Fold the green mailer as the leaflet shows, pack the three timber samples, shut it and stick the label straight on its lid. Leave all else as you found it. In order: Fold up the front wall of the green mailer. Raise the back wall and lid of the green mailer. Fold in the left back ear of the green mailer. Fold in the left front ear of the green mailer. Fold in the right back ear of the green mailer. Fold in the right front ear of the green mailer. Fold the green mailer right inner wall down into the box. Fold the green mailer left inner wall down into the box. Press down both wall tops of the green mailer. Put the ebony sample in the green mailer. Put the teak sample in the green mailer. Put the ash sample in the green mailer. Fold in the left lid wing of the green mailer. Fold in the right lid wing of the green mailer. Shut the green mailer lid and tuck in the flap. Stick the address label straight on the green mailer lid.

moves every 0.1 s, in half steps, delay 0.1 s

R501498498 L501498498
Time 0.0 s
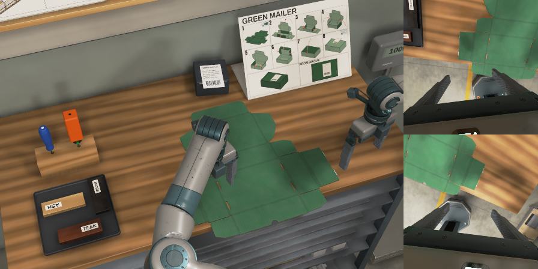C551 R620824488500600500583500556128e701768509 L509826458500600500583500556128e486770377

R501492498 L501492498
R501478498e497484501 L501478498e501484506
R501460498e497466501 L501460498e502466504
R502444497e497452501 L501444498e502452504
R502440497e497448501 L502440497e501448506
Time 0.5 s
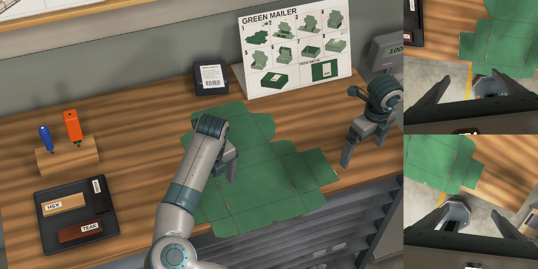C551 R620821488500600500583500556128e701766508 L509823458500600500583500556128e486768377

R502442497e496448502 L502442497e501448506
R501454498e496450502 L501452498e500450504
R501472498 L501470498
hold
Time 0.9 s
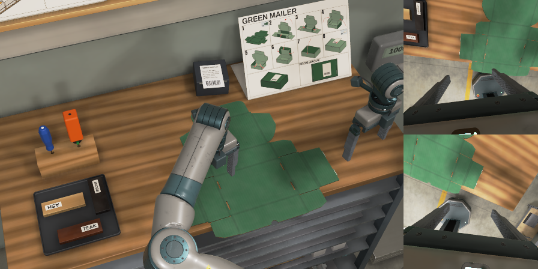C551 R620811488500600500583500556128e701756508 L509813458500600500583500556128e486757377

hold
hold
B500501499
R499496497 B504507494
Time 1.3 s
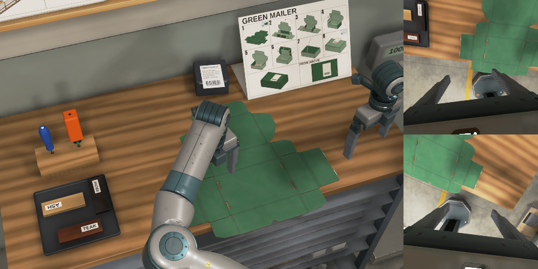C551 R620810488500600500583500556128e701755508 L509812458500600500583500556128e486757377

B512517484
B521529473
B528540464
B533547458
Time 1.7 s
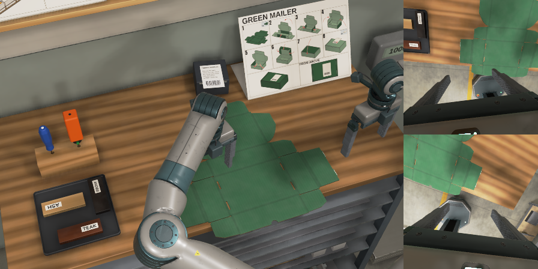C551 R618810490500600500586500551128e700755506 L505812466500600500586500551128e480757384

B536550454
B535549454
B532545457
B527538464
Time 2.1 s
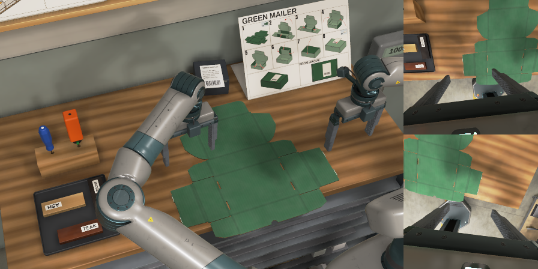C551 R608810493500600500592500539128e693755499 L494813484500600500592500539128e459757405

B520529473
B512517484
hold
hold
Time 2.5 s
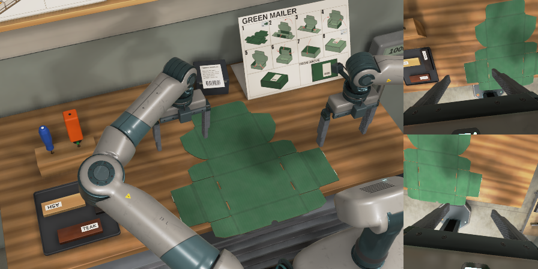C551 R604810496500600500594500533128e689755494 L489813494500600500594500533128e448756421

hold
hold
hold
hold
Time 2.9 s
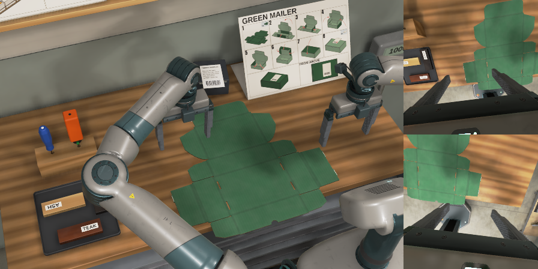C551 R606810495500600500594500533128e689755494 L491812494500600500594500533128e448756421

hold
hold
hold
hold
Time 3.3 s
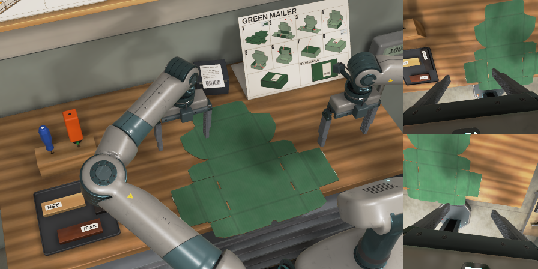C551 R605810495500600500594500533128e689755494 L490812494500600500594500533128e448757421

hold
hold
E502500
E505501
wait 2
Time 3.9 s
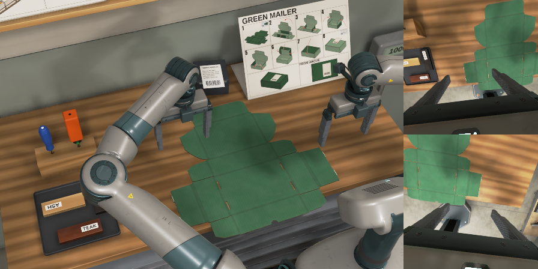C551 R605810495500600500594500533128e689755494 L490812494500600500594500533128e448757421

hold
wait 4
R486516504495514503500 L530512487503516503500
R473532512487528506494 L560528478504532508500
R460548518482540509500 L584540469505544510500
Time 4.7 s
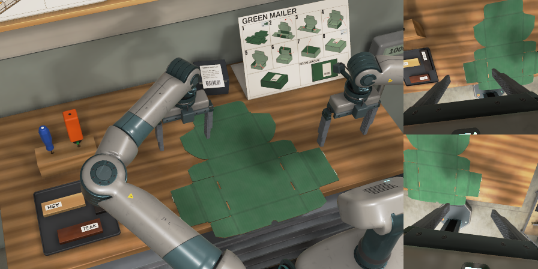C551 R604811496500600498595501530128e689755495 L492813493499600501595500530128e448757421

R457552521482544511492 L593544468506548513500
R455554521482544511500 L596544467506550513500
R456552519482544511494 L594544464506550513500
R454550518482544511500e484534516 L594544464504550512500e533504541
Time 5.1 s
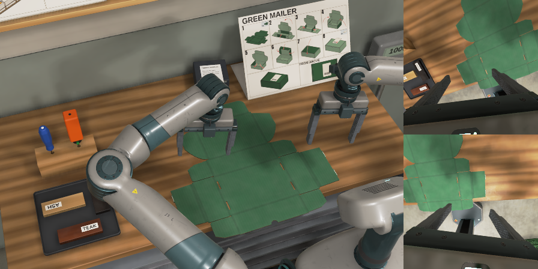C551 R597820499493599488600508506110e686761498 L507820489492600505600507503128e451758425

R454552518482544511495 L594546464505550510500e538504544
R453552520482544509500 L594546464505550510500
R455552521482544511494 L596546465507550511500
R455552521482544511500 L594544464507550511500
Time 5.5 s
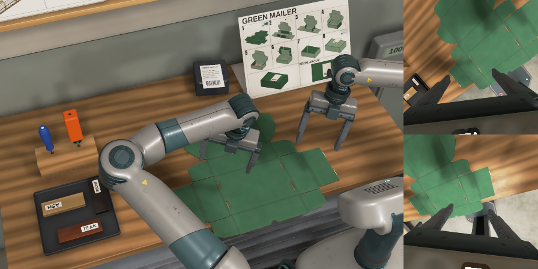C551 R590828503484597481597512480099e684767500 L522828484488599511596514476128e457758432

R455552521482546511494 L594544466507550511500
R456552519482546511500 L594544466504550512500
R454552518482544511495 L594546466504550512500
R453552520482544511500 L594546464504550512500
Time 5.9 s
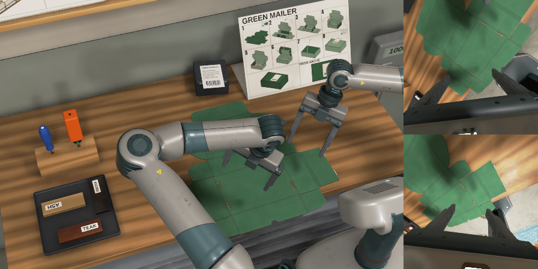C551 R582837506473593475588513455088e683774501 L538836479485597518584522451128e466760442

R453554520482544511494 L594546464507550511500
R453552520482546511500e492538506 L594544464507550511500
R454552518482544511494 L591546468505550510500
R454552516482544509500 L579554472505550510500e581524547
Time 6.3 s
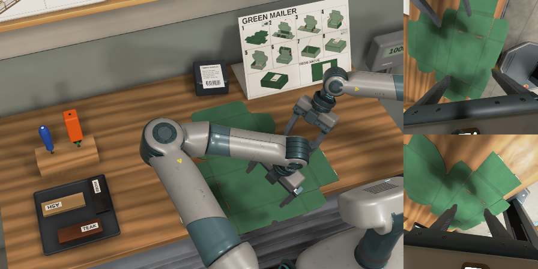C551 R575846510462589473573511433076e682781503 L553843474484595526565530430128e479762452

R458554513482544509495 L561564481505550510500
R459558507482546511500 L536580493507550511500
R463560502482546511494 L516586503505546510497
R466562495482544511500 L503566505504534508500
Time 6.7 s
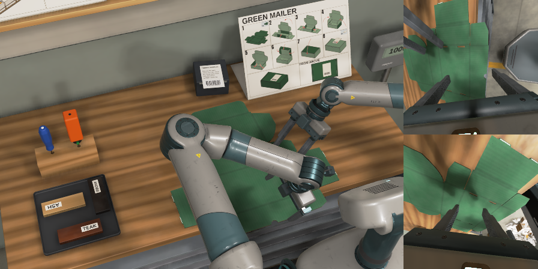C551 R568855512451584475554506416065e681787503 L563854471486593533541535416127e491767459

R472558490484540509494
R480542491489530507500 L500512500502508501500
R489522494494518504500
R495508496
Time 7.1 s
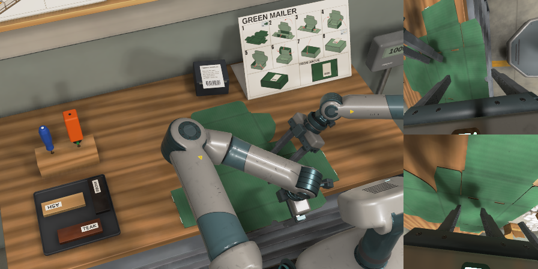C551 R564864511443579479535501406060e683794502 L563861472488593535530537412125e492772460

hold
hold
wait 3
R499496497 L497496497
R497496495 L497496495
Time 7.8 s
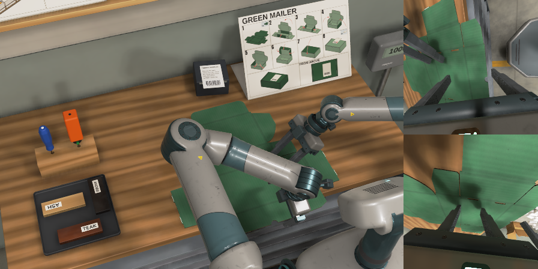C551 R564865511442579480533500406060e683795502 L563861472488593535530537412125e492773460

hold
R497496495
hold
hold
R499508497 L496512505
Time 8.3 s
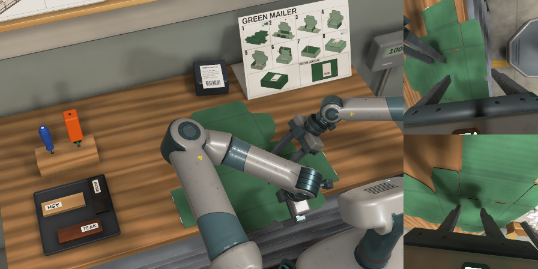C551 R563865511442579480533500406060e683794502 L563861472488593535530537412125e492772460

R497520497 L492528512
R497534497 L490540518
R497538497 L490542518
R499530497 L492530512
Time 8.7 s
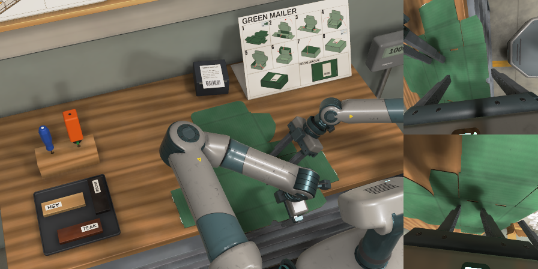C551 R563868511441578479533500406060e682797502 L562866475488593535530537412125e491777460

hold
hold
L497502501
hold
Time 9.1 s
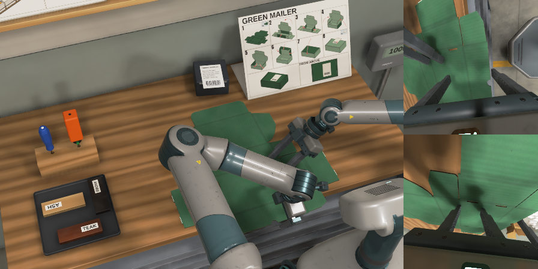C551 R563868511441578479533500406060e683797502 L561868475488593536530538412125e490778460

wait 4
L497500501
hold
hold
hold
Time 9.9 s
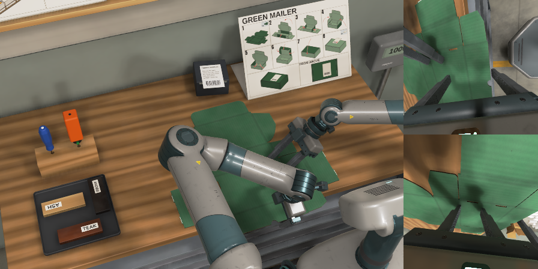C551 R563868511441578479533500406060e683798502 L561869476488593536530538412125e490779460

L496500505
L495500509
L495496509
L496490507
L496478505
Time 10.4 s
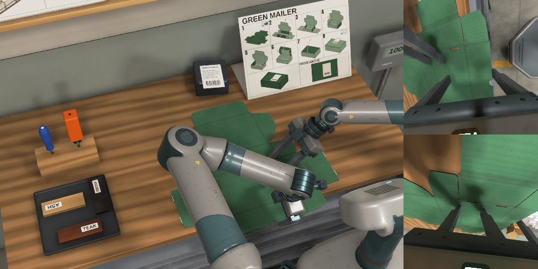C551 R563868511441578479533500406060e683797502 L561868477488593535530537412125e489779460

L497468503
L498456506
L497450508
L496448513
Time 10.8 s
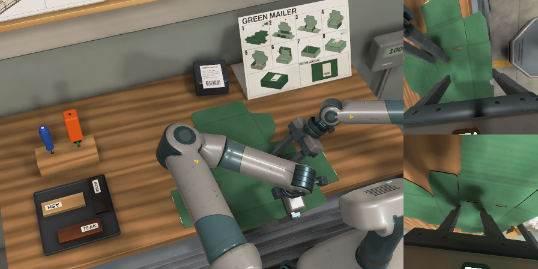C551 R563868511441578479533500406060e683798502 L561863477488593535530537412126e488774459

L491448520e489456488
L487450533496500499500
R499526496 L483454543494500498500
L478460560491500497500
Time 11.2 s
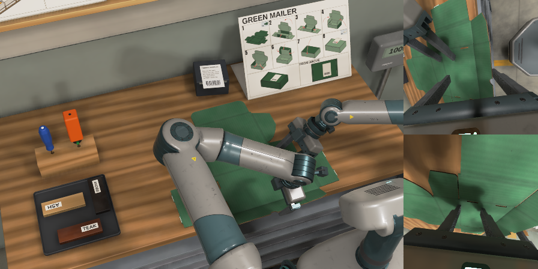C551 R563868511441578479533500406060e683797502 L559855481488594533530535412126e486768457

R499526496501500496500 L473470573491498495500
L469486585
L469504587
L470522583502500501500
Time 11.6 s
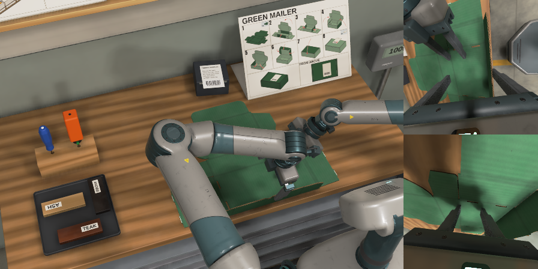C551 R563868511441578479533500406060e683797502 L556852491490595528532530410126e482766455

L472536575
L480534552
hold
hold
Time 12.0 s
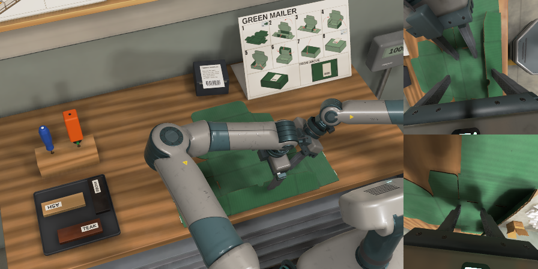C551 R563868511441578479533500406060e683797502 L552856502490595528531530410125e481770455

hold
hold
hold
hold
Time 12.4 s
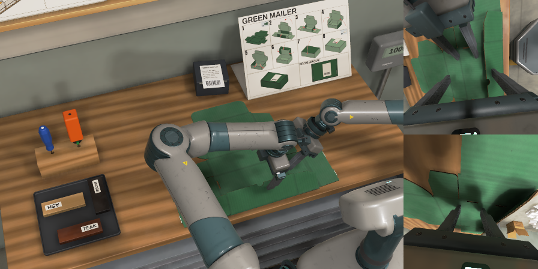C551 R563868511441578479533500406060e683797502 L552856502490595528531530410126e481771455

hold
hold
L492464516e499476496
R499524496 L484432528502498501500e494454487
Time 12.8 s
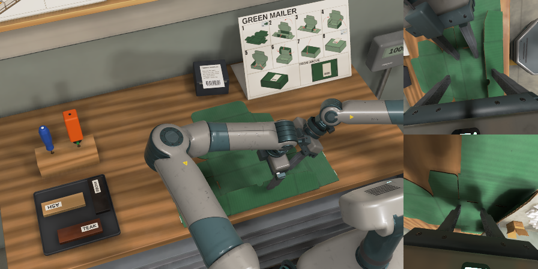C551 R563868511441578479533500406060e683797502 L552856502490595528531530410126e481771455

R501504496 L454434548497494497500
R507484492 L423466558491488495500
R536480476e531478489 L400500565484484490500
R569478460501500498490e566474474 L391512566482482490500
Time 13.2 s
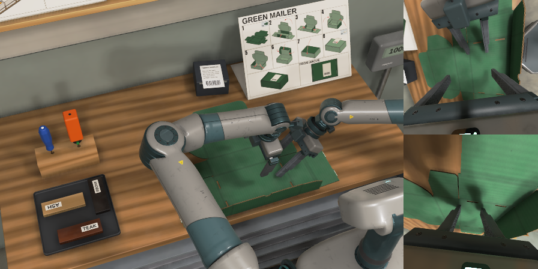C551 R563868510441578479533500406060e683797502 L544848510491596525535527410125e479766453

R597484444 L389514566482480490500
R603494440500500500480 L389516566484480490500
R576506456 L390518568484480490500
R541520474 L390522570482480490500
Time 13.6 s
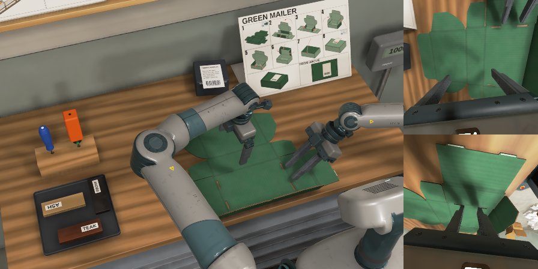C551 R578865503441579480532501405040e696793496 L527851521494599514546515412125e473771450

R512532489 L395532572482480490500
R501538496 L404544571482480490500
R501532498 L425556565484482492500
L443566563485484493500
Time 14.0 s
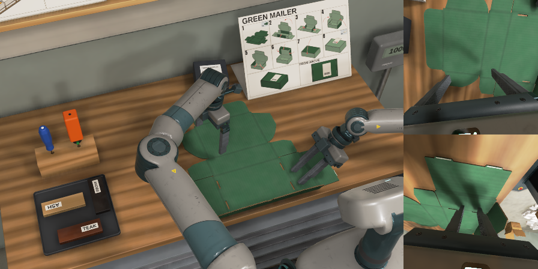C551 R581868501441578480533500405040e701795493 L510856532500600502556502417125e475779452

L462562550489488494500
L476544532494492498500
hold
L496506505
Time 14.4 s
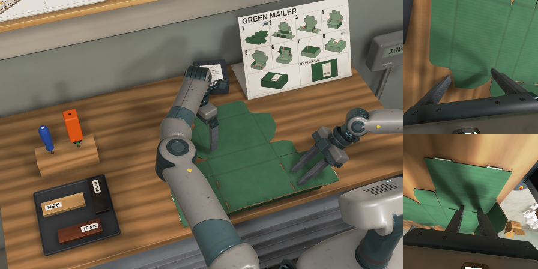C551 R581868501440577479533500405040e701796493 L504865540504600495561494421125e486788459

hold
L499500502
hold
hold
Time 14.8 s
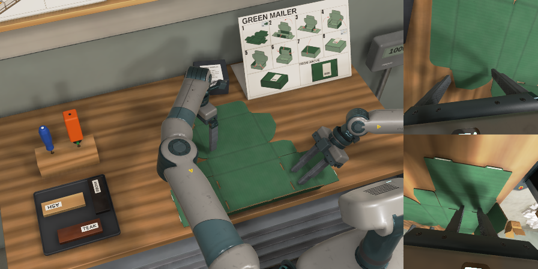C551 R581868501440577479533500405040e701796493 L503865540503600496562495421125e487789459

hold
L502516501
L504528501e515512507
L506532500
L505524497500502500500
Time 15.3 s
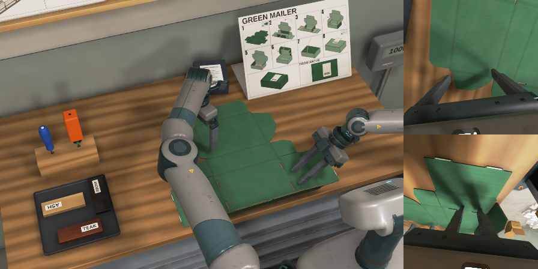C551 R581868501440577479533500405040e701796493 L504867540503600496562495421125e488790460

L504512493
L504506489
L503502486
L503500486
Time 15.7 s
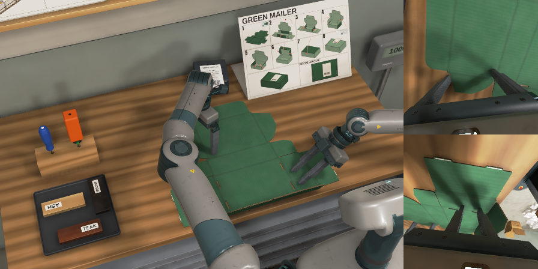C551 R581868501440577479533500405040e701796493 L505870540503600496561495421125e488790460

L502498488497498497500
L504492489493500496500
L505486491490500492500
L506480494488500492500
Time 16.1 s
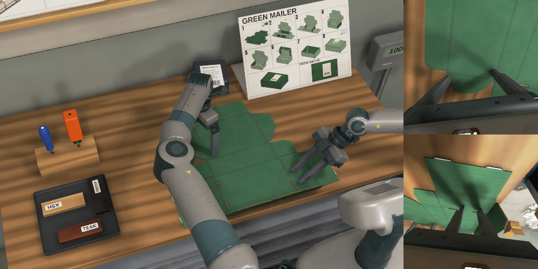C551 R581868501440577479534500406040e701796493 L504869539503600496561495421126e486790459

L506472494488500492500
L507462492488500492500
L508450490489502490500
L507442485489502490500
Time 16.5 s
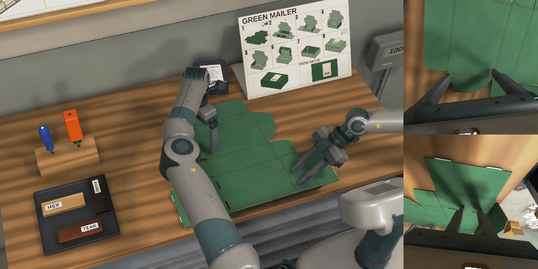C551 R581868501440577479534500406040e701796493 L504866539507599491561488422127e490789460

L509432480489502490500
L513422475490500492500
L517414463490502492500e486454491
L520408452
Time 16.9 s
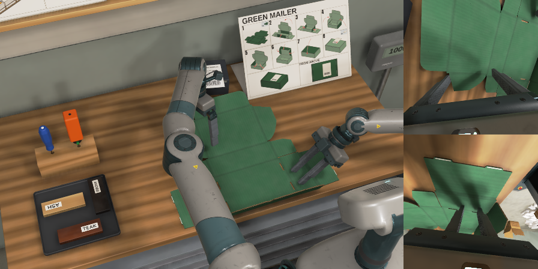C551 R581868501440577479534500406040e701796493 L505854537511598486561482423127e490783461

L526404437491502495500
L528410429493502496500
L524436441
L515470467
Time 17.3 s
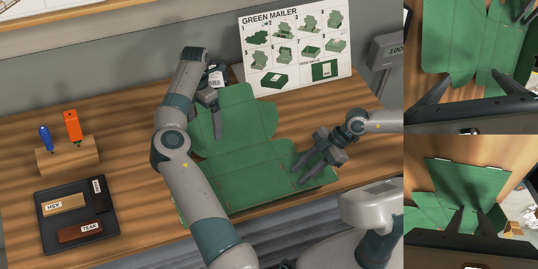C551 R581868501440577479534500406040e701796493 L507840529512598485561480423127e482775456

L499520515499502497500
L487560551502500501500
L481582561503500503500
L481580555505500504500
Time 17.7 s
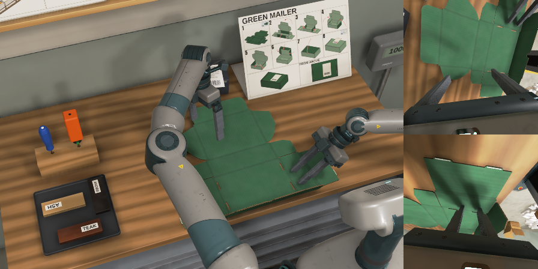C551 R581868501440577479534500406040e701796493 L508841530513598484560480423125e485778458

L485576544507500504500
L486576535507500504500
L489590532510500508500e531544515
L490602524511500510500e515548507
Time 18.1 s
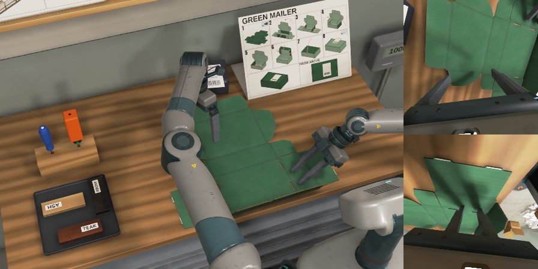C551 R581868501440577479534500406040e701796493 L506852537511599487560483422125e491784461

L494580517e506538500
L496548507e504526501
L497516503e506510502
hold
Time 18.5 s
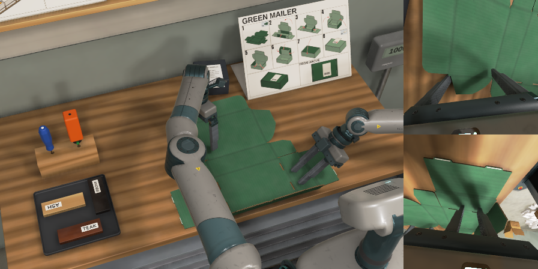C551 R581868501440577479534500406040e701796493 L504866540507599491561489422125e493790462

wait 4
L501502498
hold
hold
hold
L495510490502498501500
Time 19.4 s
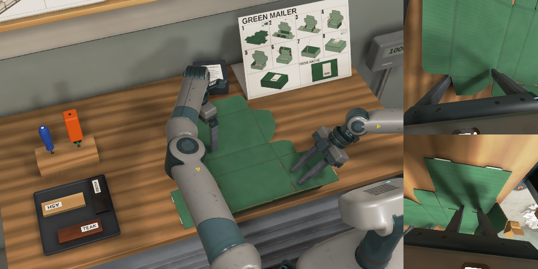C551 R581868501440577479534500406040e701796493 L504866540506599492561489422125e492790462

L494518481502496501500
L494514475498496499500
L499502478494498494500
L501486484489500490500
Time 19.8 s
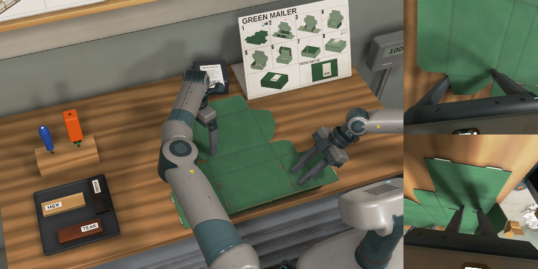C551 R581868501440577479534500406040e701796493 L504868538506599492562490423125e488791460

L504474489487500489500
L504462489487500489500
L504450487488500492500
L506436483490502492500
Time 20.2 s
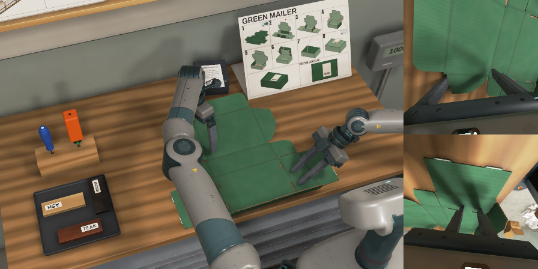C551 R581868501440577479534500406040e701796493 L504864536512598486562481424126e491790461

L506426477491504495500
L506410468495510496500e476446490
L505400460498514499495
L503394446502518501500
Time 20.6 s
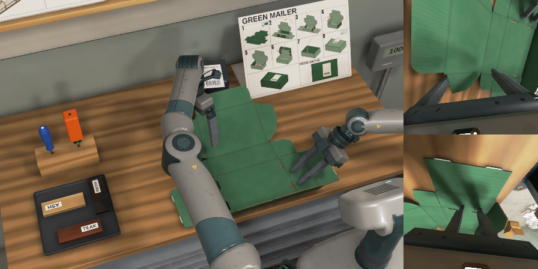C551 R581868501440577479534500406040e701796493 L505852532514597481559476423125e490785461

L507396437505522504489
L509402423509524505500
L515408412513524506489e412432434
L518418403515524507500
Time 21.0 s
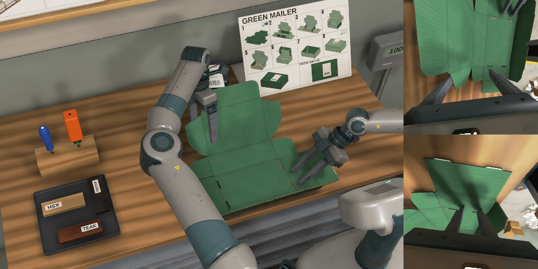C551 R581868501440577479533500406040e701796493 L506835522509598484549481415100e478774453

L523430396515524507485
L526448391515524507500
L530462388515520505485e436466434
L535478383513514504500e441474436
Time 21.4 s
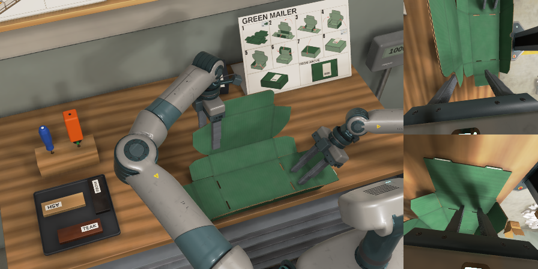C551 R581868501440577479533500406040e701796493 L510824506503600492538492408073e464764441

L540494381511508504489e450480443
L541512379508504503500e457492452
L543526379504502501490e465500461
L542544383501500498500e470512469
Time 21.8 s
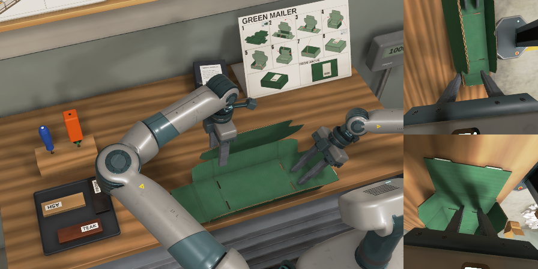C551 R581868501440577479533500406040e701796493 L517824484499600501534501406050e453760429

L540556389499500497489
L536570400
L530580411498500499490
L524588428
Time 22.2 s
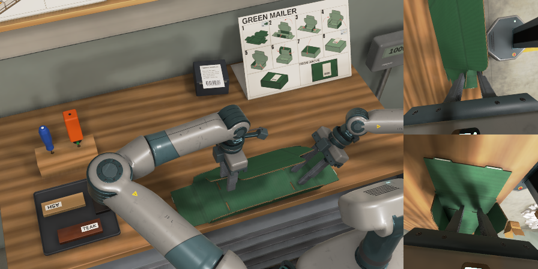C551 R581868501440577479533500406040e701796493 L523833469500600501534501406030e450762426

L519586449498500499470
L509564473
L502534494
hold
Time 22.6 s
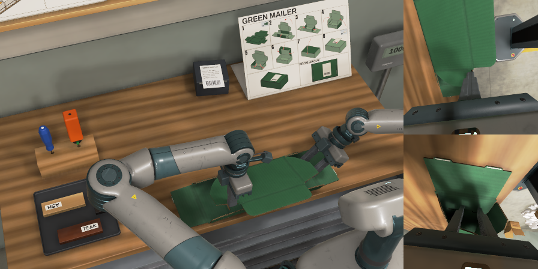C551 R581868501440577479533500406040e701796493 L526845461500600501534501406000e449769427

L498504506
hold
hold
hold
L494484519501494498500
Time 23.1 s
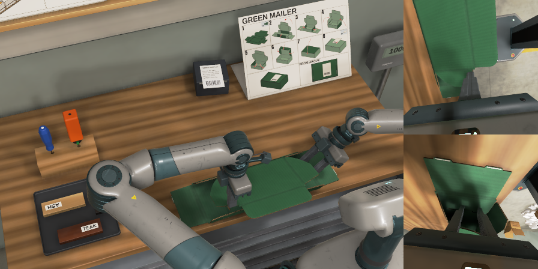C551 R581868501440577479533500406040e701796493 L526846462500600500534500406000e449770427

L487468538502488494500
L482454553503484492500
L478446558503480491500e493476483
L474434571504476489500
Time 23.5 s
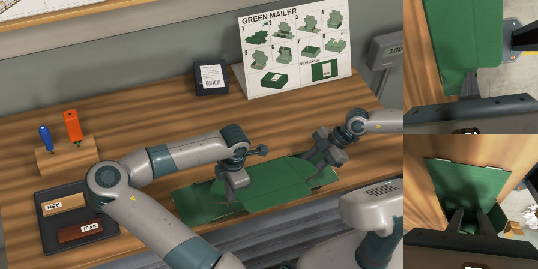C551 R581868501440577479533500406040e701796493 L524842466502600501539500408000e448769426

L466424588505470485500
L458424604506466483500
L453430615506462483500
L451446621506462483500e506492506
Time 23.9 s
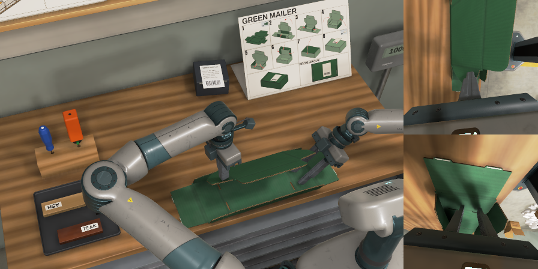C551 R581868501440577479533500406040e701796493 L519831479510599504552498415000e447765423

L448462616506462483500
L433482585508460482500
L416500550508458482500
L402514522508456482500
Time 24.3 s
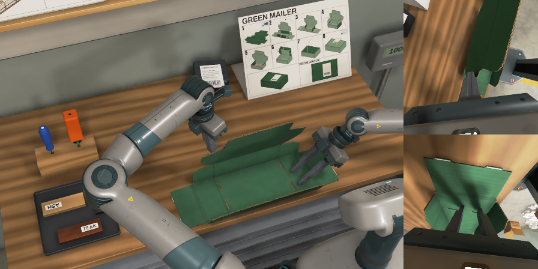C551 R581868501440577479533500406040e701796493 L510823497518598509569494428000e447765424

L399522510507456479500
L412536510507456479500
L429552516507456479500e462544443
L448570523506458481500e471544454
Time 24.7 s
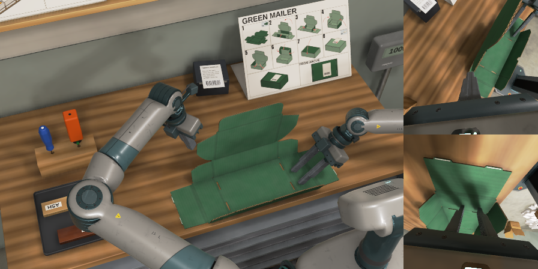C551 R581868501440577479533500406040e701796493 L495826500526595518583488446000e439772413

L460584524506458481500
L470594526507456479500
L478596528507456479500
L488598528507456479500
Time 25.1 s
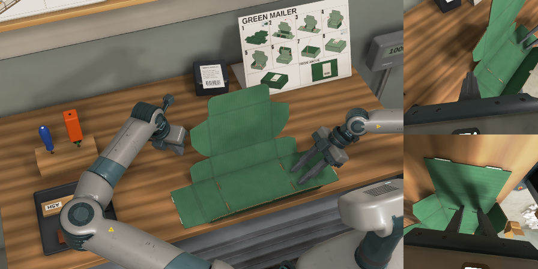C551 R581868501440577479533500406040e701796493 L487841504531590530593478470000e434782405

L497598527507456479500
L515592524507456479500
L530582523507456479500e501546498
L554566522506456481500e506536508
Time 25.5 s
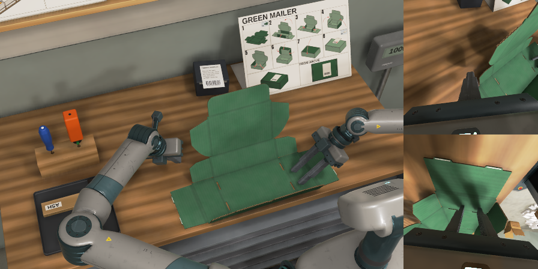C551 R581868501440578479533500406040e701796493 L486854508533586540595469490000e433789403

L573548514506458481500e508524515
L575528477505470485500
L564514435
L548504407
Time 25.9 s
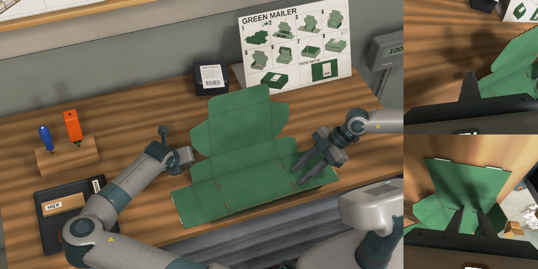C551 R581868501440577479533500406040e701796493 L495864510530581550591460510000e434794404

L550514397
L550508416
L558502429
L574500451
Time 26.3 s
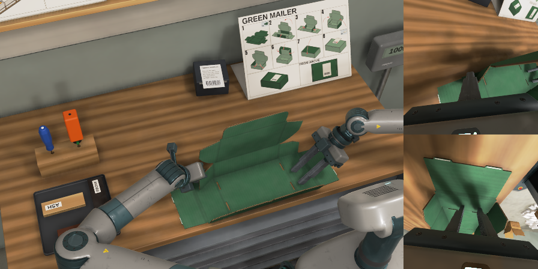C551 R581868501440578479533500406040e701796493 L503864496531580552590458512000e431796395

L585500474e516508541
L585500504
L576500530
L563500557
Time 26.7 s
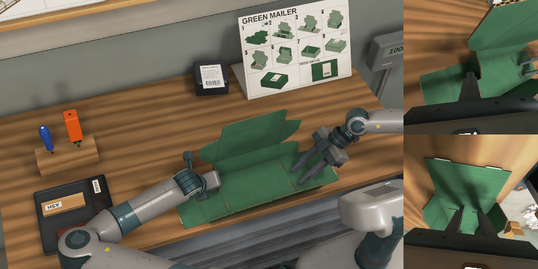C551 R581868501440578479533500406040e701796493 L515864490531580552590458512000e432797399

L551500574
L536500574
L523500563
L511498542
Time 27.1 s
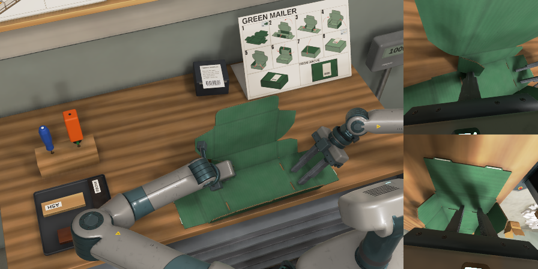C551 R581868501440577479533500406040e701796493 L524864500531580551590458512000e438799412

L504498525
L502498513
hold
hold
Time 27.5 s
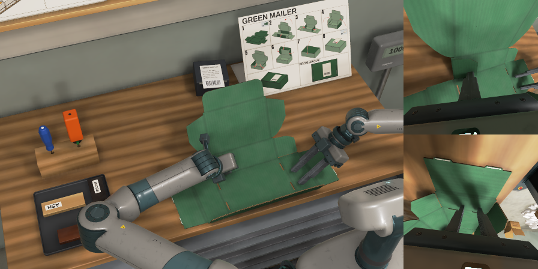C551 R581868501440577479533500406040e701796493 L525864505531580551590458512000e441799417

hold
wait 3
L501502503
hold
hold
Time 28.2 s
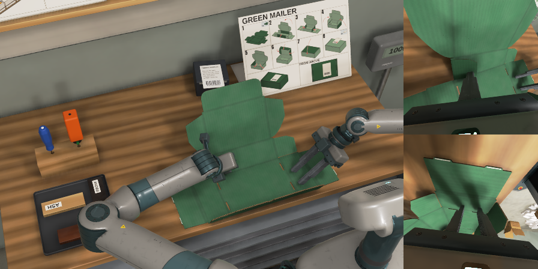C551 R581868501440577479533500406040e701796493 L525864506531580551590458512000e441799417

L502500501
hold
hold
L482500458492500499500
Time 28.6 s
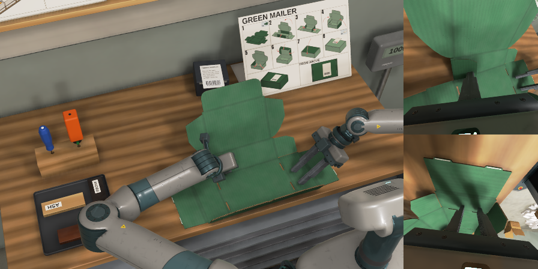C551 R581868501440577479533500406040e701796493 L525864506531580551590458512000e441799417

L462500418484500499500e466476444
L442500383478500497500e453472414
L435500374476500496500e449468400
L428502374474500495500
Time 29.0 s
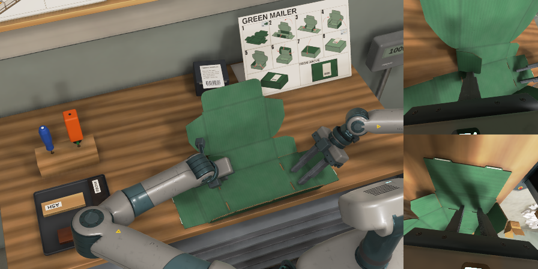C551 R581868501440577479533500406040e701796493 L521864496531583546590458515000e437796410

L425500378474500495500
L423500379472500497500
L427500378472498497500
L452500380472500497500
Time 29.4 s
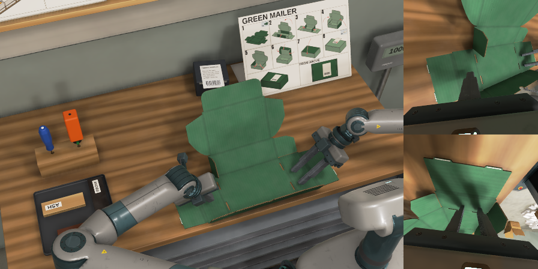C551 R581868501440577479533500406040e701796493 L509864476533588535589458521000e429792392

L482500384472500497500
L516500391473500497500
L540502406473500497500e496488492
L572502442473500497500e510494552
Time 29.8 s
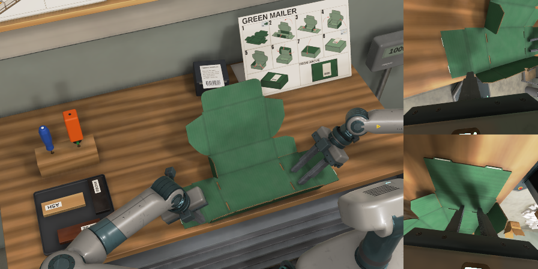C551 R581868501440578479533500406040e701796493 L504864457535591522588460527000e427791379

L592502485474500495500e524496603
L571500528480500497500
L531502557
L495500572
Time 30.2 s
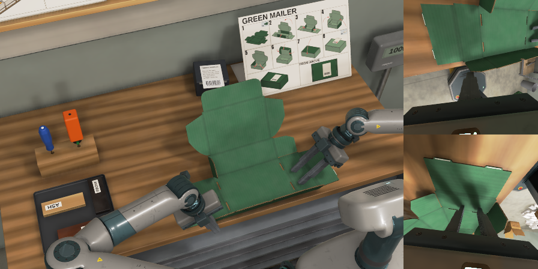C551 R581868501440578479533500406040e701796493 L516864452537593510587462532000e429790390

L477500579
L486500586
L501500589
L526500585e534498579
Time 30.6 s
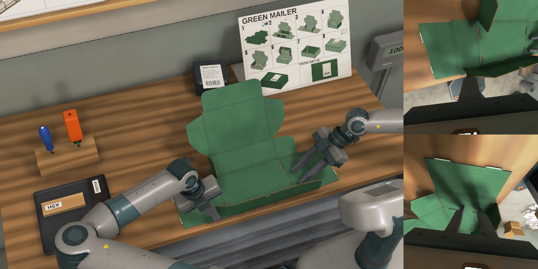C551 R581868501440578479533500406040e701796493 L515864464537593507587463533000e432790398

L546500575e536496580
L562500553
L569500532
L576500507
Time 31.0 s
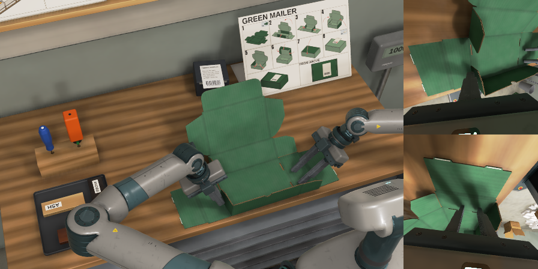C551 R581868501440577479533500406040e701796493 L520864476537593507587463533000e437790411

L579500491
L574500474
L562500468
L541500472
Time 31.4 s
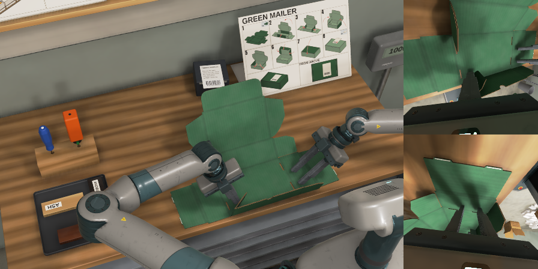C551 R581868501440577479533500406040e701796493 L532864476537593508587463533000e442790419

L523500481
hold
hold
hold
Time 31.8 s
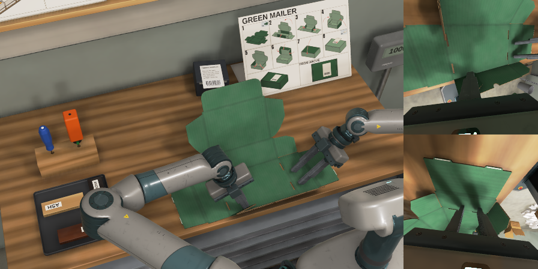C551 R581868501440577479533500406040e701796493 L538864473537593508587463533000e443791421

hold
hold
L493494508503514503500
L484490516506528506500e504484508
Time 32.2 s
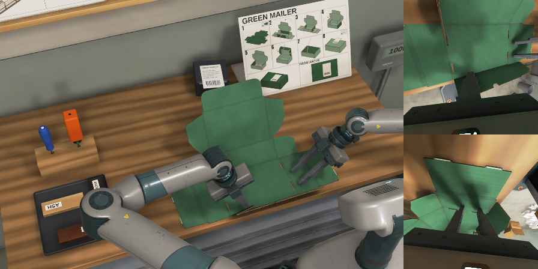C551 R581868501440577479533500406040e701796493 L538864472537593508587463533000e443791421

L478486522508540509500e508480513
L477486524509544510510e509476516
L476484526509546510507e511484516
L476484526511544510500e510484514
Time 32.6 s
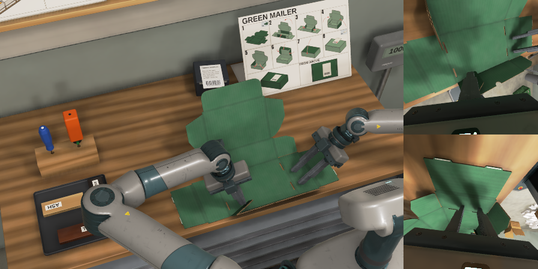C551 R581868501440577479533500406040e701796493 L535862475534594505592465516008e444788422

L477482524511544512504
L478480522511544512505
L480478521511546512500
L481476519509546510503
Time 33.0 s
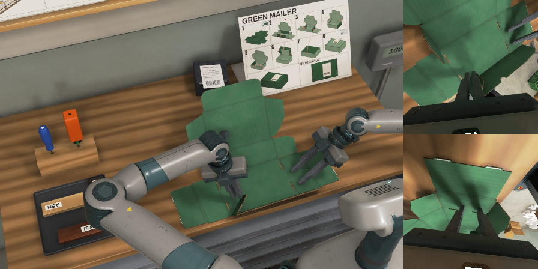C551 R581868501440577479533500406040e701796493 L531860479530596503595471490008e445785425

L482474515509546511500
L485472514509544510500
L487468513511544512500
L488466511511544510504
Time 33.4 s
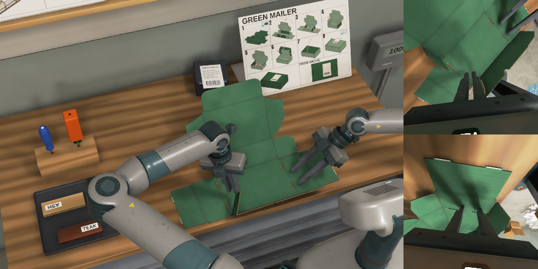C551 R581868501440577479533500406040e701796493 L528856482524597501591478464011e447783427

L490466509511546512500
L489466507509546511500e511468510
L489466507509546511500e511470510
L489468507509544510504e510474508
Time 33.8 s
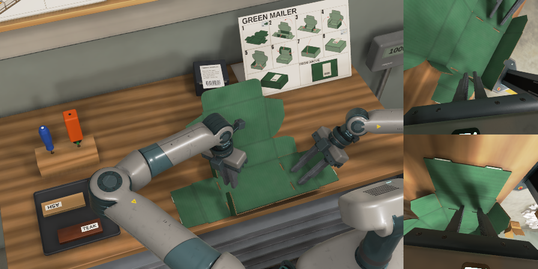C551 R581868501440577479533500406040e701796493 L526850483519598501580486441015e449779429

L487474506509544510500
L485478506511544510522
L482486504511546512500
L479490506511546512534
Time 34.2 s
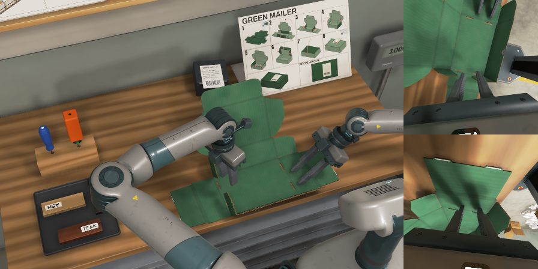C551 R581868501440577479533500406040e701796493 L524845484513599503563494422041e450775429

L477496505509544511500
L479498506509540510540
L484500503506530506500
hold
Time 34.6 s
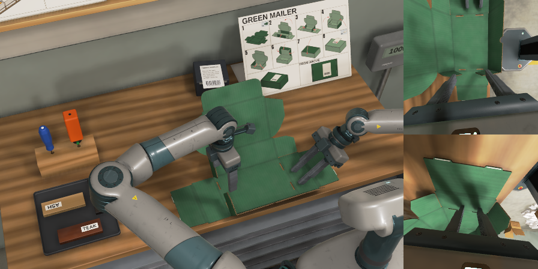C551 R581868501440577479533500406040e701796493 L521844485508600505542502409104e449774429

hold
hold
hold
L496514505498502499500
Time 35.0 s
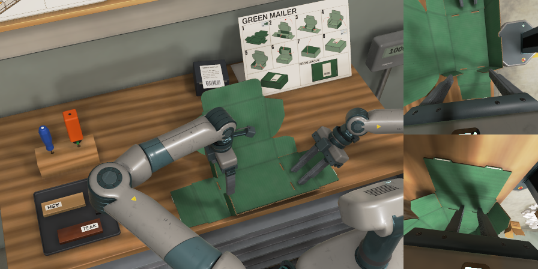C551 R581868501440577479533500406040e701796493 L520844485507600507535504406109e449774428

L493528508496502499515
L493538508
R501524496 L496538505
R501500496 L500528500502500501500e501510503
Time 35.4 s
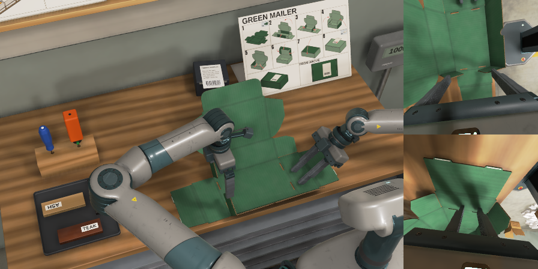C551 R581868501440577479533500406040e701796493 L519848486508600505534502406124e449776429

R503474499504498495500 L502526494502500501490
R513464511512490496500 L502528488
R523460525524478498497 L504530482496500501460
R533468532530470498500 L503536480492500499500
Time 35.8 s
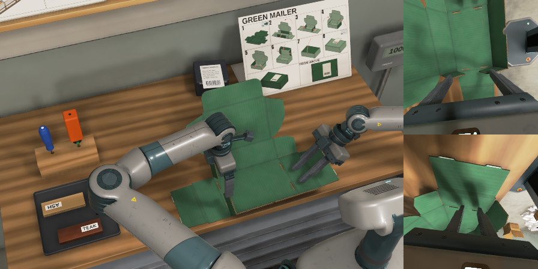C551 R582865502442579480536503407040e701794493 L519849487506599509534507406100e448776428

R536476537534466499497 L503538484491500497472
R537480540534464499500 L503544486485500495500
R537480540536464500497e516480491 L501540490481502494481
R537480540536464500500 L501546490473502491500
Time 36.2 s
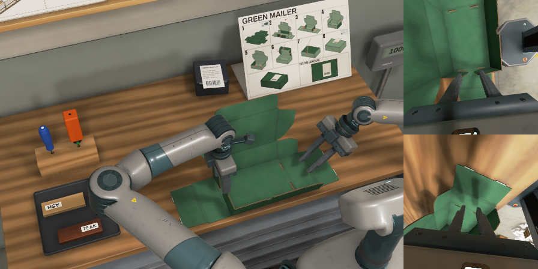C551 R589861509446583485555521419031e704791491 L520853484508600504534501406031e449779428

R535480539536464500497 L501538492470502490492
R531484540535464497500 L500538494470502490500
R521486543535464497497 L499530496473502493500
R512492544535466497500
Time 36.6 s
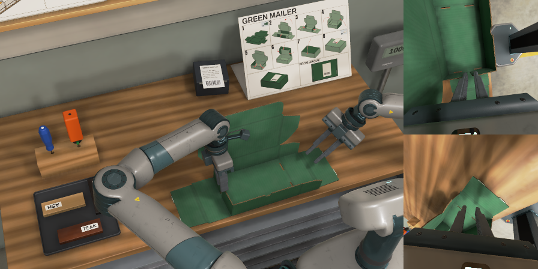C551 R594858514448585491568534435024e707789490 L520855483513599490532486406018e450781431

R501498547536466500497
R490502549536464500500
R483506551536464500497
R476506553536464500500 L498526499500500500500
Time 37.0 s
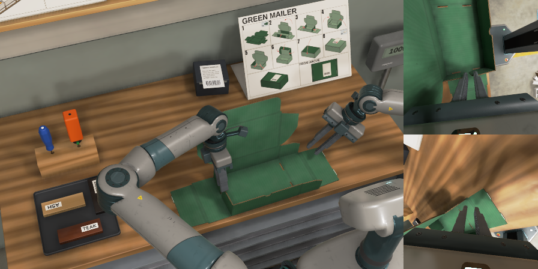C551 R594857522450586498579545458018e706788490 L520855483515598484531480407017e452783433

R474508552536466500497
R474506552536466500500
R474508552537466498496e471504518
R474508550535464497500e473502516
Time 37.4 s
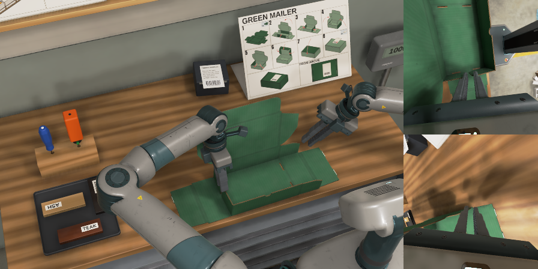C551 R590859531449586505585551484011e702790493 L520855483515598484531480407017e452783433

R473510548534464499500e474506514
R470510538536464500500e477508513
R468510527536466500496
R463512511536466500500
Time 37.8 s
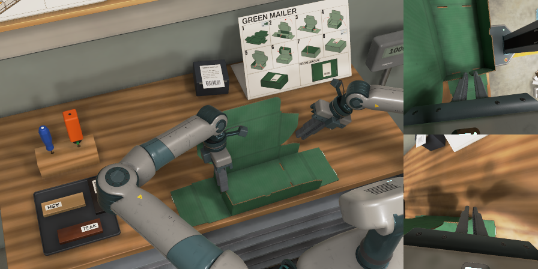C551 R586860538448585511585551512005e698790495 L520855483515598484531480407017e452782433

R456512498536466500494
R452514486536464500500
R451516481534466499500
R465512484523476499500
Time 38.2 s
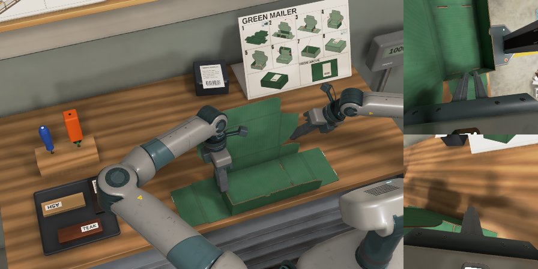C551 R579862538445582518580546538000e695792497 L520855483515598484531480407017e452783433

R479506489513486500500
hold
hold
hold
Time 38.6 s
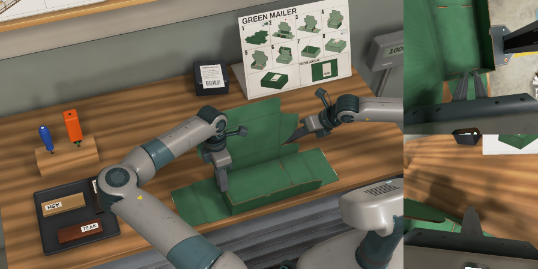C551 R576864536444580520577542548000e693794498 L520855483515598484531480407017e452783433

hold
hold
R499500502
R499502504
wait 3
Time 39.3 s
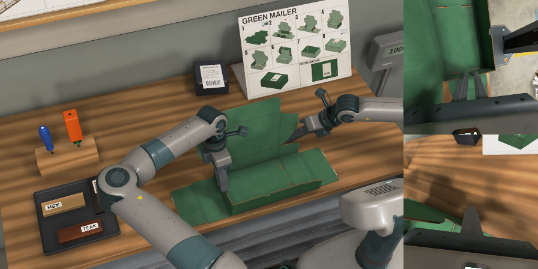C551 R576864536443580519577542548000e693794498 L520855483515598484531480407017e452783433

R507500473
R515500448
R524500428
R526500422
R515502418e527504484
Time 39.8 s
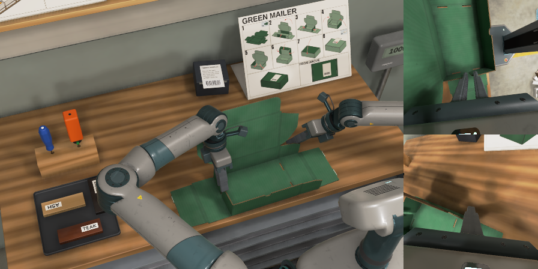C551 R579864529443580520577542548000e698794495 L520855483515598484531480407017e452783433

R497502415e511506493
R469502416e484506509
R447500425
R433500443
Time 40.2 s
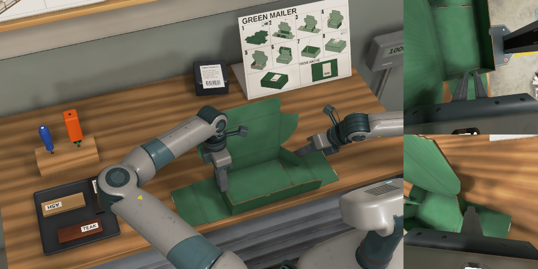C551 R578864516444580520577542548000e698796495 L520855483515598484531480407017e452783433

R428498463
R425500485500500500500
R425500502
R430500519
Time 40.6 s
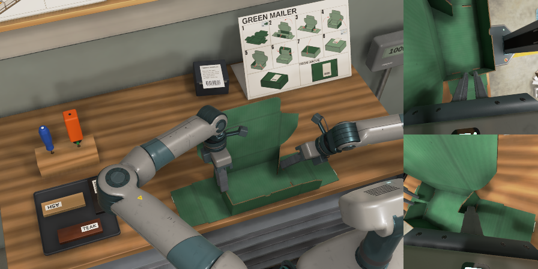C551 R568864510444580520577542548000e690797499 L520855483515598484531480407017e452783433

R442500527
R460500524
R477498518
hold
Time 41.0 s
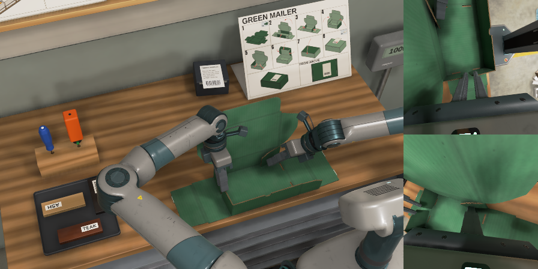C551 R559864513444580520577542548000e680798503 L520855483515598484531480407017e452783433

R496498507
hold
hold
R537500491495500496500
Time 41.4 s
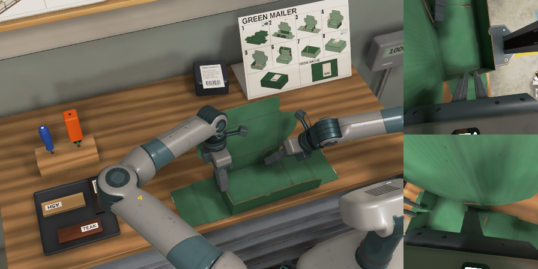C551 R557864514444580519577542548000e679798503 L520855483515598484531480407017e452783433

R577500478488500492500e562476479
R613500466480502489500e587470466
R625498462479502489500e596466459
R628500459477502486500
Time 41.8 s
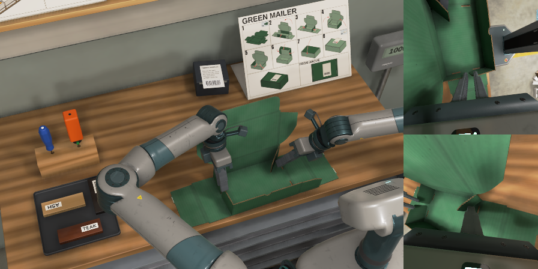C551 R569864511447584515579542545000e687795501 L520855483515598484531480407017e452783433

R628500459477500486500
R626500458477500486500
R623500455475500485500
R607500445475500485500
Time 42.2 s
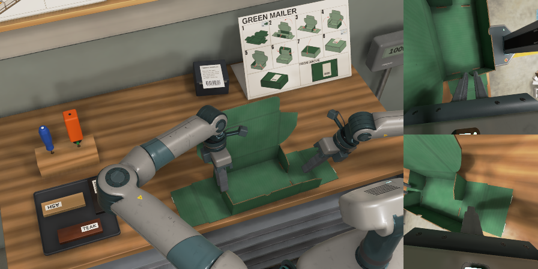C551 R590864504453588505582541539000e702791493 L520855483515598484531480407017e452783433

R584500431475500485500
R554500417477500486500
R521500412477500486500e499488502
R474500420477500486500
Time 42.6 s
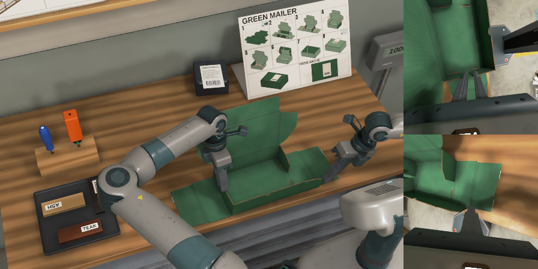C551 R603864494460591493585540534000e713790485 L520855483515598484531480407017e452783433

R436502438477500486500
R431500474
R446500509
R466500539496500499500
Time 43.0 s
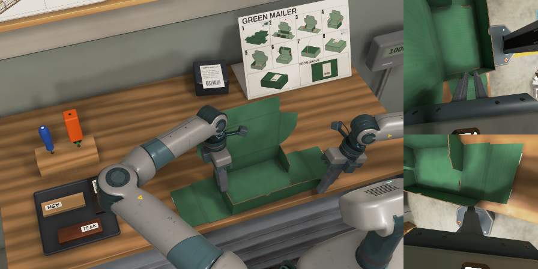C551 R595864485466593484588537530000e703789492 L520855484515598484531480407017e452783433

R474500559
R463500566
R447500564e441498531
R426500549e424494538
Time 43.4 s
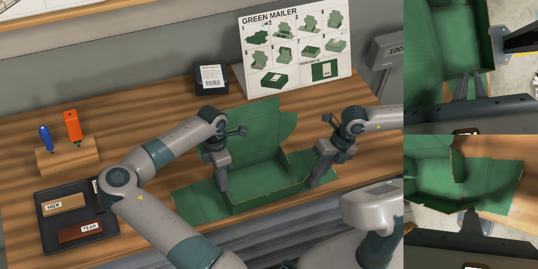C551 R590864493466592482588538529000e697789496 L520855483515598484531480407017e452783433

R414498530
R415498507
R424500489
R434500469
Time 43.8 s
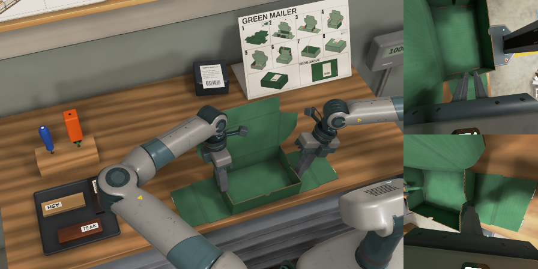C551 R577864498467593482588537529000e685788502 L520855484515598484531480407017e452783433

R441500455
R456500443
R467500440
R483500452
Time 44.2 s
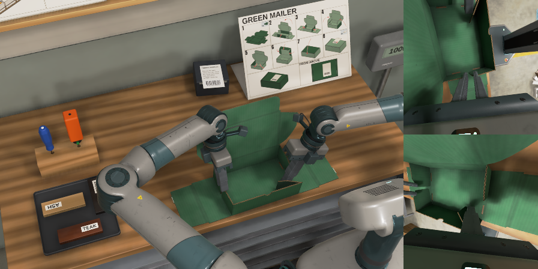C551 R568864490467593483588537529000e675789505 L520855483515598484531480407017e452783433

R497500472500500500500
R533498513503500492500e518484498
R570496549507500485500e540474488
R599490576509500480500e554464483
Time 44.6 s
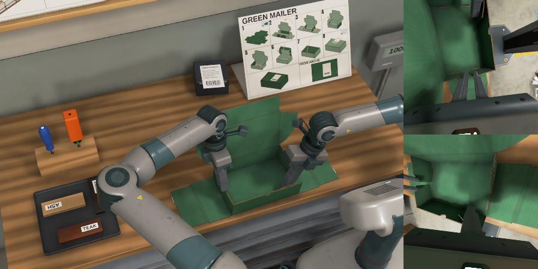C551 R570864488468593484589535530000e674788505 L520855483515598484531480407017e452783433

R611486584510500476500
R617480584512500477500
R619480580513498475500
R619484578513498475500
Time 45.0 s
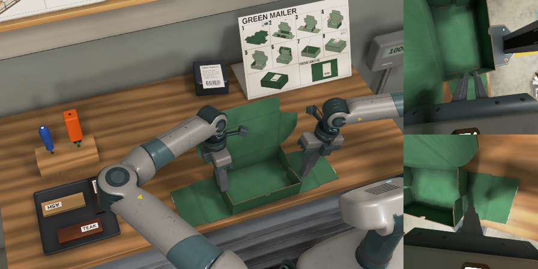C551 R587861501479597490592523531000e683783502 L520855483515598484531480407017e452782433

R616496575513498475500e543478479
R611520571513500475500e538490481
R602540562512500477500e530502485
R572538543
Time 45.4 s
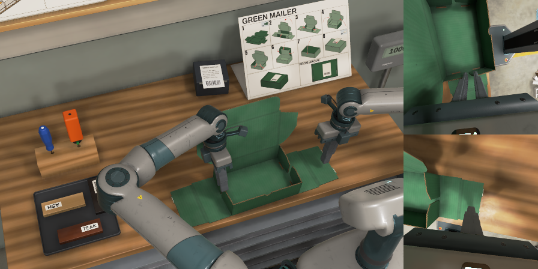C551 R606862513492600497594509533000e692779498 L520855483515598484531480407017e452783433

R542526525506500489500
hold
hold
hold
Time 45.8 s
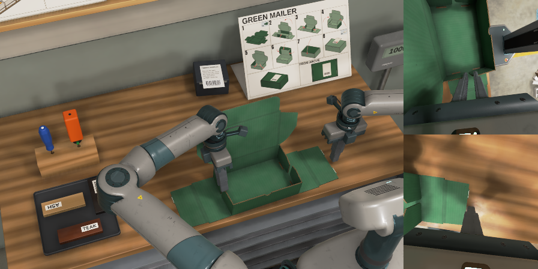C551 R614866518498600500594502533000e695781497 L520855483515598484531480407017e452783433

hold
R476488477494500511500
R453478452486500523500
R435470431480500533500
R430466426479500537500
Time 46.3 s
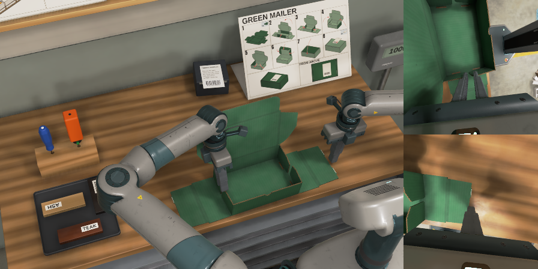C551 R611865515494600497594507533000e696781496 L520855483515598484531480407017e452783433

R428468425479500537500
R426474426481498536500e518518491
R424500438487498527500e492522506
R421526452490500518500e466524520
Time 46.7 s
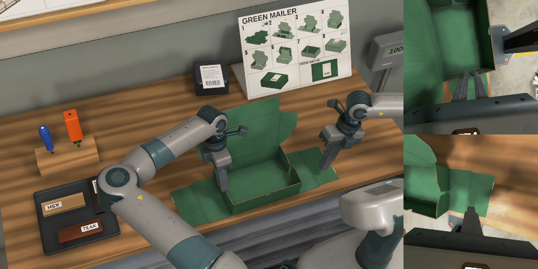C551 R600860503474596486590529531000e699784495 L520855483515598484531480407017e452783433

R422532480
R425522504
R423510514499500502500
R420502511
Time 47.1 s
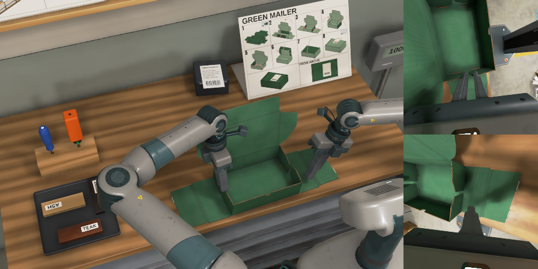C551 R588864498467593482588537530000e692787498 L520855483515598484531480407017e452783433

R421500496
R428498482
R438500466
R448500453e450494517
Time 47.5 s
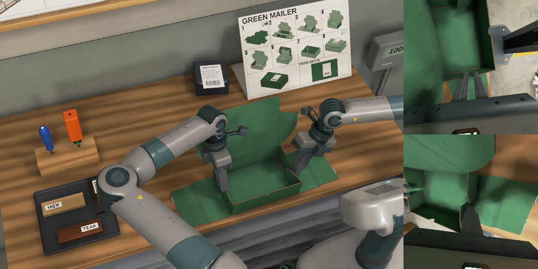C551 R575864498467593482588537530000e681788503 L520855484515598484531480407017e452783433

R462500443
R475498443
R485498451
R495498471
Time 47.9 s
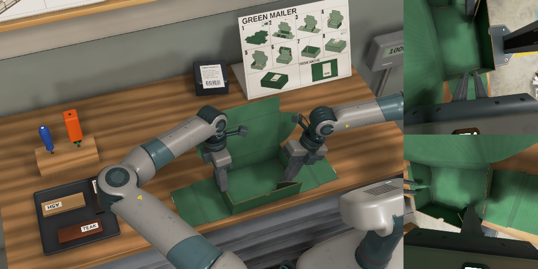C551 R569864490467593482588537530000e674787505 L520855484515598484531480407017e452783433

R505498523
R519496574
R543494603503500492500
R566494605507500485500
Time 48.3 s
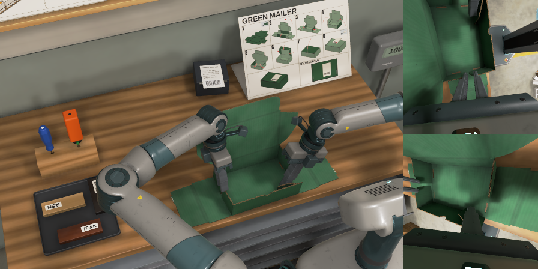C551 R569864491467593482588537530000e675787505 L520855483515598484531480407017e452783433

R589490585511498479500e534466488
R604486567514498477500 Le500508500
R614482551514498477500
R619478542514500477500
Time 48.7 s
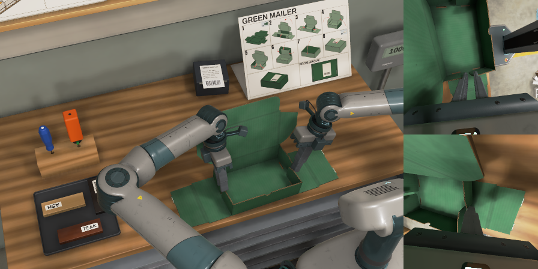C551 R581862506475596486590528533000e680783503 L520855484515598484531480407017e452783433

R620488538513500475500
R616502539513500475500e548482478
R607526545513500475500e537492483
R594542547512500477500
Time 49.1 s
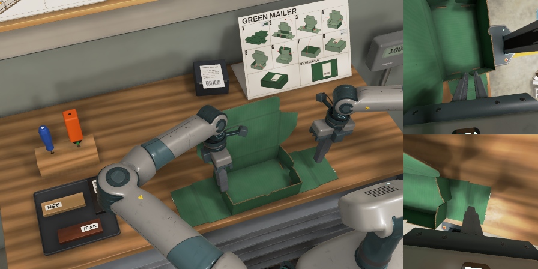C551 R600860513487599494593514534000e690779499 L520855483515598484531480407017e452782433

R566540535
R537524521504500489500
R514510509
hold
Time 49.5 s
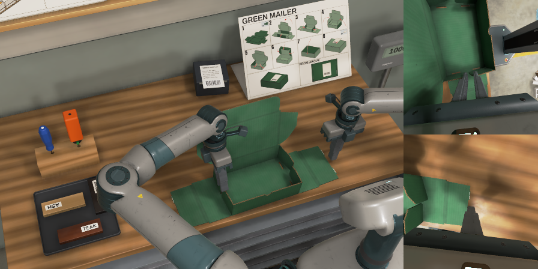C551 R613866519497600499594503535000e694780497 L520855484515598484531480407017e452781433

hold
hold
R496514499
R492526497502500501500
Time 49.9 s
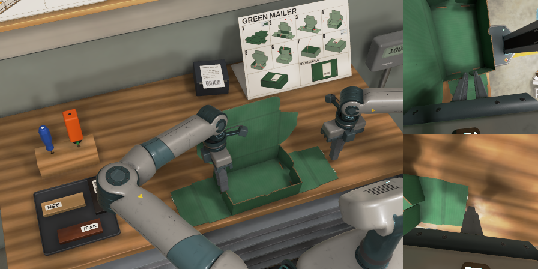C551 R613866520498600499594502535000e694780497 L520855484515598484531480407017e452781433

R492530497
R492522497
R492512497
R489506496
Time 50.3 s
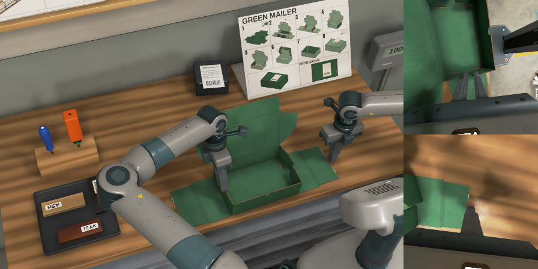C551 R612870519498600500594502535000e693782498 L520855484515598484531480407017e452781433

R487502496
R487500496
R489500496499500504500
R491498497497500508500
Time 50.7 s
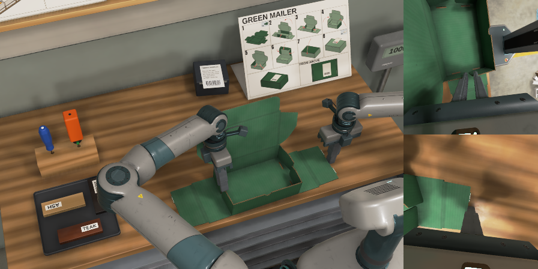C551 R612871519499600500594501535000e692782498 L520855484515598484531480407017e452781433

R491494497496500511500
R489490496496500513500
R489484496494500517500
R489480496494498519500
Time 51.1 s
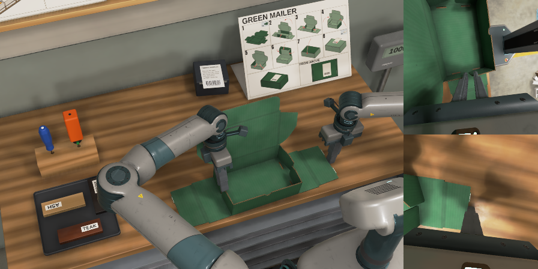C551 R612870519495600499594505535000e694783497 L521855484515598484531480407017e452781433

R489476496494500519500
R487474496494500519500
R485472495494500519500
R483470494493500521500
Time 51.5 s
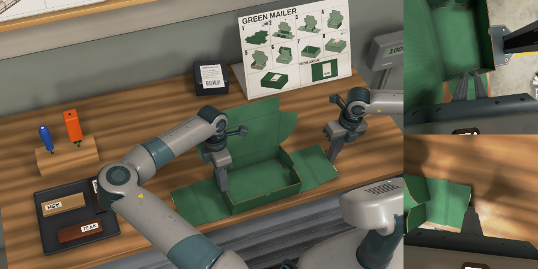C551 R611866519485599495593516534000e700783494 L521855484515598484531480407017e452781433

R479468493493500521500
R477468492493500521500
R476470490494498517500
R474472489493500515500
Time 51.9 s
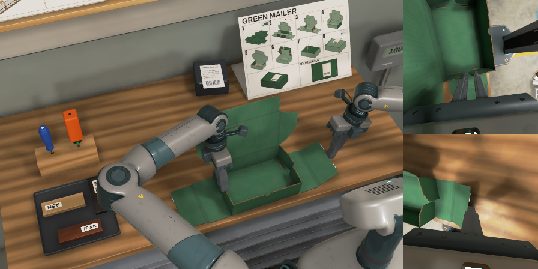C551 R609862518475596491590527534000e703784492 L521855484515598484531480407017e452781433

R478480490
Re500496500
R491496497499500504500
R492500497
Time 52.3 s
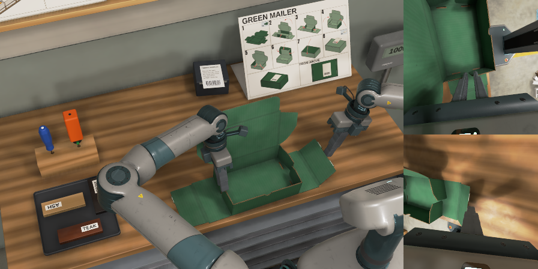C551 R607858517470595489589532533000e704783492 L521855484515598484531480407017e452781433

hold
hold
R515524505503500491500
R532546511506500481500
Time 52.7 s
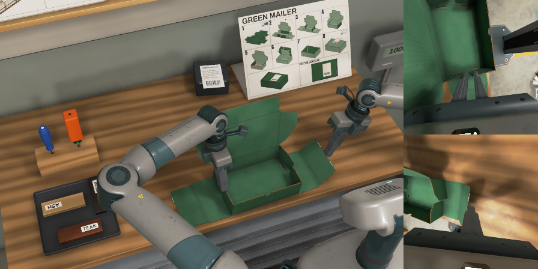C551 R607859517470595489589531533000e704783492 L521855484515598484531480407017e452781433

R536564512509500473500
R525564508510500470500
R508546503
R492526497
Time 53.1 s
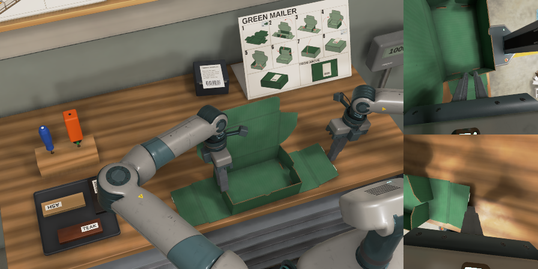C551 R611868519483598494592518534000e701784493 L521855484515598484531480407017e452781433

R487506496498500506500
R484496492494500519500e521510488
R485488495490500530500e539516477
R484484492487500538500e543518472
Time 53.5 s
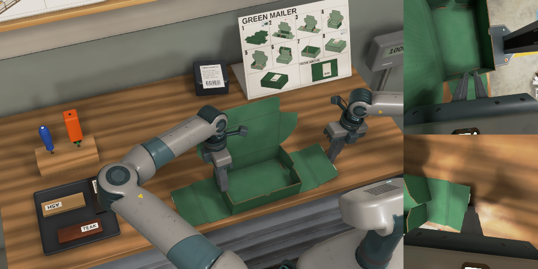C551 R610869518480598493592521534000e700785494 L521855484515598484531480407017e452781433

R481482494487500538500
R477478492487500538500
R473474491490500530500
R470472490492500525500
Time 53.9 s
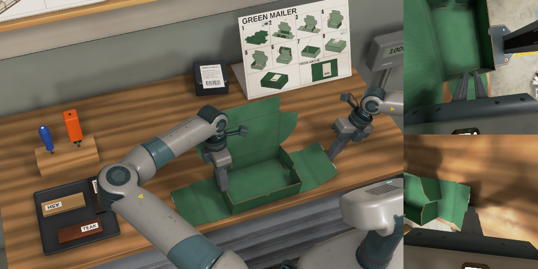C551 R608866518461591486585542532000e707788490 L521855484515598484531480407017e452781433

R463470485
R457464483497498508500
R455456483
R455446485
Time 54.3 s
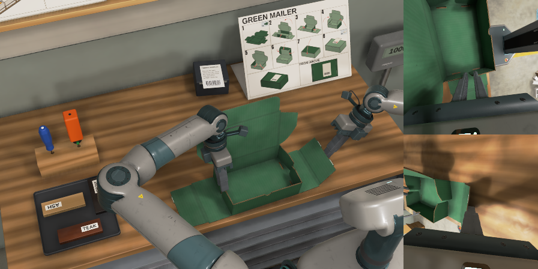C551 R603861516454587483581550530000e709789489 L521855484515598484531480407017e452782433

R453442484
R447442482500500500512
R443452481e463474523
R440462478499500502522
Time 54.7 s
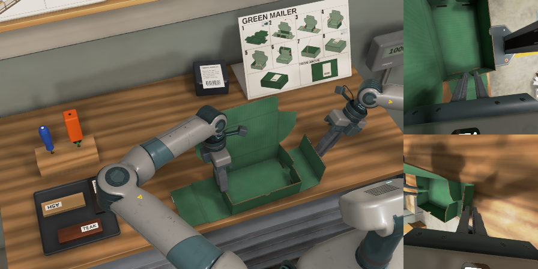C551 R595853513454587483581549531011e705786491 L520855484516598485531481407019e452781432

R438476477
R432488475499500502520
R429500474 L497524497501500503500
R427508473 L494524498507500504500
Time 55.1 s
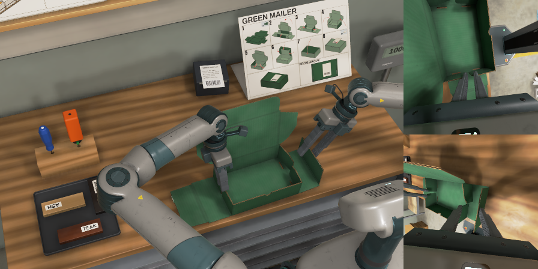C551 R584849509453587483581550531052e696783496 L521855484515598484531480407018e452782433

R438516477 L494522498511500506500
R453520482 L494522498513500506500
R468522487 L494520498513500506500
R473520491500500500492 L496520499511500504500
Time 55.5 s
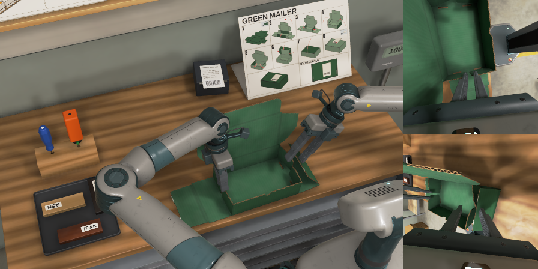C551 R576851506453587483581550531052e691784499 L520855484513599490532486406018e451781432

R475518492501500496500e470498515 L496520499509500503500
R475518492503500491489e458490518
R480518491506500481500e444474521
R487520494509500473500
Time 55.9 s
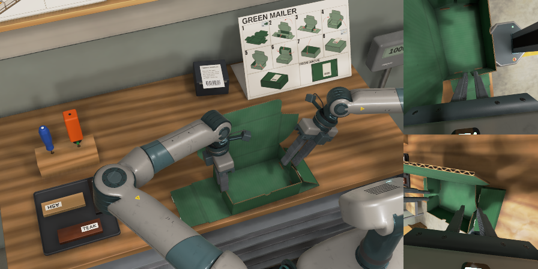C551 R573854504456588483582547531037e686784501 L520855484512599494532491406018e450780431

R492512497508500477500
R496506499505500485500
hold
hold
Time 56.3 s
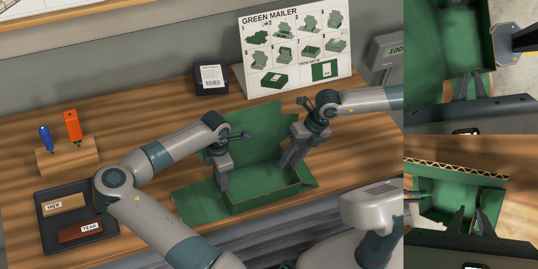C551 R571856504466593487587536533037e678780504 L520855484512599495532491406018e450780431

R500500500
hold
hold
R496510499505500485500
R494522498512500472500
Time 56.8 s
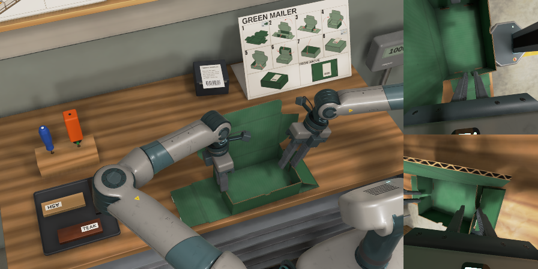C551 R572856504467593487587536533037e677779504 L520855484512599495532491406018e450780430

R492536497516500459503
R494544498517500455503
R502546501517500457500
R507542504515502463492
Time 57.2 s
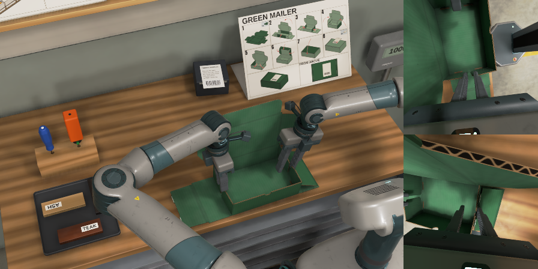C551 R571861503484599494592517535039e664775507 L520855484512599495532491406018e450780431

R513532504
R515522505504500489469
R515512505501500498500
R511510504
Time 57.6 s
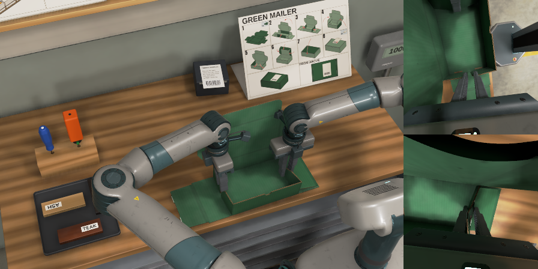C551 R572866504500600501594499535003e653774508 L520855484512599495532491406019e450780430

hold
hold
hold
R511510504498500499510
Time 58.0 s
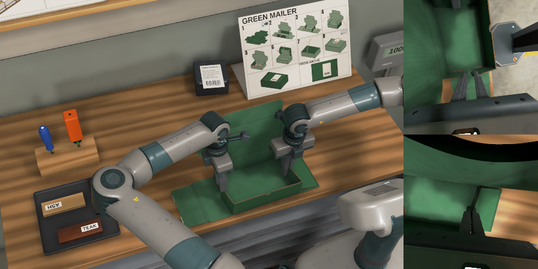C551 R572866504500600501594500535003e654774508 L520855484512599495532491406020e450780430

R511512504498500499505
R509516503
R506518502
R506522502
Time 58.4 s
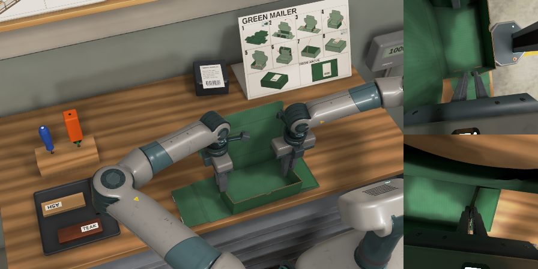C551 R573867505500600500594500535010e654774508 L520855484511599495532491406018e450780430

R506522502500500500500
hold
hold
hold
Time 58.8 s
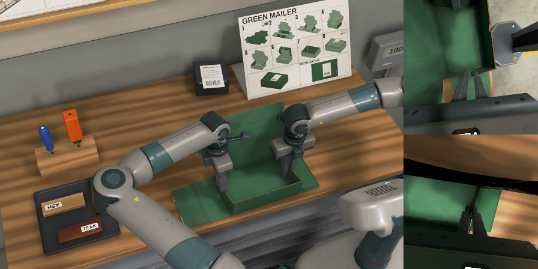C551 R573867504500600500594500535009e654775508 L520855484511599495532491406017e450780431

L503480499
L505444497
L516422489499494497500
R508514503 L530420481498486493500
L541440484496474486500
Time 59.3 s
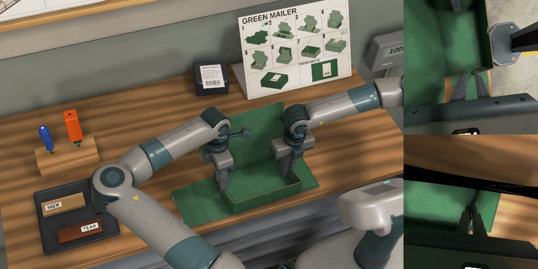C551 R573868504500600500594500535009e654775508 L520849483512599494532491406023e450777430

L549460498496466482496
L554476510495462477500
L556484515493460477500
L556488515493458477500e499514502
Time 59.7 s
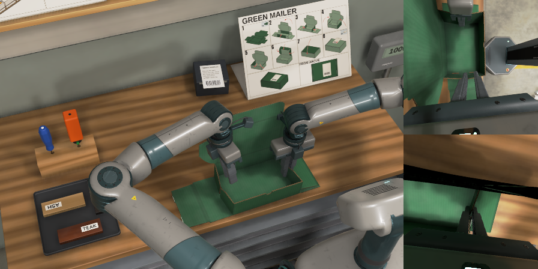C551 R573868505500600500594500535009e654775508 L527841482521598495546486412019e450775429

L557490513493458477496e498510499
Re502506501 L559494514496458475500
L559498512496458475500
L560500510496458475500
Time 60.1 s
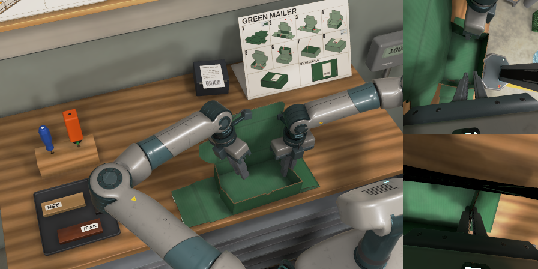C551 R573868505500600500594500535009e654775508 L537840485536593499564474428015e449777429

L561500508496458475496
L561500508494458475500
L560500510496458475500
L560500510496458475500
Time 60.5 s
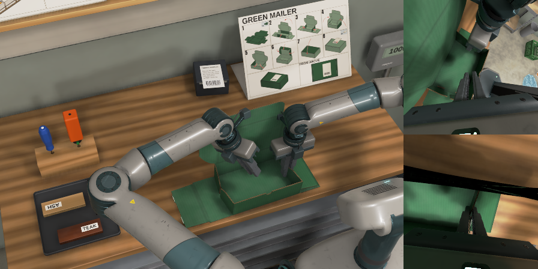C551 R573868505500600500594500535009e654774508 L545840486546588506574465443011e449780429

L560500510496458475500
L558500509496458475500
L559500507494458475497
L561500508494458475500e503516505
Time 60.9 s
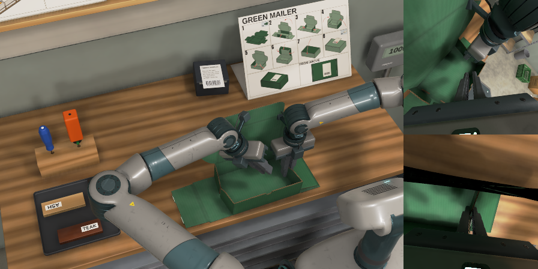C551 R573868505500600500594500535009e654774508 L554840488555582516580453463011e448783428

L561500508494458475500
L561500508495458477500
L561502508495458477493
L561502508496458475500
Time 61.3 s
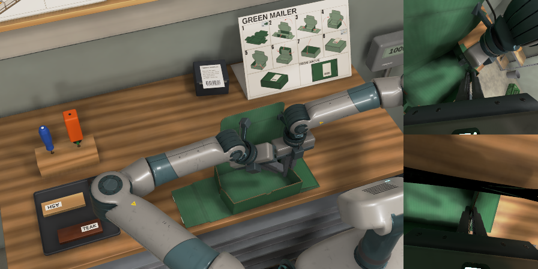C551 R573868505500600500594500535009e654774508 L564840489561575527579441484006e449786430

L562506510496460475500
L563528513496468480500e532568530
L564552515498478487500
L549554512
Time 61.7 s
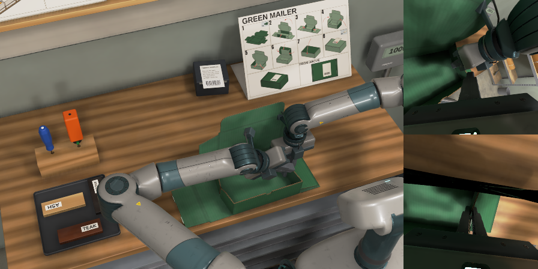C551 R573868505500600500594500535009e654774508 L573842491563568539573431502000e453794434

L529544508
L511528504
L502524501
L501522498
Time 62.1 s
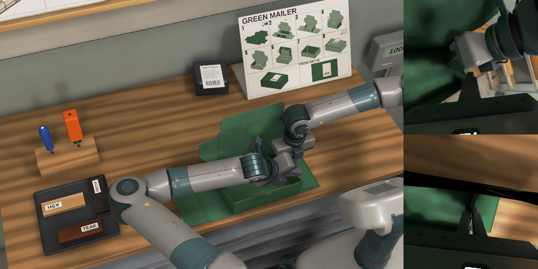C551 R573868505500600500594500535009e654774508 L579849493562566542570429506000e457802437

L500520500
L502520501
L502518501
hold
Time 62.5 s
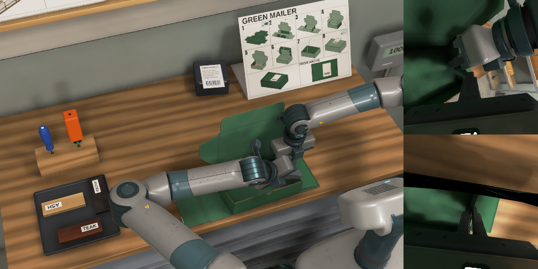C551 R573868505500600500594500535009e654774508 L579852493563565542570429506000e457805436

hold
hold
hold
hold
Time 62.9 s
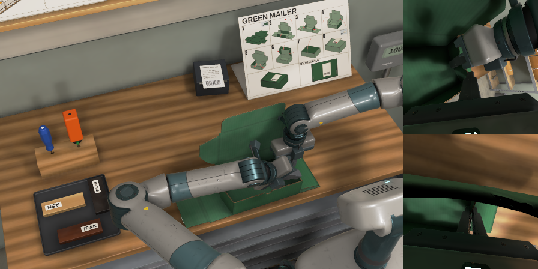C551 R573868505500600500594500535009e654775508 L579852493563565543569428505000e457806436

hold
L504518499
L505522497
L505522497497500503500
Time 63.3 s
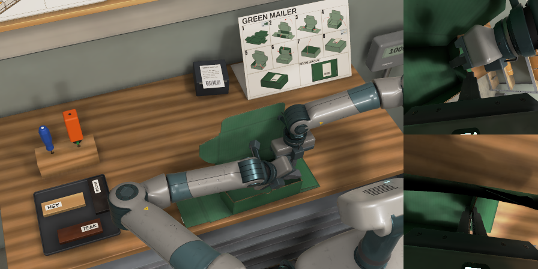C551 R573868505501600500594499535009e654775508 L579852493563564543569428505000e457806436

hold
hold
hold
hold
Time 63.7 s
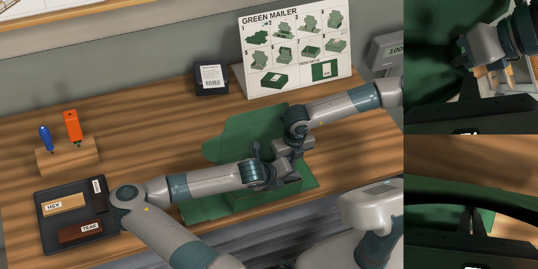C551 R573868505501600500594499535009e654775508 L579854493563565543569428506000e457807436

hold
hold
hold
R504510499499500502491
L504510499
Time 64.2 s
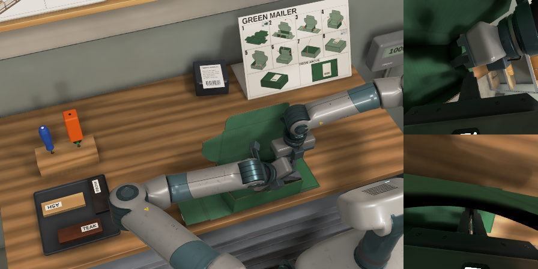C551 R573868505501600500594499535009e654775508 L579854493563565543570429506000e457807436

hold
hold
hold
hold
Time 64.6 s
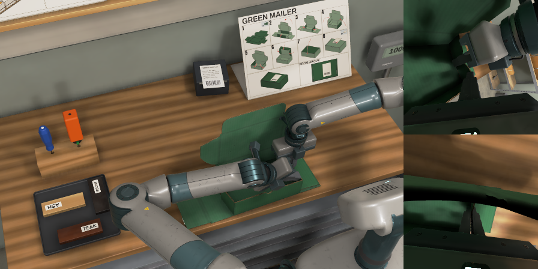C551 R574868505500600500594500535003e655775508 L579854493563565542570429506000e457807436

hold
R499510497500500500510
R499510497500500500505
hold
hold
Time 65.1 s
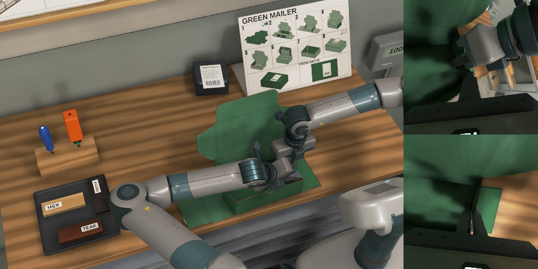C551 R574869505501600500594499535007e654775508 L579854493563565542570429506000e457807436

L503506499
hold
hold
hold
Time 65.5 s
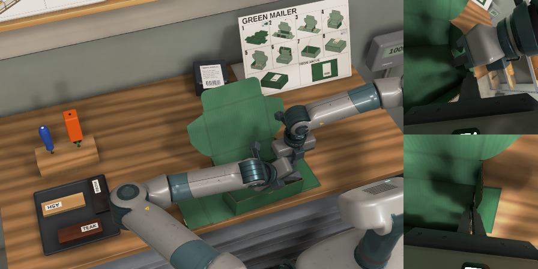C551 R574869505501600501594499535007e654775508 L579854493563565542570429506000e457807436

hold
L503508499
R499502497499500502503 L503510499
hold
hold
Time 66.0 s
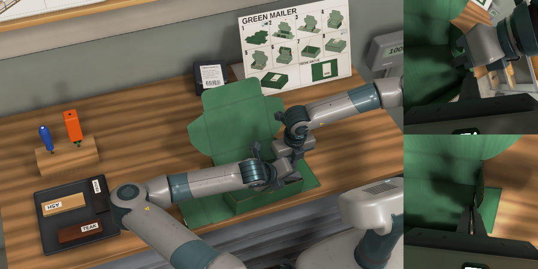C551 R574869505501600501594499535010e654775508 L579854493563565542570429506000e457807436

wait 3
L501514498
L501516498
hold
L503516499
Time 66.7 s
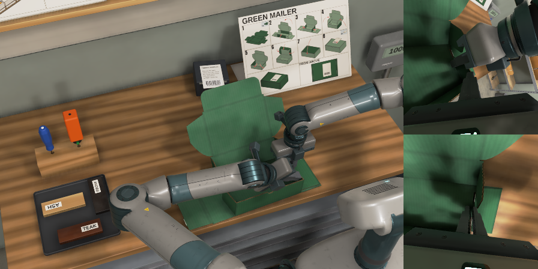C551 R574869505501600501594499535010e654775508 L579855493563565542569428506000e457808436

hold
hold
hold
R501482498
R503460499499500502504 L501504498499502504500
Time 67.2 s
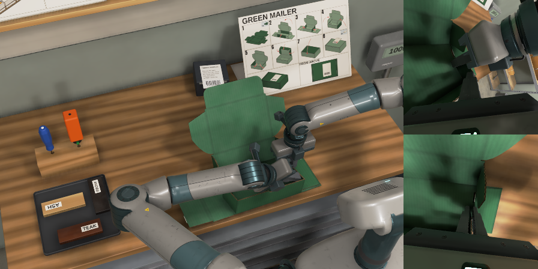C551 R574869505501600501594499535010e654775508 L579856493563565543570429506000e457808436

R502430501 L491486497501514511500
R504410499499500502505 L477468494504526520510e492402512
R510400501 L464452494506536527500e492370512
R520400503500500500505e514466490 L452448492507540530509e489368502
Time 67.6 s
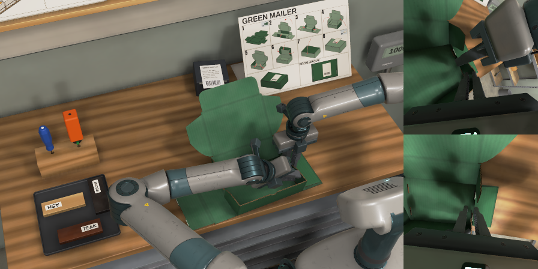C551 R574859505500600500594500535019e656770507 L577854493562569538574433499010e457803436

R537408510e539450484 L444456492507542530500
R550420515500500500505e551454481 L437464493507544530510
R544444515 L433468492507544530500
L431472491507544530510
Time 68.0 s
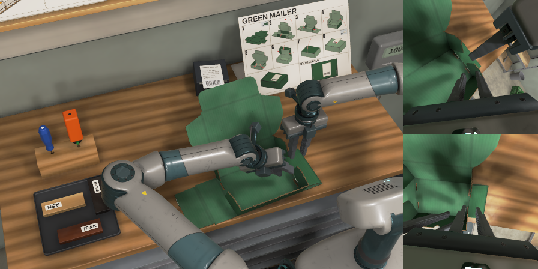C551 R580844507500600501594500535029e662762505 L568847492557577527582447478029e455784436

L431472491507542530500
L430474493507542530510
L429478493507542530500
L429482491507542530510
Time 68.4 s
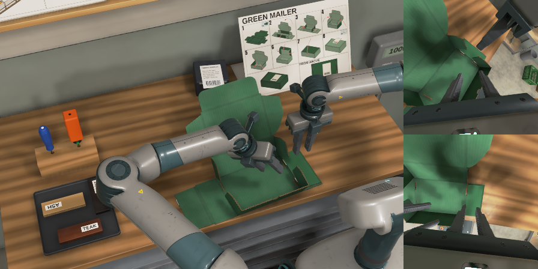C551 R582842508500600500594500535029e666760504 L556842491549585517582462457049e453776433

L429486491507542530500
L427490490507542530510
L428498488507542530500e498476493
L426502488507542530510
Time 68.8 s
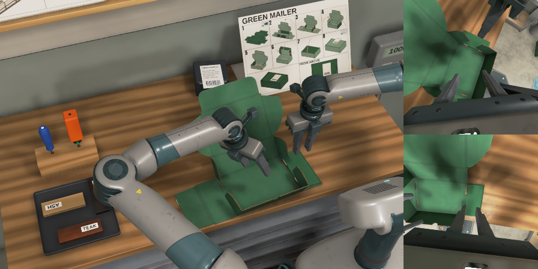C551 R582842508500600500594500535029e666760504 L545841490538592510574476437069e452772431

L426504488507542530500
L426506488506542532510
L426506488506542532500
L426506488507542530510
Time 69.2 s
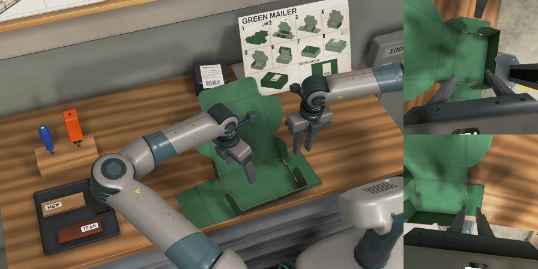C551 R582842508500600500594500535029e666760504 L533841488524597507560490420089e451768429

L429506486507542530500e495486490
L432506488507540528510e494484487
L453504490506528521500
L472502495
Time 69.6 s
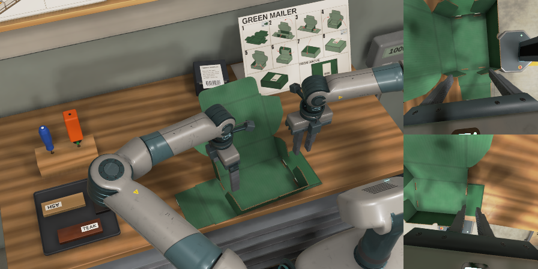C551 R582842508500600500594500535029e666760504 L520843486509599507538503408109e450765427

L491500497500506506500
hold
hold
hold
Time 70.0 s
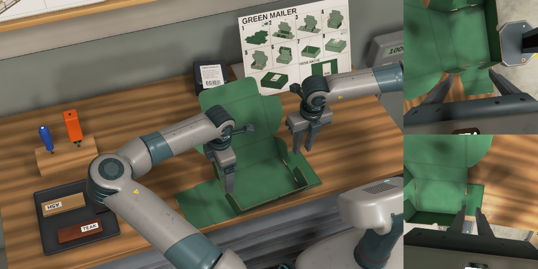C551 R582842508500600500594500535029e666760504 L519843486507600506536504407109e450765427

hold
R501498496
R501496496 L499496496
R503496497
hold
R501498496 L501498496
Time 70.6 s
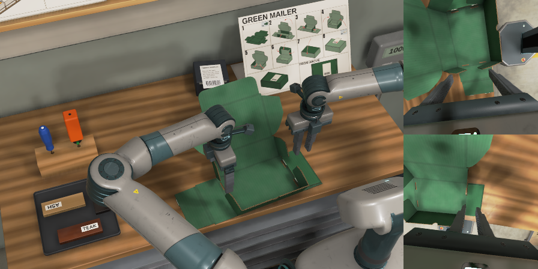C551 R582842508500600500594500535029e666760503 L519843486506600506536504407109e450764427

hold
hold
L539516503
L573538508499498497471
L589566511496496499500
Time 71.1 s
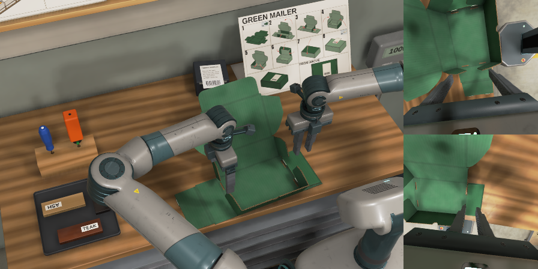C551 R582842508500600500594500535029e666760503 L523845486507600506536503407095e452765430

L576586511496496499471e552548566
L550606508496496499500e538560551
R500502494499500502500 L528614505497496497493e526566536
R501520479497500508500 L513598500e512562521
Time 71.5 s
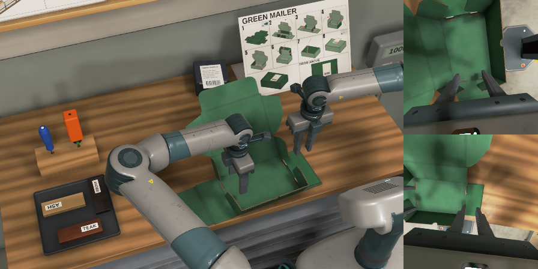C551 R582842508500600500594500535029e666760503 L533861488507600504538501408059e459774439

R501538465496500513470 L507568498
R501538465494500513500 L503542499
R501522477 L500526500
L490516509502502501500
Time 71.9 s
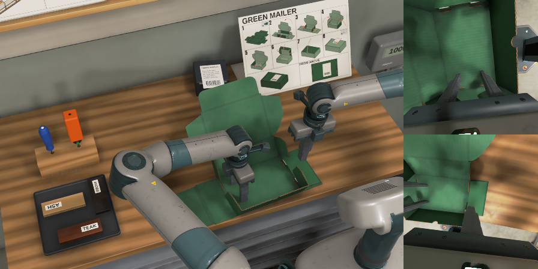C551 R582847504494600498593506535000e669763504 L534870488508600503539500408059e460779441

L480514523500504500500
L471514535500508500500
L466514539500508500500
L473514529
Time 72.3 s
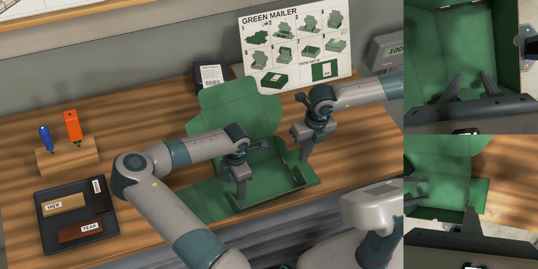C551 R583848503493600497593507535000e670765504 L532870491508600503537500407058e460780441

hold
hold
hold
hold
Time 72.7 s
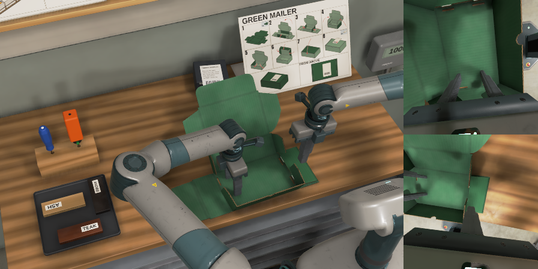C551 R583848503493600497593507535000e670765504 L530870494508600503535500406058e460781441

L494514500
hold
hold
R497500501
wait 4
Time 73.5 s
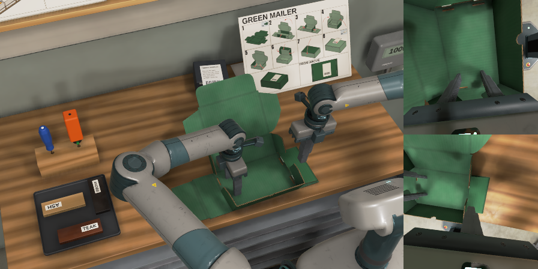C551 R582848503493600497593507535000e670765504 L529870494508600503535500406058e460781441

R497532497
R494560492
R479562487
R466538482
R453514478e450500511
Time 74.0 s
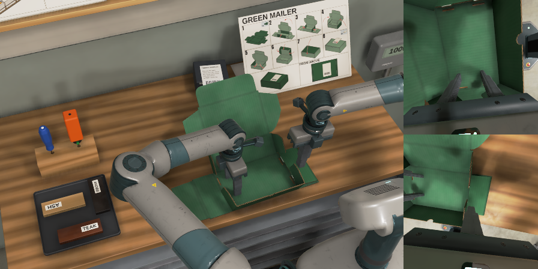C551 R582855502493600497593507535000e669769505 L529870494508600503535500406058e460781441

R451504477
R461500483
R480494491 L494510500
R501464504503500499500 L494486498
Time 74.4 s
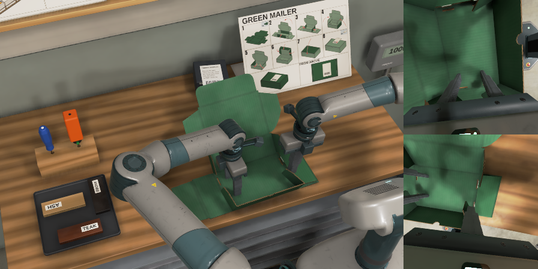C551 R574857499494600497593507535000e661769506 L529870494508600503535500406058e460781441

R519434519504498495517 L496456494
R543428540504498493500 L499418489502500501500e492450487
R567438558503500492517 L499392485504500501507e491434482
R583456572503500492500 L489390484506498502500
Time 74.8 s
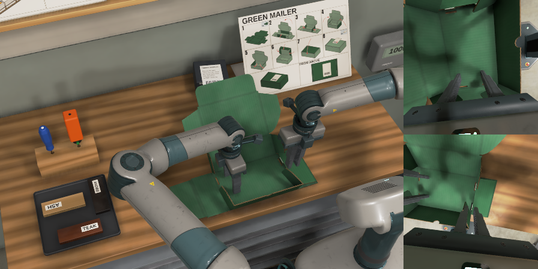C551 R577848503496600499593504536030e665763505 L528863494508600503535500406059e458774439

R586466578503500492516 L474404483506498502522
R562480559 L451424483
L436444483504498501527
L446464486
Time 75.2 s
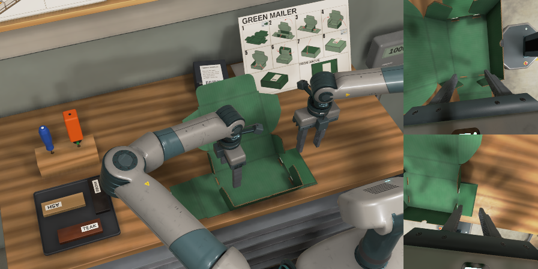C551 R589843514499600500593501536050e673763503 L525849492507600506536503407082e455768434

L466482488502500501500
R501498498
L496496499
hold
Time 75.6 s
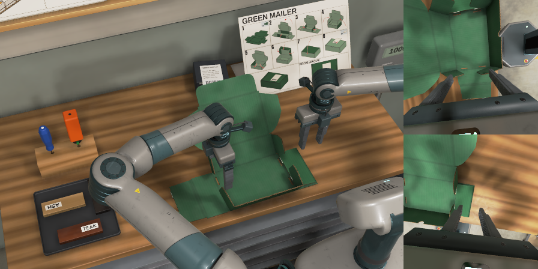C551 R590843515500600500593500536050e673763502 L518844490507599508536505407110e451766428

hold
L499498497
hold
hold
hold
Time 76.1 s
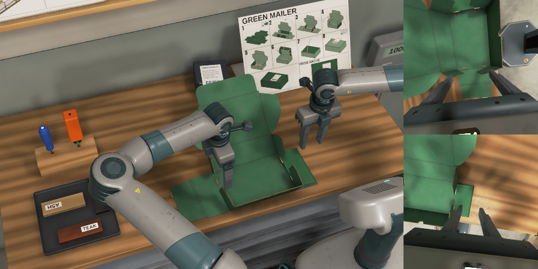C551 R590843515500600500593500536050e673763502 L518844490507599508536505407110e451766428

hold
hold
R503498497
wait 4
R503518492502500494500e484500505 L531512502500500494500
R504538489503500491514 L556528508502502488469
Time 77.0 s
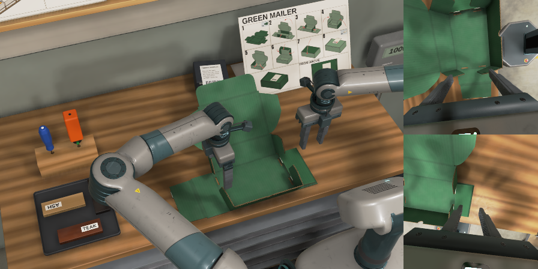C551 R590843515500600500593500536050e673762502 L519844490507599508536505407110e451766429

R507554485505502485500 L572556512501504484500e520542534
R507558485507502485527 L569578515502504482473
R508560484507502485500 L557602513502504482500
R506560483507502485540 L547612512502502482494
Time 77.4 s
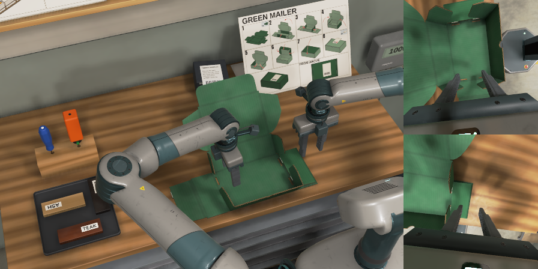C551 R591851513508600503593492535060e669764504 L528853493515599508535502406066e453771433

R497558484 L530594506501502485500
R484552486 L516568503
R465540484501500498500 L504542499e504528506
R454530480 L503532499
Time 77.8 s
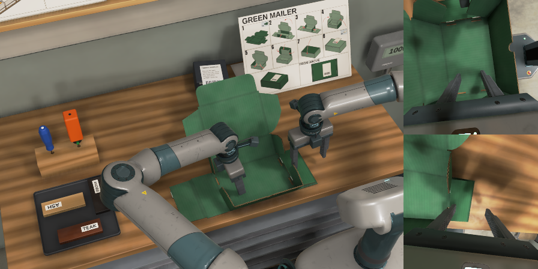C551 R590861511513599505593486534090e664768506 L533868494523597508534500406060e454784435

R460528482 L501520498
R476534490
R494530498
R508524501
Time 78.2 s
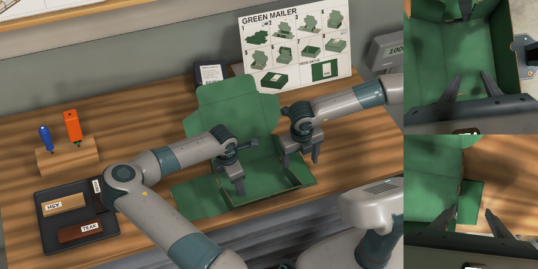C551 R584865509513599505593486533090e656771507 L533869494523597508534500406059e454784436

R516516501
R520510503
R523506501499498496500
R521504501501496492500
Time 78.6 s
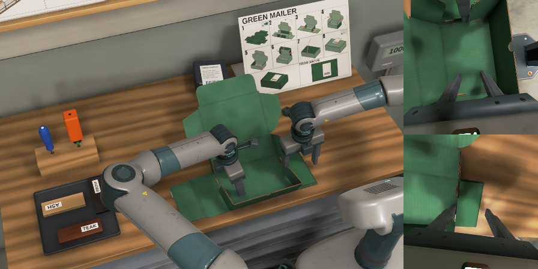C551 R585867510512599505594487532090e657772507 L533869494523597508534500406059e454784436

R518498498505496485500e475484500
R515490499507496479500
R515482499509496473500
R515474499510498472496
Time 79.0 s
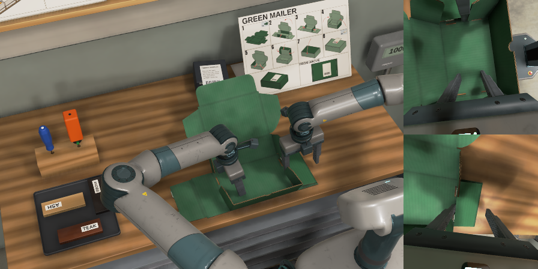C551 R586866510517598506593482533092e656771507 L533869494523597508533500406059e454785436

R516470503508498475500
R515466505505498485489
R513464511501498498500
R512466515496498511486
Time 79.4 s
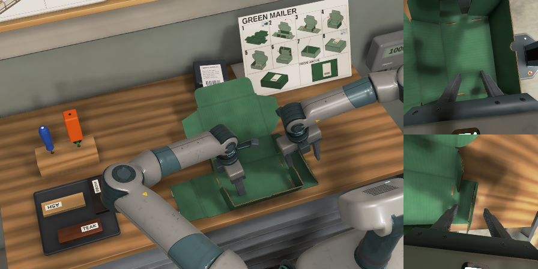C551 R588861510528596510590471532079e649767507 L534869494523597508533500406059e454785436

R517474518493500521500
R523488520490500530460
R526506522488500536460
R525520521487500540487
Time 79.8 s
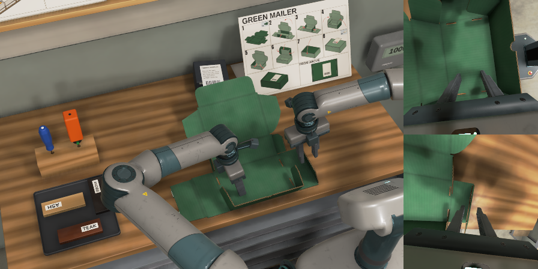C551 R591857513516598506593483534025e658766506 L534869494523597508533500406059e454785436

R518520517490500530500
R509512510
hold
R500500500499500502500
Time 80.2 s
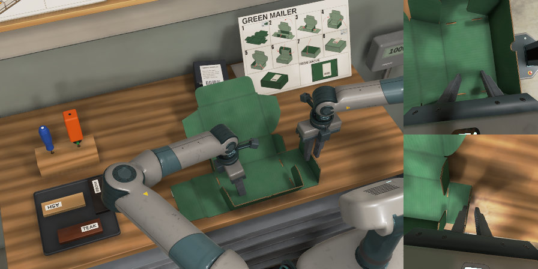C551 R593860516500600501594499534024e674771504 L534869494523597508533500406059e454785436

hold
hold
R491500497
R481500494500500500483
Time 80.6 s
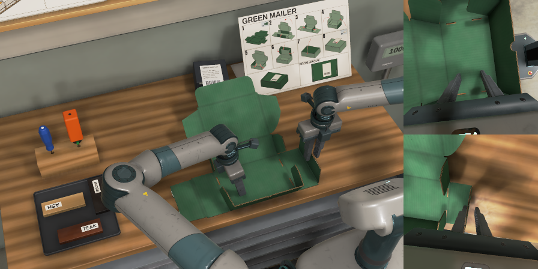C551 R593860516500600500594500534024e675772504 L534869494523597508533500406059e454785436

R481500494
hold
hold
hold
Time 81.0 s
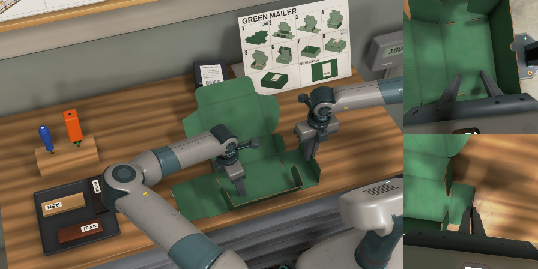C551 R591860515500600500594500534005e673772504 L534869494523597508533500406059e454785436

hold
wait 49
R497496497
R497486497e498490499
R495474496e496484499
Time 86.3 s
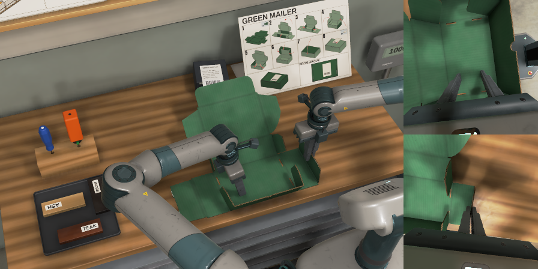C551 R591860515500600500594500534005e673772504 L534869494523597508533500406059e454785436

R493460496e492474497
R487452494
R480446491
R472444488
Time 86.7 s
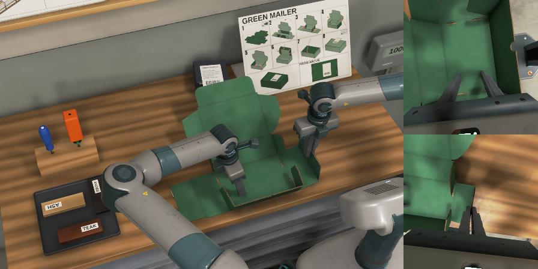C551 R590853514500600500594500534005e671767504 L534869494523597508533500406059e454785436

R463444485
R457450483
R451458483
R449466483
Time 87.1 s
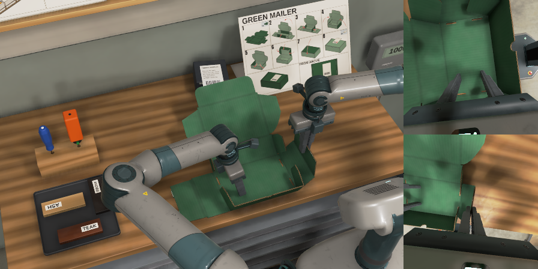C551 R584846512500600500594500534005e668764504 L534869494523597508533500406059e454785436

R447474482
R451482481
R463486485
hold
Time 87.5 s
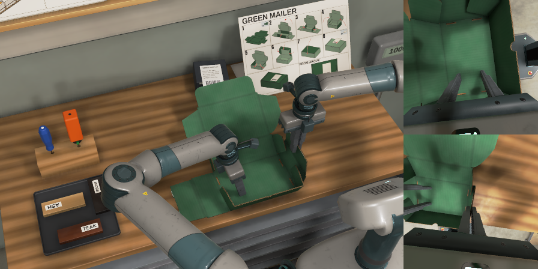C551 R576842510501600500594499534005e660761505 L534869494523597508533500406059e454785436

hold
hold
hold
R506498502
R515500505500500500514e513498498
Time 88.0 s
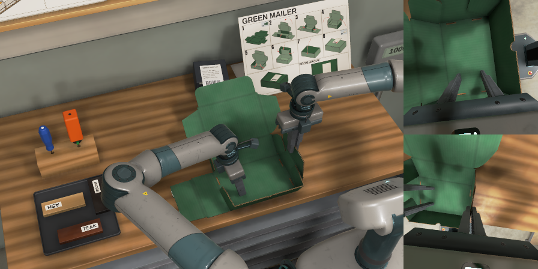C551 R575842509500600501594499534005e658761505 L534869494523597508533500406059e454785436

R527498509e525498496
R532490511499500502540e536498493 L497514497
R534460512496500511530e561496487 L493490496
R538430513490500522500e587494479 L485458493499498502500
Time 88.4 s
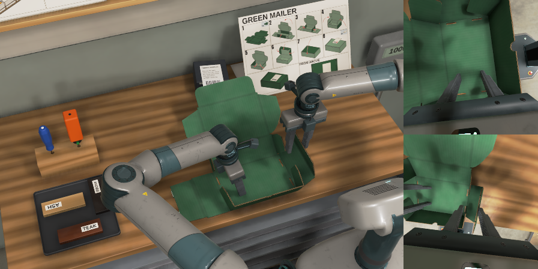C551 R579841510500600500594500534050e662760504 L534869494523597508533500406059e454785436

R555422519488500530495 L476416490500498506500
R573434521489498532490 L470382490500498513507
R566458516492500525500 L460382488499498516500e498420487
L449402489498498518522e499426485
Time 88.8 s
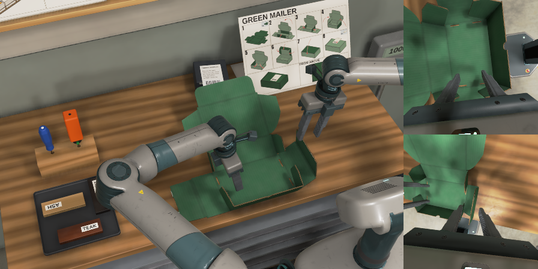C551 R587830514484599495593517534049e679760500 L529857493519598508534501406067e453778433

L436428491498500518500
L427452490496500518532
L441472493497500514500
L466486495
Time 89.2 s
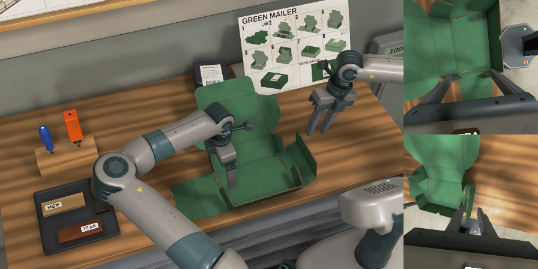C551 R591829515480598493592521533039e686762498 L520845492510599507534503406120e452768430

L487494496
hold
hold
hold
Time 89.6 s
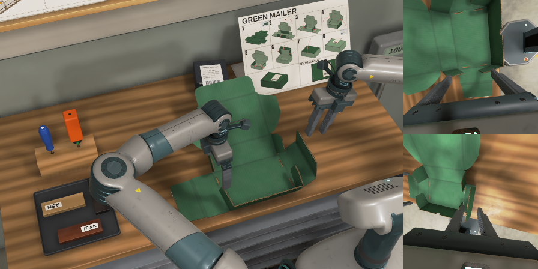C551 R591829515481598493592521533039e686762498 L517844491507600507534504406120e451766429

L499498497
hold
L496504505
L492518516500502500500
L490528522496502499507
L494532517492502497500
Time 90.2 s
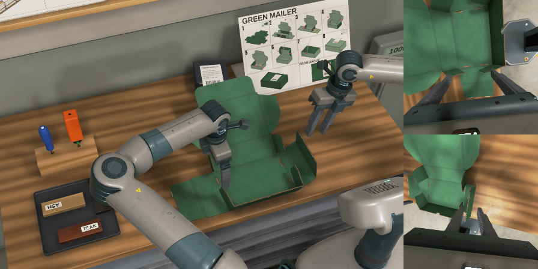C551 R591829515481598493592521533039e686762498 L516846493507600506534504406120e451767429

L499526502492502497500
L505518485498500499500
L509512473506500502500
L508514471511500504500e491498489
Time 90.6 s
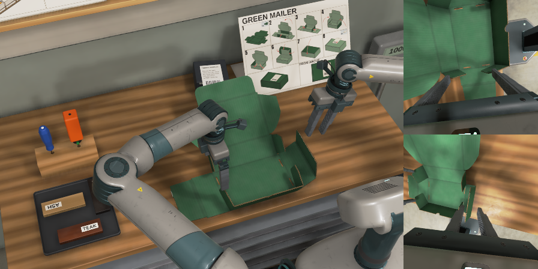C551 R591829515481598493592521533039e686762498 L516849494508600504533501406128e452770431

L508518475511500504484
L511520480
L512526483500500500461
L512532483496500499500
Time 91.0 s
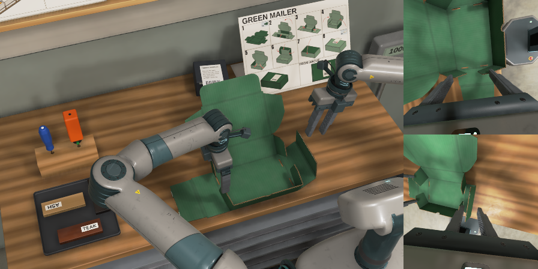C551 R591829515481598493592521533039e686762498 L517851490506599510533507406081e450769429

L509532486491500497472
L510538484483500494500
L506534489475502492483
L506540489468502489500
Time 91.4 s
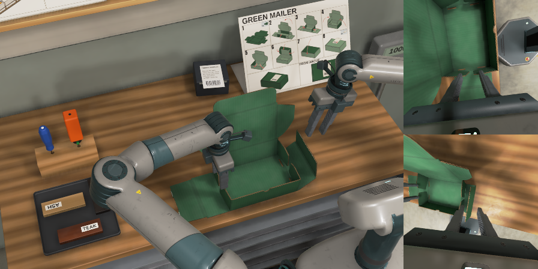C551 R591829515481598493592521533039e686762498 L519854488508600503533500406031e451772430

L504530493468502489492
L504530495470502490500
L503528497479502493500
hold
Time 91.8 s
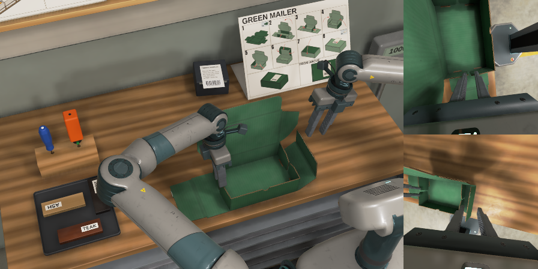C551 R591829515481598493592521533039e686762498 L519855488513598489532485406022e453774433

hold
hold
L503526492494500498500
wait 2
R523530508496500513500
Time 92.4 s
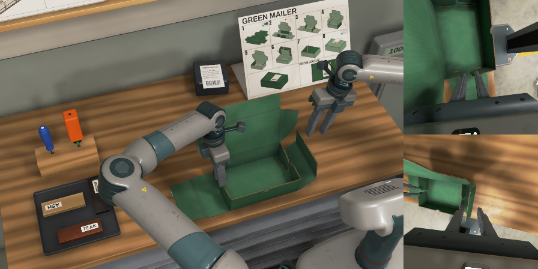C551 R591829515481598493592521533039e686762498 L519855488514598487531483407022e454775434

R544562513490500528484
R557592517487502538500e608594461 L504526493
R550604515487502540484
R518610504490502530500
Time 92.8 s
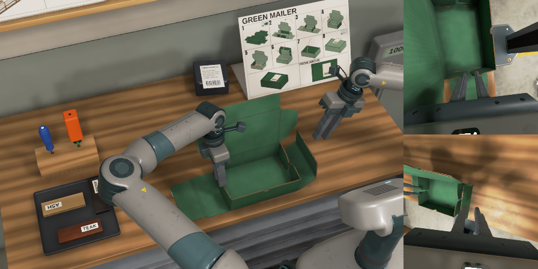C551 R597838517467594488588535532011e696771495 L519855488514598487531483407022e454775434

R484616492493500521497
R456620485497500516500
R447616482496500511495e473560518
R451578483e473536518
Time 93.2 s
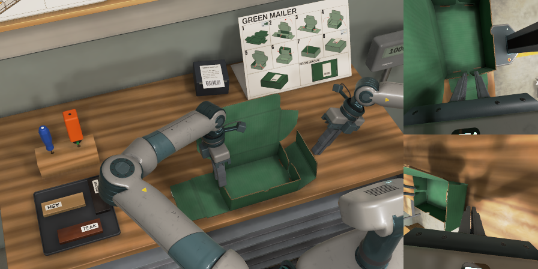C551 R594860515455588484583548529000e702787493 L519855488514598486532483407022e454775434

R459532484 Le506514508
R467494487
R468472489
R472468490
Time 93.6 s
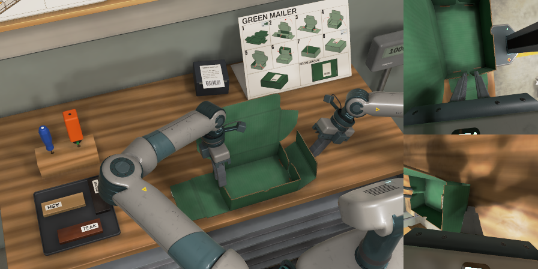C551 R588863513453587483582550529000e698788495 L519855488514598486532482407022e454775434

R472468490500500500510
R472474490500500500509
R473478491500500500520
R475484492 L504526493498502499500
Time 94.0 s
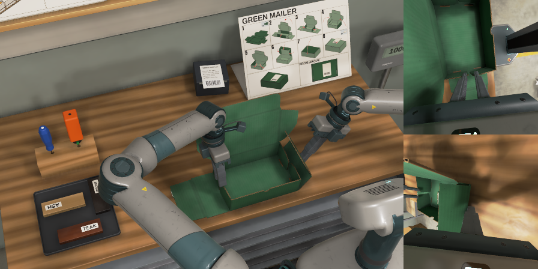C551 R584859512453587483582549529000e695785497 L519855488514598486532482407022e454775434

R473484491499500502530 L504524495502502501500
R460474487 L504522495506502502500
R449466483 L504522495508500503500
R449470483 L506520496509502503500
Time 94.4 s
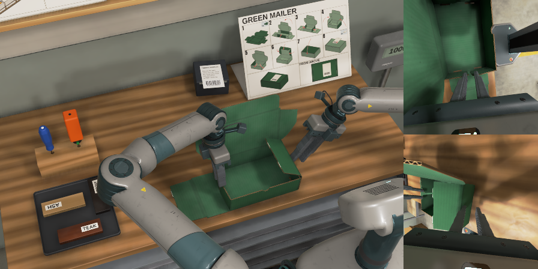C551 R579856510453587483582550529028e692784498 L519855488513599489532486406021e454774434

R453484482502500501500 L501520496509500503500
R459504484503500497500
R467512487504500493509 L497520495502500501500
R474518489506498483500
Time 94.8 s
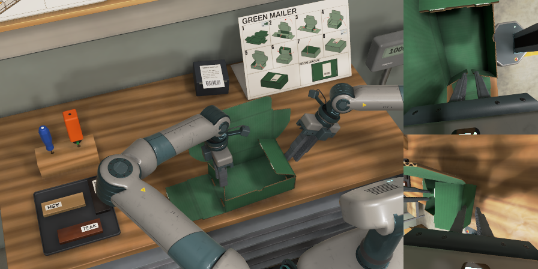C551 R574853508454588484583548529027e687782500 L519855489511599495532492406024e453773433

R482518492508498475500
R487514496508500477500
hold
hold
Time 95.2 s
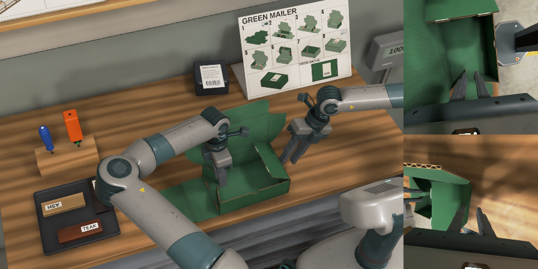C551 R572856508466593487588537531035e679779503 L519856489511599496532492406023e452773432

hold
hold
hold
hold
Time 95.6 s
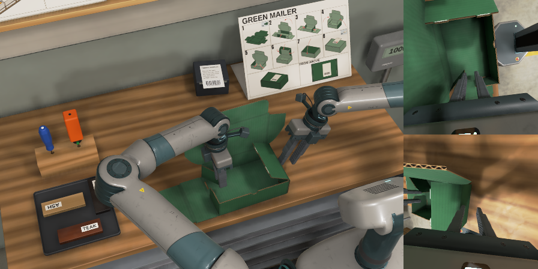C551 R572856508467594488588535531035e677778504 L519856489511599495532492406023e452774432

hold
R508502503496498511500
R520506505492496523500
R530512510488496534500
R537518510487498540497e595566462
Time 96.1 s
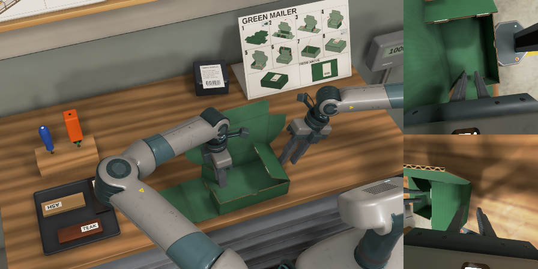C551 R572857508463592486586540531037e680780503 L519856488511599495532492405023e452774432

R536524512486498542500e590572459
R534526512486500542500e580574457 L501504496
R541516516486500542500e577574452 L499480496
R549504517486500542503e574568449 L497454497
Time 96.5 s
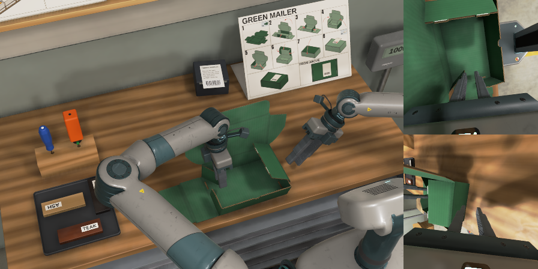C551 R578860510444580479575560529034e695791497 L519856488511599495532492406023e452774432

R542486514486500542500e562558454 L487444496504498501500
R527474507487500538503 L475448492509498503527
R510474501490500528500 L464462488513496504500
L458470488515496505534
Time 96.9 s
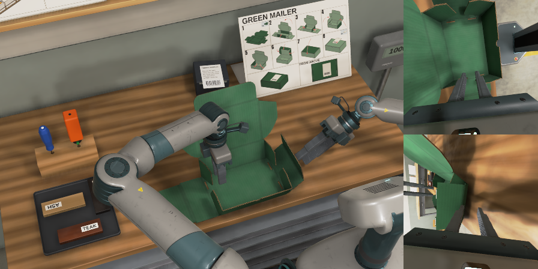C551 R585860513428563473559577523040e706801489 L518849488510599496532493406043e451770430

L457472490515494505500
L463474490513496504527e480478466
L473480493509496503500e486482474
L485486495506498502500e494490487
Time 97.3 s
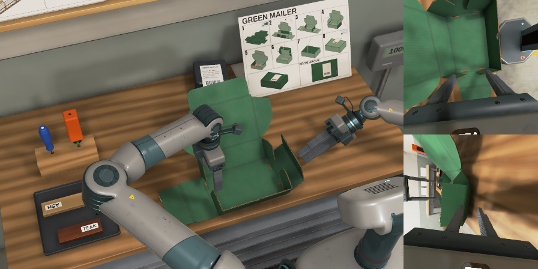C551 R585858513423557471554582521040e708803488 L511845487508600505535502406104e446767423

L493494496
hold
hold
hold
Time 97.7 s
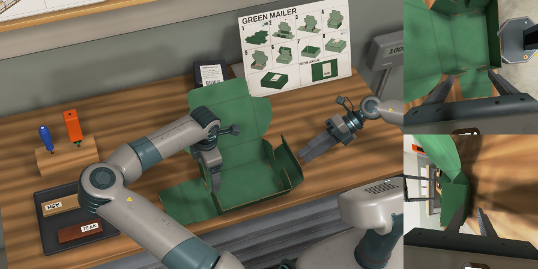C551 R585858513423557471554582521040e708803488 L509843486507599507536505407104e445765421

L501516498
L500534500500500500506
L500544500
L500542500
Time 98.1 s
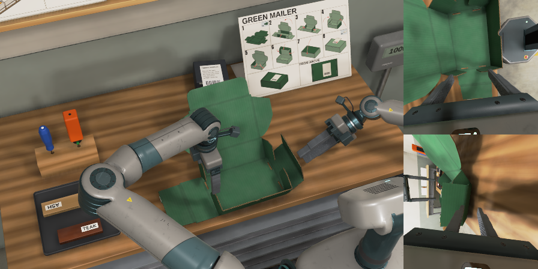C551 R585858513423557471554582521040e708803488 L509846486507600507536505407110e445767421

L501530496502500501500
L503520492502500501481
L503522486
L503524486498500499469
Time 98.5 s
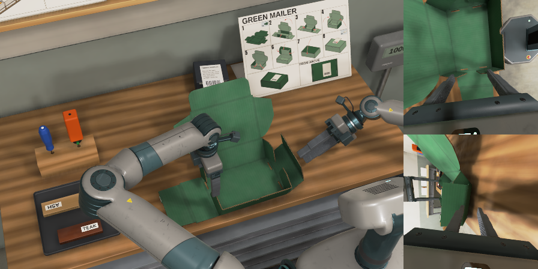C551 R585858512423557471554582521040e708803488 L510850486506599509536506407090e445769422

L503528486496500499500
L502526488492502497482
L501534485487502496500
L502530488481502494486
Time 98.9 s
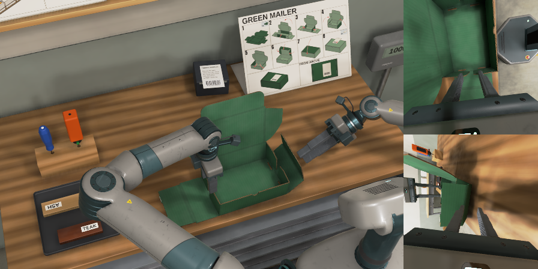C551 R585858513423557471554582521040e708803488 L510853485507600506535503406046e445771422

L502536488475502492500
L501530492472504490494
L501530492472504490500e521524532
L499526496475502492500e518520527
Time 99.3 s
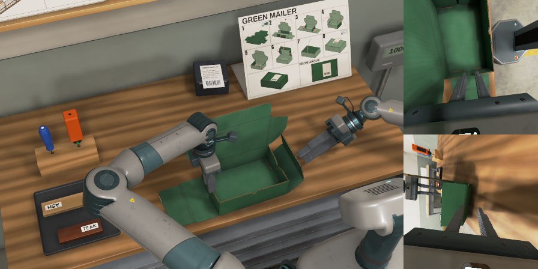C551 R585858512423557471554582521040e708803488 L510855483513599492534488407024e447774426

L499528496483502494500
hold
hold
hold
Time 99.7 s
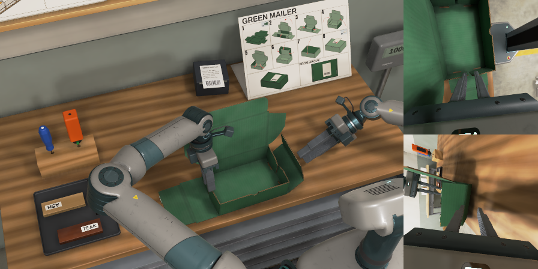C551 R585858512423557471554582521040e707803488 L510855484515598487533482407022e448774427

hold
R482498492500502500500
R465496484
R454490480
R451484481
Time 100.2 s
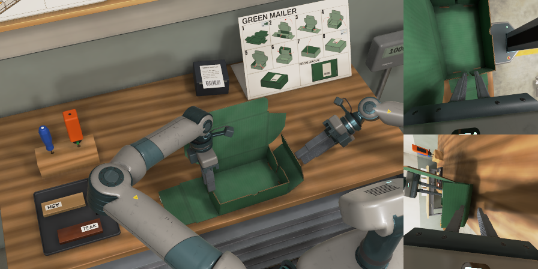C551 R582857511423557472554582520040e707803488 L510855484515598487533483407022e448774427

R451480483501500498500
R451480481502500494500
R448482480504500487500e455464533
R444484479507500479500e444444540
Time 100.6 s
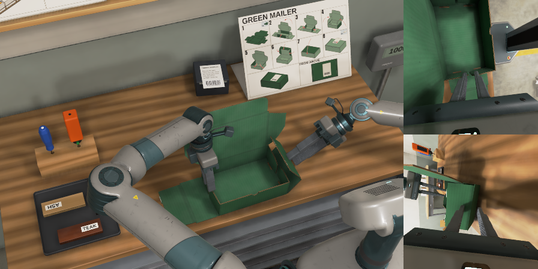C551 R575855508424559472555581521040e703802491 L510855484515598487533483407022e448774427

R446488480510500470500e430432546
R449492481512500464495e419424546 Le504516508
R458496486513500460500e413422545 Le504518508
R466500488513500462500e413426538
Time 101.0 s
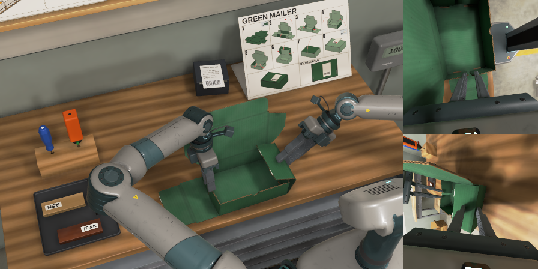C551 R566853505435572476567570525035e693793498 L510855484515598487533483407022e448774427

R479500495512500472500 L501526492
hold
hold
hold
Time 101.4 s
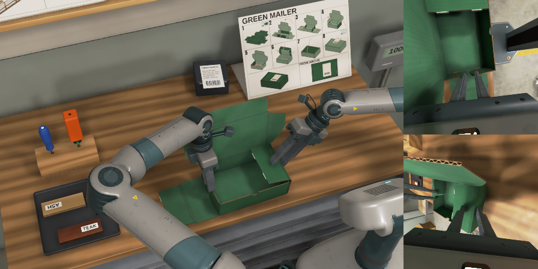C551 R563853504446582480577557529035e682782503 L510855484515598487533483407022e448774427

R496498499500500500500
hold
hold
hold
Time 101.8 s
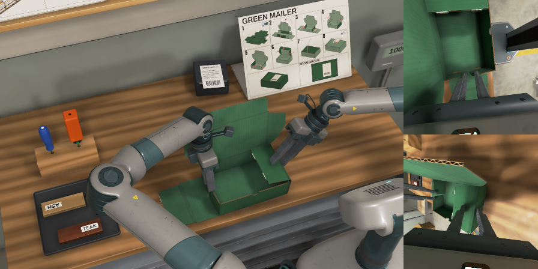C551 R563853504447582480577557529035e681782503 L510855484515598487533483407022e448774427

R496502499501500496500 L500526494499500502500
R496504499503500491500 L500524494505500504500
R495508496506500483500 L497522495511500506500
R492512497507500479500 L497520495513500506500
R493518496510500472500
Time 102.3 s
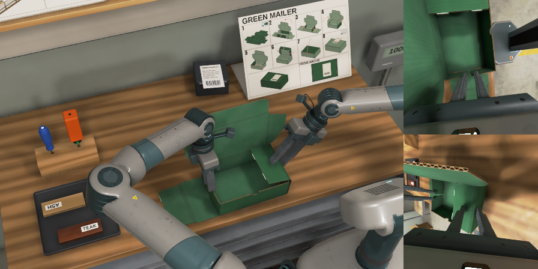C551 R563853504450585482580553529035e679780504 L510855484513599491533487407021e447774426

R494520498511500468500
R494516498509500473500
hold
R498506499
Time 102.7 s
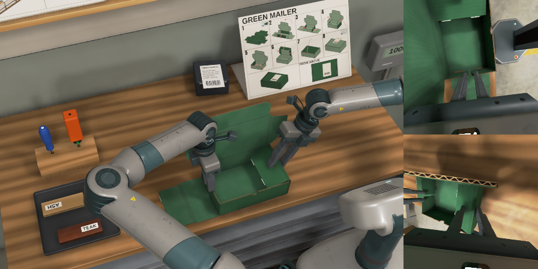C551 R562855504464592487587538532035e669774506 L510855484511599495533492406020e447773425

hold
hold
hold
hold
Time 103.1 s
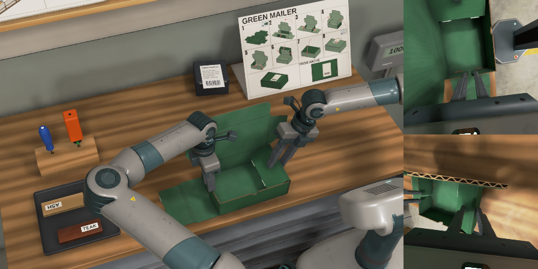C551 R562856504467593488588536532035e667773506 L510855484511599495533492406020e447773425

R495512496505500485500
R493524496510500472504
R491538495516500459500e385464510
R494548498517500455500e375468506
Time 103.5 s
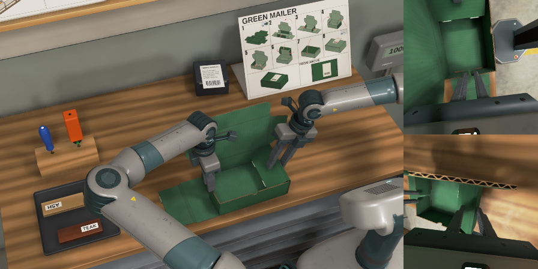C551 R562857503472595490590530533039e662771507 L510855484511599495533492406020e447773425

R500548500517500457500e381474502
R506546502513500462492
R511534504
R511522504503500491490
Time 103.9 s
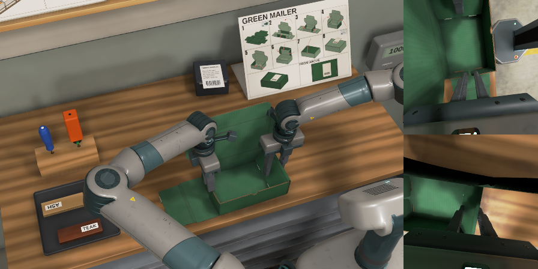C551 R562864503497600499594504534034e643766507 L510855484511599495533492406020e447773425

R513516504500500500467
R513512504
hold
hold
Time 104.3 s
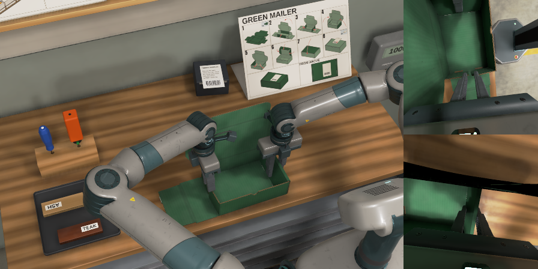C551 R563866504500600500594500535026e642766507 L510855484511599495533492406021e447773425

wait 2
R509516503
R509520503
R509524503
R509528503
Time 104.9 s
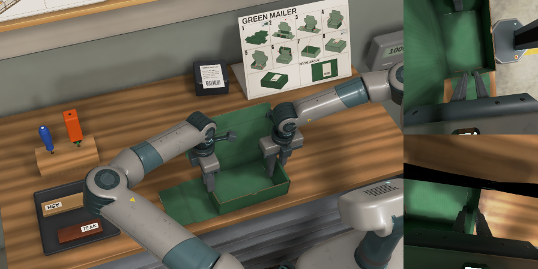C551 R563866504498600499594502535024e643767507 L510855484511599496533492406021e447773425

hold
hold
hold
R504516501
R500508500502500494510
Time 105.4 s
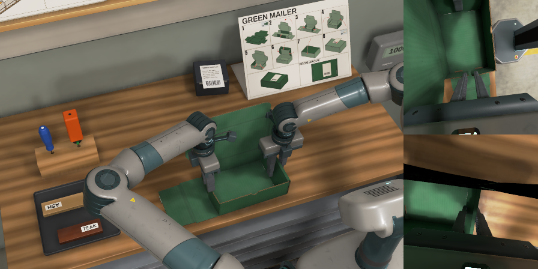C551 R563866504498600499594502535024e643767507 L510855484511599496533492406021e447773425

R496514499502500494505
R494518498501500496500
R501510498500500500500
R506506500499500504470
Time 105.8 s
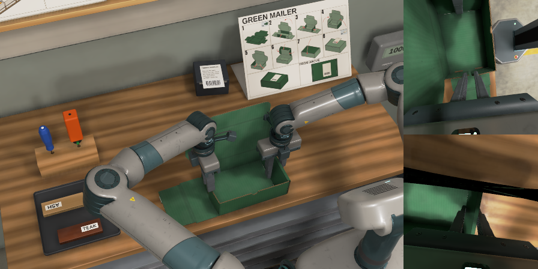C551 R562868504500600500594500535029e641768507 L510855484511599495533492406020e447773425

R510502501498500506500
R512502502498500506500
R512502502
hold
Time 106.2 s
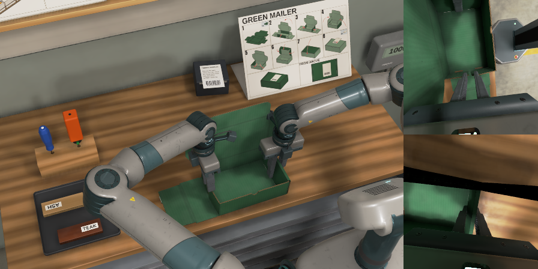C551 R563868504496600499594504535021e644769507 L510855484511599495533492406021e447773425

hold
R508502501501500496500
hold
hold
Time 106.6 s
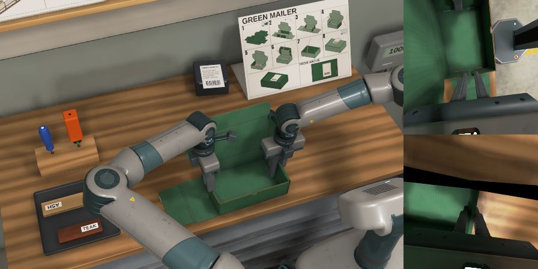C551 R563868504496600498594505534018e646769508 L510855484511599495533492406021e447773425

hold
R504502499502500494500
R501502498504500489510
R501502498506500483507
R500502500507500479500
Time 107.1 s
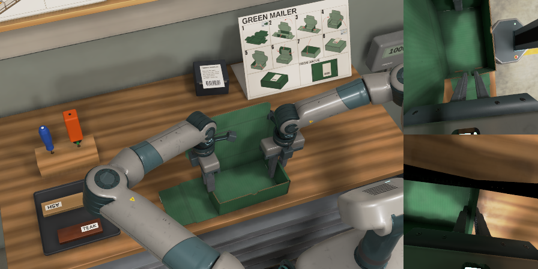C551 R564868504498600499594502534028e644769507 L510855484511599495533492406021e447773425

R500500500506500483500
hold
R500500500
hold
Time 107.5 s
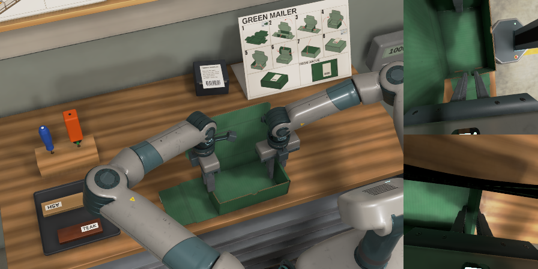C551 R564869504507600502594492534025e637767507 L510855484511599495533492406021e447773425

hold
R498500499500500500475
hold
hold
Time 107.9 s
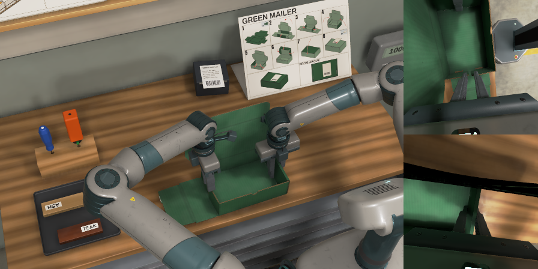C551 R564868505507600503594493534016e637767507 L510855484511599495533492406021e447773425

hold
R499502497501500498500
R499500497499500502500
R501500498498500506500
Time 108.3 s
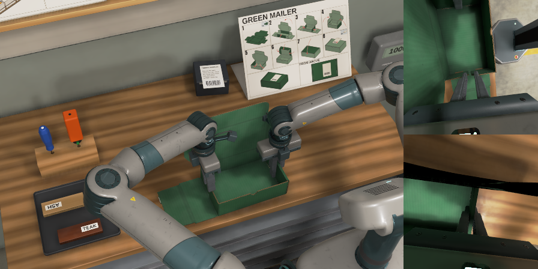C551 R564868504504600501594496534010e639767507 L510855484511599495533492406021e447773425

R503498499498500506500
R504498499498500506500
hold
hold
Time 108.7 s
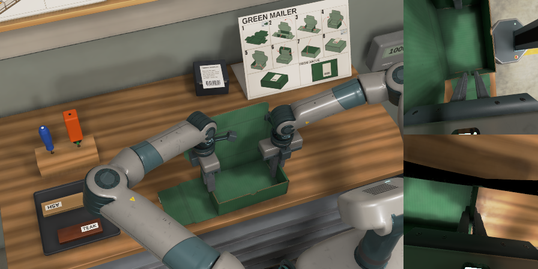C551 R564868504501600500594499535009e641768507 L510855484511599495533492406021e447773425

R502498501499500504500
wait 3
R502498501499500502500
R503500499500500500508
R501502498
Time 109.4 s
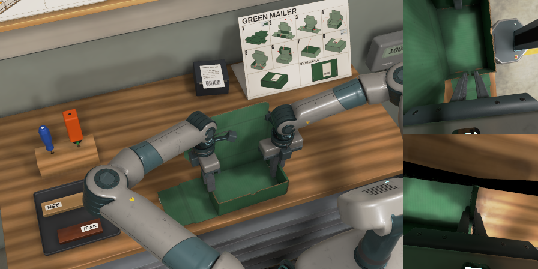C551 R564868504500600500594500535009e642768507 L510855484511599495533492406021e447773425

R501506498
R503508499
R503510499 L500520494498500499500
hold
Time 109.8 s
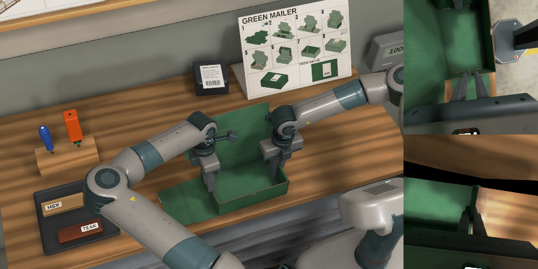C551 R564869504500600500594500535009e642769507 L510855484511599495533492406021e447773425

hold
hold
hold
hold
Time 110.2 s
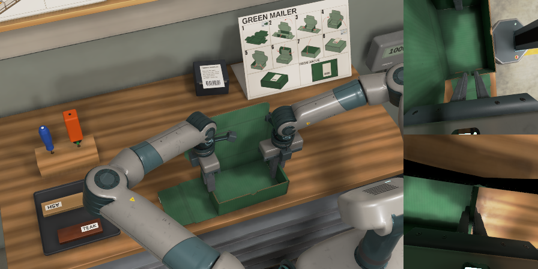C551 R564869504500600500594500535009e642769507 L510855484511599496533492406021e447773425

R502494501489500496500
R502486501479500493510e489506501 L498512493
R502482501470500490506 L496484492
R501486498470500490500 L491454490497498501500e499470491
R499492497479500493500 L479440489497484501500e492464480
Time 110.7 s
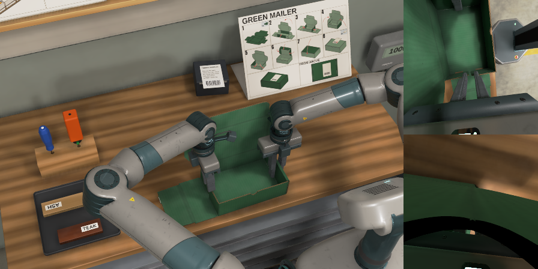C551 R564868505503600492594500535015e641770508 L510855484511599495533492406021e446773425

R499496496489500496500 L468438487499468504500
L459452484499456504500
R501498496500500500484 L455464485499452504495
L450476485497450503500
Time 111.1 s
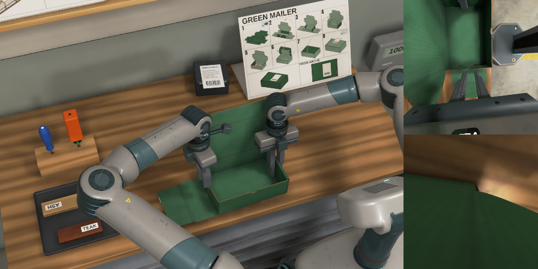C551 R564867504507598482594500535015e639772508 L505846482511599496546491411023e444767420

R502500501 L451488483497450503494
R502506501 L449500481499450504500
R502510501 L449508481499450504500
R503510499 L449514481499448504500e481502464
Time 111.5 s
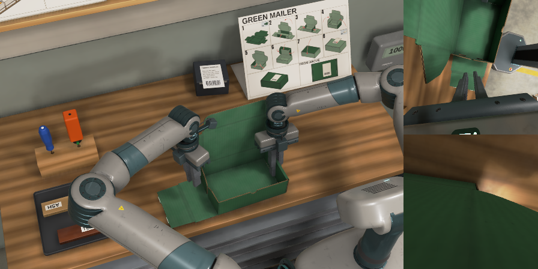C551 R564867504506598482594500535009e639772508 L497844480510599498569491428016e440766413

L448518480499448504496
L448522480499450504500
L448522480498450506500
L448522480496450505500
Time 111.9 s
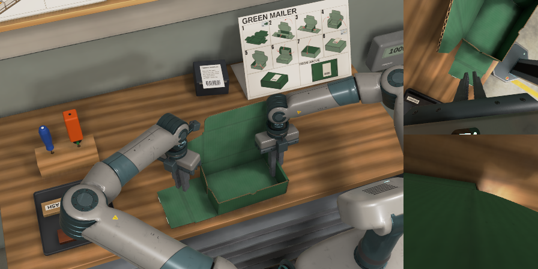C551 R564868504506598484594500535009e640772508 L489846477509600500587492451012e437767406

L449522481497450503497
L451524481499450504500
L455530483499450504500e489508475
L463536485499448504500e491512482
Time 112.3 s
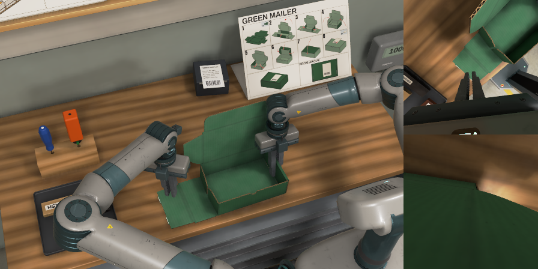C551 R564868504506598484594500535009e639772508 L480850473507600500597494477009e434769400

L468540487499448504500e494512487
L474546489499448504500
L478550490498450506491
L482554492498450506500
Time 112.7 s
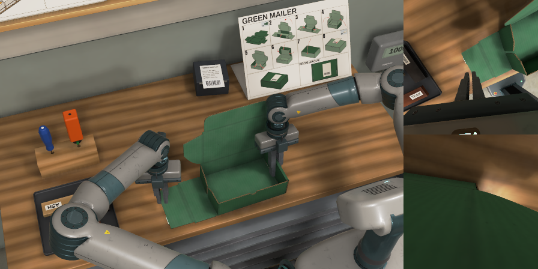C551 R564868504506598484594500535009e640772508 L473858471504600501599496510009e432772397

L483550494499454504500
L489536496499466502500
L495522496
hold
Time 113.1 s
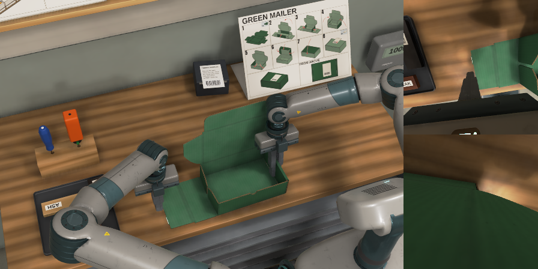C551 R564868504506598484594500535009e640772508 L471865470502600501595498531000e432774397

hold
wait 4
L504498501
hold
hold
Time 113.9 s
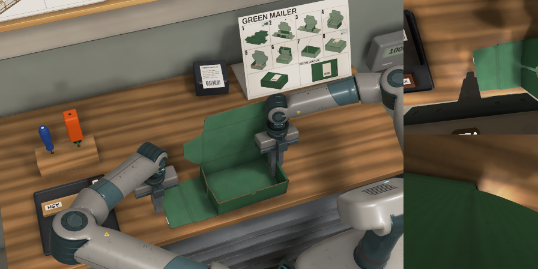C551 R564868504506598484594500535009e640772508 L471866470502600501594498534000e432775397

hold
hold
R504506499492502497500 L501512503
R503506499491502497500 L501526504
R503506499491502497500 L501528504499500502500
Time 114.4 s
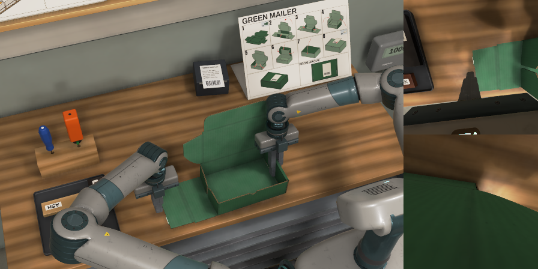C551 R564868504506598483594500535009e639772508 L471867470502600501594498534000e432775397

L503522503
L507510504
L511504504
L513500504
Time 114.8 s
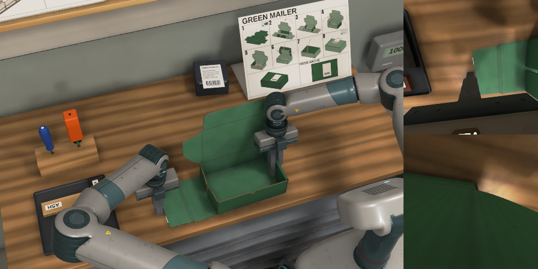C551 R564868504507598481594500534009e639773508 L471871471501600500594499534000e432777399

L515500505
L511498504501500496500
L508496503503500492500
L508494503504500489500
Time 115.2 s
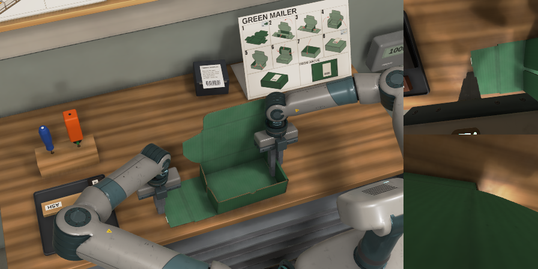C551 R564868505507598481594500534009e639773508 L472871471501600500594499534000e433777400

L508488501506500487500
L508484501507500485500e491500476
R503506497 L508478501508500484500
L508476503506500481500
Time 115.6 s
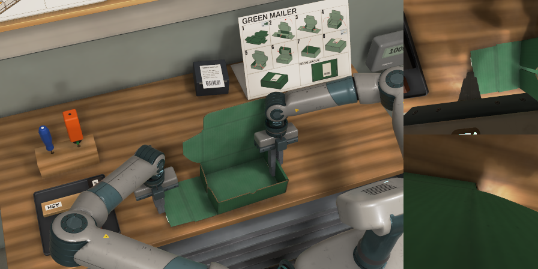C551 R564868505507598481594500534009e639773508 L472869472508600503594491534000e431778397

L509472503506500481500
L511470504506500481500
L514468503506500481500
R503506497496500499500 L518468504506502481500
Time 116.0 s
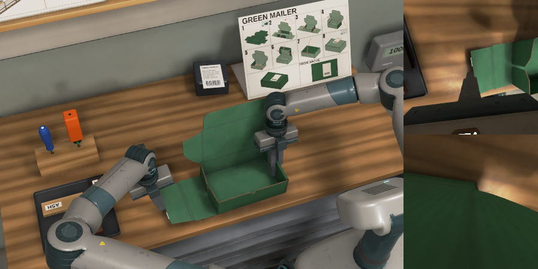C551 R564868505507598481594500534009e639773508 L473865472518598507592481534000e430778392

L521466505508500482500
L523468506508500484500
R501506496 L525470506507500485500
L521480505
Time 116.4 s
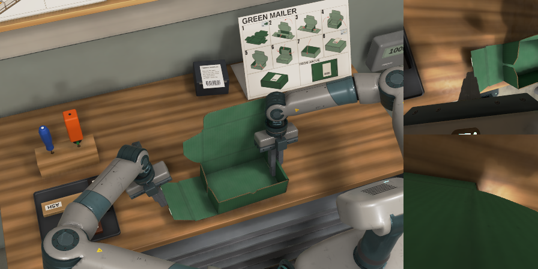C551 R564868505507598480594500535009e639773508 L475860473527596510590471533000e429778388

hold
hold
hold
L506498500
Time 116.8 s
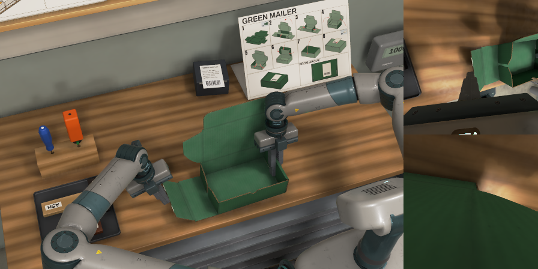C551 R564868505508598480594500535009e639773508 L477859473529595512589468533000e428778387

hold
L495510496497502503500
L476532490494502511500
L465552486490500522500e506502525
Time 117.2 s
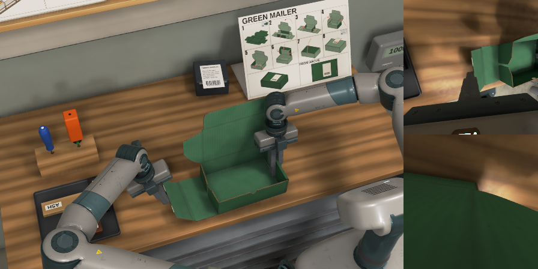C551 R564868505508598480594500535009e639773508 L476859473529595511589469533000e428778387

L468564487490500528500e511498537
L484554492490500528500
L501534498
L511512504499500504500
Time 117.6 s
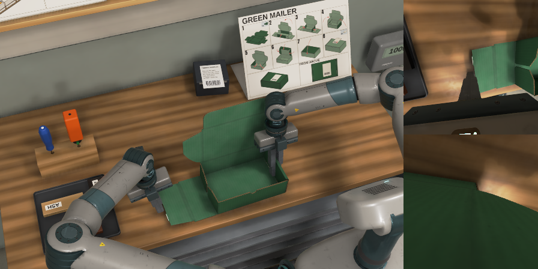C551 R564868505507598480594500534009e639773508 L472869471515599505593484534000e430778391

L515498505504500487500
L516492503511500474500
L518486504514500465500
L520482505515500463500
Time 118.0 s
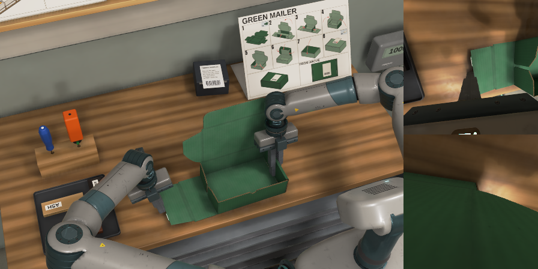C551 R564868505508598480594499534009e639773508 L473869472524597509591474533000e429781389

L523476508513500462500
L527474509513500467500
L532472511512500472500
L538470513509500480500
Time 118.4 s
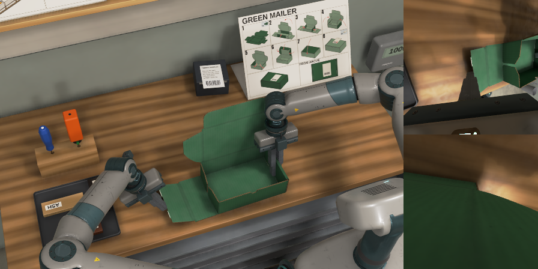C551 R564868505508598480594499534009e639773508 L476865473542590515584456531000e427784382

L547468516
L547460516
L546450513e506478525
L546444513501502498500
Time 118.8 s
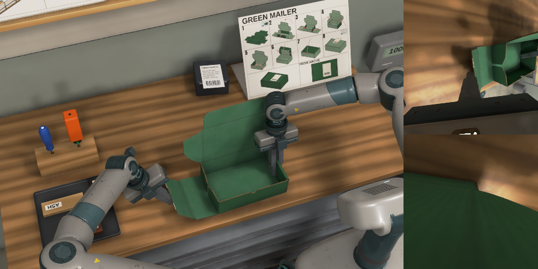C551 R564868505508598480594499534009e639773508 L481860475546587517582451530000e427784383

L550440515
L556446517501502498512
L559456518
L565472520500500500528
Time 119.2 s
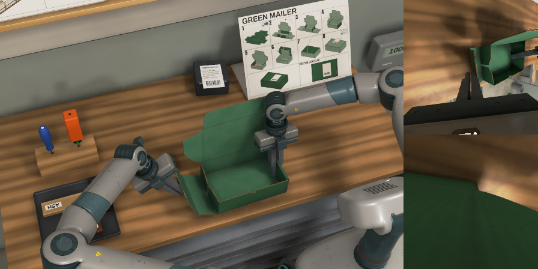C551 R564868505508598480594499534009e639773508 L490851478547587517582450529011e428780388

L569484521e516486552
L573496522500500500520e519490557
L576504524e522488560
L569512521e521494556
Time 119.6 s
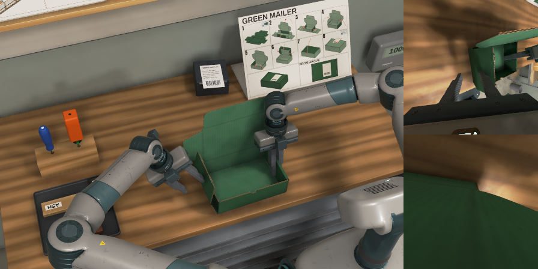C551 R564868505508598480594499534009e638773508 L499849481547587517582450529052e430778393

L554518516e518500546
L539520511e513508536
L529520508
L527520507499500502492
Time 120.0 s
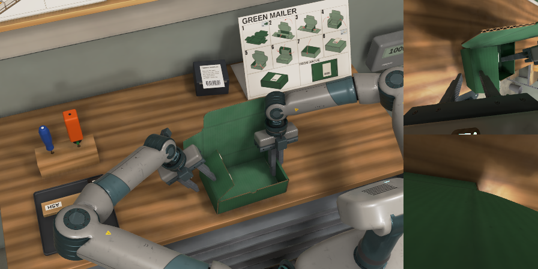C551 R564868505508598480594499534009e639773508 L507852484547587518582450530051e433777400

L527518507498500506500
L527520507494500513487
L520522505490500524500
L509520503488500528500
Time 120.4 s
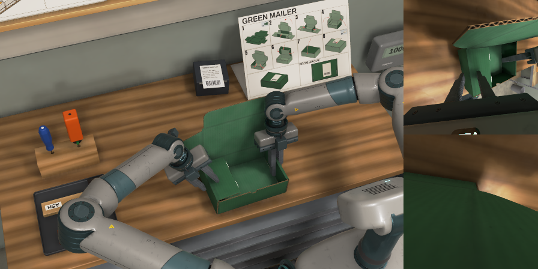C551 R564868505508598480594499534009e638773508 L511854486544589516583454530037e434777405

hold
hold
hold
hold
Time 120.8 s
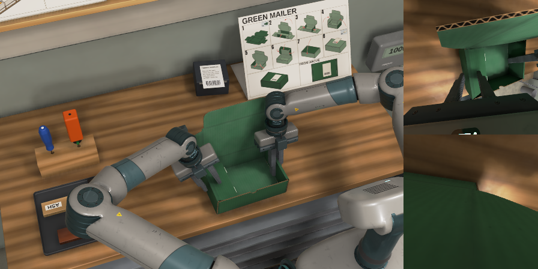C551 R564868505508598480594500534009e638773508 L512856486534593512587464532038e438773412

L503512499494500517500
L504524499490500530500e547466567
L506538500485500544500e565458589
L503546499484500547500
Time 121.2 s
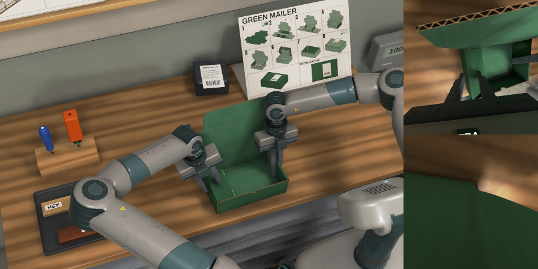C551 R564868505508598480594499534009e638773508 L512858486526596509590472533038e441771416

L496548499484500547500
R499506496498500499531 L491544497485500544496
L487538496488500536500
L487530494491500527500
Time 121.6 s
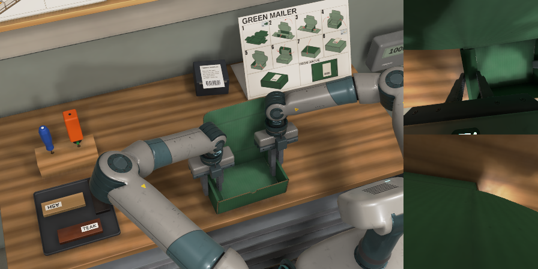C551 R564869505508597479594500534038e638774508 L512866486499600500594501534034e454766433

L489518494495500515500
L492510493497500508490
L491504495500500500464
L489502494502500494500
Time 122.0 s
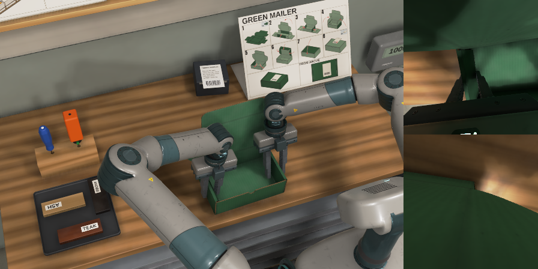C551 R564869504508597479594500534040e638774508 L511868486495600498594506534030e457766435

L491502495503500492500
L491500495503500492500
hold
hold
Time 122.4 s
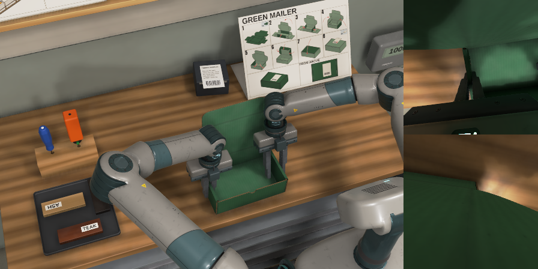C551 R564869504508597479594500534040e638774508 L509868485500600500594500535009e452768431

hold
hold
L503500499
L503502499500500500508
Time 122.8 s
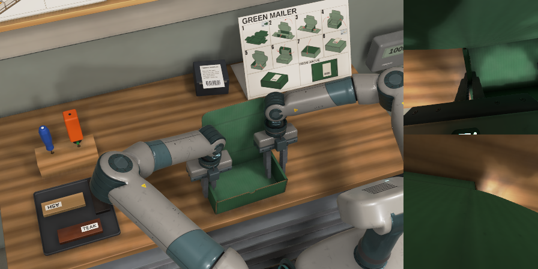C551 R564869505508597479594500534040e638774508 L509868485500600500594500534008e452768431

L504506499
L503508499
L503510499
L503512499
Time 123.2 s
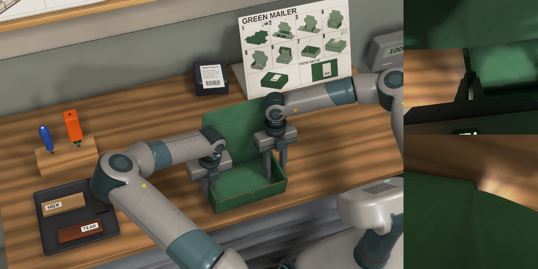C551 R564869504508597479594500534040e638774508 L509868485500600500594500535009e452768431

hold
L503508499
hold
hold
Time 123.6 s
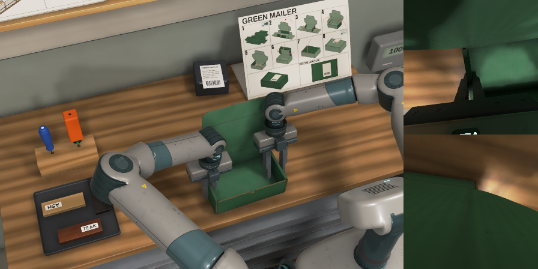C551 R564869504508597479594500534040e638774508 L509870485500600500594500535009e452769431

R503494499 L503500499
R503492499500500500482 L503496499500502500512
hold
R501494498 L503494499
hold
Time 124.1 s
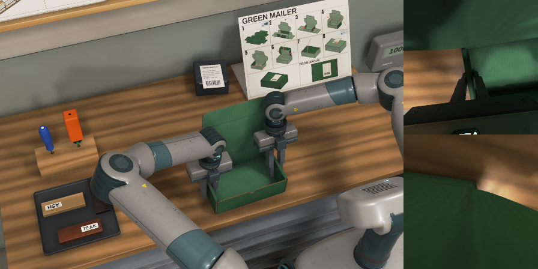C551 R564868505508597479594500534022e638774508 L509870485500600500594500534021e453769431

R501490498504500501500 L501488498
R494462504513500504500 L499458504e503474497
R489428509525500508500 L499420508500498500500
R487398508532500513500 L499390508
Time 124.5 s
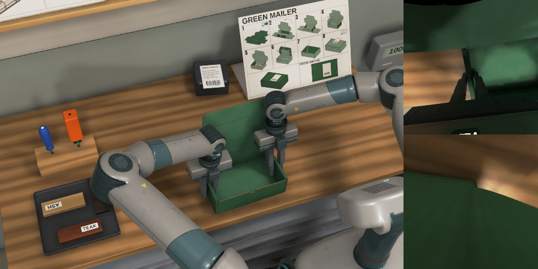C551 R564865505507598482594499534022e639772508 L509866486500600500594500534021e452768431

R493392502533498513500e525412481 L501386503
R498424499526498511500e520434484 L501420498500498500500
R501466498515498505478e507470492 L503466499500498500478
R500512500e497504501 L501512498
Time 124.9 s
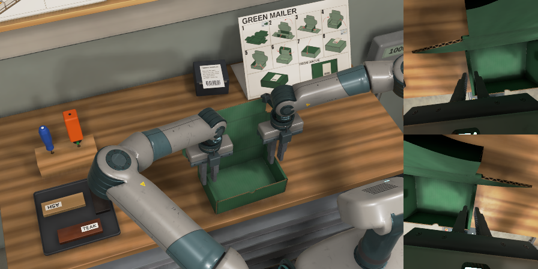C551 R562850506500600499594500535021e643758505 L509850486500600500594500535021e453758428

R500534500 L502536501
R502534501 L500534500
R503522499
hold
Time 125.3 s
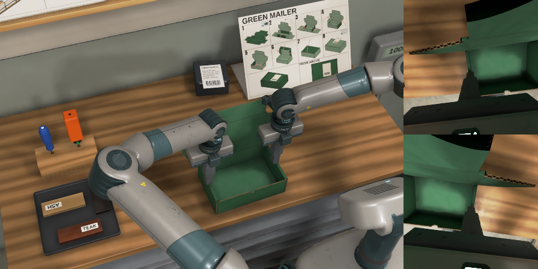C551 R562852506500600501594500535000e643758505 L509852486500600501594500535000e453759428

hold
hold
hold
hold
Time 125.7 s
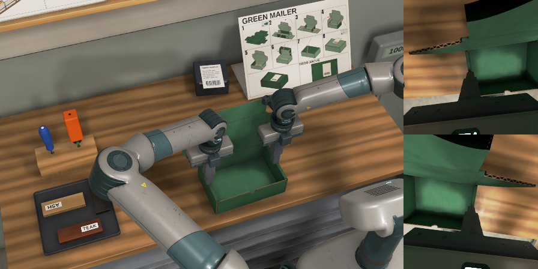C551 R562852506500600501594500535000e642759505 L509852486500600501594500535000e453759428

R503482499 L499484497
R505446497498502499500 L496450492e499470485
R521428488498512499500 L482436466502500501500e481462458
R541424480500522500510 L462438437506502502532e459464429
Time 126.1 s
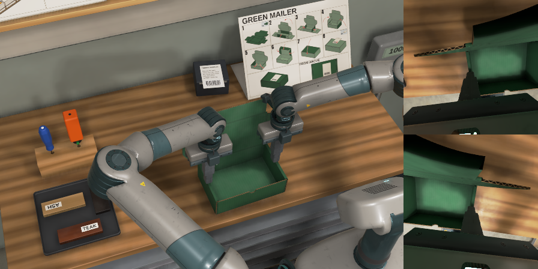C551 R562847507501600500594500534000e644756504 L508848486500600500594500535000e452756426

R559442482502534501508 L431466417508502503500e440488408
R563460500502544501508 L400492426508502503540
R566472516500550500500 L378512455508500503530
R566476524498552499506e561482487 L367520482508500503500
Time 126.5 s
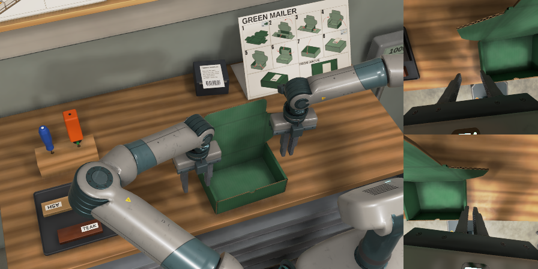C551 R571840505500600501599500516013e651750502 L497844475499600504594500534062e444754414

R568476525498552499500e562482485 L360522503507500504500
R568474523500552500506e558482484 L358520513509502505500
R562472523500552500500e549486485 L356520519509502505500
R551468524500552500507e539484486 L355520523509500505500
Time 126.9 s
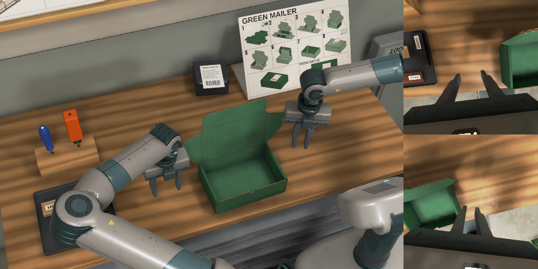C551 R581836509500600500599500487025e662747500 L474847475498600509594499534062e435761399

R535464527500552500500 L354522525509500505500
R521462530500552500506 L354522525511500506500
R504458533500552500500 L354522525511502506500e486528472
R491454533500552500507 L354522525511500506500e490524480
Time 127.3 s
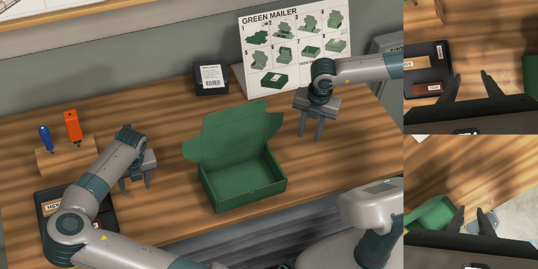C551 R586830514500600500591500458038e668744498 L451851479496599513594499534062e431766390

R478448535500552500500 L354522525511500506500e493524489
R471446537500552500506 L363520523511500506500e495524496
R466446537500552500500 L401512517
R466446537500552500506 L446506509
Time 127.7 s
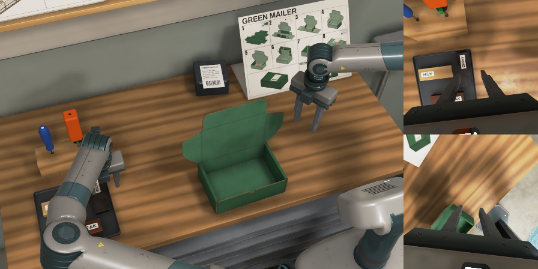C551 R583822520500600500575500434051e664740496 L427855483494598518594500533062e429770387

R466446537502552501500
R466446537502552501513e445474494
R466446537502552501500e441474493
R467448535502548501500 L503496499
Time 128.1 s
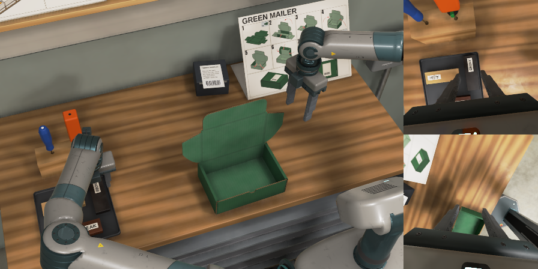C551 R577814526500600500552500415070e657736495 L423856484493598520594500533062e429771387

R477462524500536500500
hold
hold
hold
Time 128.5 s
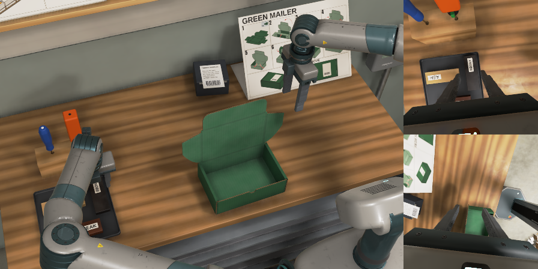C551 R572808530500600499535499406070e650733494 L423856484493598520594500533062e429771387

R503498499502500501500
hold
hold
L504526501500502500500
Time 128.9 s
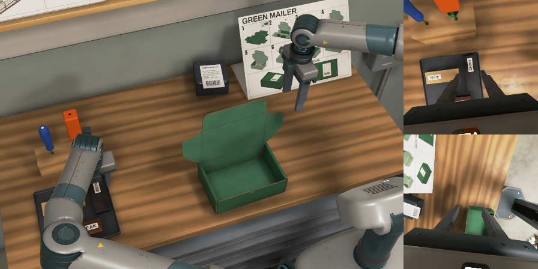C551 R573808530500600500535500406070e650732494 L423856484493598520594500533062e429771387

L503552503500504500493
L503566503
L504558501
L504536499
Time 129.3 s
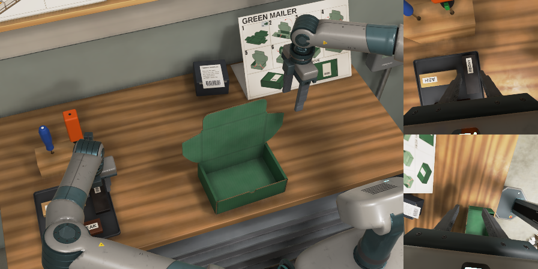C551 R572808530500600500535500406070e650732494 L423863484493598519595500532055e429774388

hold
L503504499
R504498499
hold
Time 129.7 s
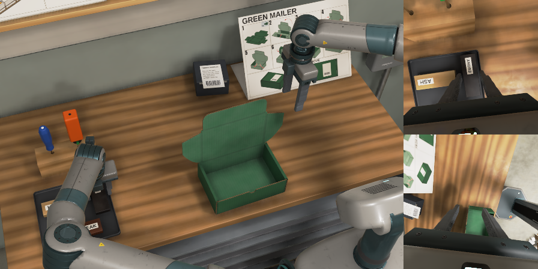C551 R573808530500600500535500406070e650732494 L423867484493598520595500532055e429776389

L503498499500500500460
L503498499500500500460
L503498499500500500460
L503498499500500500490
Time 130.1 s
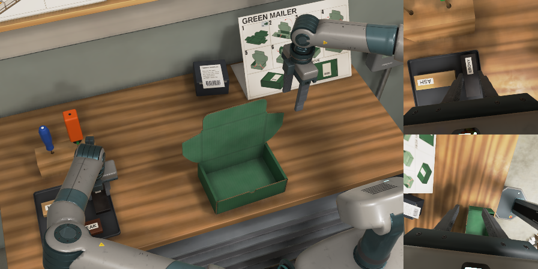C551 R573808530500600500535500406070e650732494 L423867484493598520595500532045e429776389

L503498499500500500490
L503498499500500500490
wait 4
L511458499
L525422500e504464499
L556400502
L587406500500498500500
L613430492
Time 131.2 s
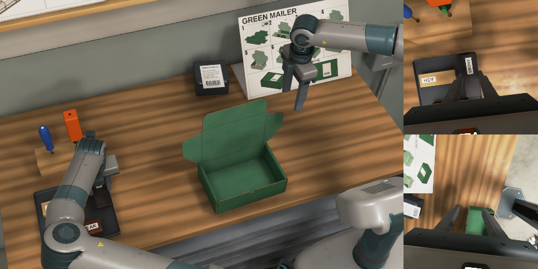C551 R572808530500600500535500406070e650732494 L428856485493598520595500532045e430770388

L626452483
L633472475e508474513
L637480470e511474518
L638484466e513474525
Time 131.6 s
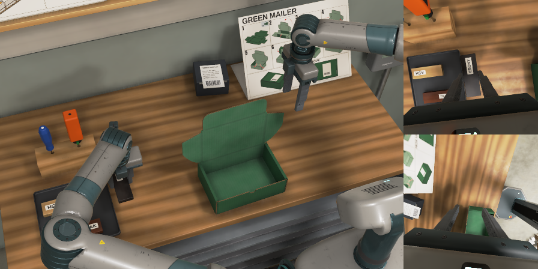C551 R573808530500600500535500406070e650732494 L445849483493598520595500532045e430767388

L641484465498498499500e514476532
L641484465e518472540
L640484467
L639484469
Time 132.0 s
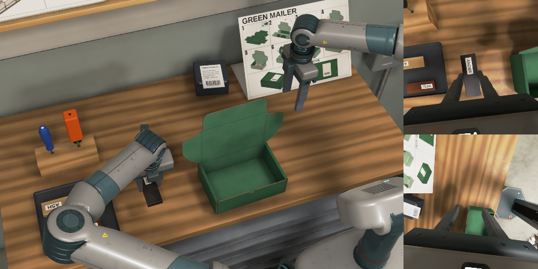C551 R573808530500600500535500406070e650732494 L467847478492598520594501533045e432762392

L638486473
L636488485e544470582
L637492502e557468600
L634494522501498498500e570472612
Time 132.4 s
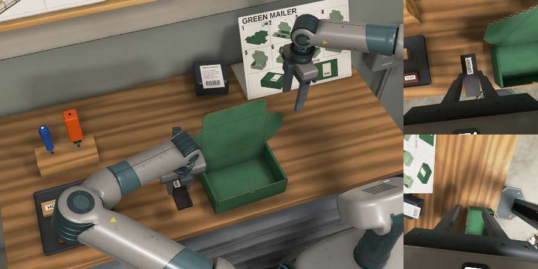C551 R573808530500600500535500406070e650732494 L492845474492598520594501533045e440756406

L633496539e579476617
L631498549e587482618
L632498553e594486616
L632498553e601492612
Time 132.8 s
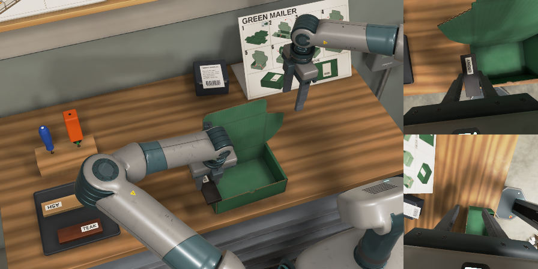C551 R573808530500600500535500406070e650732494 L510844480492598519594501534045e449753420

L631496555e604494605
L631498555e608498598
L628500558e609502590
L617506567
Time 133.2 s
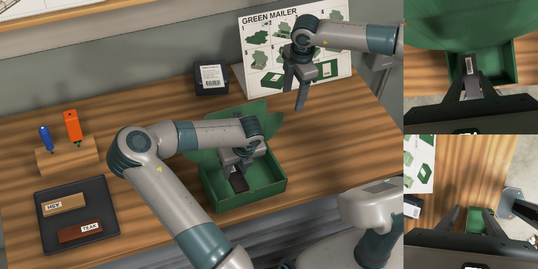C551 R573808530500600500535500406070e650732494 L534844490492598519594501534045e470750442

L600512574501498498500
L567510557
L537506534
hold
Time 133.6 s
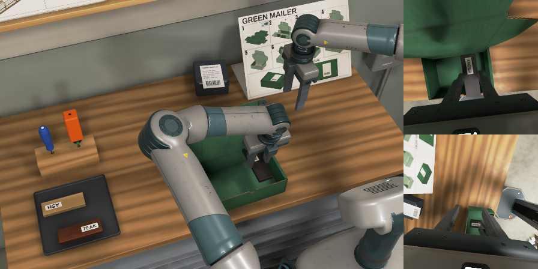C551 R573808530500600500535500406070e650732494 L548846500492598519594501535045e482753450

L501498503
hold
hold
hold
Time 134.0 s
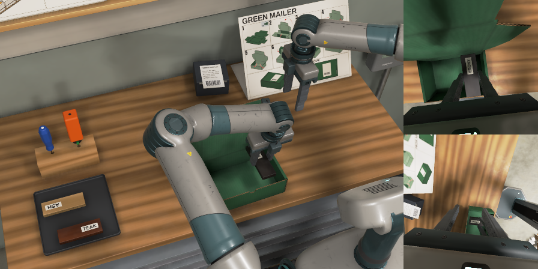C551 R573808530500600500535500406070e650732494 L550846502493598519594500535045e483754451

hold
hold
L497498495
hold
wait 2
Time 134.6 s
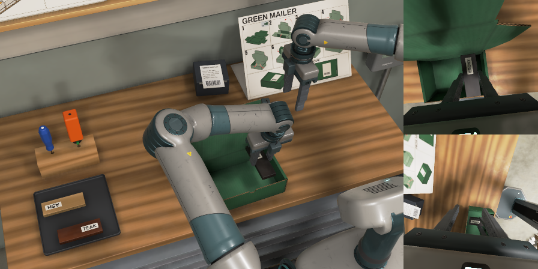C551 R573808530500600500535500406070e650732494 L550846502493598519594500535045e483754451

L499498497
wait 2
L499536497
L499574497
L499602497e509562524
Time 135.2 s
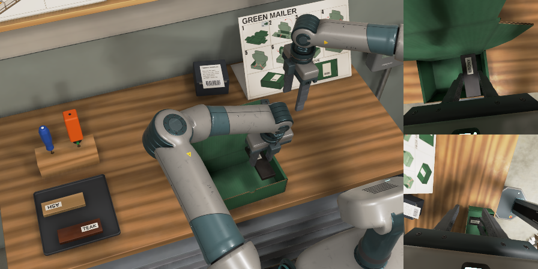C551 R573808530500600500535500406070e650732494 L550849502493598519594500535045e483754451

L501602498502502501500
L501580498
L501554496
L499528496
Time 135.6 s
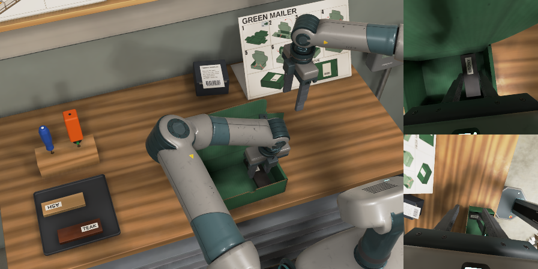C551 R573808530500600500535500406070e650732494 L549864502493598519594500535045e484763455

L499512497500500500510
L499504497500500500508
L501492496
L504454487
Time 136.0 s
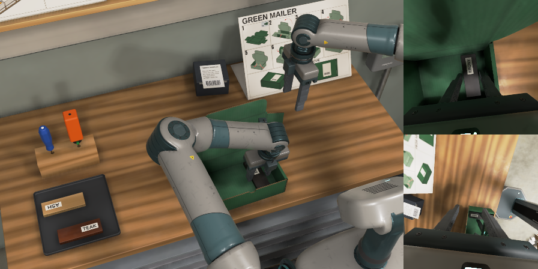C551 R573808530500600500535500406070e650732494 L549867502493598520594500535053e484766456

L506410477
L494388466500496500500e483424469
L476392458500492500500
L443420451500480500503
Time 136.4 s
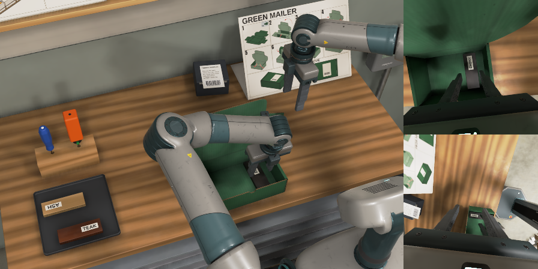C551 R573808530500600500535500406070e650732494 L549854499492598520593500536053e483759453

L410450446500468500500
L385474442498460499500
L373486440498458499500e409488427
L367490436498456499500e409494421
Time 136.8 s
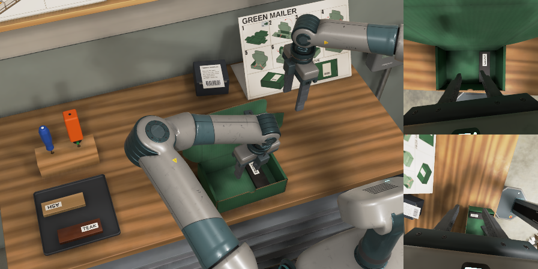C551 R573808530500600500535500406070e650732494 L533846489489598518585499553056e469751441

L367492436499456502503e411494415
L366492435499456502500e411500409
L365492437499456502500e414504403
L364494439499456502500e418508400
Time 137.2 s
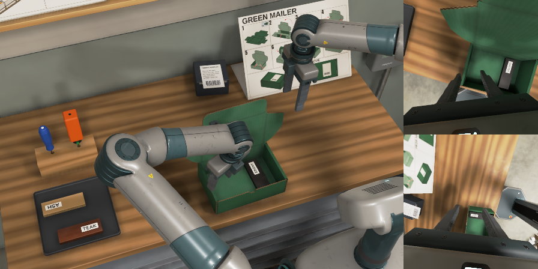C551 R573808530500600500535500406070e650732494 L514845480486598515571499570059e458750430

L366496442500456500503e423514398
L364502448498456499500e428522400
L362506453499456502500e436526402
L360514459499456502500e443532407
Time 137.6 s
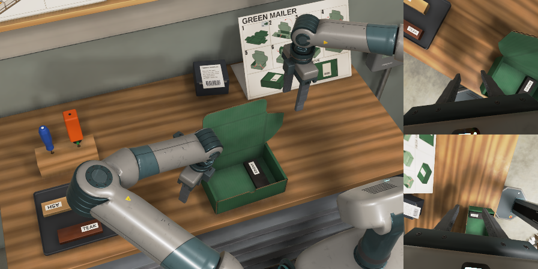C551 R573808530500600500535500406070e650732494 L492845471483598511552499586062e444752412

L360516463499456502500e450534411
L360518465499456502500e455536415
L360518465499456502500e458546418
L360518465499456502500e461560423
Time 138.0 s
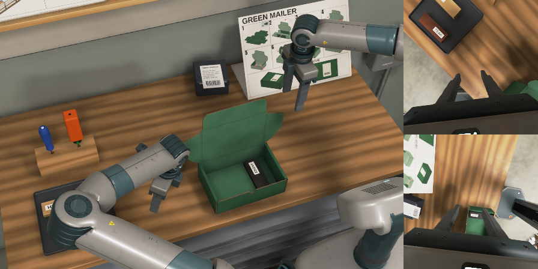C551 R573808530500600500535500406070e650733494 L469848465481598506529500596062e435757396

L358518465499456502500e467554428
L357518466499456502500e474546434
L358518465499456502500e481534443
L360518465499456502500e486528453
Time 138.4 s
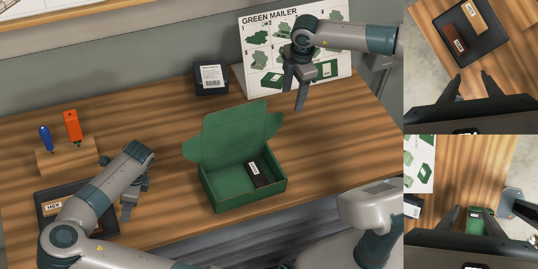C551 R573808530500600500535500406070e650732494 L445851460480598501505500600062e429765383

L360518465501456503500e489524458
L362516466501458503500e490532467
L371514469501460503500e491538476
L407510477499472502500e494530485
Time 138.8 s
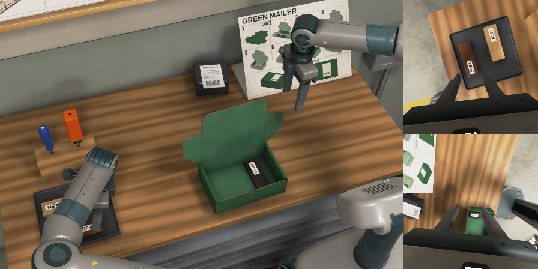C551 R573808530500600500535500406070e650732494 L422854454480598496480500598062e427770374

L448504486499484502500e498516499
Le500506506
L496496499501498503500
hold
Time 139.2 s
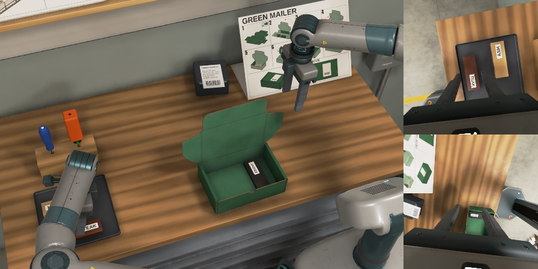C551 R573808530500600500535500406070e650733494 L413856452480598493471501596062e426774372

hold
hold
hold
hold
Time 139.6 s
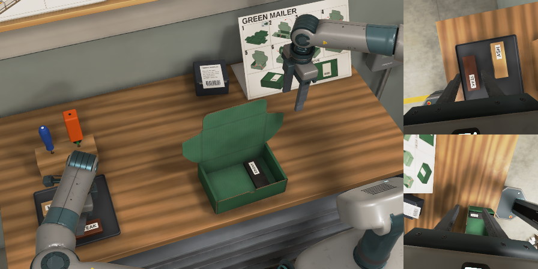C551 R573808530500600500535500406070e650733494 L413856452480598494471500596062e426774372

L506496500
hold
hold
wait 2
L500524500500496500500
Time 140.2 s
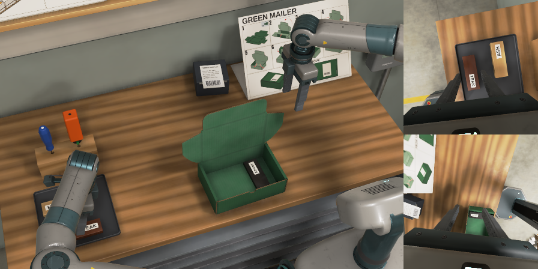C551 R573808530500600500535500406070e650733494 L413856452480598494471500596062e426774372

L498552499500494500500
L496566499
L498560499e501516517
L501536498e501506515
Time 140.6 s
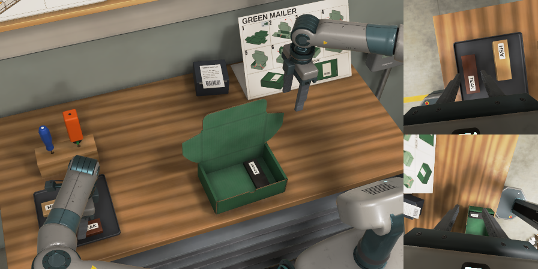C551 R573808530500600500535500406070e650733494 L413863452480598493468500595062e426776374

hold
hold
hold
L503498499
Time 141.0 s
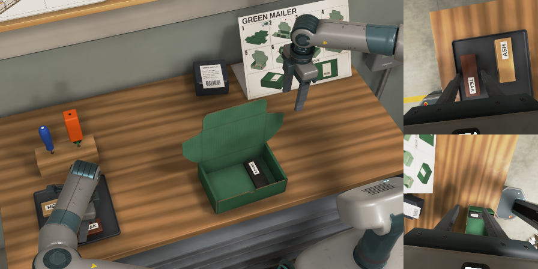C551 R573808530500600500535500406070e650732494 L412867452480598493468500595062e426777374

L503498499500500500460
L503498499500500500460
L503496499500500500460
L503496499500500500490
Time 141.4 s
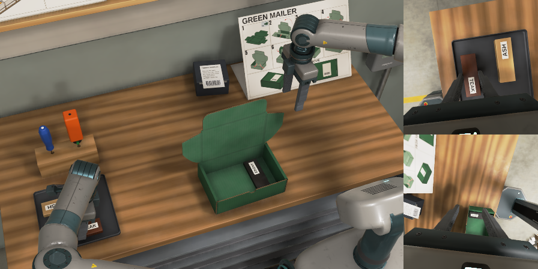C551 R573808530500600500535500406070e650733494 L412867452480598493468500595045e426777375

L503496499500500500490
L503498499500500500490
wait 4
L514456503500504500500
L529420508500512500500
L561398519500526500500
L593408525500538500500
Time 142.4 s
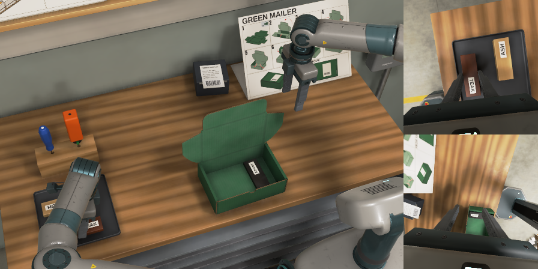C551 R572808530500600500535500406070e650733494 L414862453480598494470500595045e426776374

L620432532500546500500e509466530
L633454532500550500500e511468542
L642472531498552499500e514470553
L644480530498552499500e514476558
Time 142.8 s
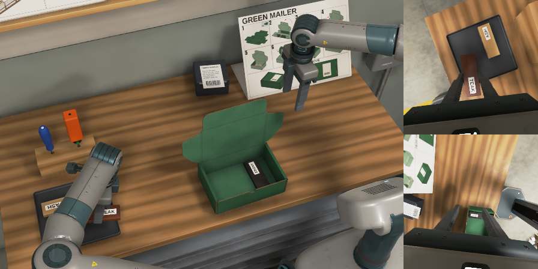C551 R573808530500600500535500406070e650732494 L430850458479598499493499600045e427770376

L647484528499552497500e517476563
L647486528501552498500e522474571
L648486529501552498500
L648486529500550500500
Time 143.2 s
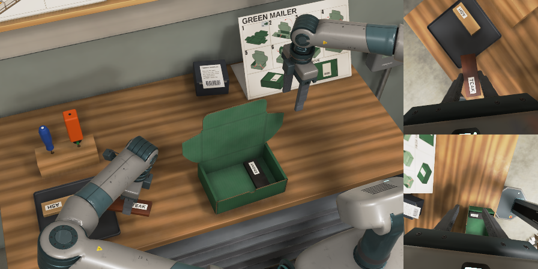C551 R573808530500600500535500406070e650732494 L453847463479598505522500598045e430766385

L648486529501550498500
L647488529501552498500e541476592
L646488530499552497500e548474596
L645488534498552499500e554474603
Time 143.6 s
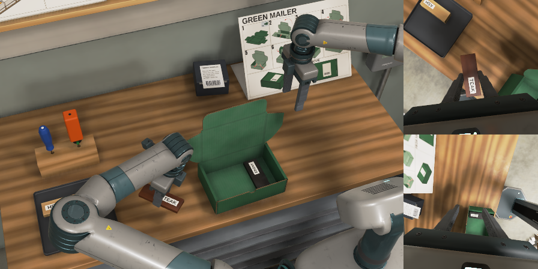C551 R573808530500600500535500406070e650732494 L477845469481598510549500587045e435762399

L644490542500552500500e561480607
L641494550500552500500e565484607
L640496556501552498500e572490605
L636498559501552498500e577494602
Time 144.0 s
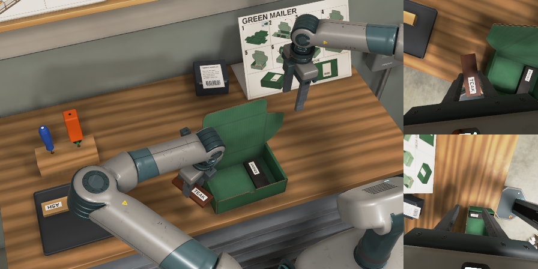C551 R573808530500600500535500406070e650732494 L500844475485598515572501569045e444758416

L636498561501552498500e580498599
L633498562501548498500e586504597
L624504571501538498500e589510593
L607510578503526499500e586516584
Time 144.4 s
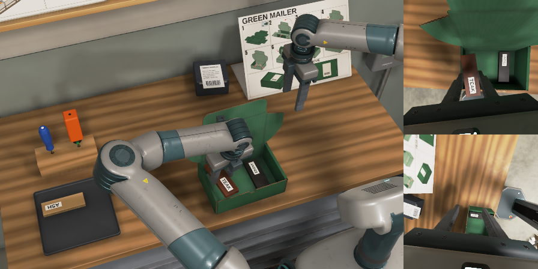C551 R573808530500600500535500406070e650732494 L521844486490598518589501546045e457756432

L572510562503514499500
L540506537
L514502513
L503498503
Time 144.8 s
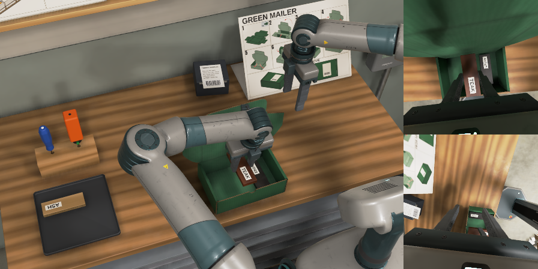C551 R573808531500600500535500406070e650732494 L535846496492598519594500535045e468758443

hold
hold
hold
hold
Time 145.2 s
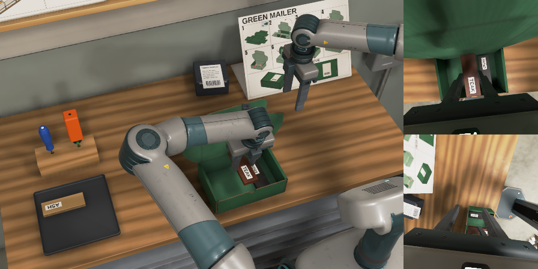C551 R573808530500600500535500406070e650732494 L536846497493598520594500535045e469758444

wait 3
L499498497
L497498495
hold
hold
L499498497
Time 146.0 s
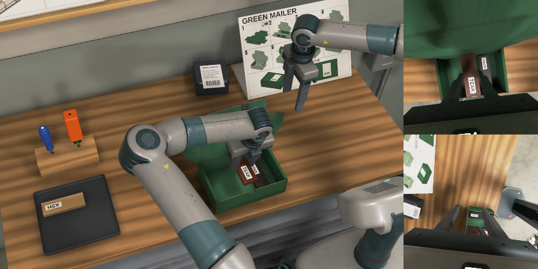C551 R573808530500600500535500406070e650732494 L535846497493598520594500535045e468758443

hold
hold
L501538498
L501576498
L501604498
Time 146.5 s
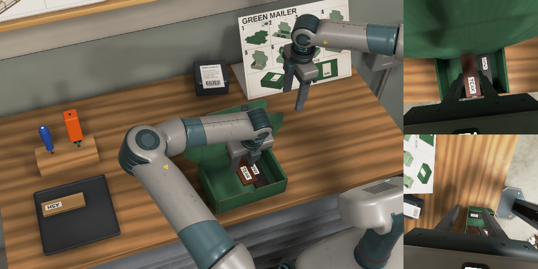C551 R573808530500600500535500406070e650732494 L535851497493598519594500535045e468762444

L501604498e507566522
L501580498
L501556496
L501528496
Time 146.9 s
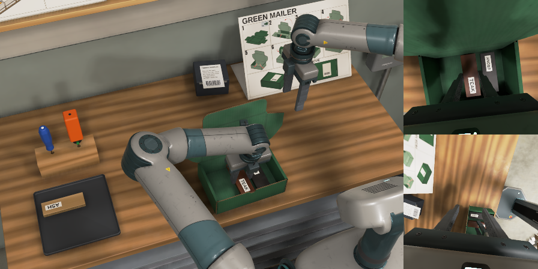C551 R573808530500600500535500406070e650732494 L535865497493598519594500535045e469769447

L501512496500502500510
L501502498500500500508
hold
L501498498500500500500
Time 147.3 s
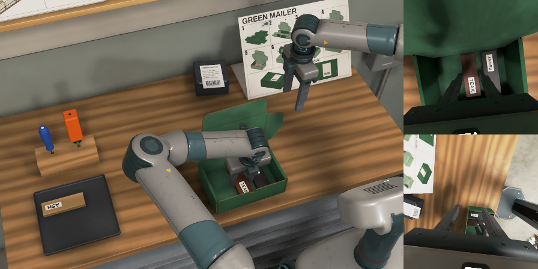C551 R573808530500600500535500406070e650732494 L535867497493598520594500535053e469772447

L501492496
L504454487
L506412477
L494388466500496500500e486430472
L478392459500492500503e474428459
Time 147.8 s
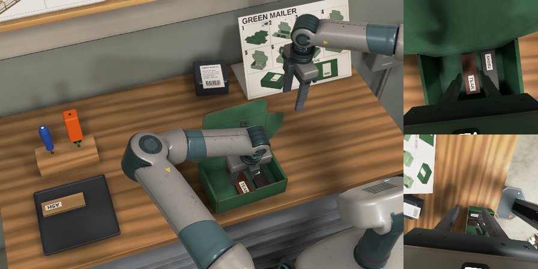C551 R573808530500600500535500406070e650732494 L536862496493598520594500535053e469768446

L445420452500480500500
L415448446500470500505
L390472439497462501500
L376482437497458501500
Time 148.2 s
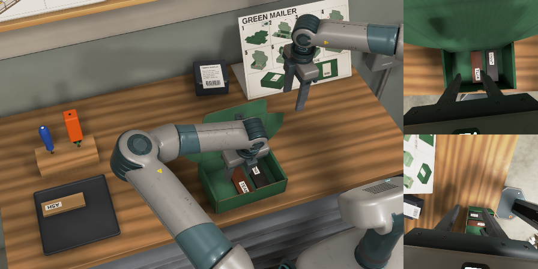C551 R573808530500600500535500406070e650732494 L529847489491598520590499543058e462758438

L370488435497456501500e418498405
L369490437500456500503e419502397
L367494442500456500500e427506397
L366496453500456500500
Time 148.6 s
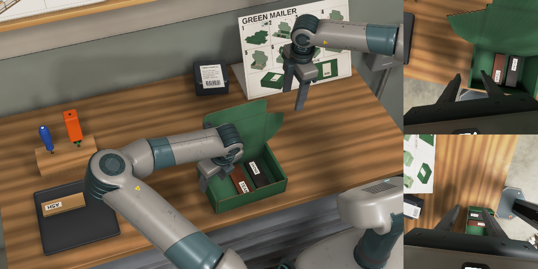C551 R573808530500600500535500406070e650732494 L506845477487598516576500565061e445758418

L363502468499456502500
L360508482499456502500
L358512494499456502500
L356514500499456502500e469524441
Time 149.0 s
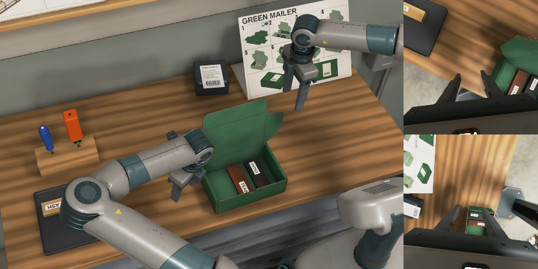C551 R573808530500600500535500406070e650732494 L486845473484598513560499580061e438761406

L355516504499456502500e475520449
L356514506499456502500
L356514506499456502500
L356514506501456503500
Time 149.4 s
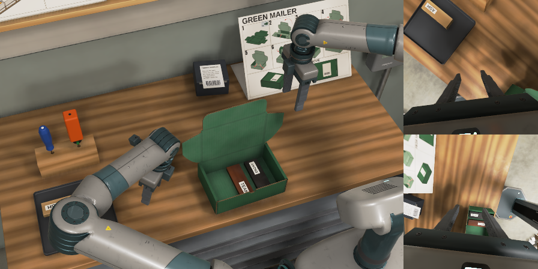C551 R573808530500600500535500406070e650732494 L463848473481598508538500592061e433764396

L356514506501456503500e490520480
L356514506501456503500e494518492
L356514506501456503500e497516501
L356514506501456503500e501514511
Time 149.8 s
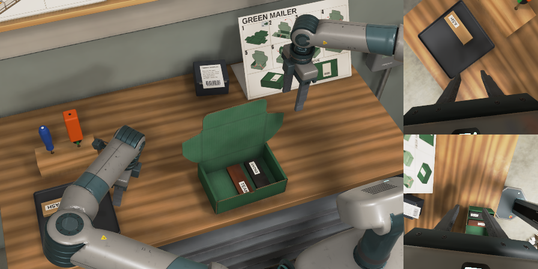C551 R573808530500600500535500406070e650732494 L439851474480598502514500599061e431768391

L358514507501458503500
L358512507501458503500
L360512508501458503500
L369512506501460503500
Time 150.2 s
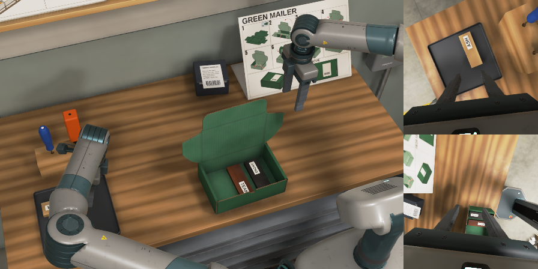C551 R573808530500600500535500406070e650732494 L416854475480598497490501599061e431771392

L405508506501470503500
L447502505
L480498502
hold
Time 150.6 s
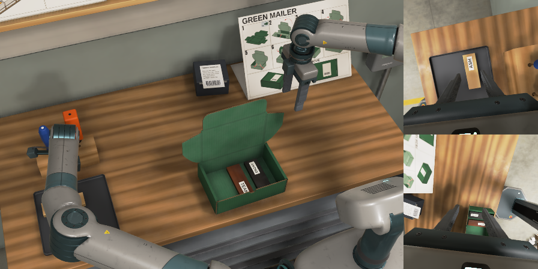C551 R572808530500600500535500406070e650732494 L398856475481598493471501596061e432774398

hold
hold
hold
hold
hold
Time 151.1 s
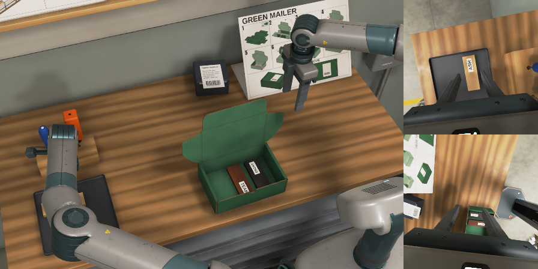C551 R573808530500600500535500406070e650732494 L397856476480598494471500596061e432774398

L506496500
hold
hold
hold
hold
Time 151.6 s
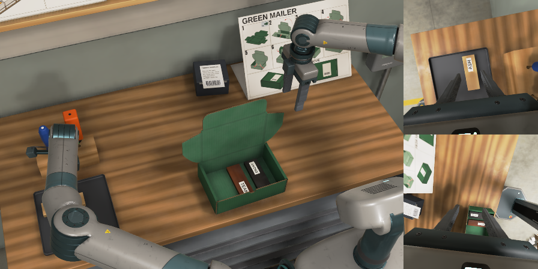C551 R573808530500600500535500406070e650732494 L397856476480598494471500596061e432774398

L500524500500496500500e507506517
L500550500500494500500e507520523
L500564500
L500558500
L501536498
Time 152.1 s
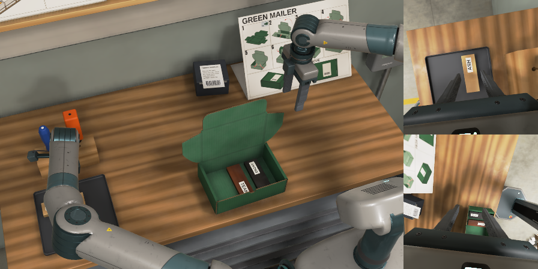C551 R573808530500600500535500406070e650733494 L397863476480598493469501595061e433777401

hold
R503498497 L503502497
hold
hold
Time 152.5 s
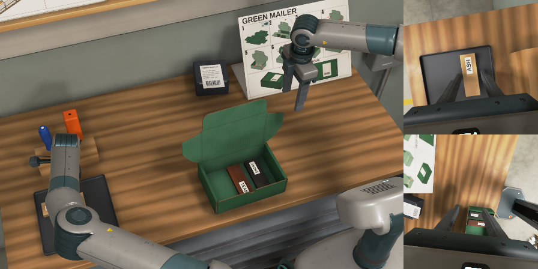C551 R573808530500600500535500406070e650732494 L397867476480598493469500595061e433779401

L503498499500500500460
L503498499500500500460
L503496499500500500460
L503496499500500500490
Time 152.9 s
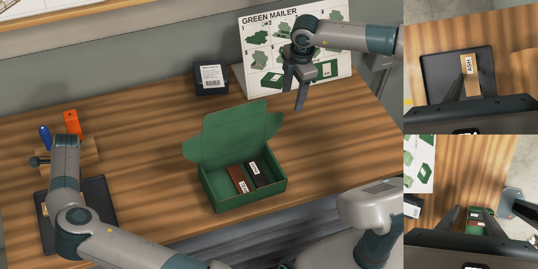C551 R572808530500600500535500406070e650733494 L397867476480598493469500595045e433779401

L503496499500500500490
L503496499500500500490
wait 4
L515458499502504501500
L533420503502512501500
L566400505502524501500
L597410507500538500500e499450478
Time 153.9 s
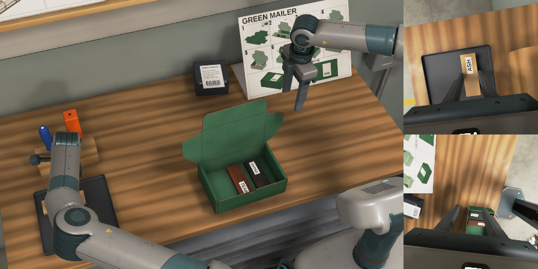C551 R572808530500600500535500406070e650733494 L399860476480598495472499596045e432774397

L621434503498546499500
L635456499498550499500
L642472493498552499500
L647482491498552499500
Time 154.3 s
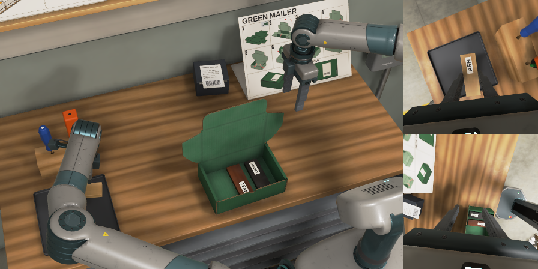C551 R573808530500600500535500406070e650732494 L415850478479598499493499600045e431769394

L648486487498552499500e503484499
L651488486499552497500e506484508
L651488486499552497500e509480516
L650488487499552497500
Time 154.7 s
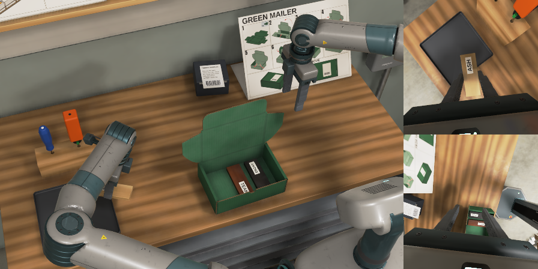C551 R572808530500600500535500406070e650732494 L438848476479598505522500598045e431767392

L650490487499552497500
L650490487498552499500
L650488487498552499500
L650488487498552499500e527480558
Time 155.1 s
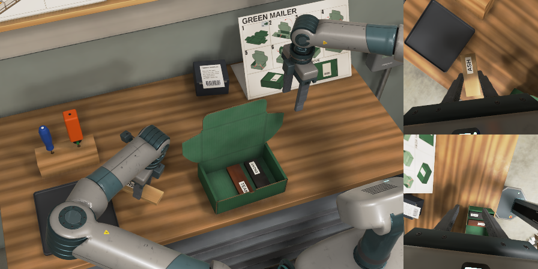C551 R573808530500600500535500406070e650732494 L462846475481598511549500587045e433764395

L649490489499552497500e533476564
L647490495499552497500
L644492511499552497500
L641494527501552498500
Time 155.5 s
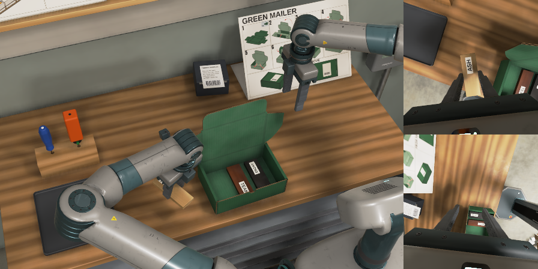C551 R573808530500600500535500406070e650732494 L485845474485598515572500569045e437760404

L636496546500550500500e563486601
L632500559500548500500e570488604
L620506575500538500500e580496607
L605510582501526498500e577508598
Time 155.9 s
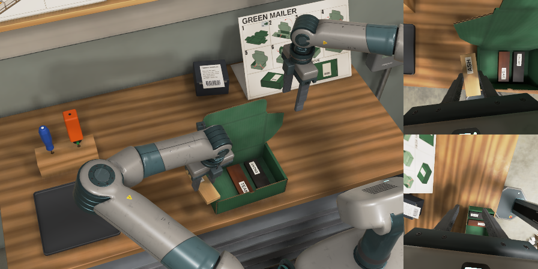C551 R573808530500600500535500406070e650732494 L507844480490598518589501546045e447758420

L571510564501514498500e557510570
L540506537
hold
L506498502
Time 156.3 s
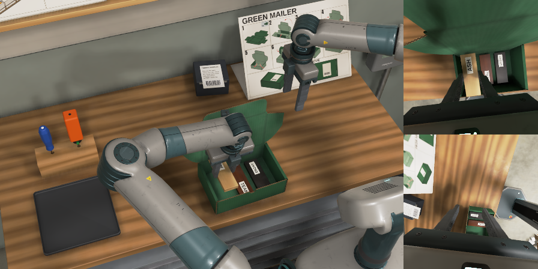C551 R573808530500600500535500406070e650732494 L521846491492598518593501536045e457758433

hold
hold
hold
hold
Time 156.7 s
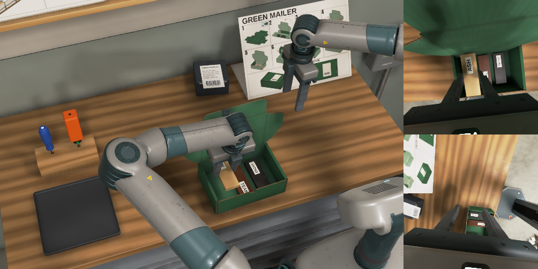C551 R573808530500600500535500406070e650732494 L521846492493598519594500535045e458758434

L499498497
L497500497
hold
hold
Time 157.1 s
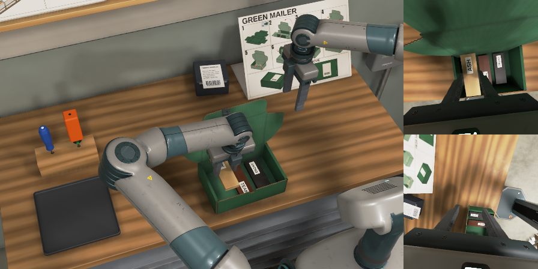C551 R573808530500600500535500406070e650732494 L521846492493598519594500535045e458758434

hold
hold
L501536496
L501574496502502501500
L501602496
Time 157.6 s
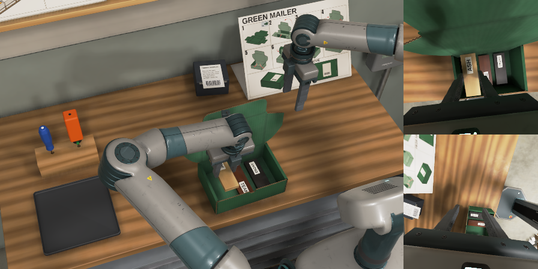C551 R573808530500600500535500406070e650732494 L521849492493598519594500535045e457759434

L499602497
L501580498e501550515
L501556496
L501528496
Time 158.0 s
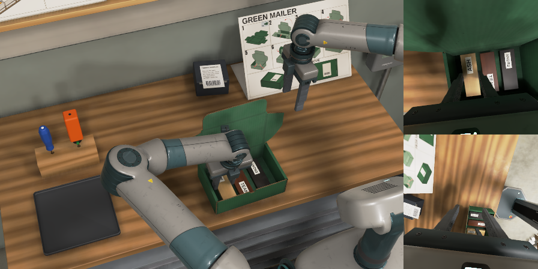C551 R573808530500600500535500406070e650732494 L521865492493598520594500535045e457769437

L501512496500500500510
L501502498500500500508
L501500498
hold
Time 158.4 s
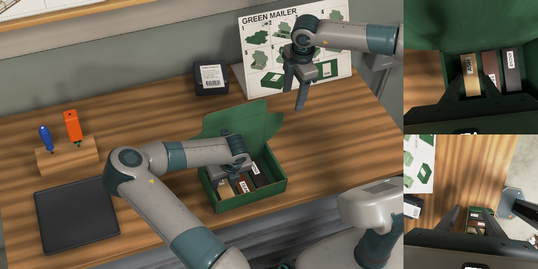C551 R573808530500600500535500406070e650732494 L521867491493598520594500535053e458771437

R495498496 L501492496
R460498487 L504454487
R422498476 L505412479500500500494
R389502465 L500384470502502501500e486426466
R375504458 L486382466504506499494
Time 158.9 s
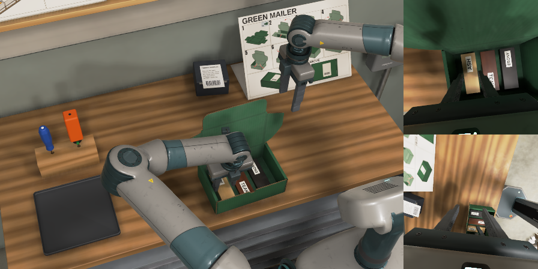C551 R568808529500600500535500406070e646732494 L522862490493598520594500535047e457768436

R374508455e379508491 L455404464513516500500
R374512453e380512487 L426428464522526499494
R383524454e388520487 L398448463530532500500
R391538455502500501492e398530491 L388458464532536498494
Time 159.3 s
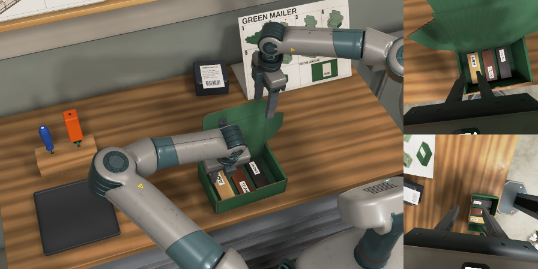C551 R548809522501600500535500406070e627733493 L516845485494596526596498528035e450759424

R408564458e413540496 L386464474532536498500
R428580463499500502474e428546501 L393466493532536498494
R458568475499500502500 L401472525534536499500
R481540487499500502460 L409476556534538501494
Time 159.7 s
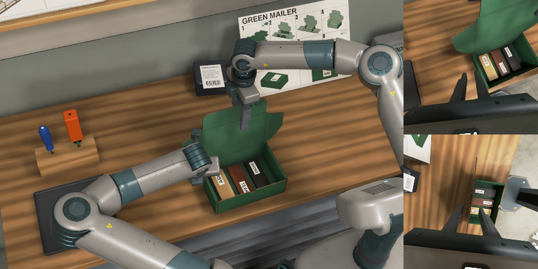C551 R531818515501600500535500406040e612738491 L497839481503590544600493507023e433764396

R496518494 L414480579534538501500
R501512496 L423482590534536501494
R503512497 L446486598536536500500e494530487
L478490602536536500489
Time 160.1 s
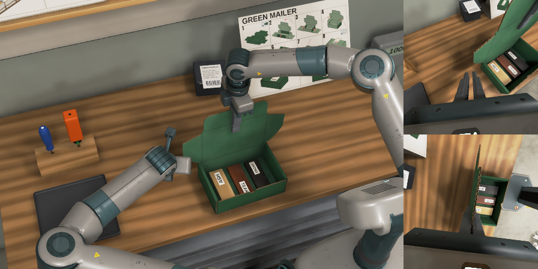C551 R529823514501600500535500406002e610740491 L483836491514581557599494485011e428771382

L528494592536536500500
L564496574534534499500
L565498545523526499500
hold
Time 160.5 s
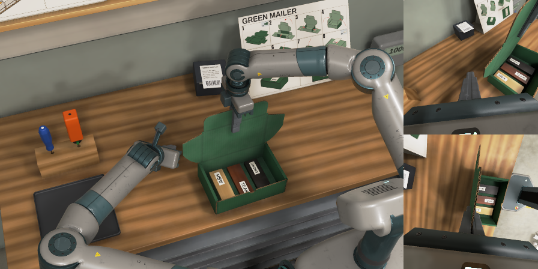C551 R529823514501600500535500406002e610740491 L485835507529567568593499462000e429776386

hold
L508498501503502499500
hold
R501514498
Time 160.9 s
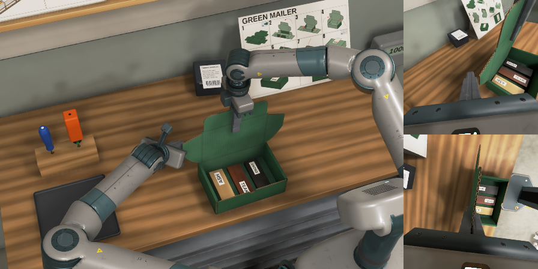C551 R529823514501600501535500406002e610740491 L488835509532565569591500458000e429777387

hold
L506500487
L515500463
L526500441
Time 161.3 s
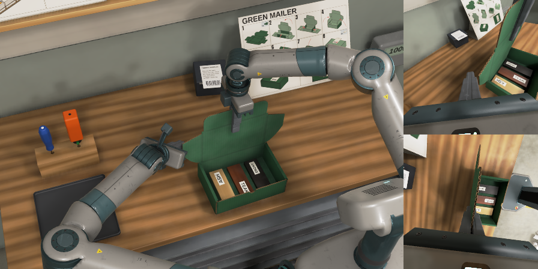C551 R529823514501600500535500406002e609741491 L488835508532564570591500458000e428777386

L540498433e493502466
L549498436
L552498446
L555498455
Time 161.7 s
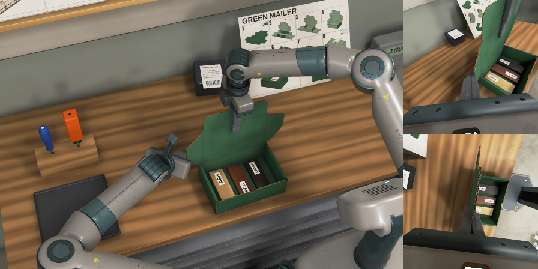C551 R529823514501600500535500406002e609740491 L493835499532564570591500458000e427778381

L562498466
L570500481
L578500499
L576500519
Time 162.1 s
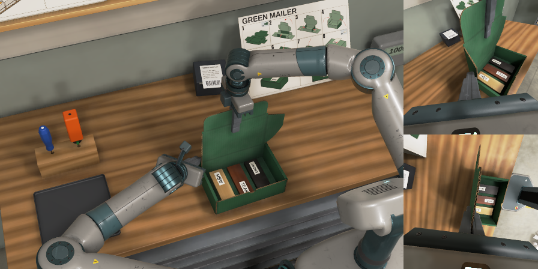C551 R529823514501600500535500406002e609740491 L502835493532564570591500459000e427779382

L570500536e521496581
L555500544
L538500543
L523498537
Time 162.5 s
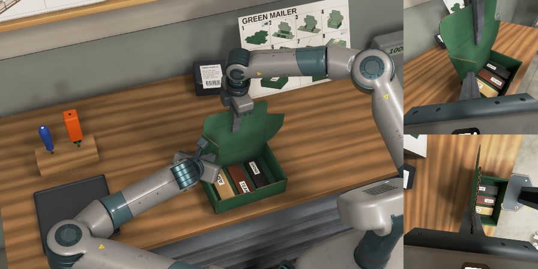C551 R529823514501600500535500406002e609740491 L513835498532564570591500458000e430779393

L512498534
L510498527
hold
hold
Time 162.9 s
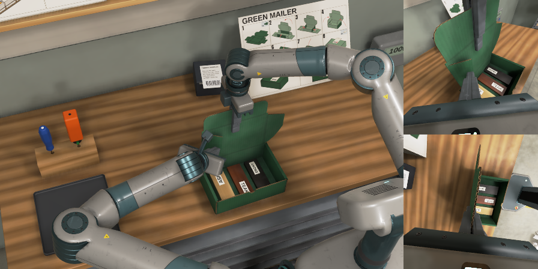C551 R529823514501600500535500406002e609741491 L515835503532564569591500458000e432778399

hold
L501498503
hold
L501498496499502502500
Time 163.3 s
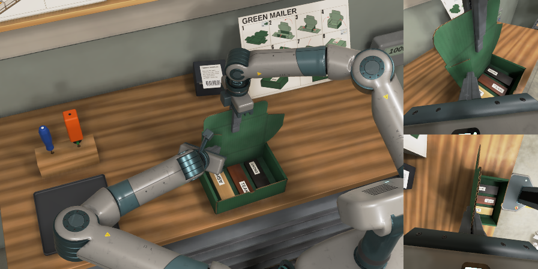C551 R529823514501600500535500406002e609741491 L516835504532564570591500458000e433778400

L502496469493510508500
R501512496 L500496439485518518510
R501510496 L489494420479526525507
R507500498499500502540 L475492418476530528507
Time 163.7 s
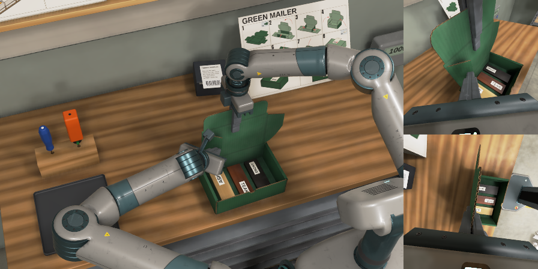C551 R529823514501600500535500406002e609741491 L516835500532568566589502454001e432776399

R526468505500500500540 L453492427474530527500e500440464
R552430515500500500540 L436490438473530529503
R580414525502500501514 L431478454473530529500
R603428533499500502504 L433466467471532528503
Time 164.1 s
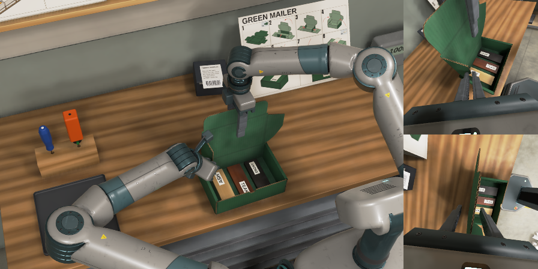C551 R531820515501600500535500406056e612738491 L509834489530580551580508440009e432766393

R620458539 L439448486471532528500
R628480545e609490516 L446434505471532528503
R628498547502498501500e609496514 L454422518473532529500
R619508542505494504500e608500511 L460416524473532529503
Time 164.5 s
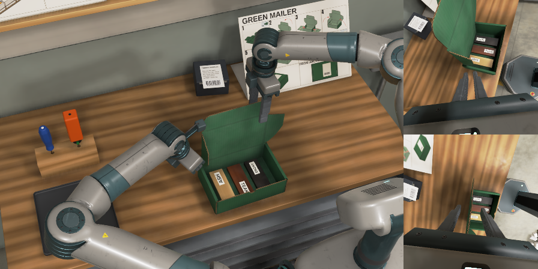C551 R551811522500600500535500406060e634733494 L497826486523592531565509424015e435757395

R595524532513486511500 L475420532473532529500
R571538526520478517491 L488428540473530529512
R554550522524472523500 L511442554473530529500
R546556520528470524493 L532456568476530528527e604450628
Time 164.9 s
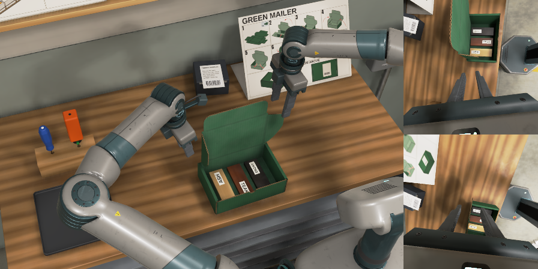C551 R565814528495600506541507409051e648734495 L492815491514598516551507414030e442749405

R542556519527468526500 L558472572479526525500e613460629
R540556518529468527493 L579484567485520520513e612472618
R539556517529468527500 L601496557e604484605
R537556515529468527492 L616506550e594492589
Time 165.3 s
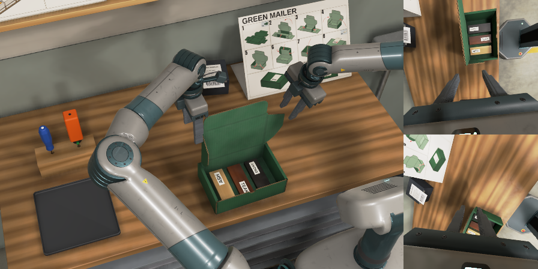C551 R572823532479596519553527420037e666739496 L499809502502600502537501407070e458742425

R528550516527468526500 L620522545499502502500e587504580
R515542518527468526493 L616538539500500500493e580516576
R494532523527468526500 L601564532e566530567
R472518526529468527493 L582582526503500499477e552540560
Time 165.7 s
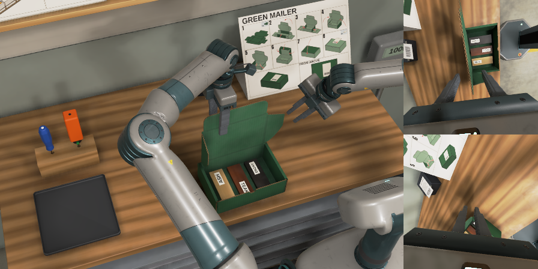C551 R577832535461588528561547436022e682749495 L518812510500600500535500406063e472741438

R454508523529468527500 L554570516
R441502512529468527485 L528542505503500499460
R436500495529470527500 L509520499
R439498481528470524500 L501512496
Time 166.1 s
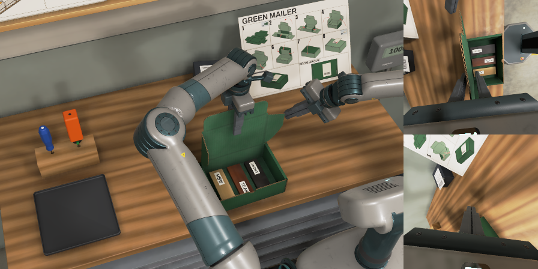C551 R571835539443576532562565456000e688758496 L529823514500600500535500406011e479746445

R456498481519478519500 L499512497
R475498487e498520506
hold
hold
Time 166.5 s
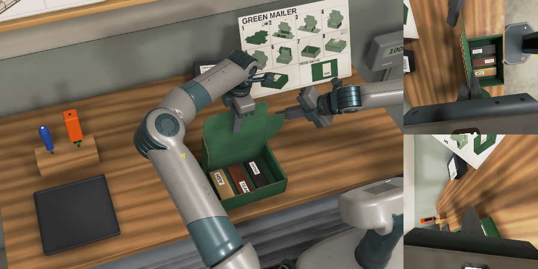C551 R563835537431565532559576473000e689765497 L529823514499600501535501406002e479746445

hold
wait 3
R497500501
hold
hold
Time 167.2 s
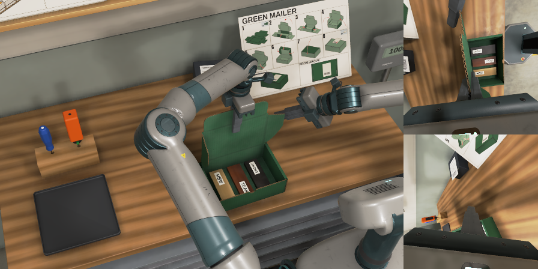C551 R563835537430564531559577473000e689765498 L529823514499600501535501406002e479746446

hold
hold
R509498473
R517498449
R519498426
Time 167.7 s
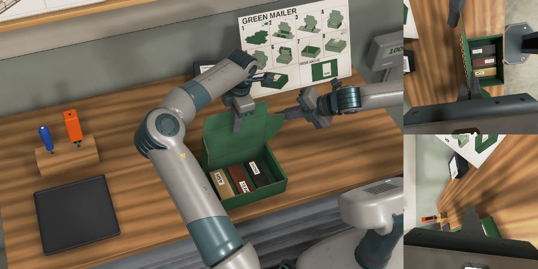C551 R563835535430564532559576473000e689765497 L529823514499600501535501406002e479746446

R509498418e522518493
R499498422e507516498
R493498428e499512502
R482500435e489514509
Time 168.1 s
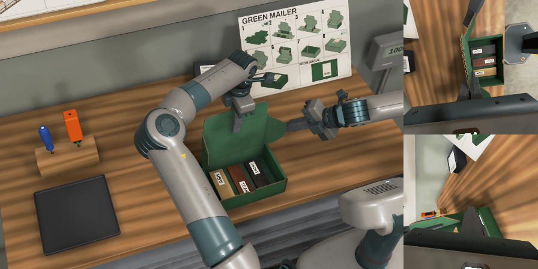C551 R565835522430564532558577473000e694769496 L529823514499600501535501406002e479746446

R468500438500500500500e471516518
R446500446e444512528
R431500455e430504533
R424500474
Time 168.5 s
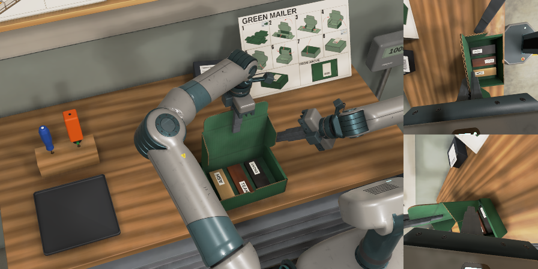C551 R560835514431564533558577473000e690771498 L529823514499600501535501406002e479746445

R425500490
R437498504
R450498511
R464498513
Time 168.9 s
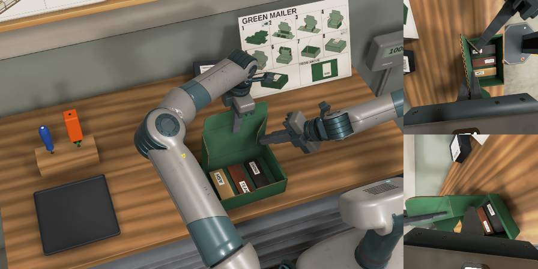C551 R549835513431565532559576473000e677771503 L529823514499600500535501406002e479746446

R471498516
hold
R489500507
R495500503
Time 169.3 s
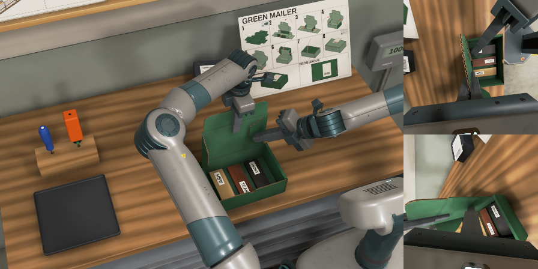C551 R546835515431565532559576473000e674771504 L529823514499600501535501406002e479746446

hold
hold
R516498478489506494500
R536496455477512488512e505460491
R558494446465518484500e514446484 L499508496
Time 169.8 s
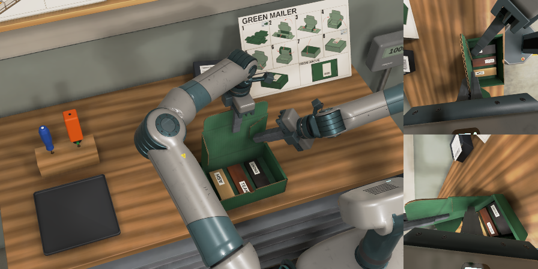C551 R546835514432566531559575470000e674770504 L529823514499600501535501406002e479746446

R571492452462520483523e529442478 L499498496498500499540
R582492475462520481500 L500460494498500499540
R588492496460520480512 L502416494500500500540e512464489
R585490516460522480500 L503376492500500500512e518446483
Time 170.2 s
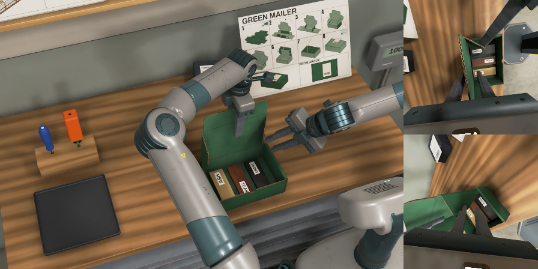C551 R560834508443579522562559447036e680760500 L529819514500600500535500406046e479744445

R578488533460522480513 L504366487e521444482
R559490552460520480500 L505382485500500500500e520452484
R542492569460520480512 L503404484500500500482e516460484
R527494583460520480500 L504436482e511470487
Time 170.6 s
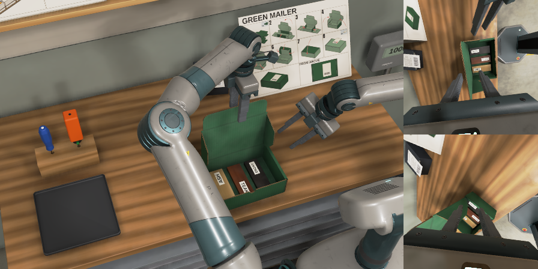C551 R570833514453588511560541431060e684757497 L530801512500600500535500406049e482737442

R517496588462520481512 L503458480500500500460
R505500590462522483500 L504478482500500500468
R495506589462522483513
R485514588462522481500
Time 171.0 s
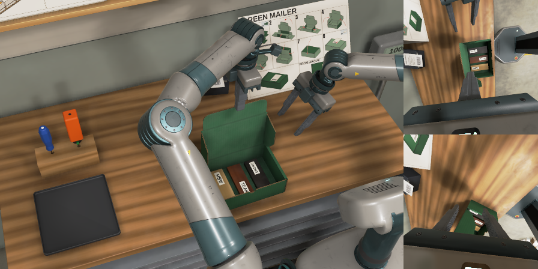C551 R572833531464593493553514417086e674759501 L531794510499600500535500406000e483732439

R476518585464520481512 L499498496
R469522580466520482500
R467524573468518483512
R473520554477514488500
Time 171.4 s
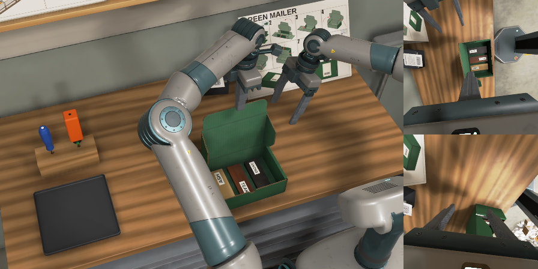C551 R569836543472593479545493411109e659764506 L531794510499600500535500406000e483732439

R483512530485510493500
hold
R499500502501502498500
hold
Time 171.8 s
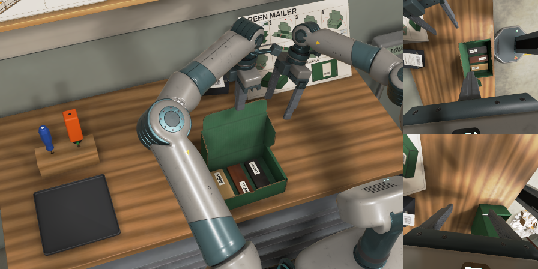C551 R566838549474592471540483410110e645769508 L531794510499600500535500406000e482732439

hold
R500498500
hold
hold
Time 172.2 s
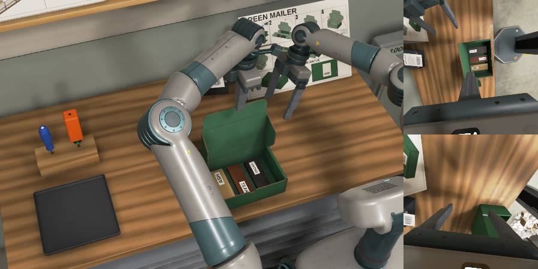C551 R566838549475593472540484410110e644769508 L531794510499600500535500406000e482732439

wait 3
R501498496
R502498494
hold
hold
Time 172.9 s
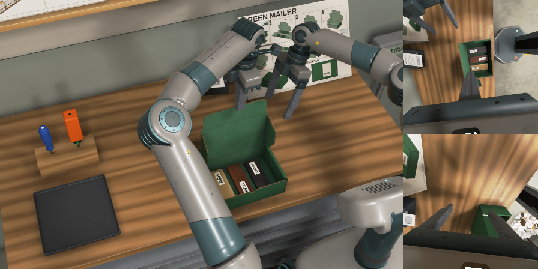C551 R566838549475593472540484410110e644769507 L531794510499600500535500406000e482732439

hold
R459514484 L490514522
R417530472 L481528542
R379546459e398526497 L482536540
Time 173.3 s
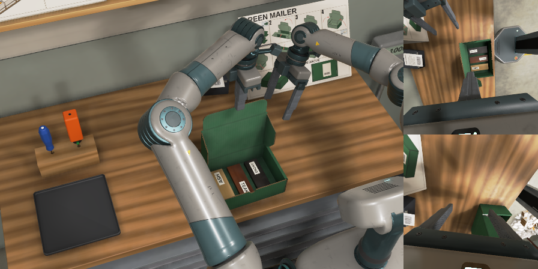C551 R564839548475593472540484410110e644769508 L530795511499600500535500406000e483732440

R367552457 L489532521501500498500
R366552453 L501520492
R371552452 L508510469
R378562450 L516512453e484494486
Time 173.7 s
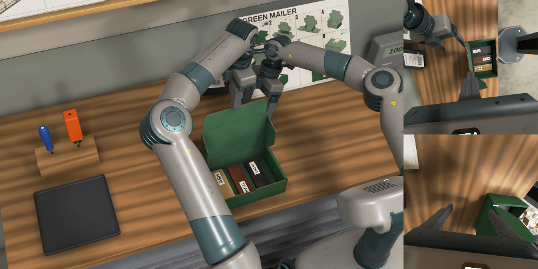C551 R543847541475593472540483410110e628773507 L529799515500600500535500406000e483736443

R388572451 L519516445e480492483
R415568452 L521526439e479494482
R444552454 L522534436e476500483
R471530467 L522546436e475506485
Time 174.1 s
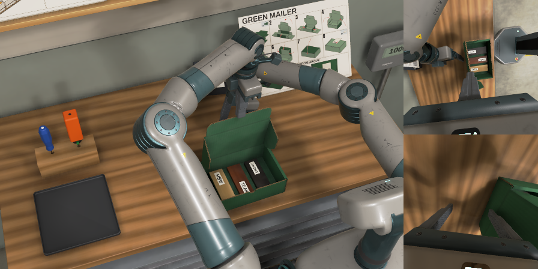C551 R526858533475593472540483410110e612781503 L532800506500600501535501406000e480734439

L521558437
L517566449
L513576460
L509576473504502501500
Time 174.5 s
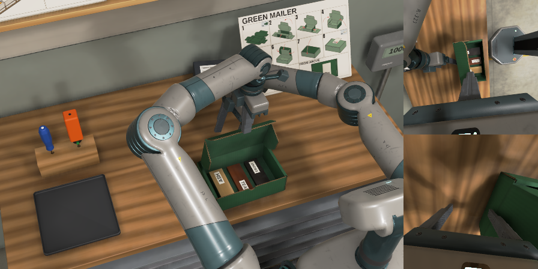C551 R523860530475593472540484410110e610782503 L536806497500600501535501406000e476733436

L506562477511502504500
L506546481521502507500e489496490
L505534485528500510500
L503526491533500513500
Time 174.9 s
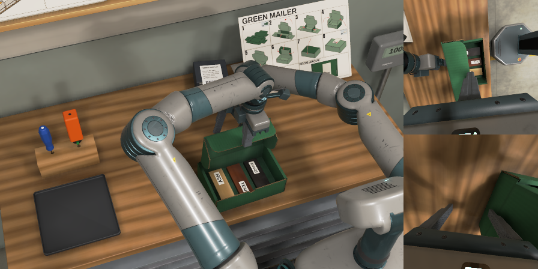C551 R523861530475593472540484410109e611782503 L536816494498600507534508406000e474736436

L502522494533500513500
L501520496532500511500
L500518500530500510500
L499516502530500510500
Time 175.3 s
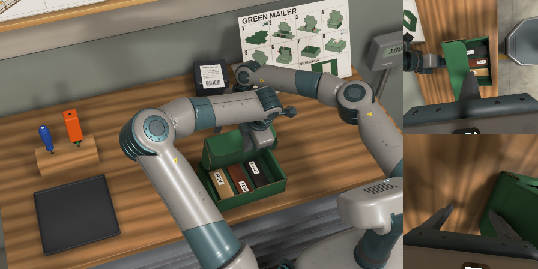C551 R523861530475593472540484410110e611782503 L537820493491596526533527410000e474731433

L499516502528500510500
hold
L502506501511500504500
hold
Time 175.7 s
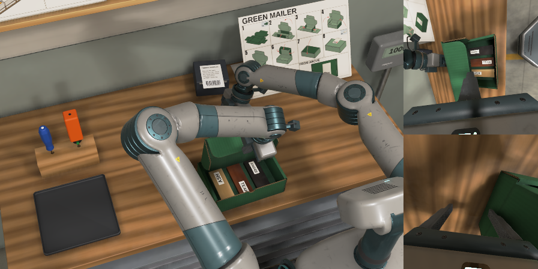C551 R523861530475593472540484410109e611782503 L536822493486591539532541415000e475730432

hold
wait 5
R503500499
hold
hold
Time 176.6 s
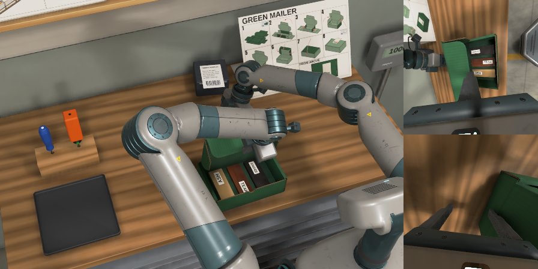C551 R523861530475593472540484410110e611782503 L536822494485590540532543415000e476729432

L502464494485500495500
L502430494472500490514
L494410517460500487500
L484414547457500483528e504514514
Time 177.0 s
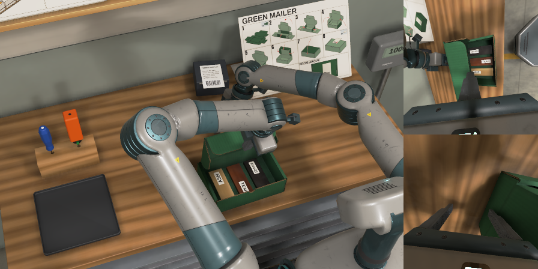C551 R523861530475593472540484410110e611782503 L536816493488594532533534412011e475728431

L474428576457500483500e520530541
R503498499 L469440593457500483513e536542561
L468470595459502484500e550558578
L469500593461502485514e563572589
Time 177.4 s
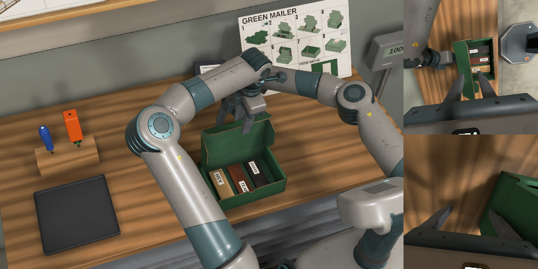C551 R523861530475593472540484410110e611782503 L532805505497600508535509407041e477731435

L481530563470500488500
L494548525483500494500
L503552491
L509546473
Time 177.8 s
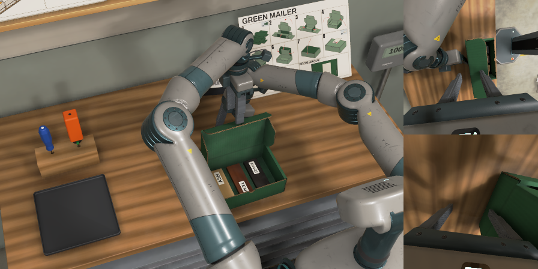C551 R523861530475593472540484410110e611782503 L529810515503600491535491407055e483742446

L508538471
L508536475
L511536468502500501500e483508494
L516538453504500501500e477500486
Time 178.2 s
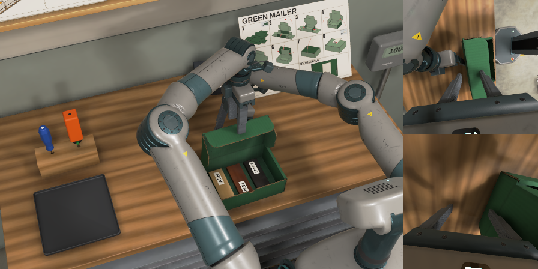C551 R523861530475593472540484410110e611782503 L530815511503600492535492407055e481743445

L521540437508500503500e471496480
L526542429509500503500e472494478
L527552427513500504500e474494478
L526564429520500509500
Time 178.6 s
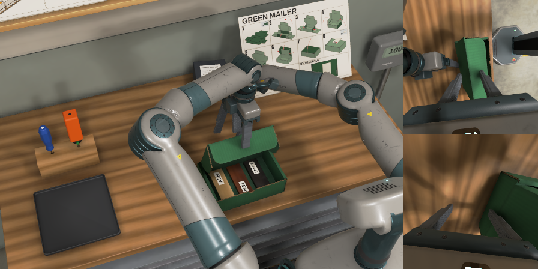C551 R523861530475593472540484410110e611782503 L534823500501600497535497406055e475742441

L521570437528500512500
L517570451533500513500
L512568464536502512500
L511566474534502512500
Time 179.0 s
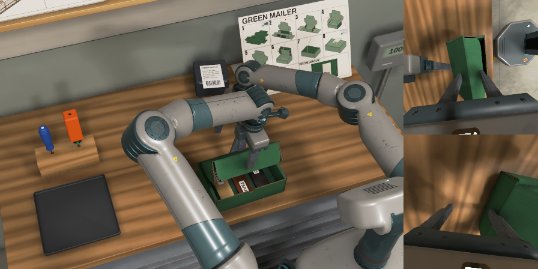C551 R523861530475593472540484410109e611782503 L537832492495599511535512407055e474740438

L509562480525502508500e514504513
L507554485
L505546491502500501500
L504540495494500498500
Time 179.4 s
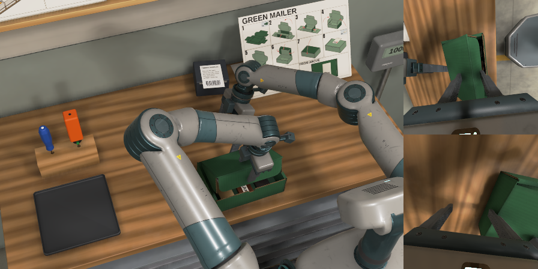C551 R523861530475593472540484410109e611782503 L538842489491597524533526409057e475739439

L503532492487500496500
L504528489479500493506
L505526485473500491500
R501498496 L506528481470500490514
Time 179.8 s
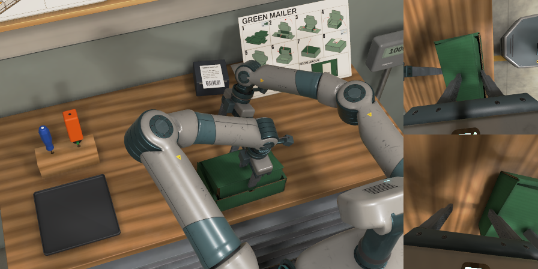C551 R523861530475593472540484410109e611782503 L539847487494598517534519408063e475743441

L508524482472500490500
L508522482475500492505
L507518485483500494500
L505518491
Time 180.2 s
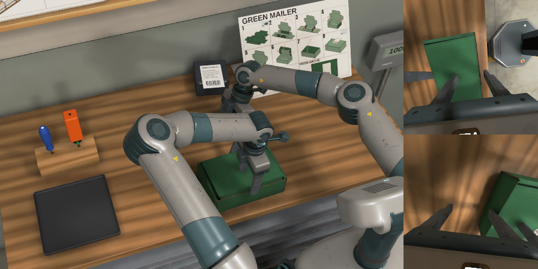C551 R523861530475593472540484410110e611782503 L540850485499600503534503406078e473749443

hold
L501508496
hold
hold
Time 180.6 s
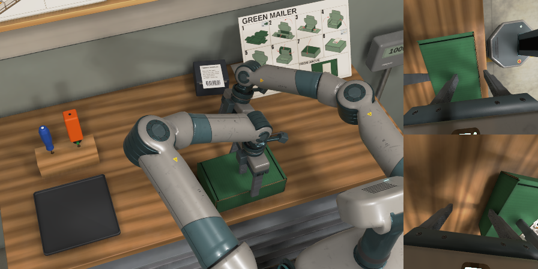C551 R523861530475593472540484410110e611782503 L540852484500600500534500406078e473751444

hold
R493466521 L499486496496486492500e491496490
R486438548502502501495 L497472495494472487493e477498482
R485426569512504502500 L493458496493460483500e465496471
R488438574524508504493 L491454495491456482494e463500471
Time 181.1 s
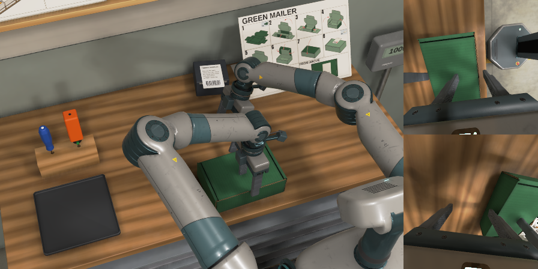C551 R522857533475593472540484410107e608781502 L540851484502600499540498408071e472750443

R496456579537512504500 L489456496491454482500e460500468
R502468583542516506495 L488460498491454482493e460504468
R503474584544516507500 L485466501491456482500e458508467
R502476583544516507495 L480470504491456482494e458512467
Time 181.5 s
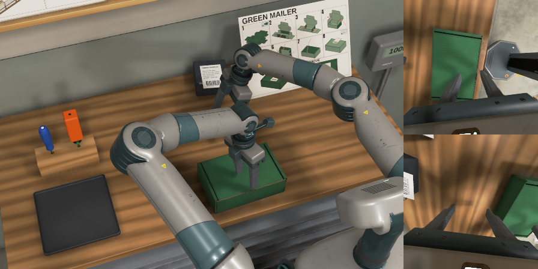C551 R520849546472595489535499406095e607775501 L538844484513599497561489421058e465749437

R502476583546516507500 L473478506491456482500e455516464
R502478583546516507495 L468482508491456482493e455518464
R502476583546516507500 L465488511492456480500e454522461
R503476584544516507495 L462492512492456480494
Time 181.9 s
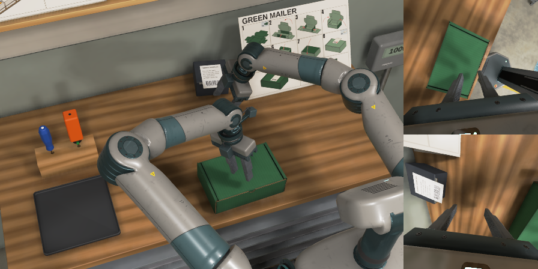C551 R520845562468593519525527407085e612767502 L533840485525597497578478442045e456751429

R502476583544516507500 L459494514491454482500
R502478581544516507495 L458496513491454482493
R502476581546516507500e484500497 L458494513491454482500
R503478577544514507495e486510497 L458496513491456482494
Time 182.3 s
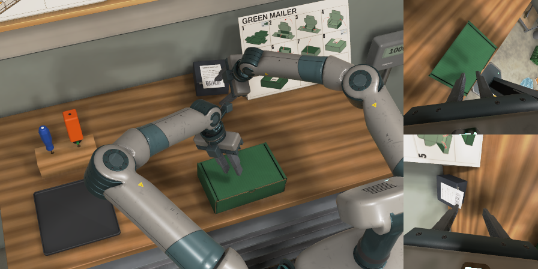C551 R520842574468585541516547413075e612764501 L527839487535594499587468462032e451754424

R501482553532510505500e487518500 L459494514491456482500
R500488530e487516500 L461496514491456482493
L459494514493456483500
R504496501 L460494512493456483494
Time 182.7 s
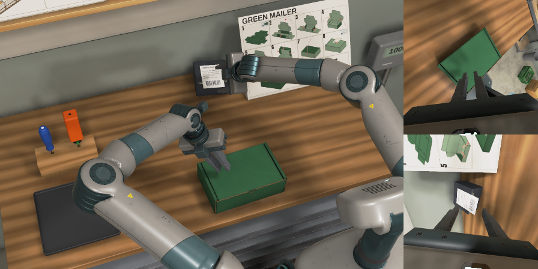C551 R520840584469575558509563423070e611764501 L520839489544590505589457486019e445758417

L460494512493456483500
L459496514491456482495
L461496514491456482500e478516465
L464494513493458483493e481514468
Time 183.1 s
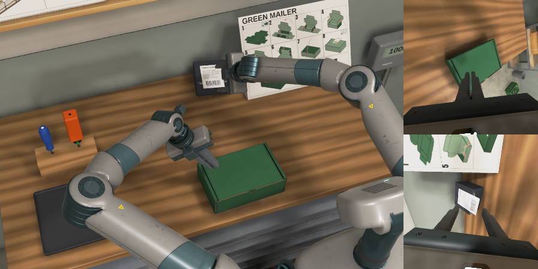C551 R520840585469574559509564424070e610764501 L513838492550585513585448510007e440761410

L473494510496470488500e487508477
L486496504498482493500
L496498501
hold
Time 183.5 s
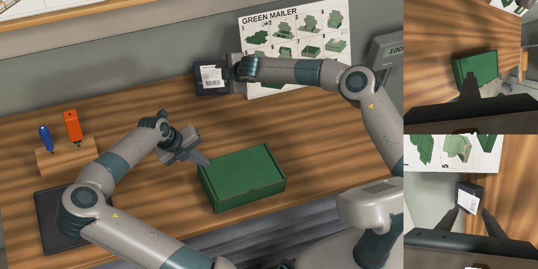C551 R520840585469574559509564424070e610764501 L508838493554582520577443527000e437762404

hold
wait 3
L504496499
hold
hold
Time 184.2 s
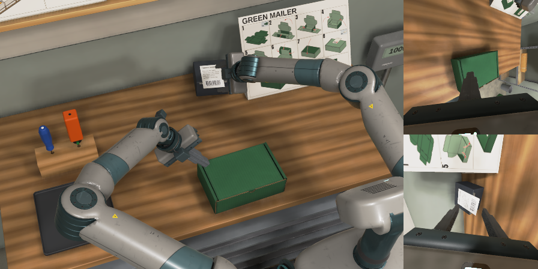C551 R520840585469574559509564424070e610764501 L507838494554582520577442528000e437762404

R495518515
R485538533
R480552542
R482546540 L503500499
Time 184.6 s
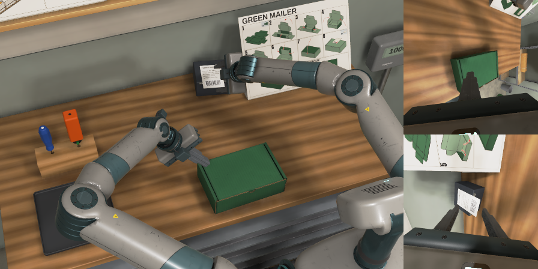C551 R518843588469575559509564424070e608768501 L508838494554582520577442528000e437762404

R490530524
R498512512
hold
hold
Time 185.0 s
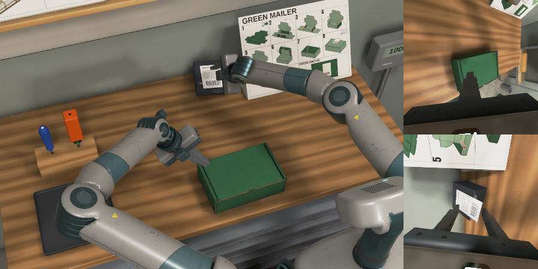C551 R516848592469575559509564424070e602778499 L508838494554582520577442528000e437762404

R503498497
R503498497500502500460
R503498497500502500460
R503496497502500501460
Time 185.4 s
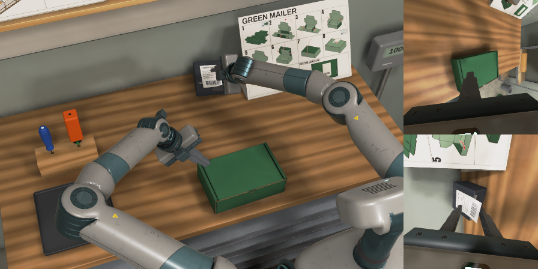C551 R516849592469575559509564423040e602778499 L508838494554582520577442528000e437762404

R505496504502500501470
hold
hold
hold
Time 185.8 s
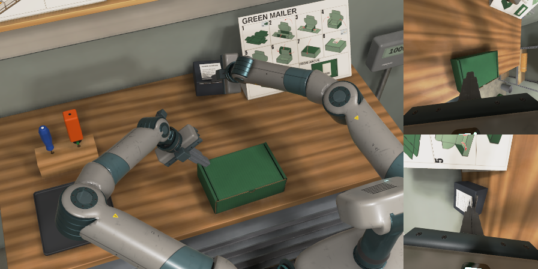C551 R516847593469574560509565424000e602778499 L508838494554582520577442528000e437762404

hold
hold
R504484493
R503460497
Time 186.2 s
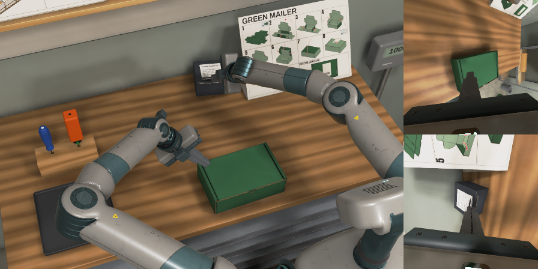C551 R516847593469573560509565425000e602778499 L508838494554582520577442528000e437762404

R503426503
R502400507
R504390506
R504394495
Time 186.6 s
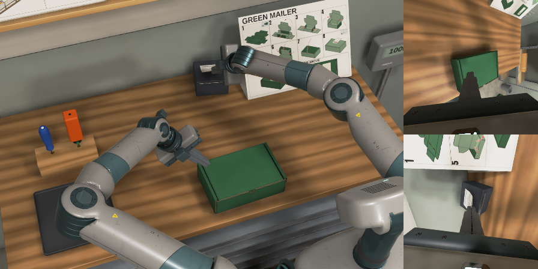C551 R516836594469574559509564424000e601774499 L508838494554582520577442528000e437762404

R509416467500498500500
R513440437500494500500
R519462405500492500500
R523476381500490500500e577402497
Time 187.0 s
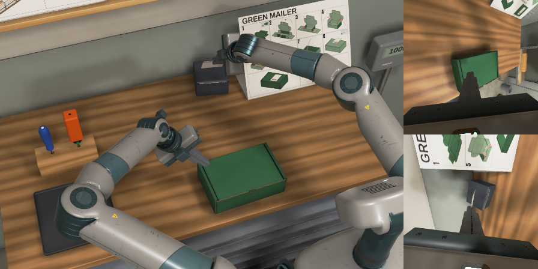C551 R517824589468574559510565424000e605764499 L508838494554582520577442528000e437762404

R527484365500490500500
R527490359498490499500
R527496357498490499500
R529502358497490501500e559456495
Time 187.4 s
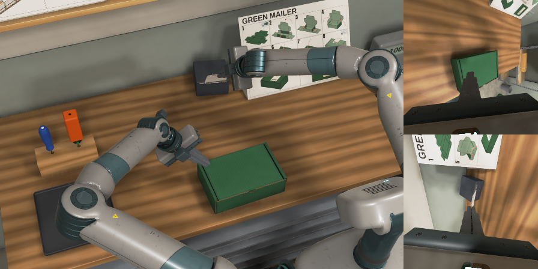C551 R520821568465574558514565426000e618747497 L508838493554582520577442528000e437762404

R531506358497490501500e556470498
R533508359498490499500
R532510361498490499500
R533514359498490499500
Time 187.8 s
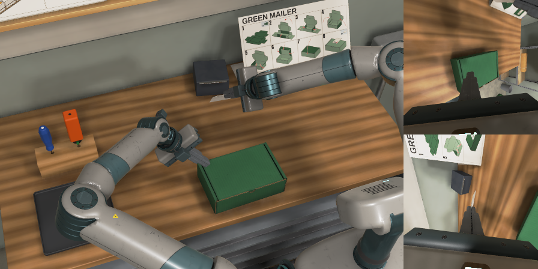C551 R525822546462574556518565426000e628739496 L508838494554582520577442528000e437763404

R532516361498492499500e522478493
R532518361498490499500e513480492
R532518361498490499500e507482492
R534516362498490499500e503486492
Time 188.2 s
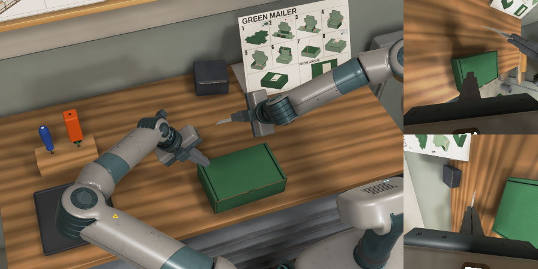C551 R530824524459574554522565427000e633734494 L508838494554582520577442528000e437762404

R534516362498490499500e496490492
R533516365498492499500e487494494
R525512394498494499500e487496496
R516508434e490498499
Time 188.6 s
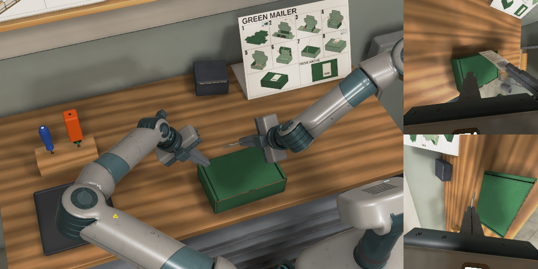C551 R535827502456574551526565428000e633732493 L508838494554582520577442528000e437762404

Re496500501
R504502489500498500500
hold
R503498497
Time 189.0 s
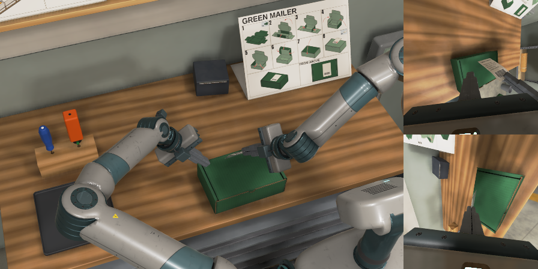C551 R536828497456574550527564428000e631732493 L508838494554582520577442528000e437762404

hold
hold
hold
hold
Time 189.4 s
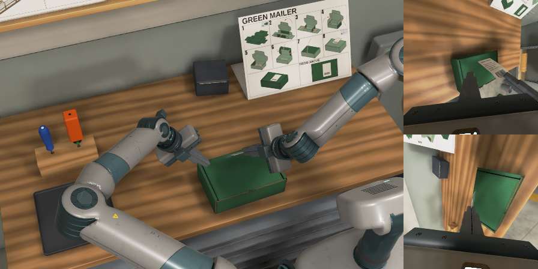C551 R537828497456574550527564428000e632732493 L508838494554582520577442528000e437762404

hold
hold
R502498501
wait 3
R503512499
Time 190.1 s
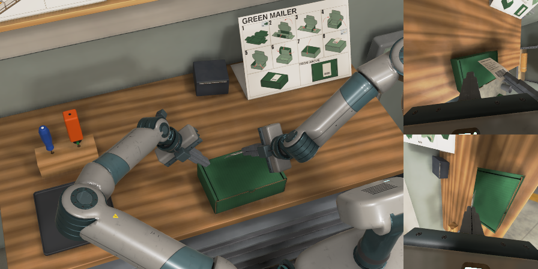C551 R536828497456574550527564428000e632732493 L508838494554582520577442528000e437762404

R503524499
R503530499
R503526497
R506522489e489516507
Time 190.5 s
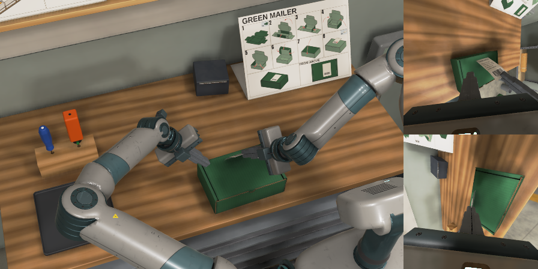C551 R536831497456574550527564428000e631734494 L508838494554582520577442528000e437762404

R509522480e485514506
R512526472
R513530468 L510498501
R513536468 L543506517
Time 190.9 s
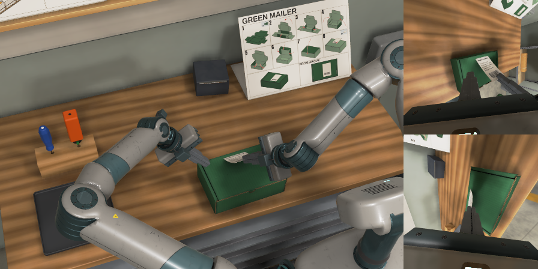C551 R537835494456574550527565428000e628737495 L508838494554582520577442528000e437762404

R512540472 L585514537
R510542476e478536514 L617520552e559490600
R510542484e479536512 L628524558e571488608
R508540488e482534511 L614540549
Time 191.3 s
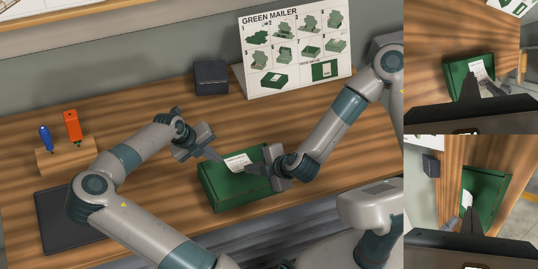C551 R539842490456574550527565428000e625742497 L520840500554582520577442528000e441762413

R506534489 L593552538
R504522493 L558546522
hold
hold
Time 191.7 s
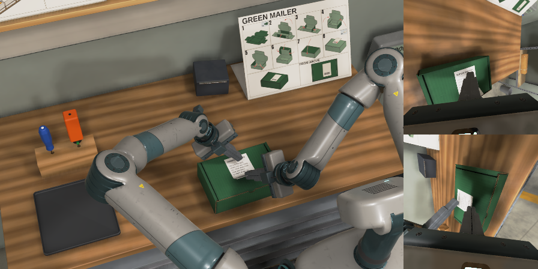C551 R540847489455574550527564428000e622747498 L534848506554582520577443528000e451762427

L505500497500500500500
hold
hold
L502512501
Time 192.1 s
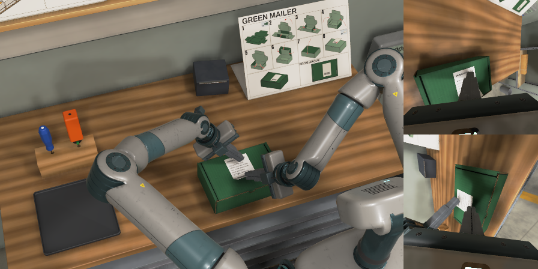C551 R540848489456574550527565428000e622747499 L535848506554582520577443528000e452763428

L501522498
L501522498
L501510496
L507494485
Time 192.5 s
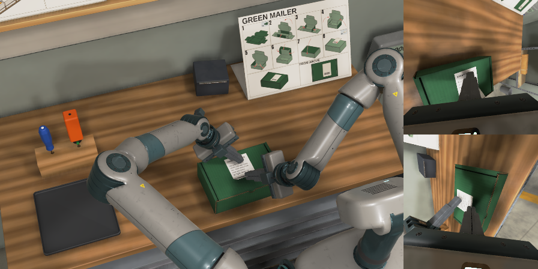C551 R540848489456574550527564428000e622747499 L535851506554582520577442528000e452764429

L512484470
R501498498 L518482453
L520488448
L516508459e498488493
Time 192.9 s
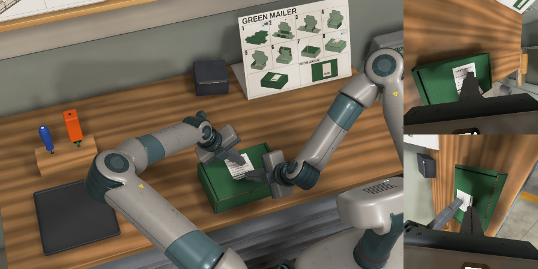C551 R540848489456574550527564428000e622747499 L537849501554582520577443528000e450761426

L510522478
L505522491
R503498499500500500520
hold
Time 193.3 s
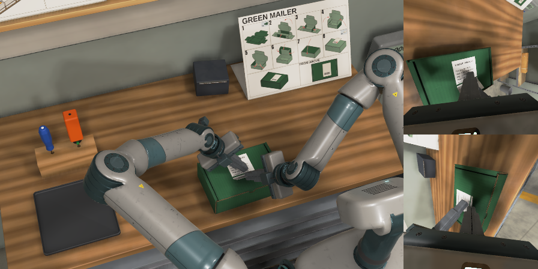C551 R540848489456574550527564428002e622748499 L538851498554582520577442528000e451760426

hold
hold
R506496496498500499500
R520482473494502498500
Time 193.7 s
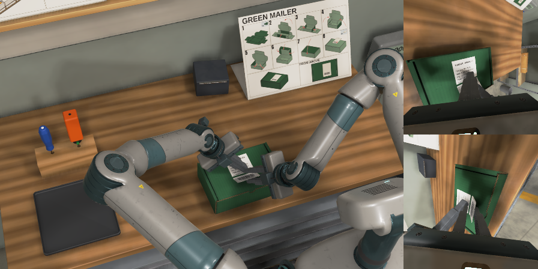C551 R540848488456574550527565428020e622747498 L538851498554582521577442528000e450761426

R540464450489504494505e516456484
R564442460488504492500e553432480
R584430490485504489511e598416474 L502504494
R597428524485506489500e639420475 L506492481
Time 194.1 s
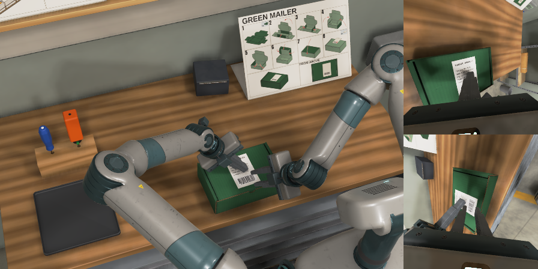C551 R548840483460579547528559424031e628738496 L538851498554581521576442528000e451761426

R604434548482506490506e660432472 L513478467
R606446561484506490500e663452473 L520478448
R607456572484506490506e660470472 L524488441
R607466578485504489500e649486470 L519512449
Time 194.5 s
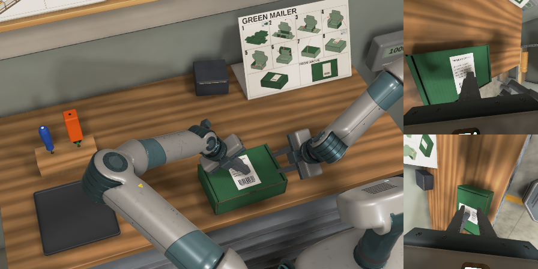C551 R564831492466585540529550418043e654729491 L540849492554582520577442528000e450756424

R605470584485506489505e641508476 L512528470
R603472588485506489500e634524480 L504526489
R605472588484506490512e631550487 L501516496
R606474587485504489500e616554487
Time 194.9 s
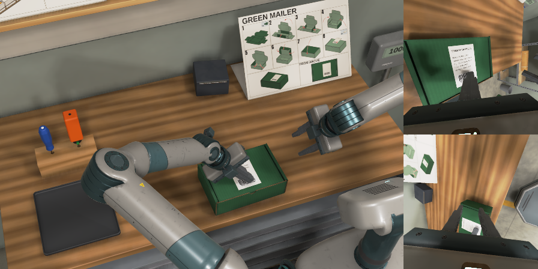C551 R579827505472589535529542414059e672730488 L541851488554582520577442528000e451755424

R601476581487504489500e596546484
R574482557490504492500
R540488531
hold
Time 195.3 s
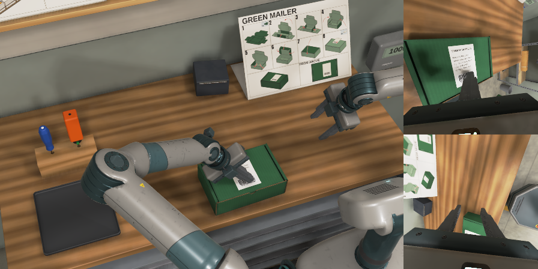C551 R594823517476593528529534411060e690737486 L541852488554582520577442528000e450756424

hold
hold
hold
hold
hold
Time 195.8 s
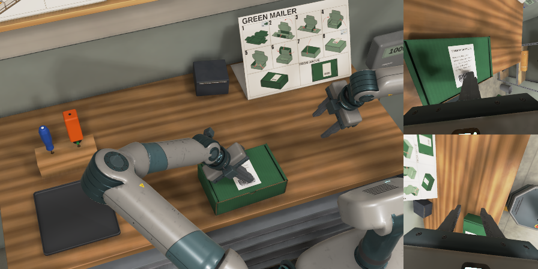C551 R595823518477593528529534410060e691737485 L541852488554582520577442528000e450756424

R496500499
hold
hold
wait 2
L487472494496500507500
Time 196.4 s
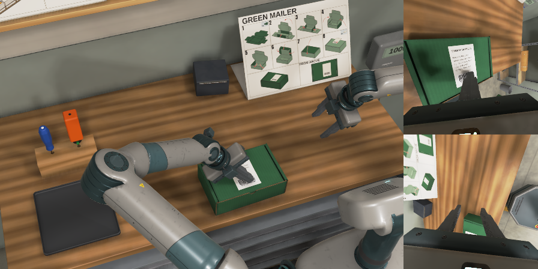C551 R594823518477593528529534410060e690737486 L541852488554582520577442528000e450756424

L470436488494500513512
L434416478494500517500e483444444
L403418463494500517519e463466422
L378432455494500517500
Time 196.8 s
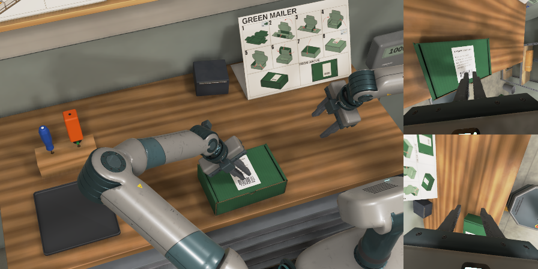C551 R594823518477593528528534410060e690737486 L533841486548586518581449530024e448749416

L368442453492500516512
L364446454492500516500e447514406
L364446454492500518524e454516411
L364446454494500519500e463510416
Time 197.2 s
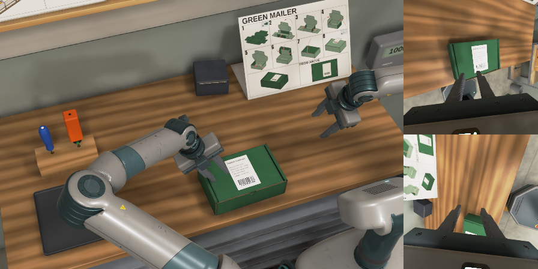C551 R594823518477593528529534410060e690737486 L514833479541590515584456532049e441748404

L371448456494500519500e471502423
L408460467e485498451
L448478480
hold
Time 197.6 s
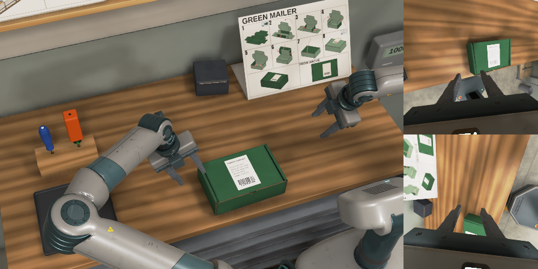C551 R594823518477593528529534410060e691737486 L496826473533593513588464533060e436750390

hold
L500498500
L501498498499500502500
hold
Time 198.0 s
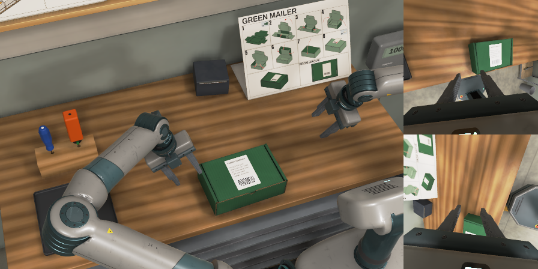C551 R594823518477593528529534410060e690737486 L494826473532594512588465533060e435750388

hold
hold
hold
hold
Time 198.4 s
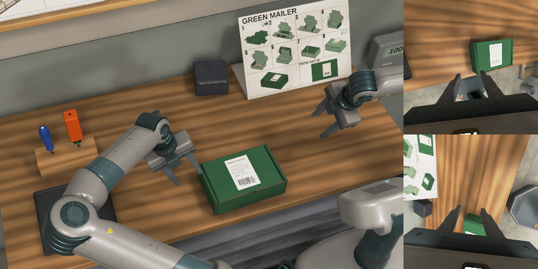C551 R594823518477593528529534410060e690737486 L494826472532594512588466533060e435749389

hold
hold
hold
hold
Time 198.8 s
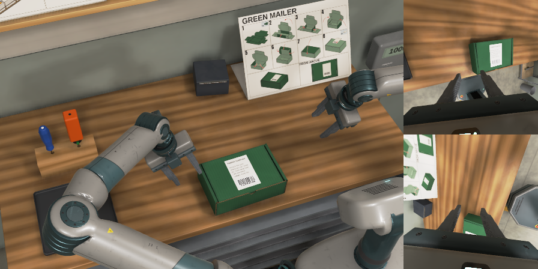C551 R594823518477593528529534410060e690737486 L494826472532594512588466533060e435749389

done
